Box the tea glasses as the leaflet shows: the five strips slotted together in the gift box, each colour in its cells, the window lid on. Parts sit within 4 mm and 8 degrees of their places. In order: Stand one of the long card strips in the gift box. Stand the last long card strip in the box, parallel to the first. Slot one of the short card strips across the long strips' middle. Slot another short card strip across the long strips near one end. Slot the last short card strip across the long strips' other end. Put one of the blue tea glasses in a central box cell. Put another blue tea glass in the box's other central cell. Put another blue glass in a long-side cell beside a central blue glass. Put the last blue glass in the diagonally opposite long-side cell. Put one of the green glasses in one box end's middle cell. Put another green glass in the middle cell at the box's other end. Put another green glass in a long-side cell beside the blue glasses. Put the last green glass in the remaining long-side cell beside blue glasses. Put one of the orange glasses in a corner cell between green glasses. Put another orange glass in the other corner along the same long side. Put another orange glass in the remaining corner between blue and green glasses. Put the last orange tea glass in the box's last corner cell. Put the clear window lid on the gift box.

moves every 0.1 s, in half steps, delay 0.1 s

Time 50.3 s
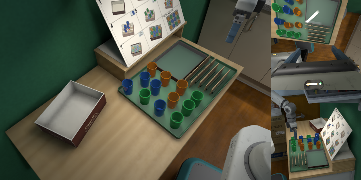C553 R583603385500600499549500587110e597509301

hold
B500500503
B500500511
B500500524
R498500499 B500500539
B500500552
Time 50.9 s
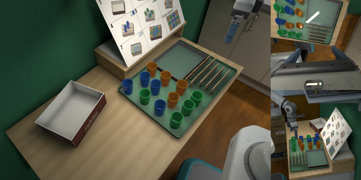C553 R580603384500600499547500588110e597509301

B500500566
R500500500 B500501579
R496500498 B500501589
B500500598
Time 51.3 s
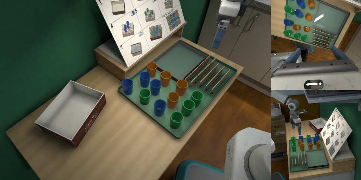C553 R566603379500600499535500594110e594509298

B501501607
R498500499500498500500 B501501613
B499499617
B498500618
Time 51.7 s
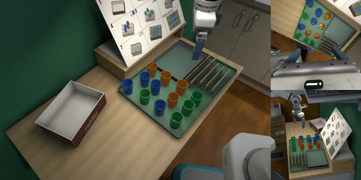C553 R544603366501600500513500599110e590509294

B502505608
B501502601
B497499590
B499504579
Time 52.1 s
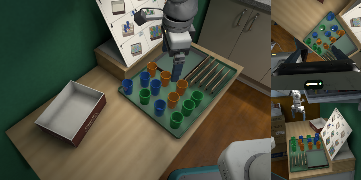C553 R525603347501600500487500599110e587509289

B500505570
B499502561
R508500515 B500504551
R498500499500502500500 B501505536
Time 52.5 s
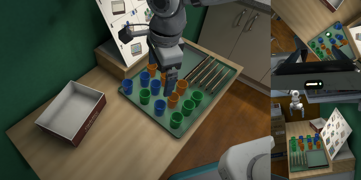C553 R517603335500600499472501596110e586509285

R496500494 B500504522
B505504513
R503500504 B515505507
B522504498
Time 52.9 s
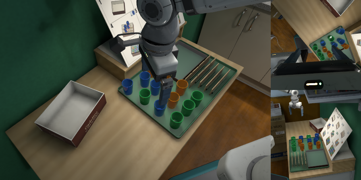C553 R511603327500600499467501594110e584509283

B522502488
B515502486
hold
hold
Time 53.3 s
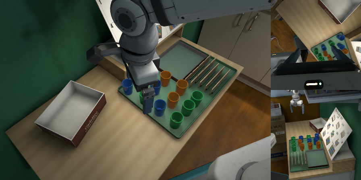C553 R502603323501600500467500594110e576509279

hold
hold
hold
hold
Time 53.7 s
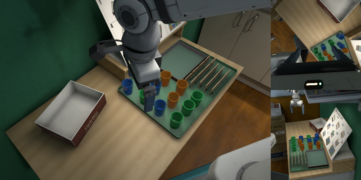C553 R503603324501600500468500595110e576509279

hold
hold
hold
R512508515500498500460 B500500500
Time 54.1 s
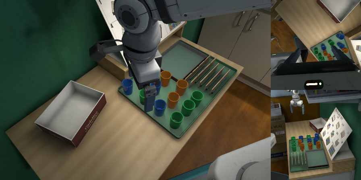C553 R503603324501600500468500595110e576509279

R528516534500494500460
R543526553500492500460
R556534566500490500500
R561536574500488500460
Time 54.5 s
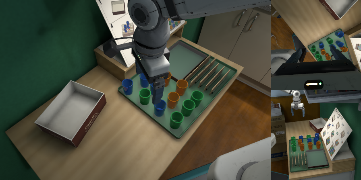C553 R510607333500600499463501593097e576509280

R563538574501488498460
R563538574503488499460
R563538574503488499460
R565538575503488499460
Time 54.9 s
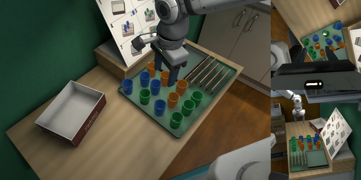C553 R524615348500600499455501589061e575510286

R564538577501488498462
R562538576500488500500
R562538576502488501500
R562538576503488499500
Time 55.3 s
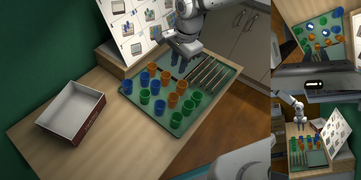C553 R538624365500600499447501585025e574512296

R562538576501488498500
R562540576501488498500
R564538577503488499500
R563538574503488499500
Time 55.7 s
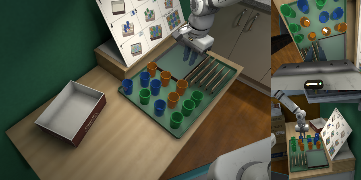C553 R552632381500600499440501580018e575516310

R563538574501488498500
R561538575501488498500
R558536572502488501500
R548530556502490501500
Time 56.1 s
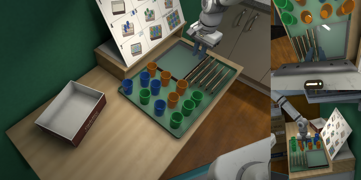C553 R566641397500600499433501574018e578523324

R536520540501494498500
R518510522
hold
hold
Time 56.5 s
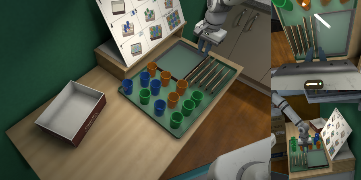C553 R572644404500600499430501571018e581528332

hold
hold
R498516495
R497534487500498500500
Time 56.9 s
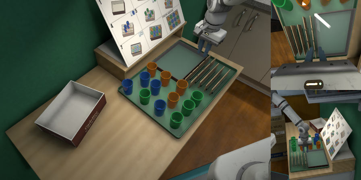C553 R572645404500600500430500571018e581528332

R496548485
R497554483502498501500
R498550486
R497540492
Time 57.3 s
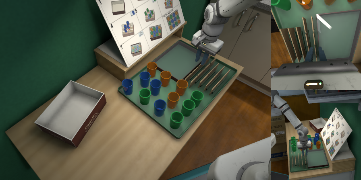C553 R571655400500600500429500570018e580531335

R499534497
R501530498
R500518500
hold
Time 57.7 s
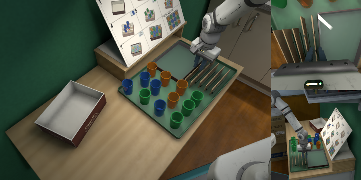C553 R571662400500600500429500570018e579534338

hold
R500498500500500500481
hold
R500500500
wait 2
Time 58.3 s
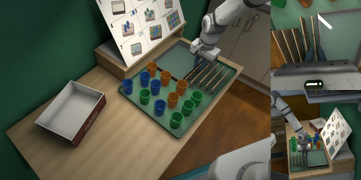C553 R571663400500600500429500570018e579534339

hold
hold
hold
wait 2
R500474500
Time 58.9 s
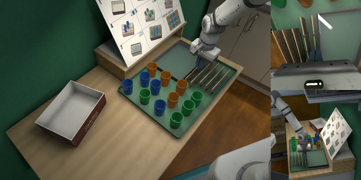C553 R571663400500600500429500570002e579534339

R500446500
R500422500
R496408498
R486408493
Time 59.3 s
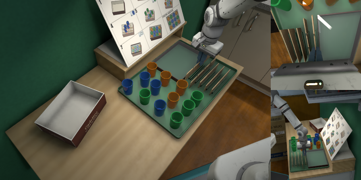C553 R571653400500600501429499570002e580529333

R469418486
R446444477
R427470468
R413490459499502502500
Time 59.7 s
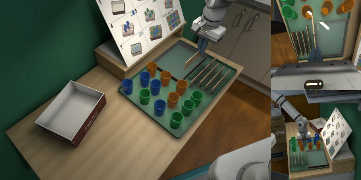C553 R565635397500600501429500570002e578522323

R405500457
R404504456
R402506455500502500500
R402506455
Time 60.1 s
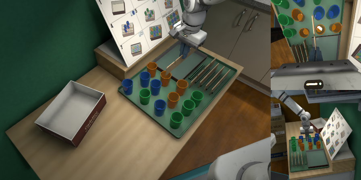C553 R545635388500600501430500571002e571521318

R402506455499502502500
R402504455
R402504455
R402504455500502500500
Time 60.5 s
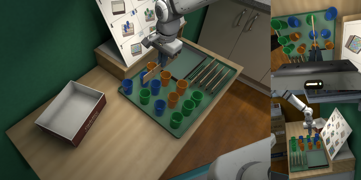C553 R523636379500600501431500572002e562522315

R402506455
R402506455
R402504455499502502500
R404504456
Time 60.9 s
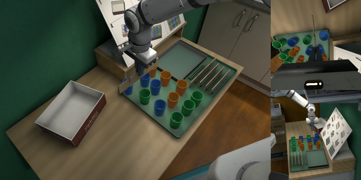C553 R502637369501600501431500573002e551524312

R403504458
R400506459499502502500
R399506460
R399506465
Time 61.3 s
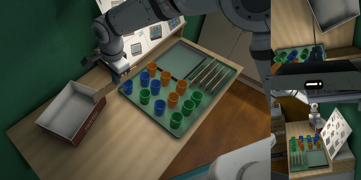C553 R480638360500600501433500574002e540529310

R397504468
R397504473
R395506476499502502500
R395506481
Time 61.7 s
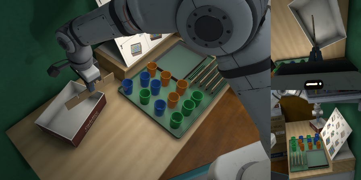C553 R457639354500600500433500574002e527538309

R399504483
R415504486
R437504488
R467502495
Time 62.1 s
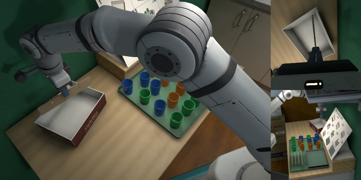C553 R436640350500600500433500575002e514552310

hold
R500498500500500500500
hold
hold
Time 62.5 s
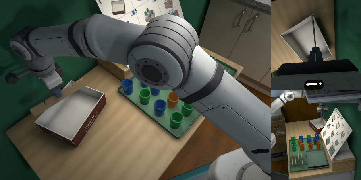C553 R432640349500600500434500575002e512556309

R509514496500498500500
R516530490500496500500
R511538492500496500500
R504536497500492500500
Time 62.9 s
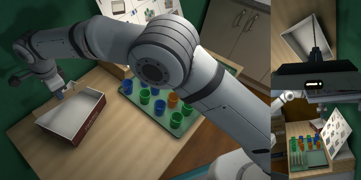C553 R433644348500600500432500574002e512555309

R500532500500482500500
R500528500500472500500
R500524500500468500500
R500524500500468500500
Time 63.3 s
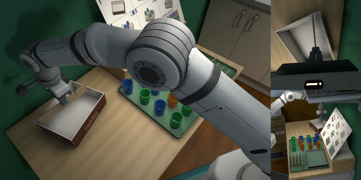C553 R434651348500600500424500564002e511557310

R502524501500470500500
R502526501500472500500
R500530500500484500500
R500532500
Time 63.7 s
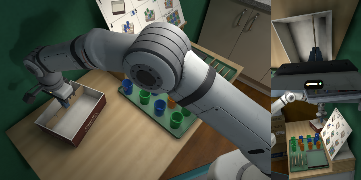C553 R434656348500600500411500545002e509560310

R500528500
R500522500
hold
R500502500
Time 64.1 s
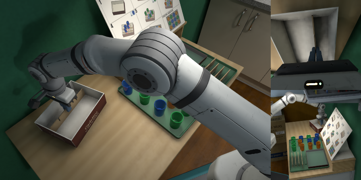C553 R434663348500600500410500544002e508563311

R500502500500498500500
hold
hold
R500502500500500500515
hold
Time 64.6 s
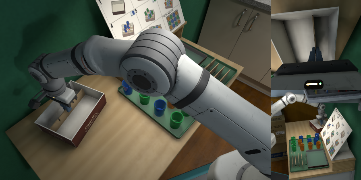C553 R434663348500600500410500543002e508563311

hold
hold
hold
hold
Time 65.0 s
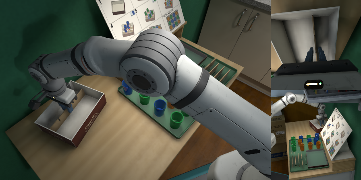C553 R434663348500600500410500543017e508563311

R500474500
R500448500
R502428501
R508426502
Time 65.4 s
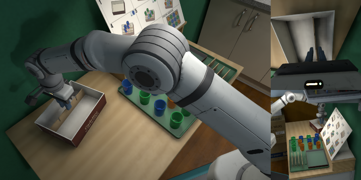C553 R434656348500600500410500543017e509560310

R523436507500502500500
R542454514500504500500
R561476522500504500500
R576494527500506500500
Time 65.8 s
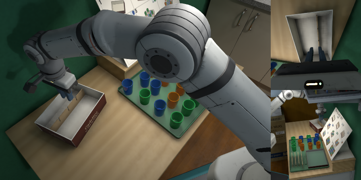C553 R440644350500600500411500545017e515551309

R589502532500506500500
R599504534500508500500
R601506535501508498500
R601506535499508497500
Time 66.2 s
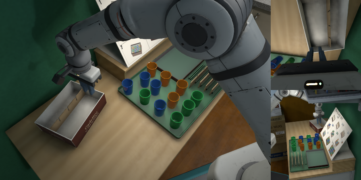C553 R460644357499600500413499549017e526540312

R601506535498508499500
R601504535500508500500
R601504535501508498500
R601506535501508498500
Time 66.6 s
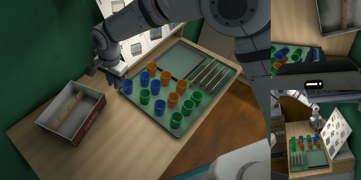C553 R482645364499600500416500554017e538533314

R601506535500508500500
R603506536500508500500
R603506536501508498500
R601506535501508498500
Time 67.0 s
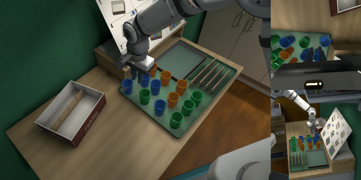C553 R505647371499600500420499560017e549528317

R601506535501508498500
R601504535501508498500
R601506535498506499500
R601506535500506500500
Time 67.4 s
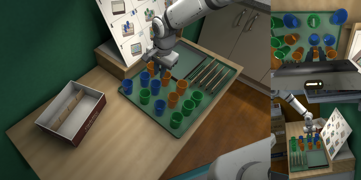C553 R527648378500600500423500564017e559525320

R601506535501508498500
R601504535501508498500
R601506535501508498500
R603506536501508498500
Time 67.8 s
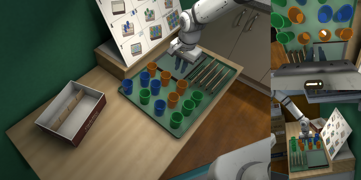C553 R549649386500600500427500568017e569525324

R601506535
R597504533
R580504527
R559504521
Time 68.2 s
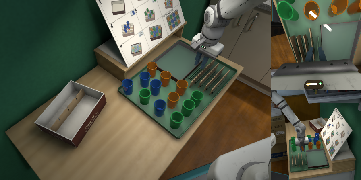C553 R571651393500600500429500570017e579526328

R532502512
hold
hold
hold
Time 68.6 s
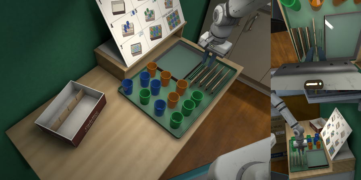C553 R577651395500600500429500570017e583527330

hold
hold
R498516499
R498532499
R499538502
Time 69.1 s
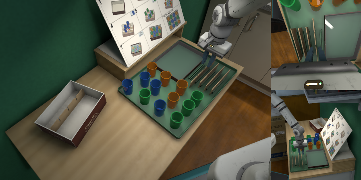C553 R576652395500600500429500570017e582527330

R500536500
R500532500
R500530500
R500518500
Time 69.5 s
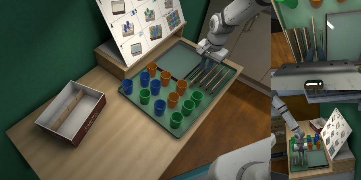C553 R576660395500600500429500570017e582531335

hold
hold
R500498500500500500483
hold
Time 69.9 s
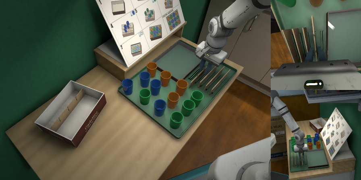C553 R576663395500600500429500570017e582532336

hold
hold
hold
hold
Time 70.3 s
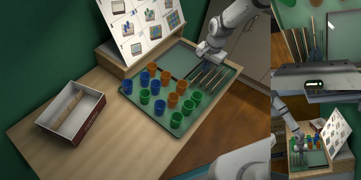C553 R576662395500600500429500570003e582532336

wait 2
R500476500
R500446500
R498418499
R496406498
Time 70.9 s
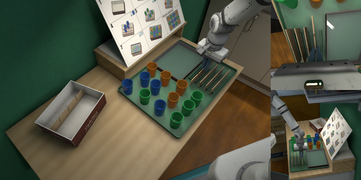C553 R576657395500600500429500570003e582529333

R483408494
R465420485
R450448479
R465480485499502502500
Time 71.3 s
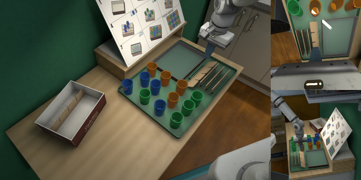C553 R572638393500600500429500570000e582521321

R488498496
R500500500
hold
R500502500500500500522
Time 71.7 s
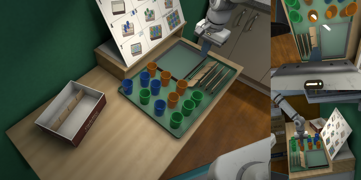C553 R568635392500600500430500571000e580520319

R509518505
R518540505
R524560505500498500500
R530570506
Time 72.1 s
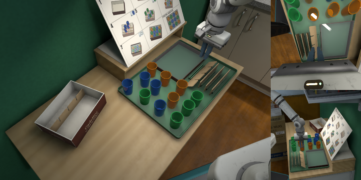C553 R570639392500600500430500571013e581521321

R529564508
R524552505
R513530502501498498500
R504510500
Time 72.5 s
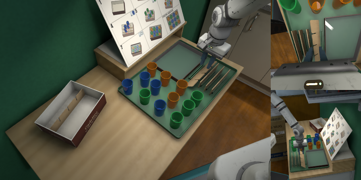C553 R576653393499600500429500570022e582527330

hold
R500500500
hold
R498504499
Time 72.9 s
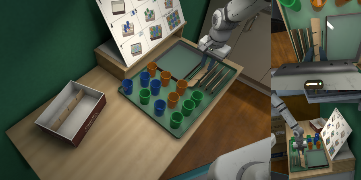C553 R576654393500600500428500570022e582527331

R500508500
R500512500
R500512500
R500510500
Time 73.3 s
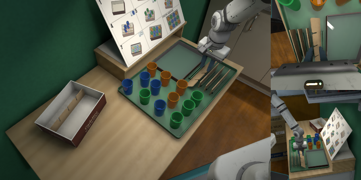C553 R576656393500600500428500570022e582528332

R500510500
R500510500
R500512500
R500512500
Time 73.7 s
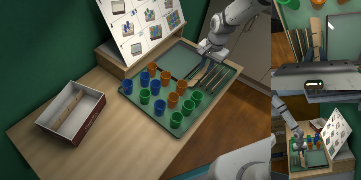C553 R576659393500600500428500570022e582529333

R500512500
R501510498
R501510498
R500510500
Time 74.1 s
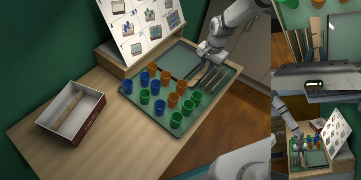C553 R576661393500600500428500570022e582530335

R499512502
R499512502
R500510500
R501506498
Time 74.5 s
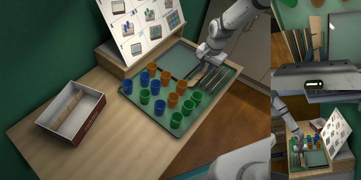C553 R576664393500600500428500570022e582532336

hold
R500500500
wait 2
R496498503
R493496505
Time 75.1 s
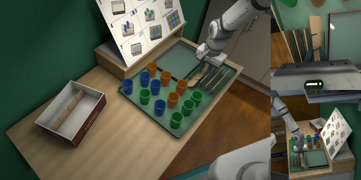C553 R576664393500600500428500570022e582532337

R493496505
R493494505
R493492505
R494494508
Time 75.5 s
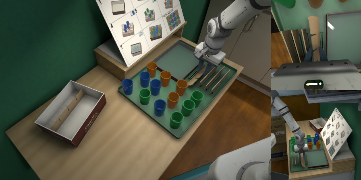C553 R575663395500600500428500570022e581532337

R494494508
R492496507
R492498507
R492500507
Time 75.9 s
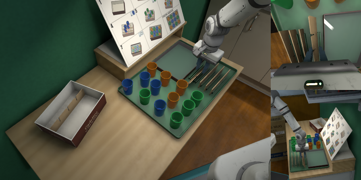C553 R573662396500600500428500570022e580532337

R492500507
R492500507
hold
hold
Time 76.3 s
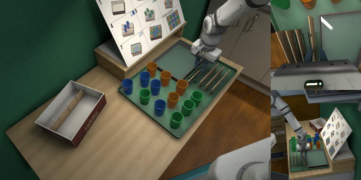C553 R572662398500600500428500570022e580533337

hold
R501500498
R501500498500500500478
hold
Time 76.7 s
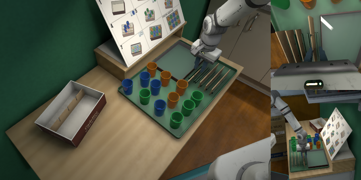C553 R572662398500600500428500570022e580533338

hold
hold
hold
hold
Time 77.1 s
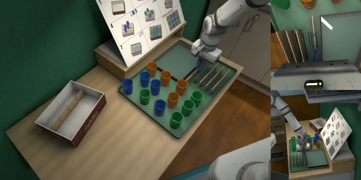C553 R572662398500600500428500570002e580533337

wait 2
R500474500
R500446500
R500422500
R496410498
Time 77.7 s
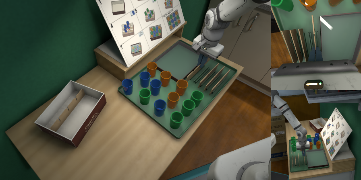C553 R572655398500600500428500570002e580530334

R484408492
R467418486
R445446477
R427472468499502502500
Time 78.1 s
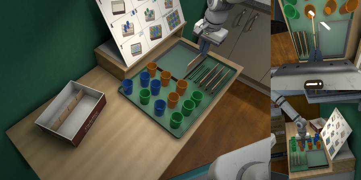C553 R567636396500600501428500570002e580523323

R412492460
R405500457500502500500
R402506455
R401506457499502502500
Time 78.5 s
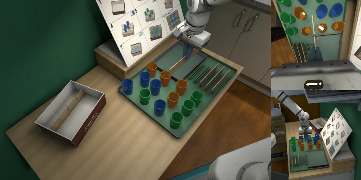C553 R548635387501600501429500571002e573520317

R401504457
R402504455
R402506455
R402506455499502502500
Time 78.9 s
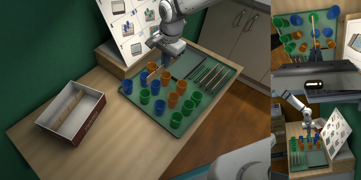C553 R526636378500600500430500571002e564521314

R402506455
R402504455500502500500
R402504455
R402506455499502502500
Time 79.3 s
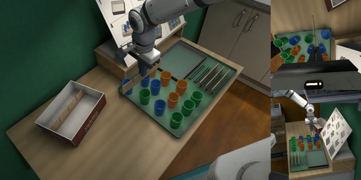C553 R504637368501600501431500572002e554523312

R402506455
R402506455
R401506457
R402506455499502502500
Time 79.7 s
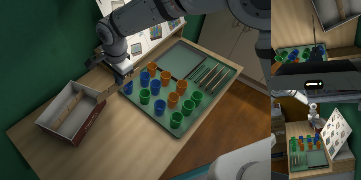C553 R483638359500600500431500573002e543527310

R402504455
R402504455500502500500
R404506456
R407506458
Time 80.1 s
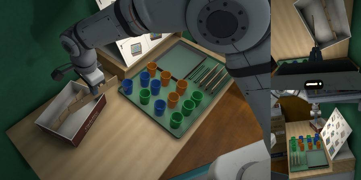C553 R461639349501600500433500574002e531534307

R421504465499500502500
R442502473
R469500486
R491500495
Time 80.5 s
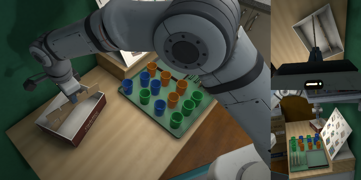C553 R446640343500600500433500574002e521542305

hold
hold
R502520501
R504540500500498500500
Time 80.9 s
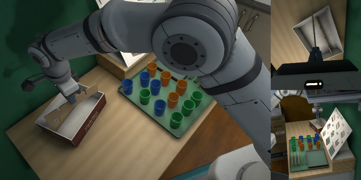C553 R445641343500600500433500574002e520542305

R504544502500490500500
R502536501500482500500
R500530500500472500500
R500530500500466500500
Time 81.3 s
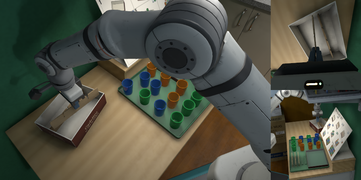C553 R446649343500600500426500567002e518545306

R500528500500464500500
R500528500500466500500
R500532500500476500500
R500538500502488501500
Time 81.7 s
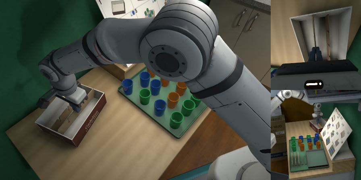C553 R446656343500600500411500546002e516548307

R501532498
R501524498
R500512500
hold
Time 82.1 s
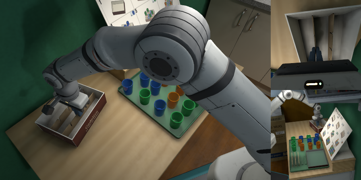C553 R446662343500600500410500543002e514551308

hold
R500502500500500500515
hold
hold
hold
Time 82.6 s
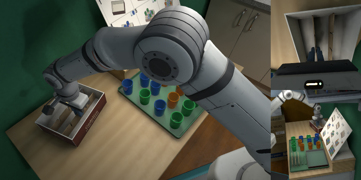C553 R446663343500600500410500543012e514551308

hold
hold
hold
R500472500
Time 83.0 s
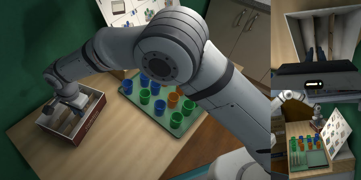C553 R446663343500600500410500543017e514551308

R502446501
R504428502
R507426504
R524438510498502499500
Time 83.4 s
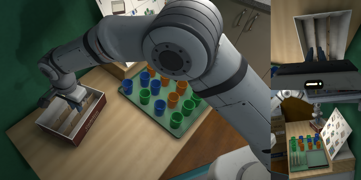C553 R446651343500600501410500543017e517547307

R547458517498504499500
R568480525500506500500
R581496530500506500500
R593504533500508500500
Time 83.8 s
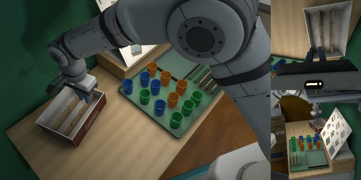C553 R458643347500600500411500546017e525538307

R600506537500508500500
R604506539500508500500
R604506539501508498500
R602506538501508498500
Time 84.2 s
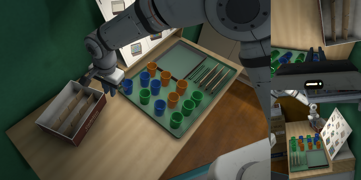C553 R480645354499600500414499551017e537530309

R602506538500508500500
R604506539500510500500
R604506539501510498500
R604506539501508498500
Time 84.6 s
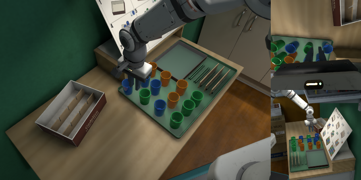C553 R502646362499600500418499557017e548525312

R604506539501508498500
R604508539501508498500
R602506538499508497500
R602506538498508499500
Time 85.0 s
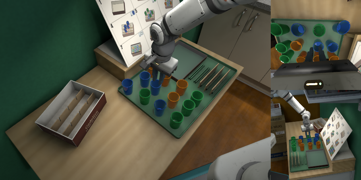C553 R525648370500600500422500562017e559523315

R605506537500508500500
R605506537501508498500
R604506539501508498500
R604508539501508498500
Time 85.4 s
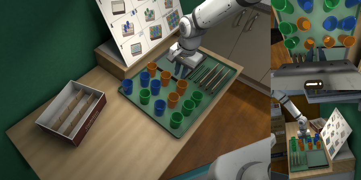C553 R547649378499600500425500567017e569522319

R604508539501508498500
R602506538501506498500
R598506536
R583504531
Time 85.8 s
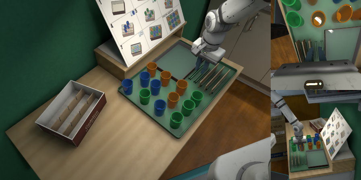C553 R570651386499600500429500570017e579523324

R562504524
R534502513
hold
hold
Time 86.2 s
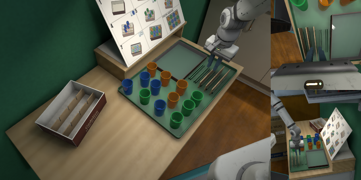C553 R581651390500600500429500570017e585525327

hold
R499516502
R499532502
R499538502
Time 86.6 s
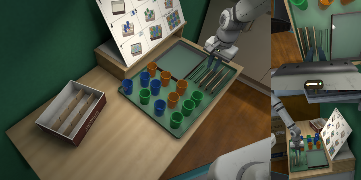C553 R581654390500600500429500570017e585525328

R500534500
R500532500
R500530500
R500518500
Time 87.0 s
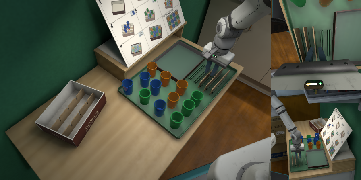C553 R581661390500600500429500570017e585529333

hold
hold
R499498502500500500483
hold
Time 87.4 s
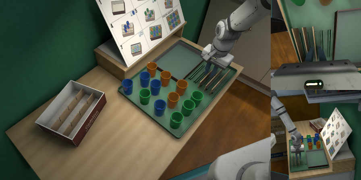C553 R581663390500600500429500570017e585530334

R500500500
hold
hold
hold
R499476502
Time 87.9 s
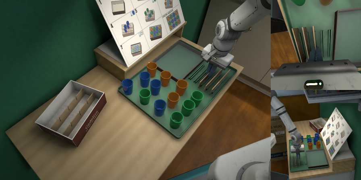C553 R581662390500600500429500570002e585530334

R499448502
R498420499
R496406498
R485408495
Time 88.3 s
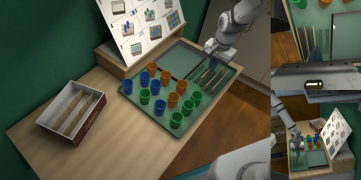C553 R581653390500600500429500570002e585525328

R468420488500504500500
R445444481500510500500
R425468476500516500500
R410490470498520499500
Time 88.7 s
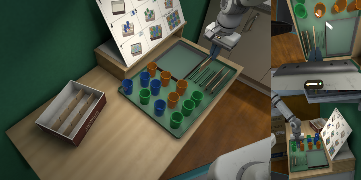C553 R574636388500600501432500573002e583518316

R403500467497520501500
R400504467499520502500
R398506467501520503500
R396506466499520502500
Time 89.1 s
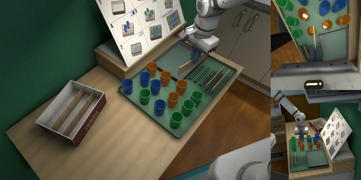C553 R554634382501600500443500582002e575518313

R397506464499520502500
R398506467499520502500
R398506467499520502500
R398504467500520500500
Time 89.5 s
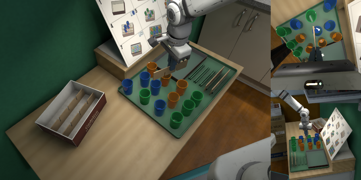C553 R531636374501600500457500590002e566519311

R396506466500520500500
R396506466499520502500
R399506465499520502500
R399504465499520502500
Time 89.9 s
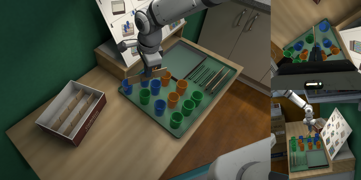C553 R509637367501600500471500596002e555522311

R398504467499520502500
R398506467499520502500
R398506467501520503500
R399506465502520501500
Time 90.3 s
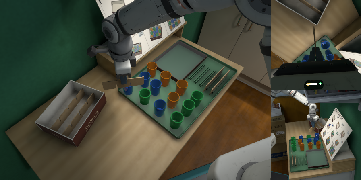C553 R487638360501600500486500599002e544527310

R399504465500520500500
R398504467499520502500
R398506467499518502500
R399506465499510502500
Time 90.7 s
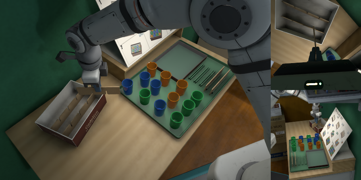C553 R464639353501600500501500600002e531534309

R403506467
R420504473
R441502479
R470500489
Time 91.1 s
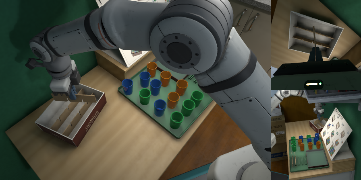C553 R444640347501600500506500600002e519545307

R490500497
hold
hold
R502520501
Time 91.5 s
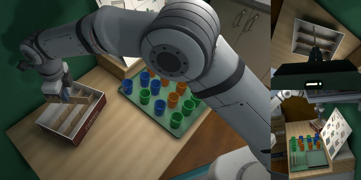C553 R440640345500600500506500600002e517547307

R503538504
R503540504500508500500
R502528501500518500500
R500514500500528500500
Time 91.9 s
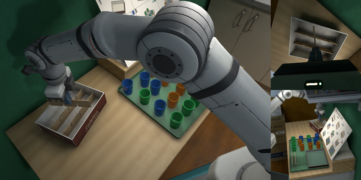C553 R440647346500600500508500600002e515549308

R500508500500534500500
R500508500500536500500
R500508500500534500500
R500512500500524500500
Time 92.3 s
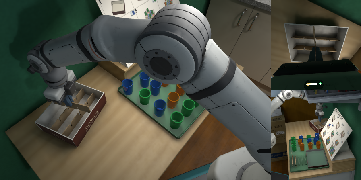C553 R440649346500600500531500595002e515551308

R500518500500512500500
R500522500
R500524500
R502530501
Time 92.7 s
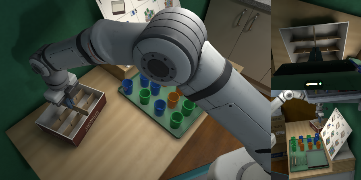C553 R440653346500600500542500591002e514552309

R502534501
R500536500
R500534500
R500524500
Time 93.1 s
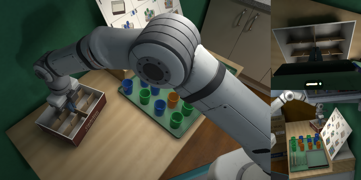C553 R440660346500600500542500591002e512555310

hold
hold
hold
R500502500500500500515
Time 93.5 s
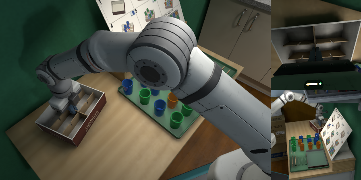C553 R440663346500600500542500591002e511557310

hold
hold
hold
hold
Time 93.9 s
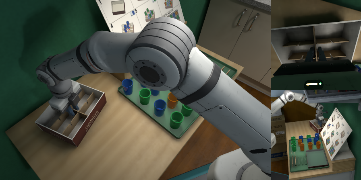C553 R440663346501600500542500591017e511557310

hold
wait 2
R500474500
R500448500
R503428499
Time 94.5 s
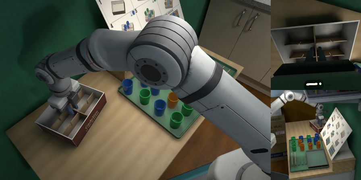C553 R440659346500600500542500591017e512556310

R508426502
R523436507500494500500
R543454513500488500500
R564476519500482500500
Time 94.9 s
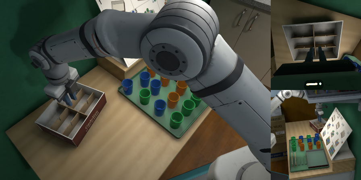C553 R444645347500600500539500592017e517548308

R580496524500478500500
R592504526500476500500
R600504528500474500500
R604504530501472498500
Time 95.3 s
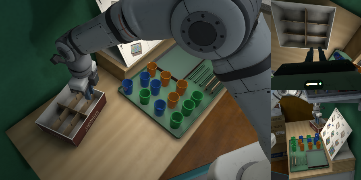C553 R462644352499600500523500597017e527538309

R604506530501470498500
R604506530501470498500
R604504530501472498500
R604504530499472497500
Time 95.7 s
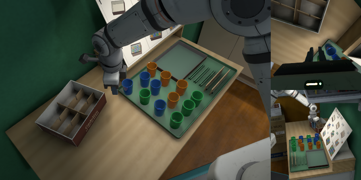C553 R484645358500600500501500600017e539530311

R604506530498472499500
R604506530500472500500
R604506530501472498500
R604506530501472498500
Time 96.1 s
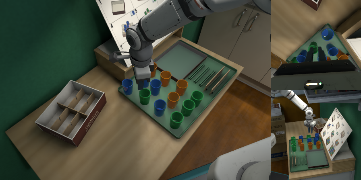C553 R507646364499600500480500598017e551525313

R604506530501472498500
R604504530501472498500
R604504530501472498500
R604506530501470498500
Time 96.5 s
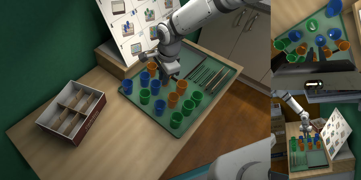C553 R530648370500600500460500591017e561522315

R605506531501470498500
R604506530501472498500
R604506530500472500500
R604506530500472500500
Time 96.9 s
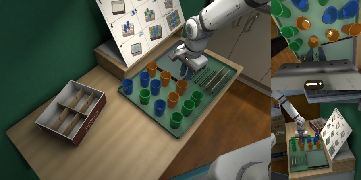C553 R553649376500600500441500580017e571521317

R604506530501474498500
R604506530501484498500
R599506530501494498500
R584504524
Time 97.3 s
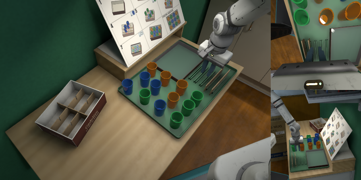C553 R575650382499600500429500571017e581521321

R563502518
R533502510
hold
hold
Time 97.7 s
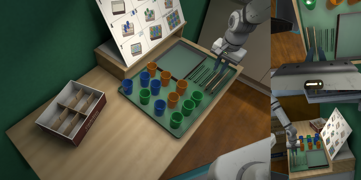C553 R586651385499600500429500570017e587522324

hold
R500516500
R499532502
R499536502
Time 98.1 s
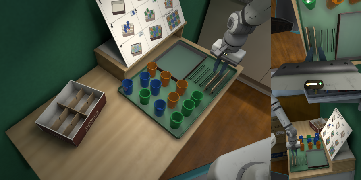C553 R586654385500600500429500570017e587523325

R500534500
R500532500
R500530500
R500518500
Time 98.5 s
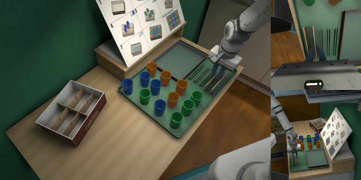C553 R586661385500600500429500570017e587527330

hold
hold
R500500500500500500483
hold
hold
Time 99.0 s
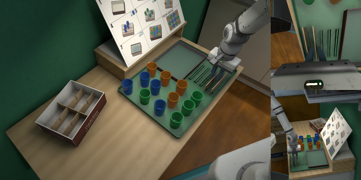C553 R586662385500600500429500570017e587528331

hold
hold
hold
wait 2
R498474499
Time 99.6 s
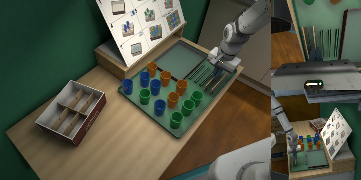C553 R586662385500600500429500570002e587528332

R498444499
R498416499
R496404500
R481406497498502499500
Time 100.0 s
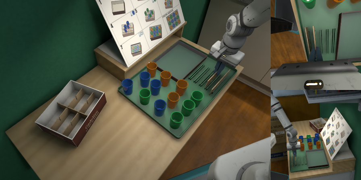C553 R586652385500600501429500570002e587523324

R462420492498506499500
R436448485500512500500
R417474483500518500500
R401494479500520500500
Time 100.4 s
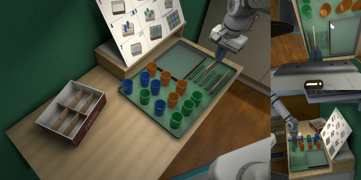C553 R578635383500600500433500574002e584517312

R392504479499520502500
R390506478499522502500
R391506476499522502500
R391506476499520502500
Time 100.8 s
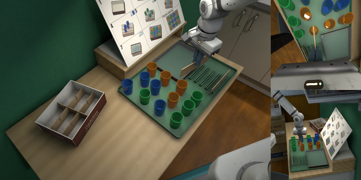C553 R556635379501600500445500584002e576517311

R391506476499520502500
R390508478499522502500
R388508477499522502500
R388506477501522503500
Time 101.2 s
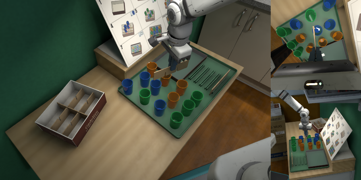C553 R532636375501600500459501591002e566519312

R391506476502522501500
R393506477500520500500
R391506476499520502500
R391506476499522502500
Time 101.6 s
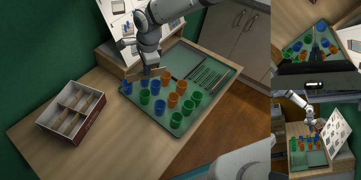C553 R508637370501600500475500597002e554523312

R391506476499522502500
R390506478499520502500
R391506476499520502500
R391506476499522502500
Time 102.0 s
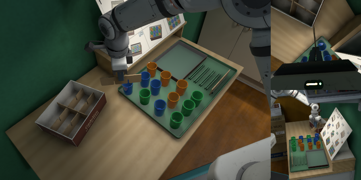C553 R484639365501600500490500600002e541530313

R391506476502520501500
R393508477502514501500
R397506477
R413504481499502502500
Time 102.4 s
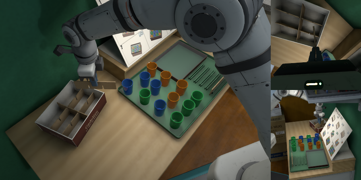C553 R460640361501600500505500600002e528540313

R435504487
R465502494
hold
hold
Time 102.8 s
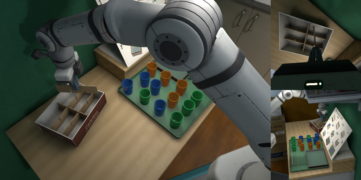C553 R445641358501600500506500600002e519548313

hold
R500500500
hold
R500510500
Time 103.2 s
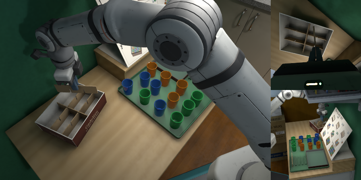C553 R445641358500600500506500600002e519548313

R500530500
R502540501500504500500
R500532500500514500500
R500518500500524500500
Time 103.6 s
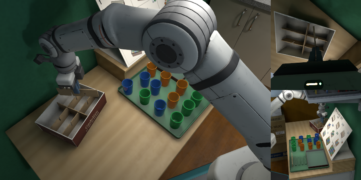C553 R446647358501600500508500600002e518550314

R500510500500530500500
R500508500500534500500
R502508501499538502500
R500510500499530502500
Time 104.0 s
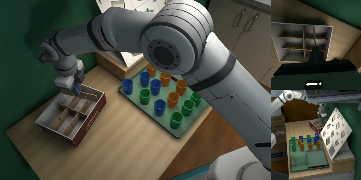C553 R445650358501600500531500595002e517552314

R500514500500516500500
R500520500500506500500
R500524500500502500500
R502528501
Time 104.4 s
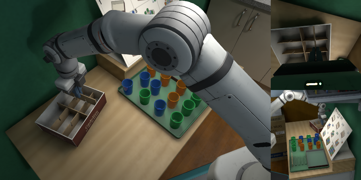C553 R445653358500600500542500591002e517553315

R500532500
R500534500
R500534500
R500528500
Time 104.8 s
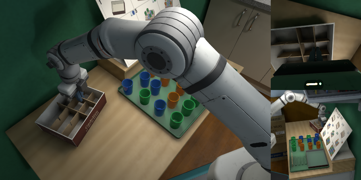C553 R446660358500600500542500591002e515556316

R500512500
hold
hold
R500500500
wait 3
R500500500500500500515
hold
hold
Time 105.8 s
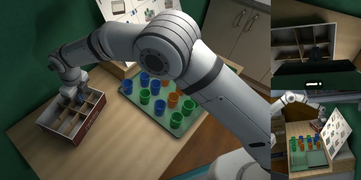C553 R446662358500600500542500591002e514558316

hold
hold
hold
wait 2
R500476500
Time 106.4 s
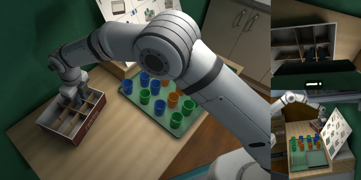C553 R446663358500600500542500591017e514558316

R500452500
R502432501
R506428501
R522436505500494500500
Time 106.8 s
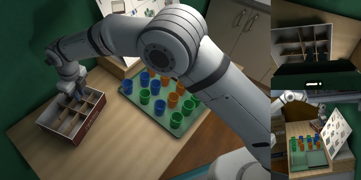C553 R446654358500600500542500591017e516553315

R544454506500488500500
R563476509500482500500
R576494514500478500500
R590502516501476498500
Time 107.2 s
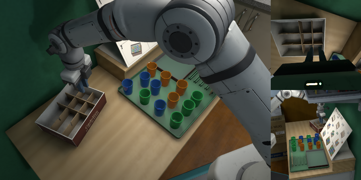C553 R454644359500600500535500594017e524544313

R601504517501474498500
R605504519500472500500
R605506519500470500500
R603506518501470498500
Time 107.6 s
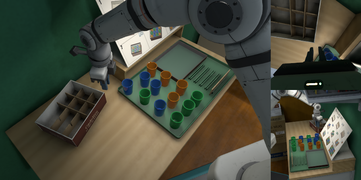C553 R475644362500600500516500599017e535534314

R604504516501472498500
R603504518501472498500
R605506519501472498500
R605506519498472499500
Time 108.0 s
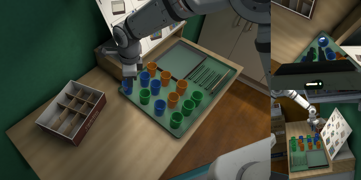C553 R498646366500600500493500600017e547527314

R605506517498472499500
R603506518501472498500
R603506518501472498500
R603504518501470498500
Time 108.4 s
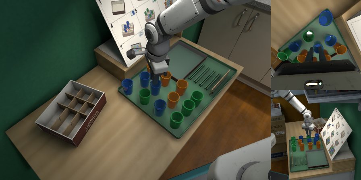C553 R521647369500600500472500596017e558523315

R605504517501470498500
R605506517501472498500
R603506518501472498500
R603506518501472498500
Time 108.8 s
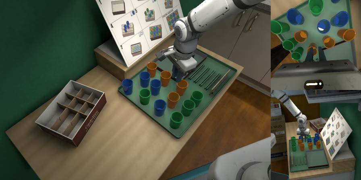C553 R543648373500600500452500588017e568521316

R605504519501472498500
R605504519500472500500
R605506519500474500500
R604506516501482498500
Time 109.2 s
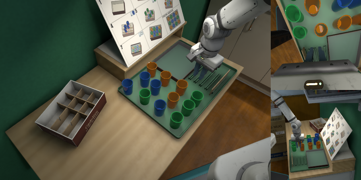C553 R566649376499600500434500575017e579520318

R599506516
R582504515
R562504511
R533502505
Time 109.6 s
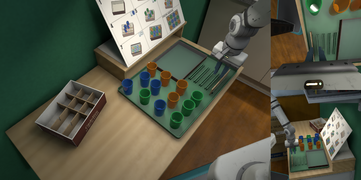C553 R587651380499600500429499570017e588521320

hold
hold
hold
hold
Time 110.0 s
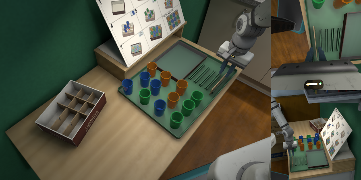C553 R591651380500600500429500570017e590521321

R500500500
R500508500
R502524501
R501534503498500499500
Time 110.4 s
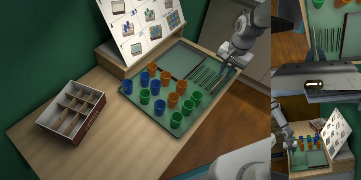C553 R591652380500600500429500570017e590521321

R500536500
R498534499
R500532500
R500524500
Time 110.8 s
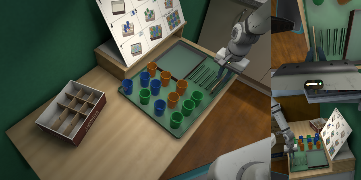C553 R591660380500600499429501570017e590525327

hold
hold
R500500500500500500483
hold
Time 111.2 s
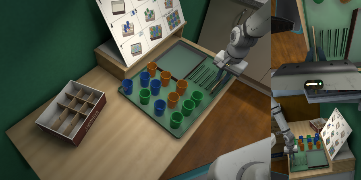C553 R591662380500600500429501570017e590526329

hold
hold
hold
hold
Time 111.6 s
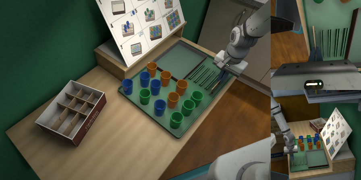C553 R591663380500600499429501570002e590526329

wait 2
R500474500
R500446500
R498420499
R496406500
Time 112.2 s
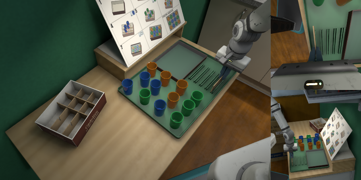C553 R591655380500600500429501570002e590524325

R482406495500502500500
R465418489500504500500
R442446482500510500500
R420472476499516502500
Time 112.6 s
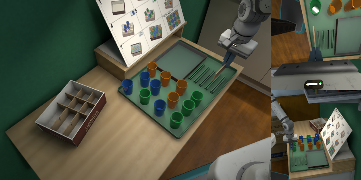C553 R586636379501600500430500572002e588516311

R407492471499518502500
R400500467499518502500
R395504467499518502500
R395506467499518502500
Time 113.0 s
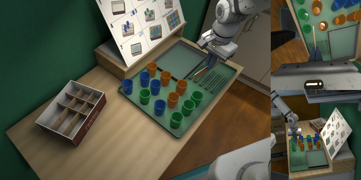C553 R566634373500600500441500580002e581514305

R395506467499518502500
R394506467499520502500
R394506467499520502500
R394506467499518502500
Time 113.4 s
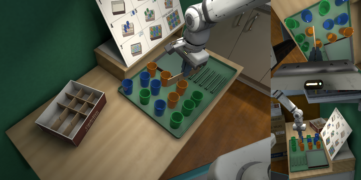C553 R543635366501600500453500588002e573514304

R395504467499518502500
R395506467500518500500
R393506468500518500500
R393506468499518502500
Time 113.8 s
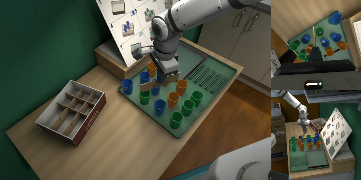C553 R520636359501600500465500594002e564516304

R395506467499518502500
R395506467499518502500
R394506467499518502500
R394504467499520502500
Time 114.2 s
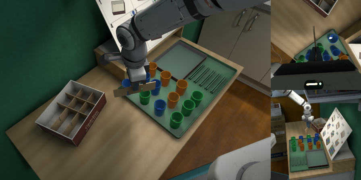C553 R497637352501600500478500598002e552520304

R395504467499520502500
R397506468501518503500
R395506467499518502500
R395504467499518502500
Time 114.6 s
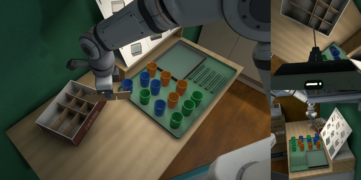C553 R474639346501600500493500600002e540527304

R395506467500516500500
R398506467500516500500
R398506467
R401504470
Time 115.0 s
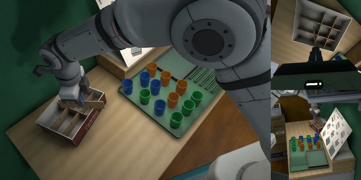C553 R451640339501600500505500600002e526536303

R417504474
R438502480
R467500490
R490500497
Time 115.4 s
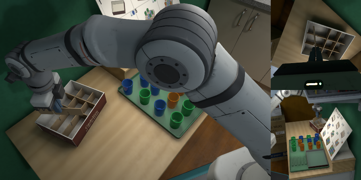C553 R435640334501600500505500600002e515547302

hold
hold
R500520500
R500538500499502502500
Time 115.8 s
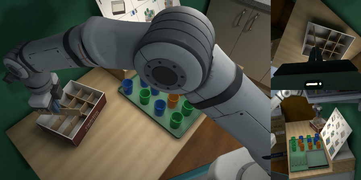C553 R434641334500600500505500600002e514548301

R500540500499510502500
R502526501502518501500
R502516501502526501500
R500510500500534500500
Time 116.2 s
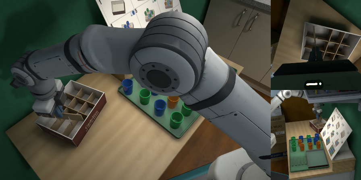C553 R434648334500600500515500599002e512550302

R500508500500536500500
R500508500500534500500
R500512500500524500500
R500516500500512500500
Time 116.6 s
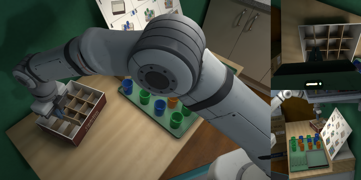C553 R434650334500600500539500592002e512551302

R500522500
R500526500
R500530500
R500534500
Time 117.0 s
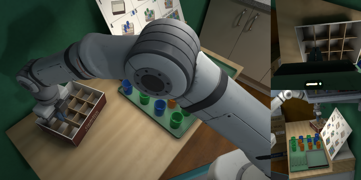C553 R434655334500600500542500591002e511553303

R502536501
R502532501
R500520500
R500506500500502500500
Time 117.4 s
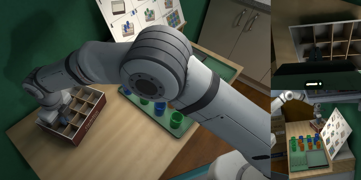C553 R434662334500600500542500591002e509556304

hold
hold
R500500500500500500500
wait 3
R500500500500500500515
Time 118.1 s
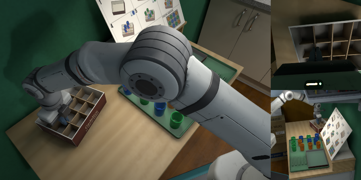C553 R434662334500600500542500591002e509556304

hold
hold
hold
hold
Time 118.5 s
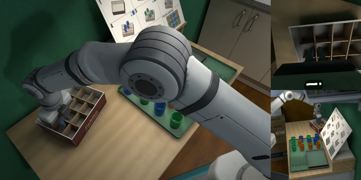C553 R434662334500600500542500591017e508556304

hold
R500476500500500500483
R500452500
R503432499
R507426504
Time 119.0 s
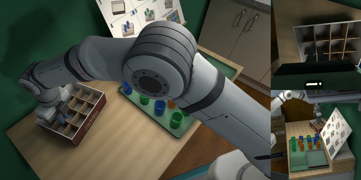C553 R434655334500600500542500591008e510554303

R521436515
R537456528
R553480542
R566496551
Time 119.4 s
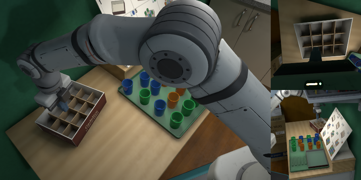C553 R440644338500600500542500591000e516546303

R578506559
R585508563
R587508566
R587508566
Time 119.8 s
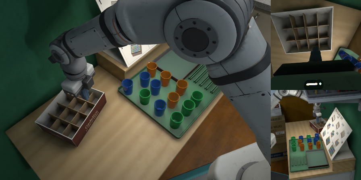C553 R458645351500600500542500591000e525540308

R586506566
R586508566
R586508566
R585508563
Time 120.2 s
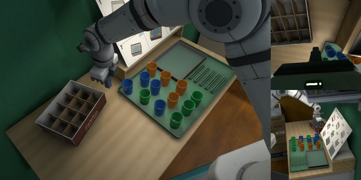C553 R477647365500600500542500591000e534536315

R570506553
R552504540
R528502521
R510500507
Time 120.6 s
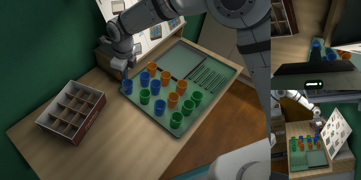C553 R490648375500600500542500591000e541534320

hold
hold
R503514495
R505528489
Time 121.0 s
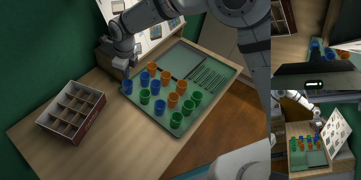C553 R491648375500600500542500591000e542534321

R505536489
R503538495
R503536499
R501532498500500500515
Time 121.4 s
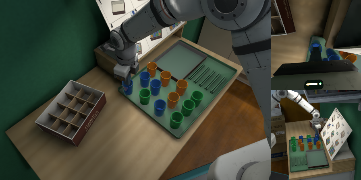C553 R492656373500600500542500591000e540536322

R501518498
R500506500
hold
hold
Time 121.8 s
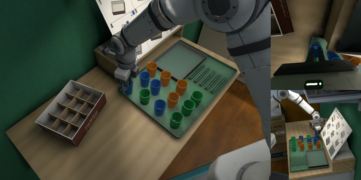C553 R492659373500600500542500591013e539538323

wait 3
R500476500
R500448500
R500424500500500500500
R498414499
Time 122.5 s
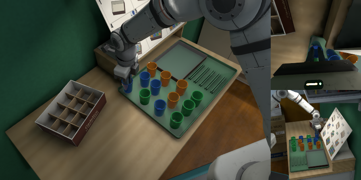C553 R492654373500600500542500591013e541535322

R487416494
R474430485
R456458471
R439482460
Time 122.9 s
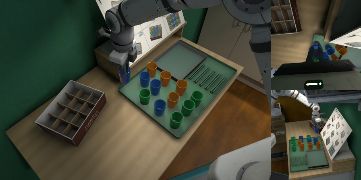C553 R489637372500600500542500591013e545529316

R423498452
R415506446
R412510444
R412510444
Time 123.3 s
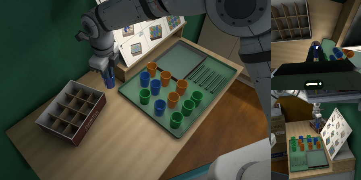C553 R474635362500600500542500591013e537532312

R410510443
R410510443
R413510442
R415510446
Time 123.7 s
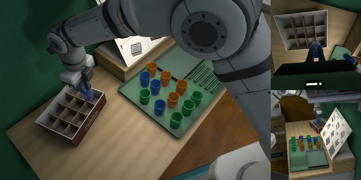C553 R454638350501600500542500591013e526539308

R429508455
R447506467
R473500482
R492498494
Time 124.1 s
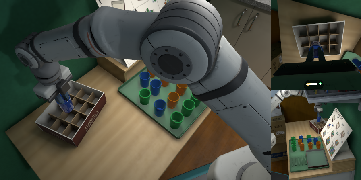C553 R438640341501600500542499591013e516547304

hold
hold
hold
hold
hold
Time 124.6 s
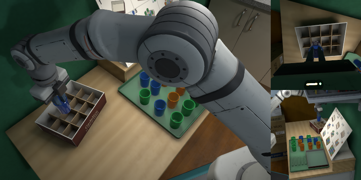C553 R437640340500600500542500591013e516547304

hold
R502498501
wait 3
R500518500
R501540498
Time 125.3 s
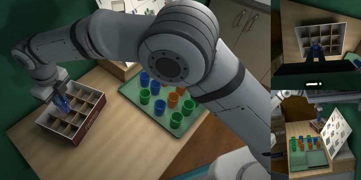C553 R437639340500600500542500591013e516547304

R501556498
R500560500
R500556500
R502550501
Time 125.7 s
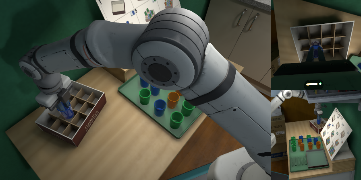C553 R437650340500600500542500591013e513551305

R502536501
R500526500
R500512500
hold
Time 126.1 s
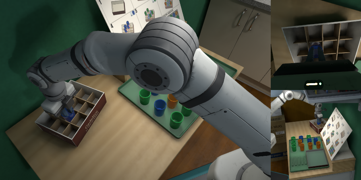C553 R437659340500600500542500591013e511555306

R500500500500500500497
hold
hold
hold
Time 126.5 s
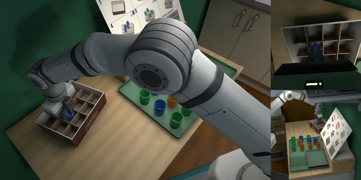C553 R437659340500600500542500591010e511555306

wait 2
R500474500500500500490
R502448501
R507432504
R514434507
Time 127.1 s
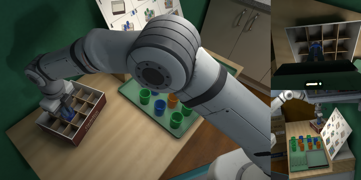C553 R437654340500600500542500591005e512552306

R531450518
R551472528
R570490540
R582500546
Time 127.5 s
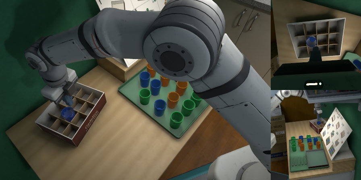C553 R444643344500600500542500591000e519545306

R591504550
R594506554
R594506554
R594506554
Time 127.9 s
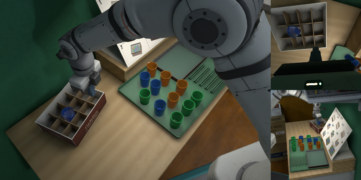C553 R463644354500600500542500591000e529537310

R594506554
R594506554
R593506556
R592506558
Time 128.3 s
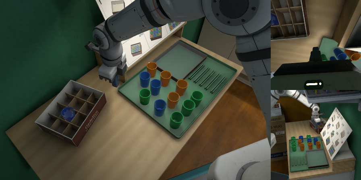C553 R484646365500600500542500591000e539532315

R590508561
R586506561
R570504553
R551502541
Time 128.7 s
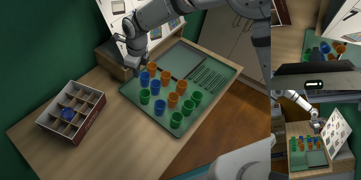C553 R503647378500600500542501591000e549531321

R527502522
hold
hold
hold
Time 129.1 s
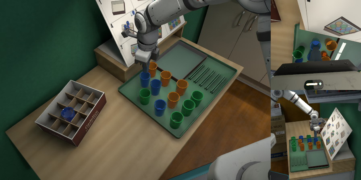C553 R511648383500600500542500591000e552531324

R500500500
hold
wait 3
R501516498500502500500
R501530498
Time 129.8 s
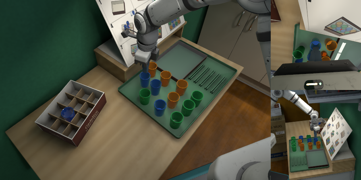C553 R510648383500600500542500591000e552531324

R501538498
R500538500
R500536500
R500532500500500500515
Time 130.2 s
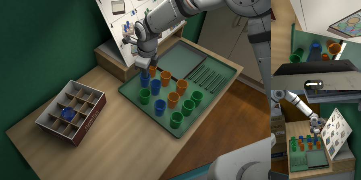C553 R511656383500600500543500590000e550534327

R501518498
hold
hold
hold
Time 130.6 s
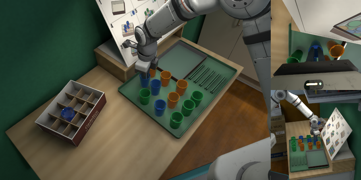C553 R511659383500600500543500590012e548536329

hold
R500474500
R500448500
R500424500
R498414499
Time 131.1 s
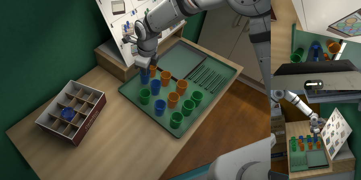C553 R511652383500600500543500590012e550533326

R489416490
R479430478
R465456462
R451480451
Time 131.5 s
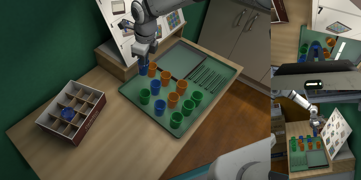C553 R507636380500600500543500590012e554527318

R432498443
R416504444
R406508451
R404508456
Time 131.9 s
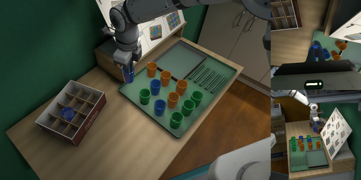C553 R492635368501600500543500590012e548526313

R403508462
R401508466
R398510467
R398508467
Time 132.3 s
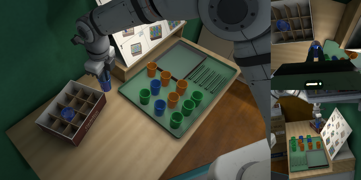C553 R470637360501600500543500590012e536532312

R400508467
R405508470
R421506474
R440504481
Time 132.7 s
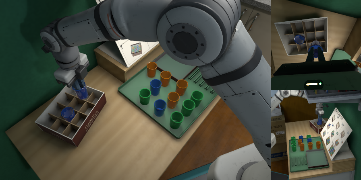C553 R448639354501600500543500590012e523543311

R467502490
R490500497
hold
hold
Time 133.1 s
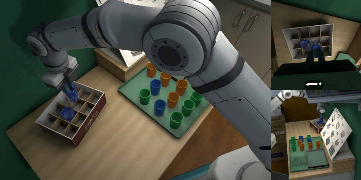C553 R442639352501600500543500590012e518548310

hold
R503518499
R506538496
R505556498
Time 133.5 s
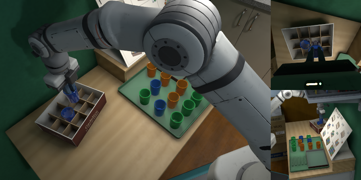C553 R443642352500600500543500590012e518548310

R501562498
R500558500
R500548500
R500536500
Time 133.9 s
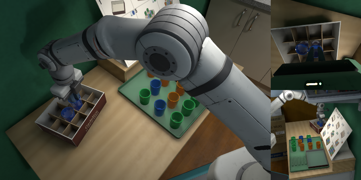C553 R443655352500600500543500590012e515552312

R500528500
R500514500
hold
R500500500499500502497
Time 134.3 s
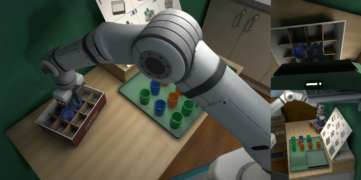C553 R443660352500600500543500590012e514555313

hold
R500500500500500500500
hold
hold
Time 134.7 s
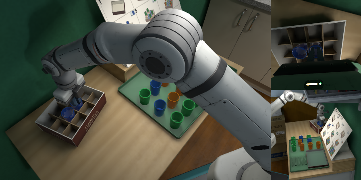C553 R443660352500600500543500590008e514555313

hold
R502476501500500500491
R502452501
R506434501
R513434502
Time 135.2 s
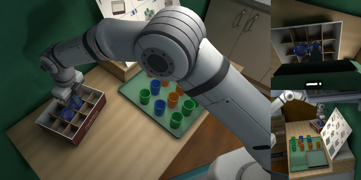C553 R443655352500600500543500590000e515553312

R529448508
R551468514
R571486520
R582500524
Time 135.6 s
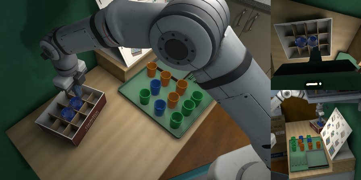C553 R450644353500600500543500590000e522544311

R592506526
R598506527
R600506528
R600506528
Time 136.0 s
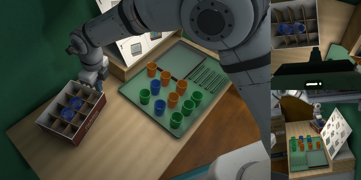C553 R469644358500600500543501590000e532535312

R600508528
R600506528
R600506528
R600506528
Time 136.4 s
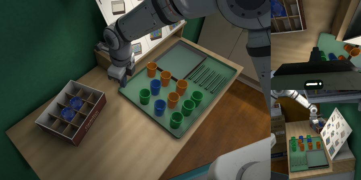C553 R491646364499600499543501590000e544529314

R600506528
R597506526
R580506523
R559504516
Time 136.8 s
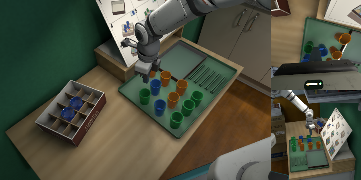C553 R513647370499600499543501590000e554525316

R531502509
hold
hold
hold
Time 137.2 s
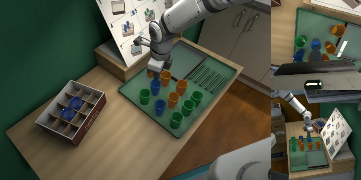C553 R521648372500600499543501590000e558524317

R500514500
R502530501502498501500
R502538501
R500536500
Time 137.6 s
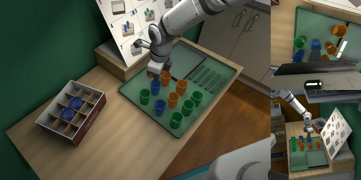C553 R521651372500600500542500591000e557525319

R500534500
R500530500500500500515
R500518500
hold
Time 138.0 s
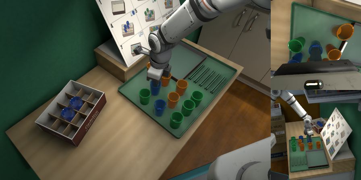C553 R521659372499600500542500591000e554529322

hold
R500500500
hold
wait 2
R500474500
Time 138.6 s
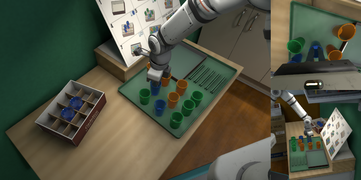C553 R521660372499600500542500591013e554529323

R500446500
R501420498
R496410498
R483416498
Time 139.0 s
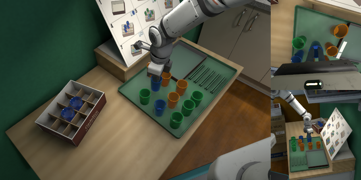C553 R521649372499600500542500591013e558524317

R465432494
R443460489
R424484486
R407500485
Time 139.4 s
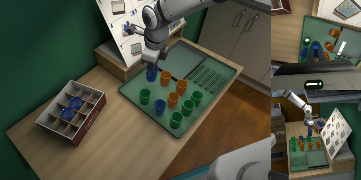C553 R514635371499600500542500591013e559521311

R397504482
R394506480
R392508479
R391508481
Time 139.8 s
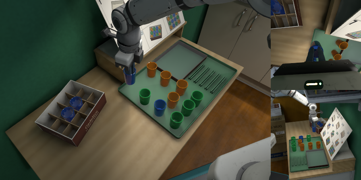C553 R492635367500600500542500591013e547526312

R393506482
R393506482
R394508480
R394508480
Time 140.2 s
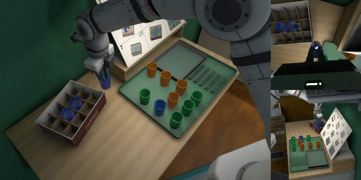C553 R469637364500600500542500591013e534535313

R394506480
R393506482
R397506482
R414506484
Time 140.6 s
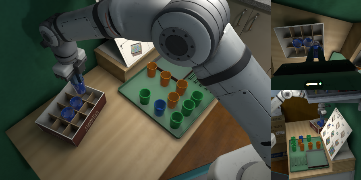C553 R445638360500600500542500591013e520548314

R437504488
R467502495
R489500499
hold
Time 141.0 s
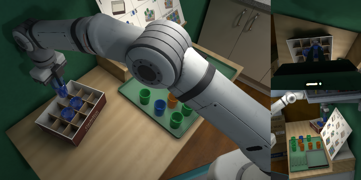C553 R431640357500600500542500591013e511561314

hold
hold
hold
R502518501
R502540501
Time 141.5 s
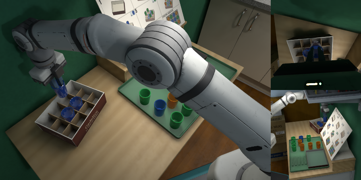C553 R431639357500600500542500591013e511561314

R503556499
R501560498
R500556500
R500550500
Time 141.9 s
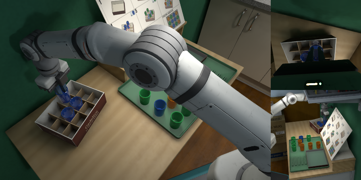C553 R431650357500600500542500591013e509564315

R500538500
R500526500
R500512500
R500502500
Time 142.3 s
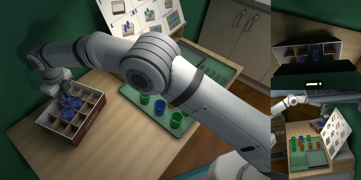C553 R431659357500600500542500591013e507568315

hold
R502500501500500500497
hold
hold
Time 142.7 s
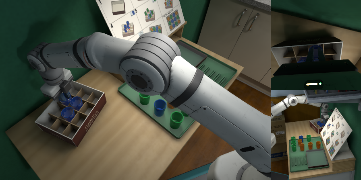C553 R431660357500600501542500591011e508568315

R500500500
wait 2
R500476500500500500490
R500450500
R504434500
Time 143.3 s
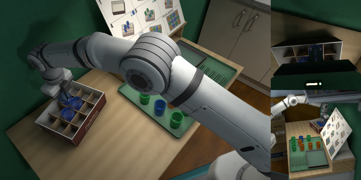C553 R431658357500600500542500591001e508567315

R513434497
R531448496
R554466496
R572486494
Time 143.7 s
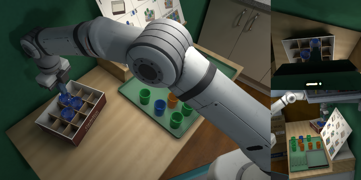C553 R434645357499600501542500591000e512558314

R587498492
R598504489
R602504489
R604504490
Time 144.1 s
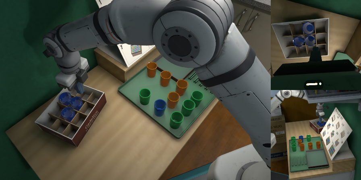C553 R452644355499600501542500591000e523543311

R604506490
R606506490
R604504490499500497500
R604504490
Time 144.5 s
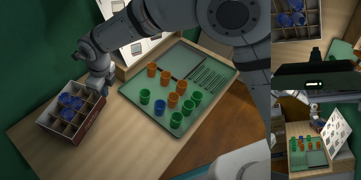C553 R475645352499600501542500591000e536531309

R604506490
R604506490
R604504490
R604504490
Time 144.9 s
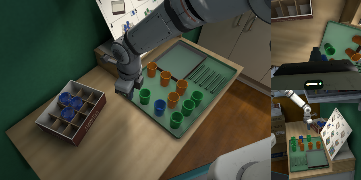C553 R498646349500600500542500591000e548523306

R599506490
R583504490
R562502493
R533502497
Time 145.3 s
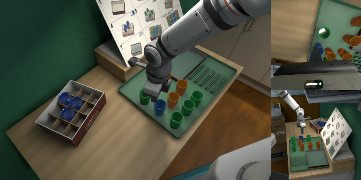C553 R519647347499600500542500591000e559517303

hold
hold
R500500500
R502502501
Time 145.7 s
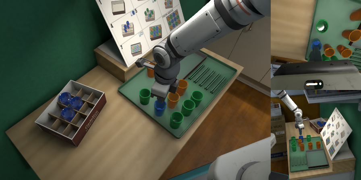C553 R523648346500600500542500591000e561517302

R502514501
R504528502
R504536502
R502538501
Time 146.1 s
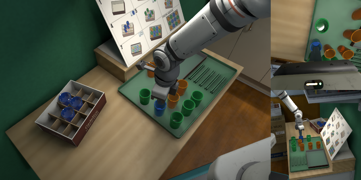C553 R524652346500600500542500591000e560518304

R500536500
R500530500500502500515
R500516500
R500506500500500500500
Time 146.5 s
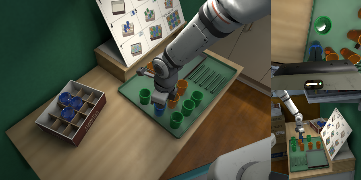C553 R524659346500600500543500590005e556521309

hold
hold
hold
R500476500
R500448500
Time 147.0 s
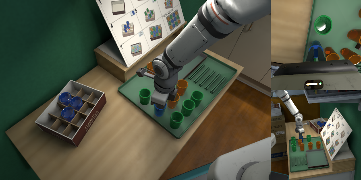C553 R524659346500600500543500590012e555521310

R500424500
R498414499
R486418497
R471432495
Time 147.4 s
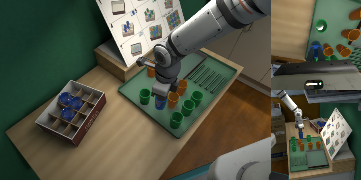C553 R523645346500600500543500590012e563516301

R448456492
R429480489
R413498485
R402506482
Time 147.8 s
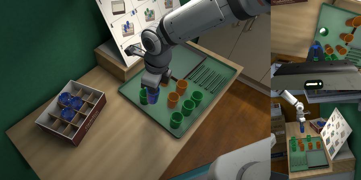C553 R513634345500600500543500590012e563514296

R397508482
R395508481
R395508481
R397510482
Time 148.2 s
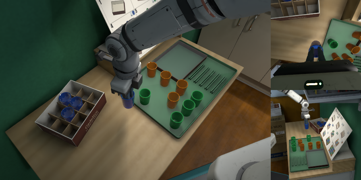C553 R491636341501600500543500590012e550520299

R397510482
R397508482
R397508482
R402508482
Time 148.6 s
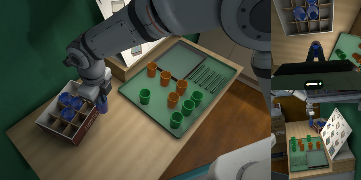C553 R469638338501600500543500590012e536528300

R418506485499500502500
R438504489
R467502495
hold
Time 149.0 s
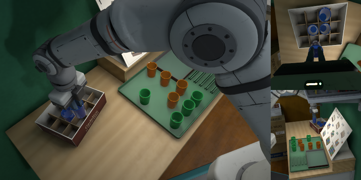C553 R450639335501600500543500590012e524537301

hold
hold
hold
hold
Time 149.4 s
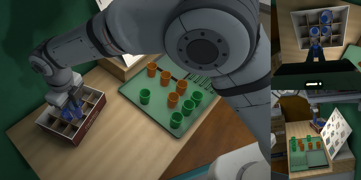C553 R449640335500600500543500590012e523537301

R503518499
R503538499
R501554498
R500560500
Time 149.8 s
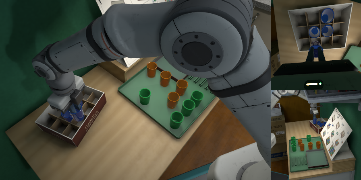C553 R449645335500600500543500590012e522538301

R500556500
R500548500
R501536498
R503526499
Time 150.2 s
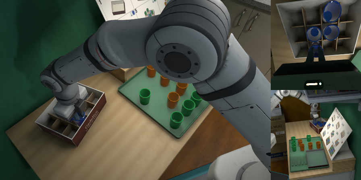C553 R449657334500600500543500590012e518544303

R502512501
hold
R500500500
R500500500500500500497
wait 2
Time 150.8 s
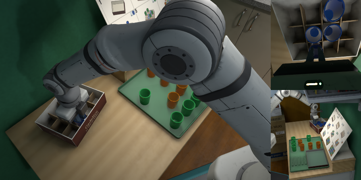C553 R449659334500600500543500590012e517545304

hold
hold
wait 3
R500476500500500500491
R500454500
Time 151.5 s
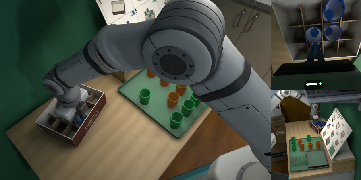C553 R449659334500600500543500590009e517545304

R504438500
R509436505
R525448513
R546466521
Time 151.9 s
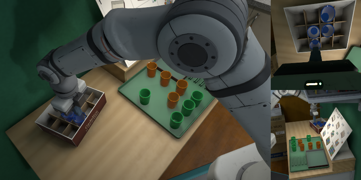C553 R451646335500600500543500590000e522539302

R563486527
R573500532
R582506537
R588506542
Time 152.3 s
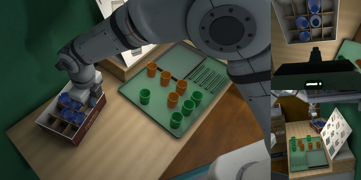C553 R465644341500600500543500590000e530533303

R593508542
R593508542
R591508541
R591508541
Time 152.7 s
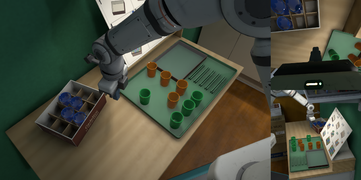C553 R485645350500600499543501590000e540527307

R591506541
R588506540
R571506532
R553506524
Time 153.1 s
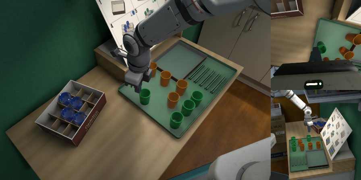C553 R504647358500600499543501590000e550524310

R527502514
R509500505
hold
hold
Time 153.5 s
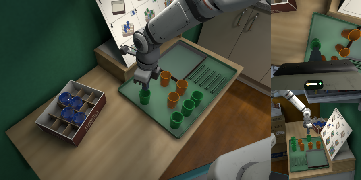C553 R510648360500600500543500590000e553523312

R500514500
R499530497502500501500
R498538499
R498538499
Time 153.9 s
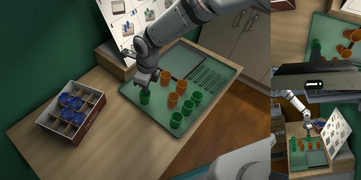C553 R510652360500600500543500590000e552524313

R500534500
R500530500500500500515
R500518500
hold
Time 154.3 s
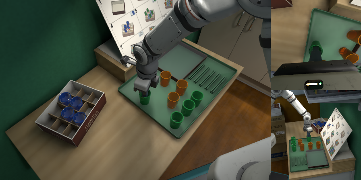C553 R510659360500600500543500590000e548528316

hold
hold
hold
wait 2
R500476500
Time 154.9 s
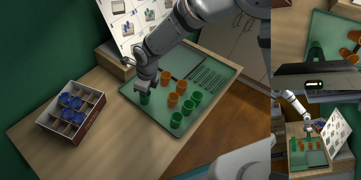C553 R509659360500600500543500590013e548528317

R500450500
R501426498
R498414499
R488418496
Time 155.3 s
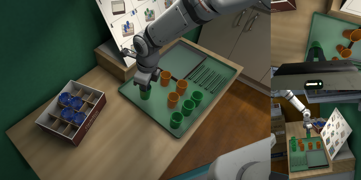C553 R509647360500600500543500590013e552524312

R477432488
R456454480
R437476473
R422496468
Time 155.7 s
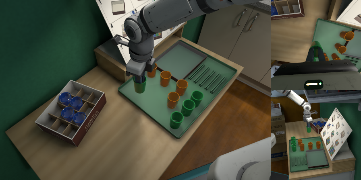C553 R502634357500600501543500590013e555519305

R413504463
R408506460
R405508457
R405508457
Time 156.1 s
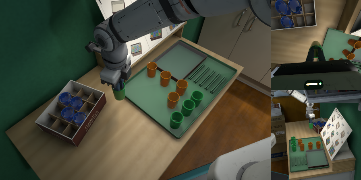C553 R483635349500600500543499590013e546523304

R404508459
R406508459
R406508459
R406506459
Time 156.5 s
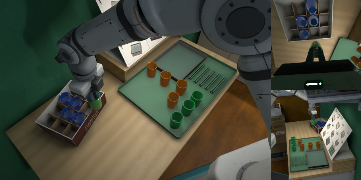C553 R462637341500600500543499590013e534530302

R407506458
R407508458
R411508459
R425506467
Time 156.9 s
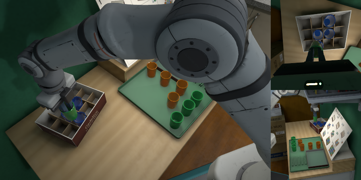C553 R442639332500600501543499590013e521539300

R445502477
R471500487
hold
hold
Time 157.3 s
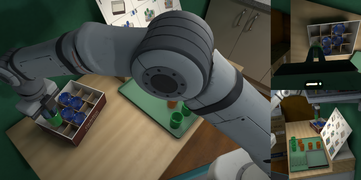C553 R432640328500600501543499590013e513547298

hold
hold
R499518502
R498540504
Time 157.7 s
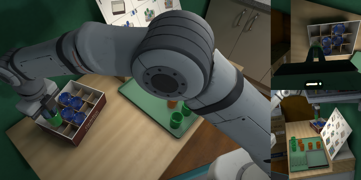C553 R432640328500600501543500590013e513547298

R498556504
R500560500
R503556499
R500548500
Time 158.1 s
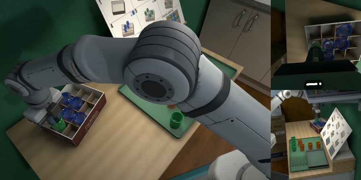C553 R432652328500600500543500590013e510552299

R500536500
R500526500
R502512501
hold
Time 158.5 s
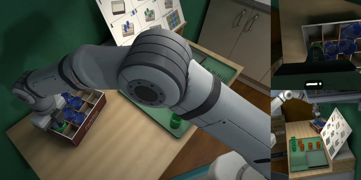C553 R431659328500600500543500590013e508555300

R500500500500500500497
hold
R500500500500500500497
hold
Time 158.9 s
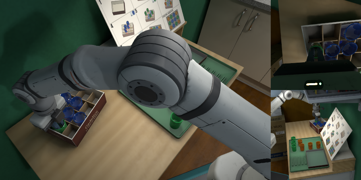C553 R431659328500600500543500590006e508555300

R500500500500500500505
hold
hold
hold
hold
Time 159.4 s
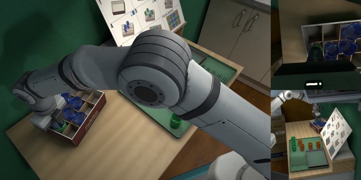C553 R431659328500600500543500590009e508556300

hold
R500474500500500500491
R502450501
R506434501
R513434500
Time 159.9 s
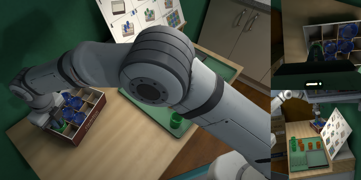C553 R432654328500600500543500590008e509553300

R533448501
R556468504
R575486506
R589498507
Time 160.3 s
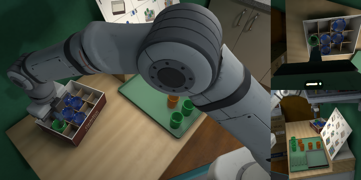C553 R439643328500600501543500590000e516543299

R600504506
R605504506
R606504507
R606504507
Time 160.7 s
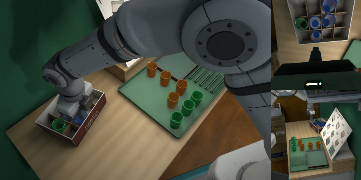C553 R459644329499600500543500590000e529532298

R605504506
R605504506
R606506507
R606506507
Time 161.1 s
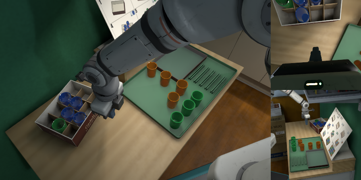C553 R483645330499600500543500590000e542523297

R605504506
R605504506
R606504507
R606504507
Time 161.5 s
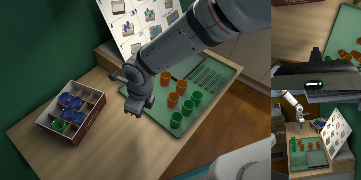C553 R506646331499600500543500590000e555517296

R605504506
R600504506
R584504507
R563504505
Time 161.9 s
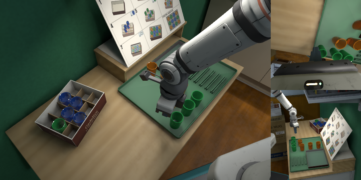C553 R528647332499600500543500590000e566513293

R534502504
hold
hold
hold
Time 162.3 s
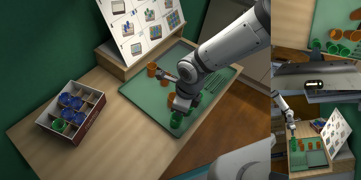C553 R537648332499600500543500590000e570512293

R502514501
R502530501
R502538501
R499538502
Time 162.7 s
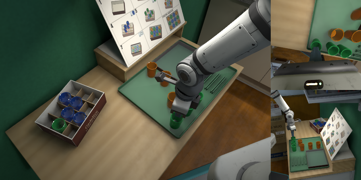C553 R537651333500600500543500590000e568513295

R500534500
R500530500500500500515
R500518500
hold
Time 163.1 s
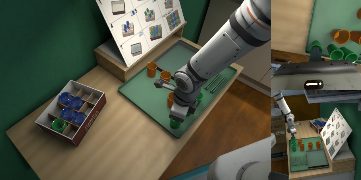C553 R537658333500600500543500590000e563516302

hold
hold
R500500500
hold
hold
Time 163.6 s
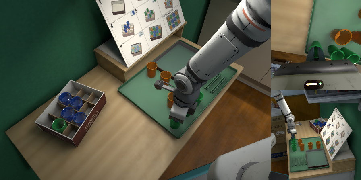C553 R537659333500600500543500590013e562516302

R500474500
R500444500
R500420500
R497410501
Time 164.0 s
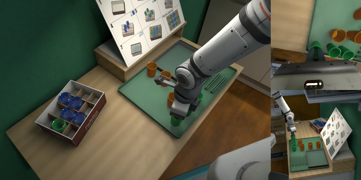C553 R537651333500600500543500590013e566514298

R481416506
R463432511
R441462519
R424486527
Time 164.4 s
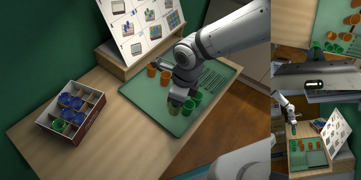C553 R532635335500600500543500590013e575510286

R406502531
R398506534
R393508534
R393508534
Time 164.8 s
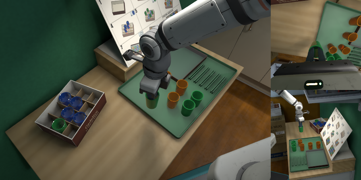C553 R511635342501600500543500590013e564513294

R395508535
R394508536
R394508536
R393508534
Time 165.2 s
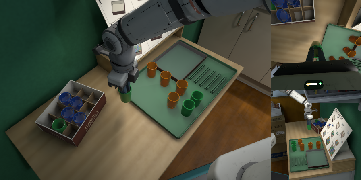C553 R488637350501600500543500590013e549521303

R393506534
R395506535
R395508535
R398508534
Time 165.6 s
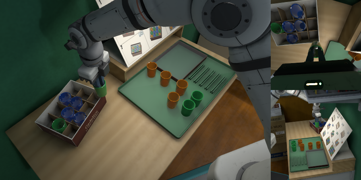C553 R465638358501600500543500590013e534533310

R414506528
R437504522
R467500512
R489500504
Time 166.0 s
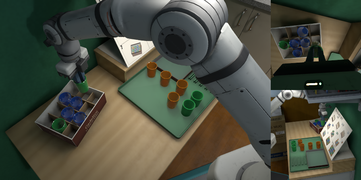C553 R449640363501600500543500590013e522547315

hold
hold
hold
hold
R501518503
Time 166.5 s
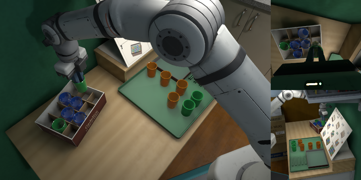C553 R448640364500600500543500590013e521548316

R501538503
R500554500
R500560500
R501556498
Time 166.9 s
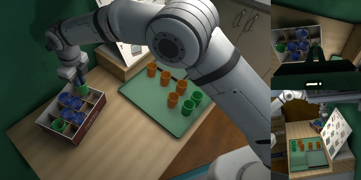C553 R448647364500600500543500590013e519551317

R500546500
R500534500
R502524501
R502514501
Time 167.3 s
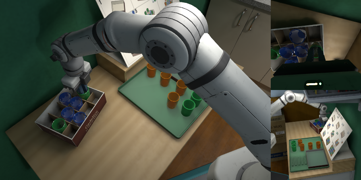C553 R448657364500600500543500590013e517556318

hold
hold
R500500500498500499497
hold
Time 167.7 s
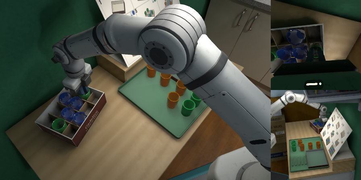C553 R448659364500600500543500590013e516556319

R500500500500500500497
R500500500502500501497
hold
hold
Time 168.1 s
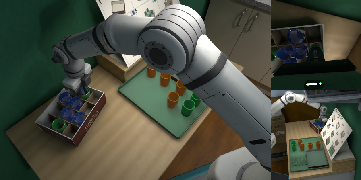C553 R448659364500600500543500590009e516557319

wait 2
R500476500500500500490
R501450498
R505434498
R514436498
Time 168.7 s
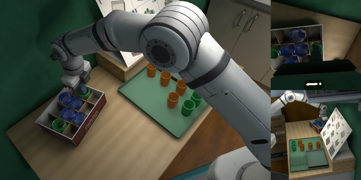C553 R448654364500600500543500590000e518554318

R533450497
R554468491
R571486489
R585498487
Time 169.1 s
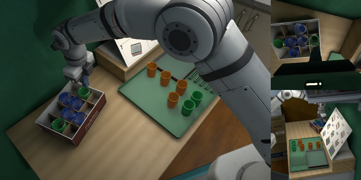C553 R455643363500600500543500590000e524544315

R597504486
R602504484
R604504485
R602504484
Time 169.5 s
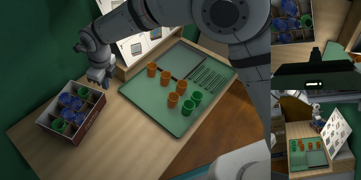C553 R475644359499600500543500590000e536533312

R603504482
R603504482
R604504485
R604504485
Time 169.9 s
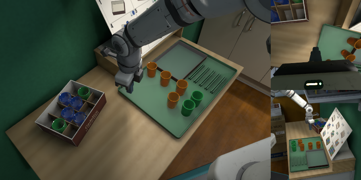C553 R498645355499600500543500590000e548524308

R602504484499500497500
R602504484
R604504485
R605504483
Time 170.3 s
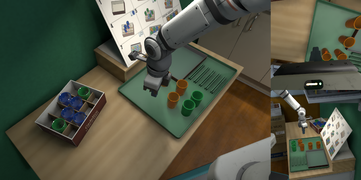C553 R520646351500600500543500591000e560518304

R602504484
R598504484
R582504488
R561504490
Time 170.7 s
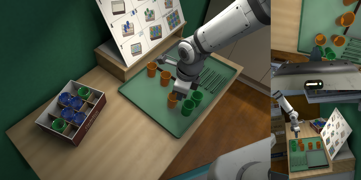C553 R542647347500600500543500590000e571514300

R531502496
hold
hold
R500500500
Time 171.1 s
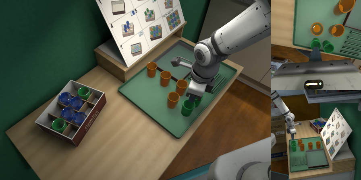C553 R551647346500600500543500590000e574512299

R502502501
R499514502
R499530502
R499538502
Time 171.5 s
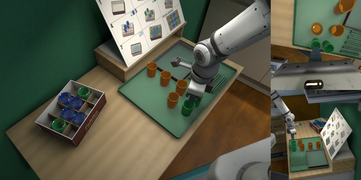C553 R551649346500600500543500590000e574513300

R500538500
R500536500
R500532500500500500515
R500518500
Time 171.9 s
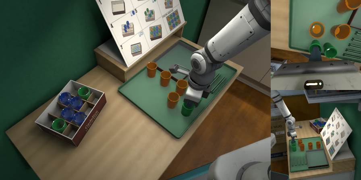C553 R550657346500600500543500590000e570516307

hold
hold
R500500500
hold
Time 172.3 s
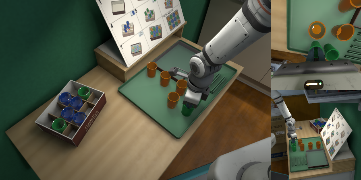C553 R550659346500600500543500590013e569517309

hold
R500474500
R500446500
R499422497
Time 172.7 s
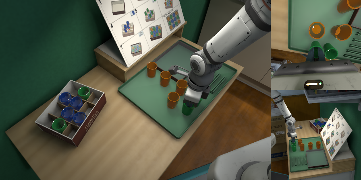C553 R550655346500600500543500590013e570516308

R496412498
R484416501
R467432499
R445458499
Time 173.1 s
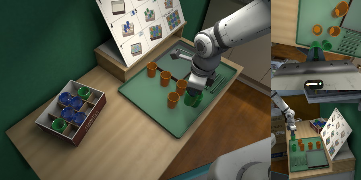C553 R548638346500600500543500590013e577511293

R424480500
R407496498
R396504497
R394506498
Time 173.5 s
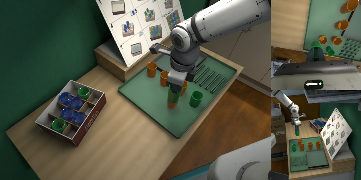C553 R531634346501600500543500590013e573511292

R392506497
R391506499
R391506499
R391506499
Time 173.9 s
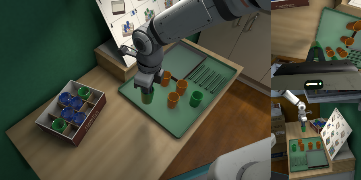C553 R507635346501600500543500590013e560515298

R392506497
R392506497
R392506497
R392506497
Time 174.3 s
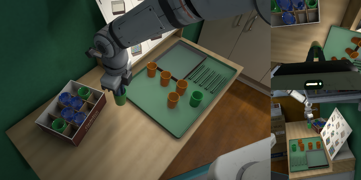C553 R484636346501600500543500590013e546522302

R392506497
R391506499
R393506500
R394506498
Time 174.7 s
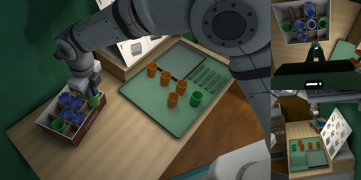C553 R460638346501600500543500590013e531532305

R394506498
R394506498
R398506498
R414504497
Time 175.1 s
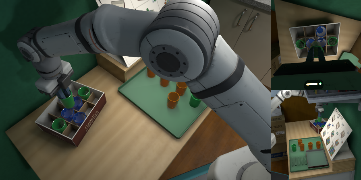C553 R437639346501600500543500590013e517547307

R436502499
R466500501
R489500499
hold
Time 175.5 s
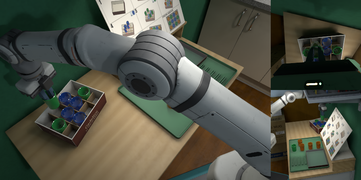C553 R425640345501600500543500590013e507561308

hold
hold
hold
R500518500
R499540502
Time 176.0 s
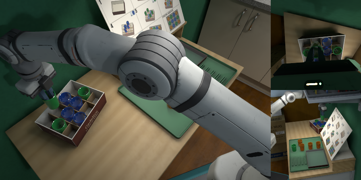C553 R425640345501600500543500590013e507561308

R499556502
R499558502
R501556498
R500548500
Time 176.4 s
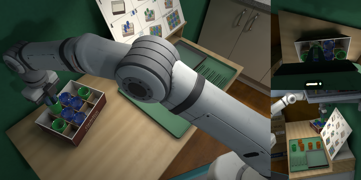C553 R425650346501600500543500590013e506565309

R500536500
R502524501
R500512500
hold
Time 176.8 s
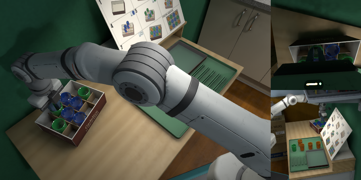C553 R425659346501600500543500590013e504569309

R500502500500500500497
hold
R500500500499500502497
hold
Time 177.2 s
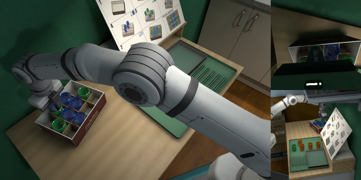C553 R425659346501600500543500590010e504569309

R502498501500500500504
hold
hold
hold
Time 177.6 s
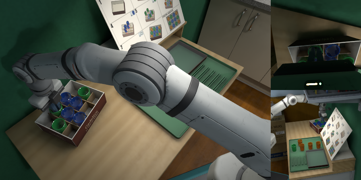C553 R425659346500600500543500590008e504569310

hold
hold
hold
R500474500500500500490
R501448498
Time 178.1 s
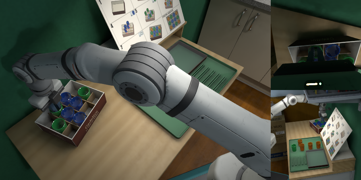C553 R425659346500600500543500590010e504569310

R507430499
R517434502
R539450506
R562472506
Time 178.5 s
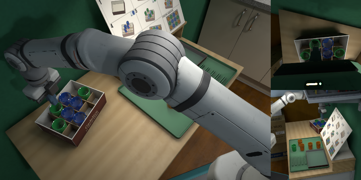C553 R428645346500600500543500590000e507561308

R583488508
R598500509
R606504511
R611502511
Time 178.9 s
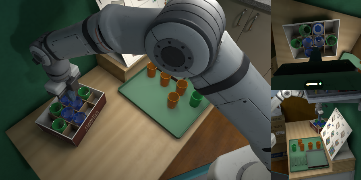C553 R447644347500600500543500590000e518546308

R611502511
R611504511
R609504510
R609504510
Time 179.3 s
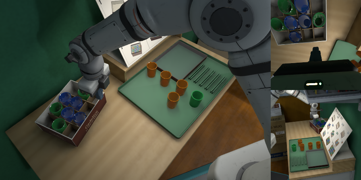C553 R471645349500600500543500590000e532533308

R611504511
R610504513
R608504512
R609504510
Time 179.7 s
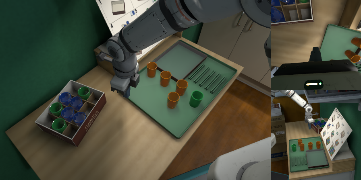C553 R495645351500600500543501590000e545525307

R611504511
R611504511
R611504511
R611504511
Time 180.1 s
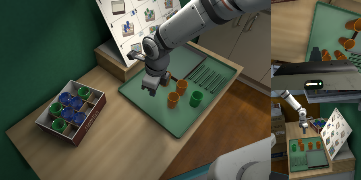C553 R519647353500600499543501590000e557519306

R611504511
R610504513
R610504513
R606502511503500499500
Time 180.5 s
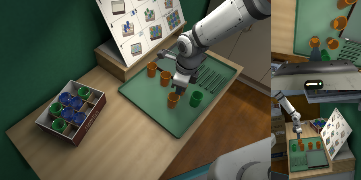C553 R543647355499600499543501590000e569516305

R589502509
R565502508
R536502505
hold
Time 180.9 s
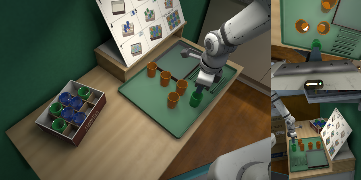C553 R560648356499600500543500590000e577514304

hold
R499500502
hold
hold
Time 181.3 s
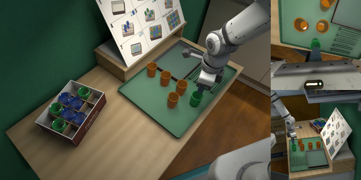C553 R561648356500600500543500590000e578514305

R498514499
R496530498498500499500
R497536501
R499536502
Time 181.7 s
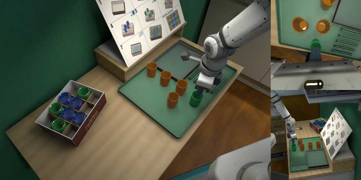C553 R560652356500600500543500590000e576515308

R501534498
R499530497500500500515
R498518499
R500506500
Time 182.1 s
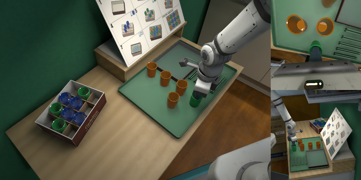C553 R560659356500600499543501590003e574518314

hold
hold
hold
R500472500
R500444500
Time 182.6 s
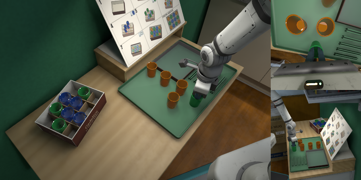C553 R560660356500600499543500590013e574519315

R500420500
R496410500
R480416499
R462432495
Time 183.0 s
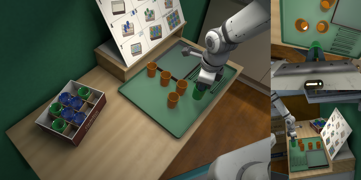C553 R560644356500600500543500590013e578513301

R438460494
R419484493
R402500491
R392506488
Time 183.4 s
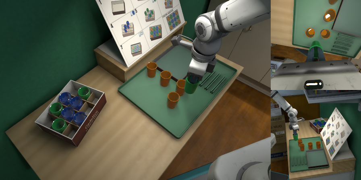C553 R548634355500600500543500590013e577511295

R388506486
R388506486
R388508486
R387508488
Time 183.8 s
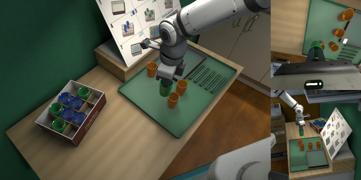C553 R524635353501600500543500590013e566514299

R387508488
R387508488
R387506488
R389506489
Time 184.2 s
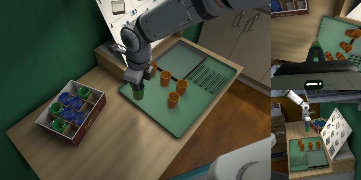C553 R500637350501600500543500590013e553520303

R390508487
R389508489
R389506489
R394506489
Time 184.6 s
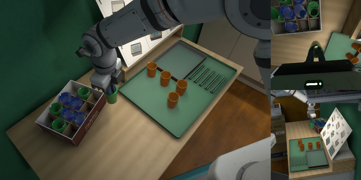C553 R476638348501600500543500590013e539528305

R411506489
R433504491
R464500495
R489500499
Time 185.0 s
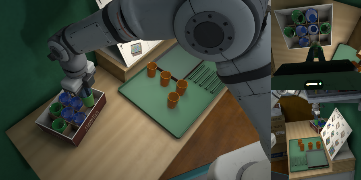C553 R456639346501600500543500590013e527537306

hold
hold
hold
R502518501
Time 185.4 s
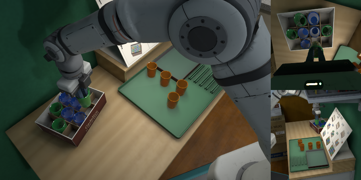C553 R455640346501600500543500590013e526538306

R502538501
R502556501
R500562500
R501558498
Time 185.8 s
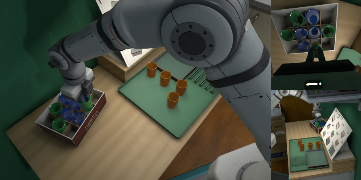C553 R455649346501600500543500590013e524540307

R501548498
R500536500
R500526500
R502514501
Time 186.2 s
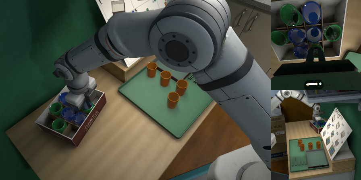C553 R455659346500600500543500590013e520545309

hold
hold
R500500500500500500497
hold
R500500500500500500497
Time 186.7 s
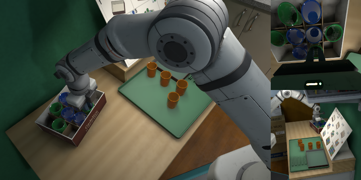C553 R455660346500600500543500590013e520546310

R500500500500500500497
hold
R500500500499500502506
hold
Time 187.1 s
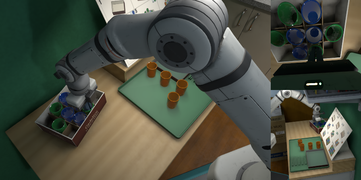C553 R455660346500600500543500590004e520546310

R500498500500500500500
hold
R500500500
hold
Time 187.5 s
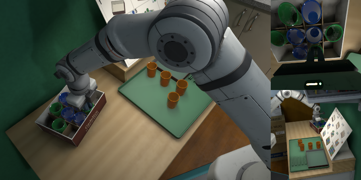C553 R455660346500600500543500591010e520546310

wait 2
R500474500500500500490
R502448501
R505434503
R512434508
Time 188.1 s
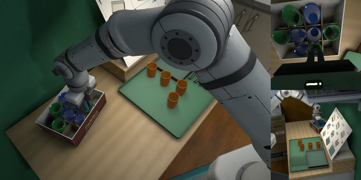C553 R455654346500600500543500591004e522543309

R528450521
R546468532
R562488545
R574500553
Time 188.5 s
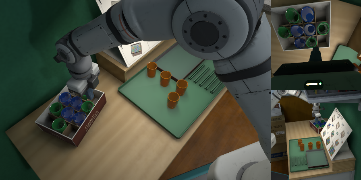C553 R461644350500600500543501590000e528537309

R583508558
R587506559
R587506562
R587506562
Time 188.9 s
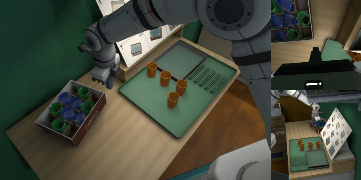C553 R478644362500600499543501590000e537533314

R587508564
R587508564
R583508566
R581506570503500499500
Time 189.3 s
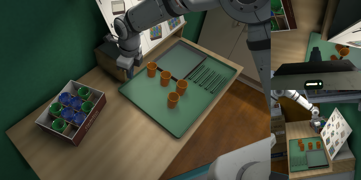C553 R498646376499600499542501591000e546531320

R576506576
R567506576
R553506565
R539504551
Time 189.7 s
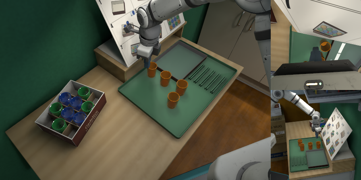C553 R514647391500600500542500591000e553533328

R521502529
hold
hold
hold
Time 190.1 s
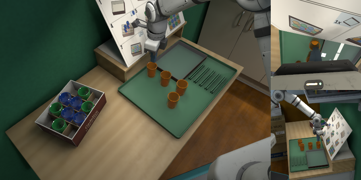C553 R520648398500600500542500591000e555535332

R497514496
R496528496
R497536496
R499538497
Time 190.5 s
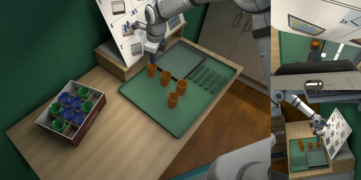C553 R519651398500600500542500591000e555536333

R498536499
R498530499500500500515
R500518500
hold
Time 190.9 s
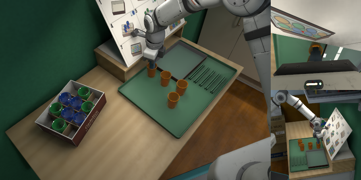C553 R519659397500600500542500591000e553540336

hold
hold
hold
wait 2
R500474500
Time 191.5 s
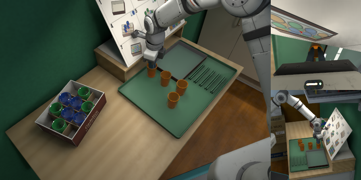C553 R519659397500600500542500591012e553540336

R500444500
R500418500
R497410496
R487416487
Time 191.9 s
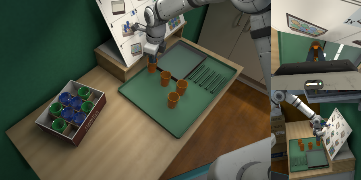C553 R519649397500600500542500591013e555535332

R474432471
R456458453
R443484440
R433500428
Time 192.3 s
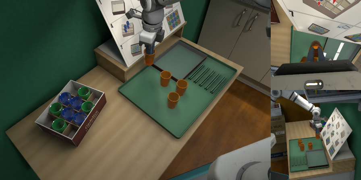C553 R513634392500600500542500591013e556529323

R427504423
R421504422
R414504425
R412504431
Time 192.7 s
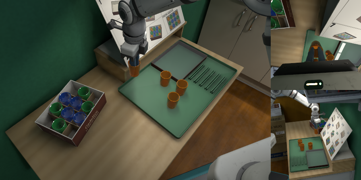C553 R497635376500600500542499591012e549527316

R410506434
R405506439
R404504442499500502500
R402506446
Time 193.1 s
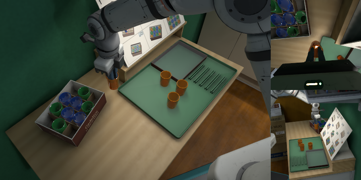C553 R477636362500600500543499590012e539530311

R401504448
R400504450
R400506450
R402506450
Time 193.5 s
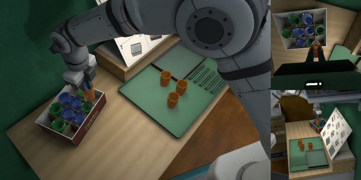C553 R455637350500600500543500590012e527538308

R401506452
R401504452
R404504451
R420504459
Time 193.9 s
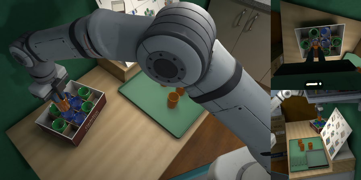C553 R433638340500600500543500590012e513550304

R439504469
R468502484
hold
hold
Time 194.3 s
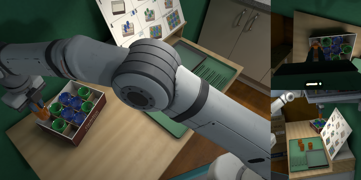C553 R420639333500600500543500590012e505561302

R502498501
hold
hold
hold
R499518502
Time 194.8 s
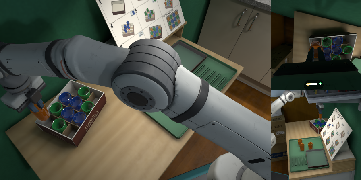C553 R420639333500600500543500590012e505561302

R497540501
R497556501
R498558499
R500556500
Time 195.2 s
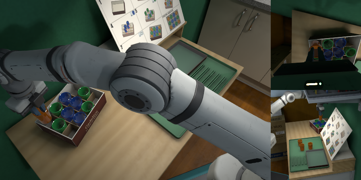C553 R419647334500600500543500590012e504564302

R500550500
R502538501
R502526501
R500512500
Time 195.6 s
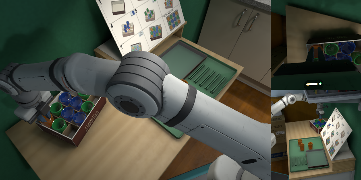C553 R419658334500600500543500590012e502569303

hold
R500500500500500500497
hold
hold
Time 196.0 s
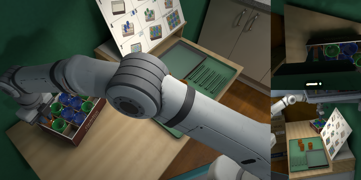C553 R419659334500600500543500590010e501569303

hold
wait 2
R500472500500500500491
R502446501
R508430502
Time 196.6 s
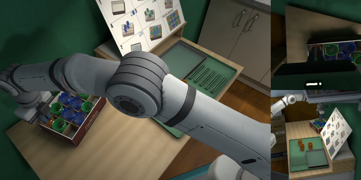C553 R419656334500600500543500590002e502568303

R515432505
R534450517
R556472526
R576490536
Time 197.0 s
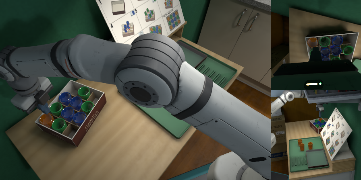C553 R425644336500600500543500590000e506559303

R588498540
R596504544
R599504548
R601504549
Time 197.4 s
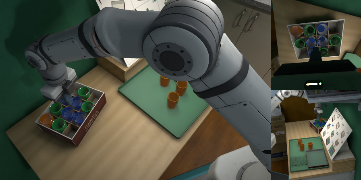C553 R444644345499600500543500590000e518546306

R602504547
R600504546
R600504546
R602504547
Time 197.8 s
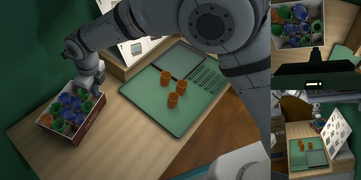C553 R466645354499600500543500590000e530536310

R602504547
R600504546
R599504548
R601504549
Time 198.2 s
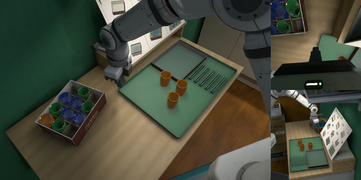C553 R489646364499600500543500590000e541530314

R602504547
R600504546
R600504546
R601506549
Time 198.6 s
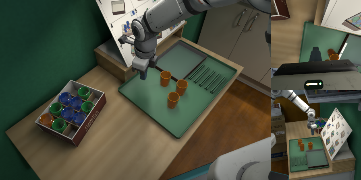C553 R511647374499600500543501591000e552527318

R598504545
R581504539
R560502528
R533502514
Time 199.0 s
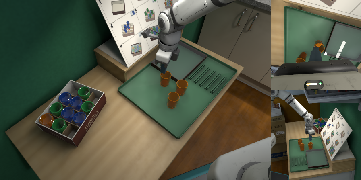C553 R530648383499600500543501590000e561526322

hold
hold
hold
R500514500
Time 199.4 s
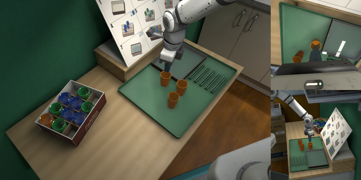C553 R533648384500600500542500591000e563526323

R498530499
R498538499
R500536500501500498500
R500534500
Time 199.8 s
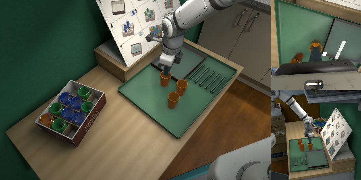C553 R533654384500600500543500591000e561528326

R500530500500500500515
R500518500
R500506500
hold
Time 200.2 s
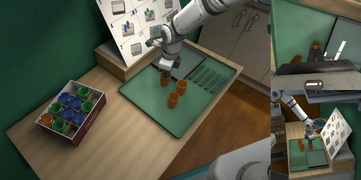C553 R533659384500600500542500591012e560531329

hold
hold
R500476500
R500448500
R500424500
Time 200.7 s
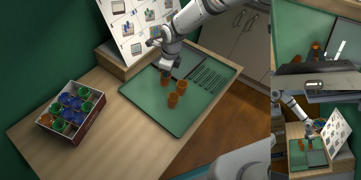C553 R533658384500600500542500591013e560530328

R498412499
R487416495
R472430488
R450456479
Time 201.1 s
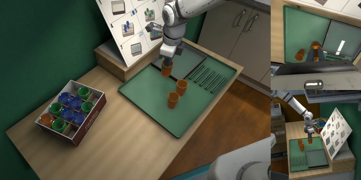C553 R532640383500600500543500590013e564523319

R433480473
R418496468
R406504464
R401506461
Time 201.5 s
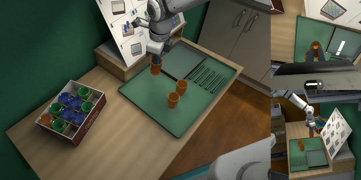C553 R518634378501600500542500591013e559522315

R399506465
R399506469
R398508476
R397508482
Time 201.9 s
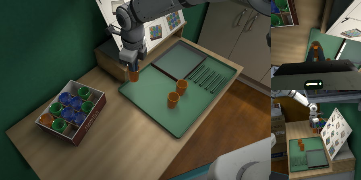C553 R496636371501600500543499591013e548526314

R396506488
R395506494
R394506498
R394508501499500502500
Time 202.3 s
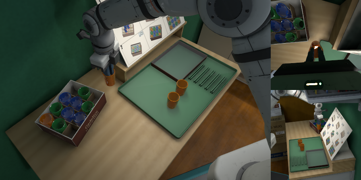C553 R473637368501600500543500591013e535535316

R394508501
R396506501
R401506501
R416506502
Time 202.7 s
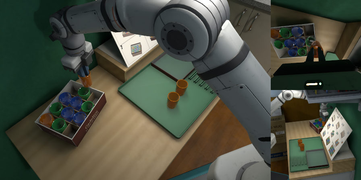C553 R450639369501600500543500590013e521550319

R438504502
R466500501
hold
hold
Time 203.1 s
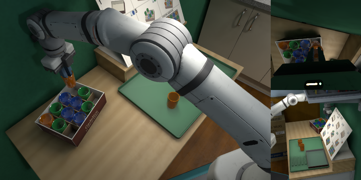C553 R436640370501600500543500591013e512564320

hold
hold
R500518500
R503540499
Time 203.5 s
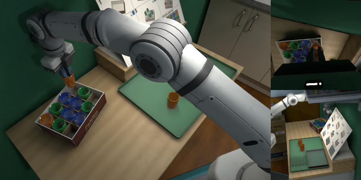C553 R436640370500600500543500591013e513564320

R501556498
R501558498
R500554500
R500548500
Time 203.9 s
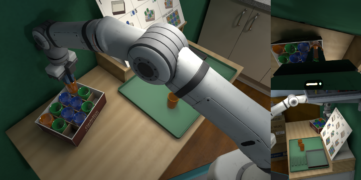C553 R436650369500600500543500591013e511567321

R502536501
R502526501
R500512500
hold
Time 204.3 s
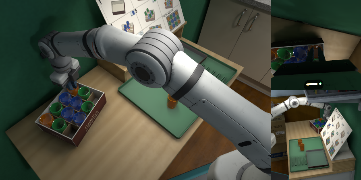C553 R436659369500600500543500591013e510571322

R500500500500500500497
hold
R500500500500500500497
R500500500500500500506
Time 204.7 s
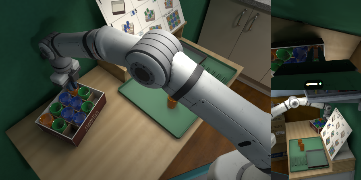C553 R436659369500600500543500591010e510571322

R500500500
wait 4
R500476500500500500491
R500452500
R504436500
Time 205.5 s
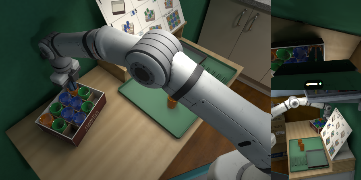C553 R436658369501600500543500591000e510570322

R513436497
R531448496
R552466495
R571484493
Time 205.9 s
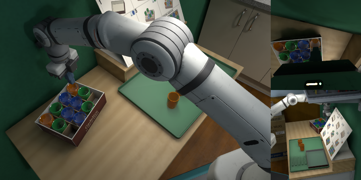C553 R439645369500600500542500591000e514561320

R583498490
R594504487
R600504488
R600502488
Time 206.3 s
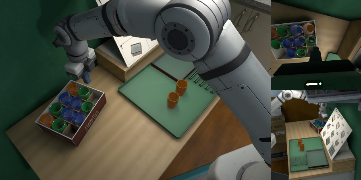C553 R457644367500600500543500590000e525545317

R600504488
R603504487
R603504487
R603504487
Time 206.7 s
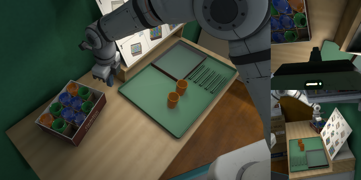C553 R479645363500600500542500591000e537533314

R600506488
R602504489
R602504489
R603504487500502500500
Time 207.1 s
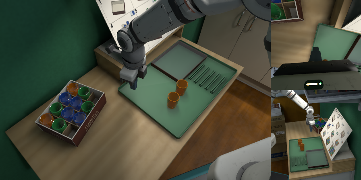C553 R501646360500600500542500591000e549525311

R601506486
R600504488
R598504489
R581504490
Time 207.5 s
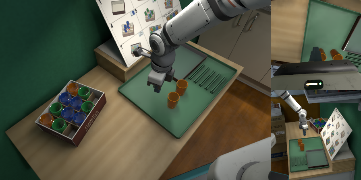C553 R523647357499600500543501590000e561519308

R559504494
R530502497
R510500498
hold
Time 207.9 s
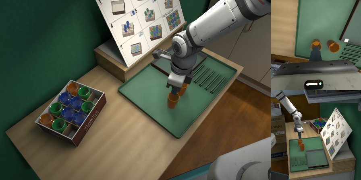C553 R537648355499600500543501590000e567516306

hold
R501514503
R504530502501500498500
R504538502
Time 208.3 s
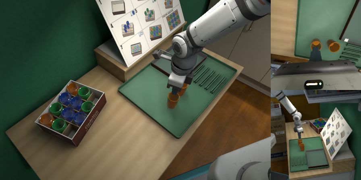C553 R537649355500600500543500590000e567517307

R500536500
R500536500
R500532500500498500515
R500518500
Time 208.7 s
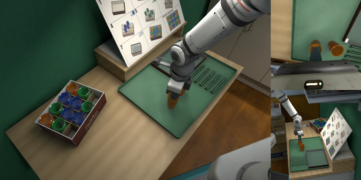C553 R537657355501600500543500590000e563520313

hold
hold
hold
hold
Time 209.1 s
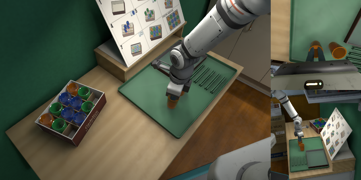C553 R537659355501600500542500591013e562521314

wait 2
R500476500
R500448500
R501424498
R498412499
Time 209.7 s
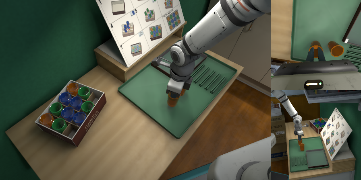C553 R537654355500600500542500591013e564519310

R487416495
R471432487
R449458481
R431480477
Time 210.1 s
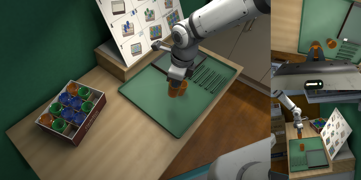C553 R534637354500600500542500591013e570513299

R416496471
R406504464
R401506461
R400506463
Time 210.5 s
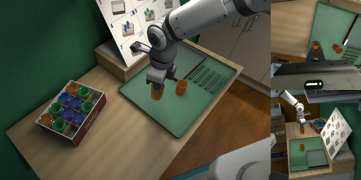C553 R517635348501600500542499591013e564514297

R400506463
R400508463
R398508462
R399508465
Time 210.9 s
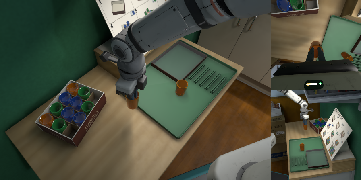C553 R495636340501600500542499591013e552518298

R400506463
R400506463
R400506463
R400508463
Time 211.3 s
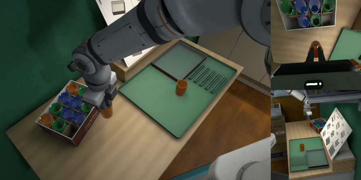C553 R473637333501600500542499591013e539525297

R402508464
R405506466
R420504471
R442504477
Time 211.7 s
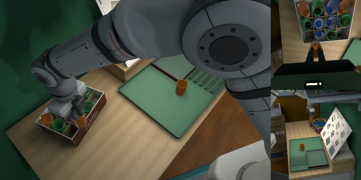C553 R451639325501600500543499591013e525534296

R471502487
R490498497
R500498500
hold
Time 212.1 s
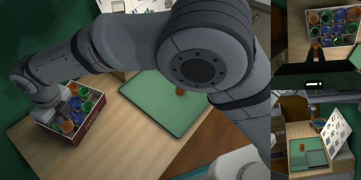C553 R443640322501600500542499591013e520538295

R500504500
R500518500
R502538501
R502554501
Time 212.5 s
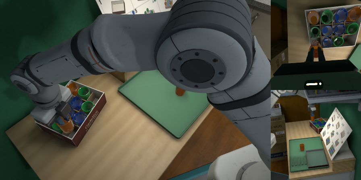C553 R443641322501600500542499591013e520539295

R500560500
R500556500
R500546500
R500536500
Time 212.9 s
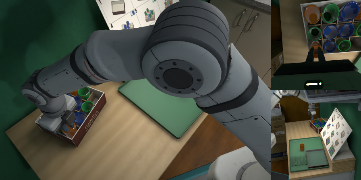C553 R443654322501600500542499591013e516543297

R500526500
R500514500
hold
R502500501499500502497
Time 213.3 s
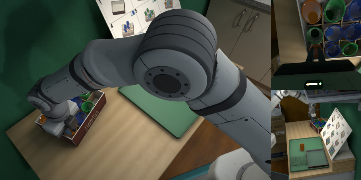C553 R443659322501600500542499591012e514546297

hold
hold
hold
hold
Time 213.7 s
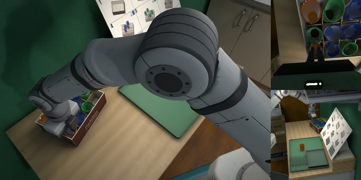C553 R443660322500600500542500591009e514546298

hold
R500476500500500500491
R500450500
R506434501
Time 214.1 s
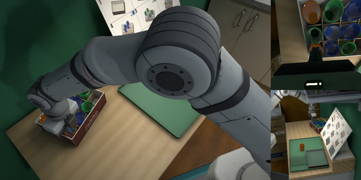C553 R443656322500600500542500591000e515545297

R513434505
R529450514
R546468523
R566486533
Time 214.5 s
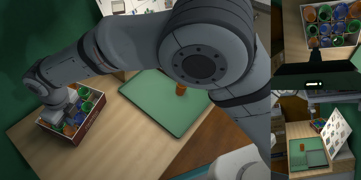C553 R448644324500600500542500591000e521538296

R579498538
R588504542
R594504545
R596504546
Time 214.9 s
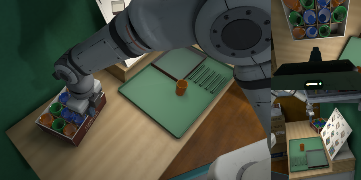C553 R466644332500600500542500591000e531530299

R596504546
R594504545
R594504545
R596504546
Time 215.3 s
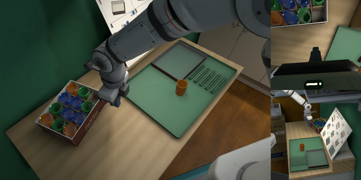C553 R486645342499600499542501591000e542525302

R596506546
R596504546
R594504545
R594504545
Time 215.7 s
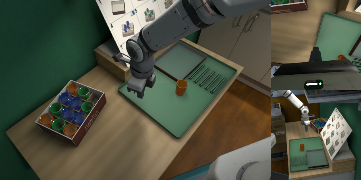C553 R507646352499600499542501591000e552521306

R596506546
R596504546
R595504548
R594506545
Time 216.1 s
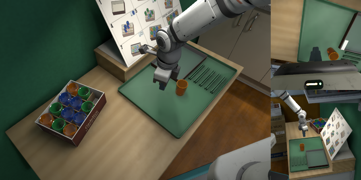C553 R528647361499600499542501591000e562519309

R590506543
R576504536
R555502528
R530500515
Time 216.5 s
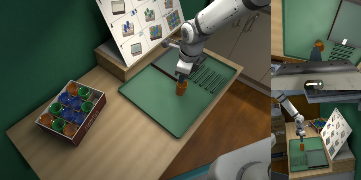C553 R546648369499600499542501591000e570519313

hold
R500500500
hold
R499502502
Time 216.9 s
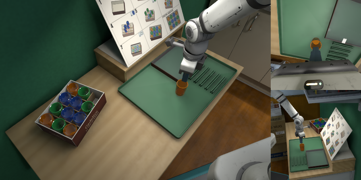C553 R549648370500600499542501591000e571519314

R497514501
R497528501503500499500
R499536502
R499536502
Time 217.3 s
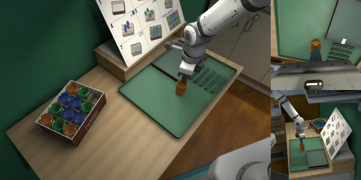C553 R548652371500600501542499591000e570520316

R500534500
R500530500500502500515
R500518500
R500506500500500500500
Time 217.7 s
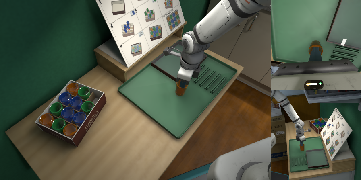C553 R548659371500600500543500590003e568524322

hold
hold
hold
R500474500
R500448500
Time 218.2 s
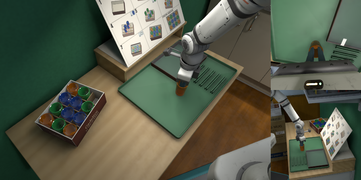C553 R548659371500600501543499590012e568524322

R500424500
R496414498
R484416496
R470430494
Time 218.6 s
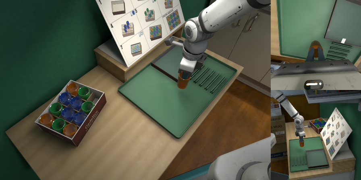C553 R548645371500600501543499590012e572518312

R447456494
R427480490
R411498486
R401506484
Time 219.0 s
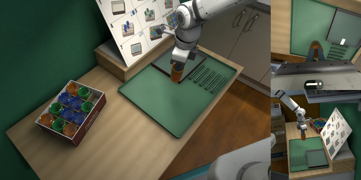C553 R537634369500600501543499590012e570516306

R396508484
R395508483
R393508482499500502500
R395506483
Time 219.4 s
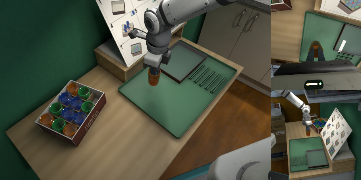C553 R515636366501600501543499590012e559519308

R395506483
R395508483
R395508483
R394506484
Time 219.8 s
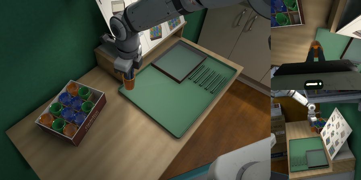C553 R492637363501600500543499590012e547525310

R396506484
R401508484
R417506487
R437504491
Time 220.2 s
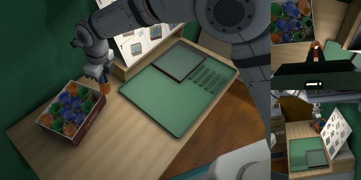C553 R469639359501600500543499590012e534534311

R467500495
hold
R500500500
R500500500
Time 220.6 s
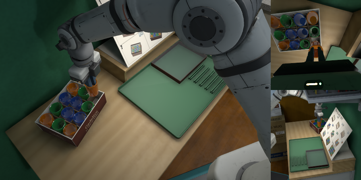C553 R461640358500600500543499590012e529538312

R500502500
R500518500
R499538497
R499554497
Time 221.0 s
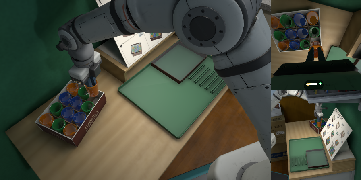C553 R461641358500600500543500590012e528539312

R498560499
R500556500
R500548500
R500536500
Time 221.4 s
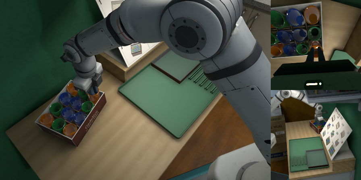C553 R460654358500600500543500590012e524544314

R500526500
R500514500
hold
R502502501500500500497
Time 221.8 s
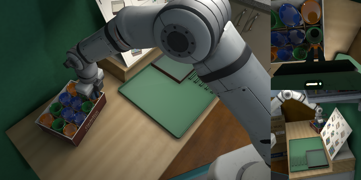C553 R460660358500600500543500590012e522547316

hold
hold
hold
hold
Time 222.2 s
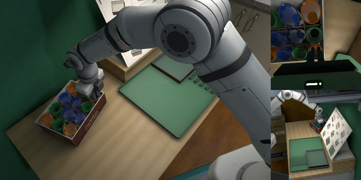C553 R460660358500600500543500590008e522547316

R501498498
hold
hold
hold
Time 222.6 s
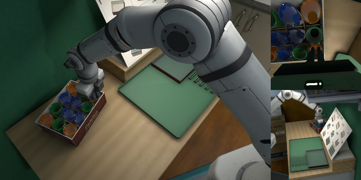C553 R460660358500600500543500590008e522547316

R500474500500500500491
R500448500
R504428500
R511424496
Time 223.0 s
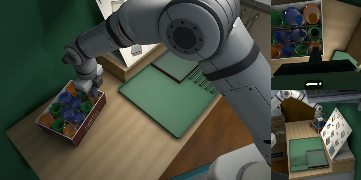C553 R460652358500600500543500590000e524544314

R530432490
R553446484
R573460476
R583470473
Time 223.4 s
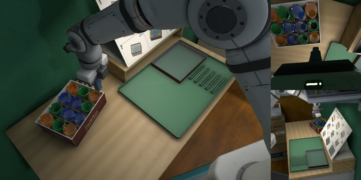C553 R469639355500600501543500590000e532534310

R575478475
R558484482
R531492491
hold
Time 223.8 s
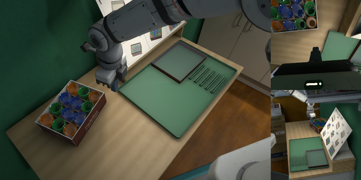C553 R483635350500600501543500590000e544524304

hold
hold
hold
R504502504502502501500
R512508520504508502500
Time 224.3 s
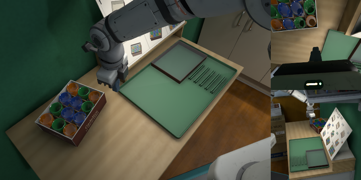C553 R483634350500600500543500590000e545524304

R525514539508518502500
R538520557513528502500
R553526574515536505500
R567530585518542509500
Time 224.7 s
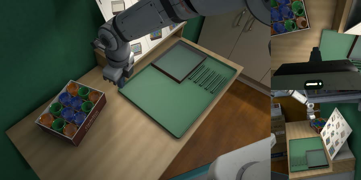C553 R489637358499600506554495584000e546524306

R580532594521548511500
R592534598524552514500
R603534594521556520500
R609534586521558524500
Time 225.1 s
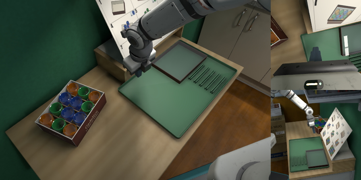C553 R506645377496597522580490559000e552524313

R612532575519558530500
R612530558514556534500
R609528541511554537500
R602524524506552541500
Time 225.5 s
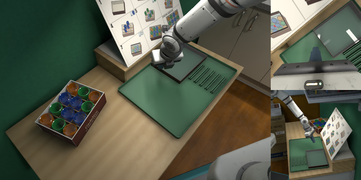C553 R530652393489592538598504519000e563525321

R592520508502550546500
R582514497496546547500
R569512483492542547500
R555508472489538544500
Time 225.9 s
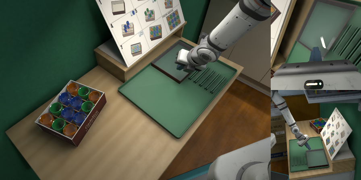C553 R550657395475585546592536483000e575525326

R543504468488534541500
R534502468487528538500
R525500468487522534500
R516498472490518529500
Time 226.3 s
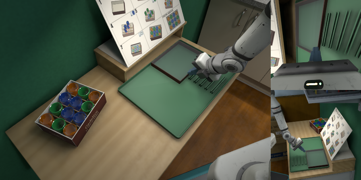C553 R560658388461579548568560458000e585525327

R510496480492514521500
R506498487495508511500
hold
R501500498499500502500
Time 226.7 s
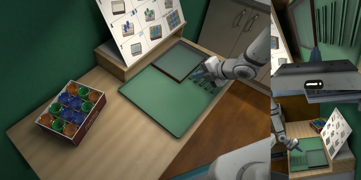C553 R562657384453575548553567447000e589525328

hold
hold
R493514505
R485526508
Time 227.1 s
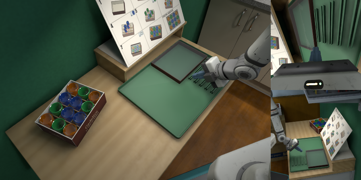C553 R562657383453574547552567447000e590525328

R480534512500498500500
R480534512
R484530510
R489522508
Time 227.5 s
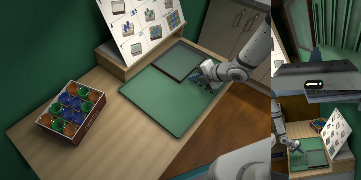C553 R559664386452574547553567448000e587531335

R496510504
hold
hold
R498500499
R496500503
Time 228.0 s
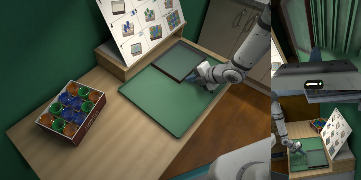C553 R557667387452574547553567448000e586533338

R495500506
R493500505
R493500505
R493500505
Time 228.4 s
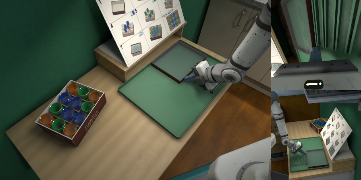C553 R556667388452574547553567448000e585533338

R493500505
R500500500
hold
hold
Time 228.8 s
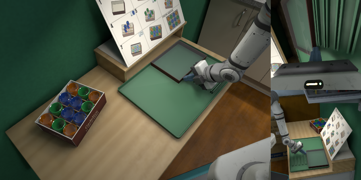C553 R556667388452574547553567448000e585533338

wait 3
R499500502
R496498503501498498500
R496492504502498501500
R496482504504500504500
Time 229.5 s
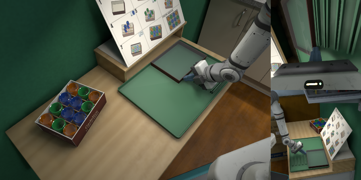C553 R556667388452574547553567448000e585533338

R495472506511500510500
R491462509515500514500
R486456511520500519500
R481450515522498522500
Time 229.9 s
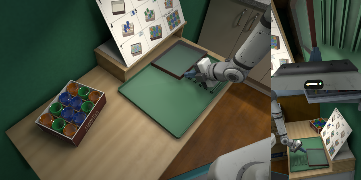C553 R555660389447566553547575453000e586531336

R479450519525498526500
R477454520523498525513
R481472515514500516500
hold
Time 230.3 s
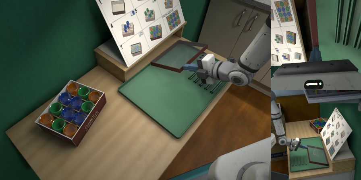C553 R552650392437547562534588467000e589531336

hold
hold
hold
R492502507502500501500
R487490513508500506500
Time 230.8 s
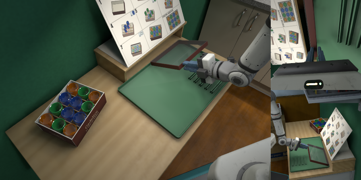C553 R552649392437546562532589468013e589532336

R479476519513500513500
R476470521516498517500
R475470523518498518500
R474472525520500519500
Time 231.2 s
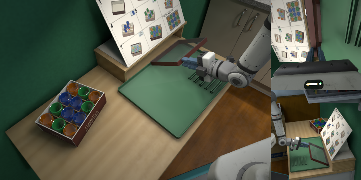C553 R550644394433534566525594476013e589533338

R474474525518500518531
R480480517510500512500
R486484511504500504500
R494480504
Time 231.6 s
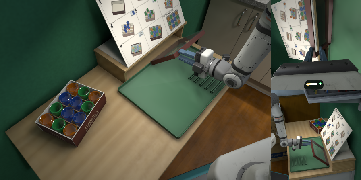C553 R545638398430518569513598487025e587536341

R499480502
R499488502
R500500500498500499500
R505518494493500492500
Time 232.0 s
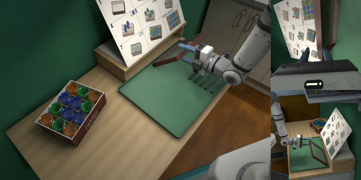C553 R545635399430517569513598488045e586534339

R512534490487500487500
R512542490486500484500
R508546493484500483500
R505548494484500483500
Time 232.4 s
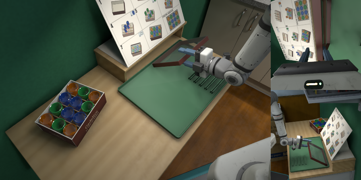C553 R546641398432528567521596481045e587534339

R505546494486500484460
R505538494489500490460
R505526494496500496460
R504514496498500499465
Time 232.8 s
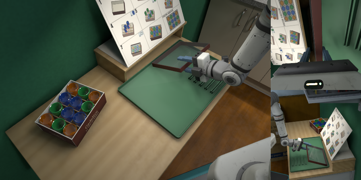C553 R548651396435542564530591471035e586535340

R503504499500500500500
hold
R500500500
hold
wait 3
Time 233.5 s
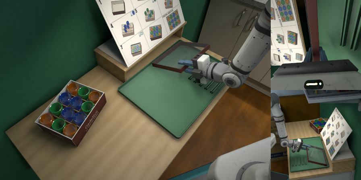C553 R548652396435542563530591471022e587536341

R513490487
R523478476
R518466473498500499500
R499456475497500496500
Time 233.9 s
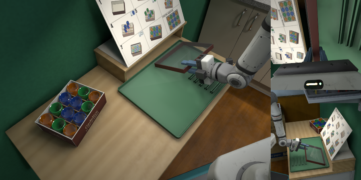C553 R551649392435543563531590470022e589534339

R479440476496502494500
R466424474495502493500
R454414470493500492500
R448412469492500494500
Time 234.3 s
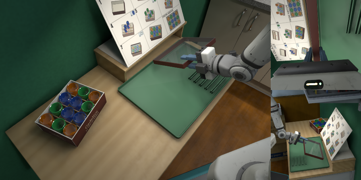C553 R546636387438548562534588466022e586522322

R442414464496500496500
R438418460497498496500
R434424453
R431430450498496499500
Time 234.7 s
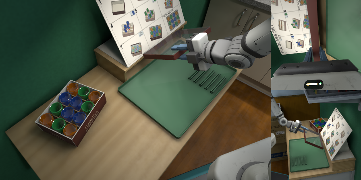C553 R533617379440553560538585463022e582511295

R428440443
R426446438500496500500
R425456431502494501500
R424464428502494501500
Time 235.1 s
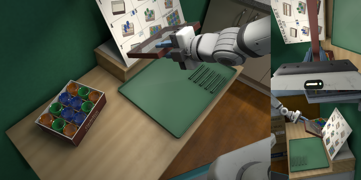C553 R518605366439554559539584463022e585508276

R423474426501494503500
R421482422501492503500
R422492420503492504500
R420502419503492504500
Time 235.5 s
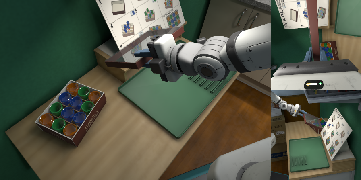C553 R501600350436552556540585466022e590508270

R419514421504490504500
R418522427505488507500
R416534435507488508500
R415546446508486511500
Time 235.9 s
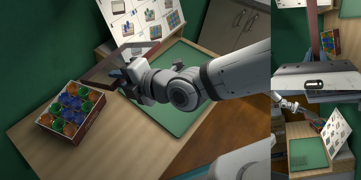C553 R483603334430548553538588471022e584508273

R414556457507486513500
R417564465507486513500
R420572476509486513500
R421578483509486513500
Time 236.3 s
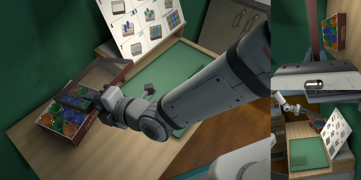C553 R465615325422539548533592480022e561512280

R425582489509488513500
R429580494508488515500
R444568496506490514500
R460550500504492509500
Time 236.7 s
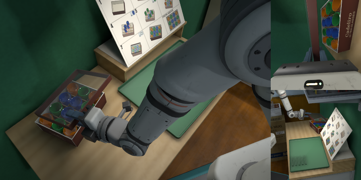C553 R449632322414528543525596488022e533526288

R480526499
R495510502
hold
R500500500
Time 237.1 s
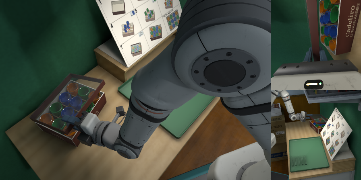C553 R445637322412525541523597490022e523534290

R500500500502500501500
R494508504
R488516505504498500500
R484520505507496499500
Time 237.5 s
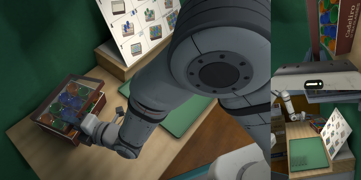C553 R444638323412524541523597491022e522535291

R486518506505496498500
R491512504
R497504501503498499500
hold
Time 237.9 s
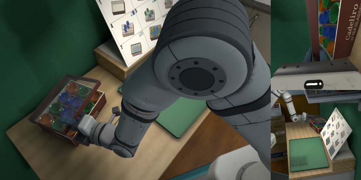C553 R441642324411524540524597494022e519538292

R500498500500500500500
R500500500
R500510500
R502520501
R502518505
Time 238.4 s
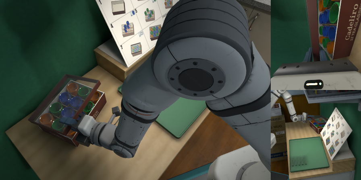C553 R441642323411524539524597495022e518539293

R504510506499500502500
R504508504496502504500
R506510501493502505500
R505512498496502504500
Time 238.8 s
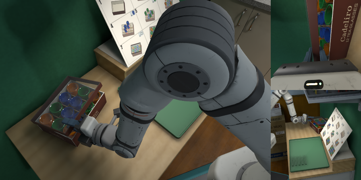C553 R442645324411523539523597493022e516542294

R506512496498502504510
R505508498499502502506
R503504499500500500500
hold
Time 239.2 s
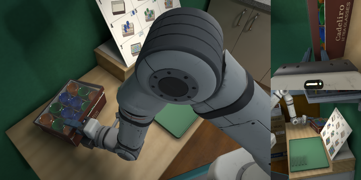C553 R443648324411522540520598490032e514544295

hold
hold
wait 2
R508498497499502497500
R517496493
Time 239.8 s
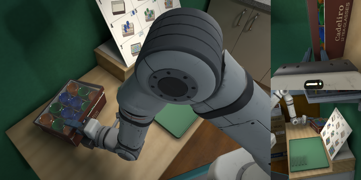C553 R443648324411522540520598491028e514544295

R521496490499502497500
R520500492497504496500
R522502491496502494500
R523500489496500491500
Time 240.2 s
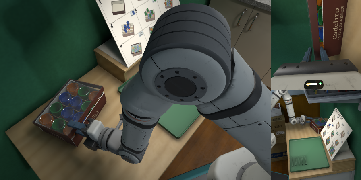C553 R447648322412525541522597489028e516542293

R528500489495500488500
R526500488495500488500
R517498493497500492500
hold
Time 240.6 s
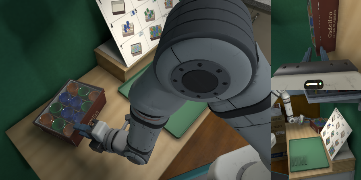C553 R452648320414533540530594485028e520537291

R500500500
hold
R502498501500500500472
R504482513499500497500
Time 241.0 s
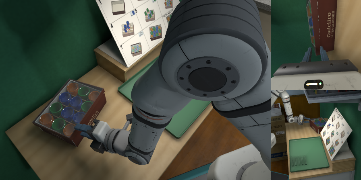C553 R453648319415534540531594485028e521537291

R505468530498500495500
R494470546496500494500
R476482557
R457494568497500496500
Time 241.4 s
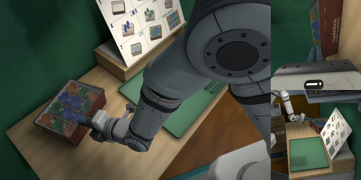C553 R453642327416538539534593484001e527532293

R450504573
R453506566499500497500
R462508553
R476514535499500497500
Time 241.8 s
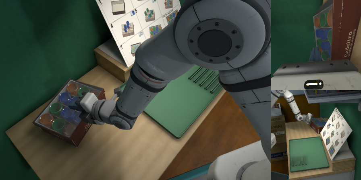C553 R443643341417540539536592483000e526535301

R488522523
R503520508
R513514497
R523508489
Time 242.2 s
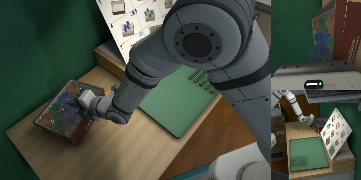C553 R441647345417541539537591482000e524539305

R526504488
R529500488
R529500488
R527500487
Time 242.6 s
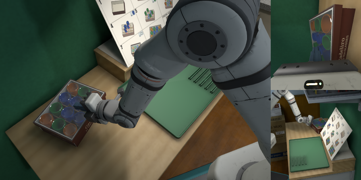C553 R447648343417541539537591482000e525538304

R526502488
R515500492
hold
R500500500
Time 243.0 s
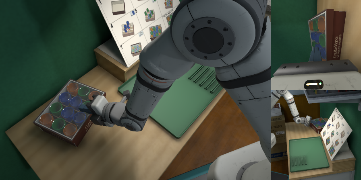C553 R451648341417541539537591482000e526536304

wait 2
R500504500
R500508500
R500510500
R500508500
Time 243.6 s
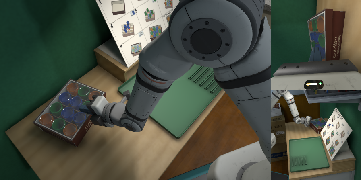C553 R451649341417541539537591482000e526537304

R500508500
R500510500
R500510500
R500500500
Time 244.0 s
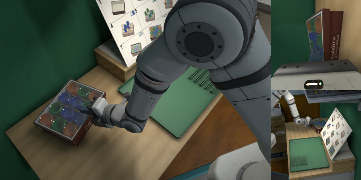C553 R451651341417540539536591482000e524538305

hold
hold
hold
hold
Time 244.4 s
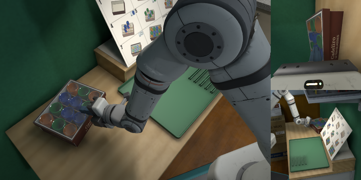C553 R451651341417541539537591482000e524538305

hold
R500480500500500500540
R503458499500500500540
R511436496500500500540
R520424492500500500540
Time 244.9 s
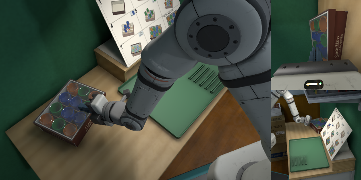C553 R451645340417541539537591482005e527535303

R529420488500500500540
R535426484500500500540
R532442485500500500540
R523458489500500500540
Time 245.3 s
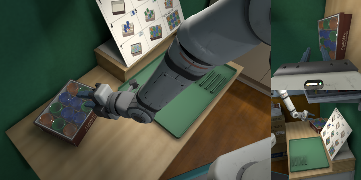C553 R458629337417540539536591482041e541523296

R512478495500500500540
R503492499500500500540
R500500500500500500540
R498500499500500500537
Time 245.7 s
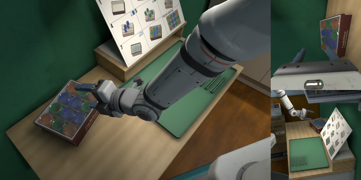C553 R460625336417541539537591482077e548519293

R500500500
hold
hold
hold
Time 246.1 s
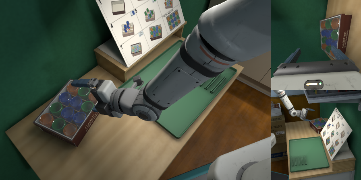C553 R460625336417541539537591482110e547519293

hold
hold
hold
hold
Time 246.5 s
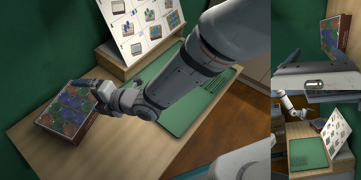C553 R460625336417541539537591482110e547519293

hold
hold
hold
hold
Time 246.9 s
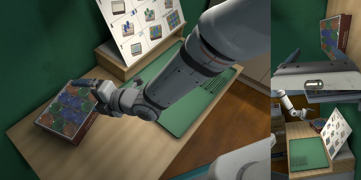C553 R460625336417541539537591482110e547519293

done
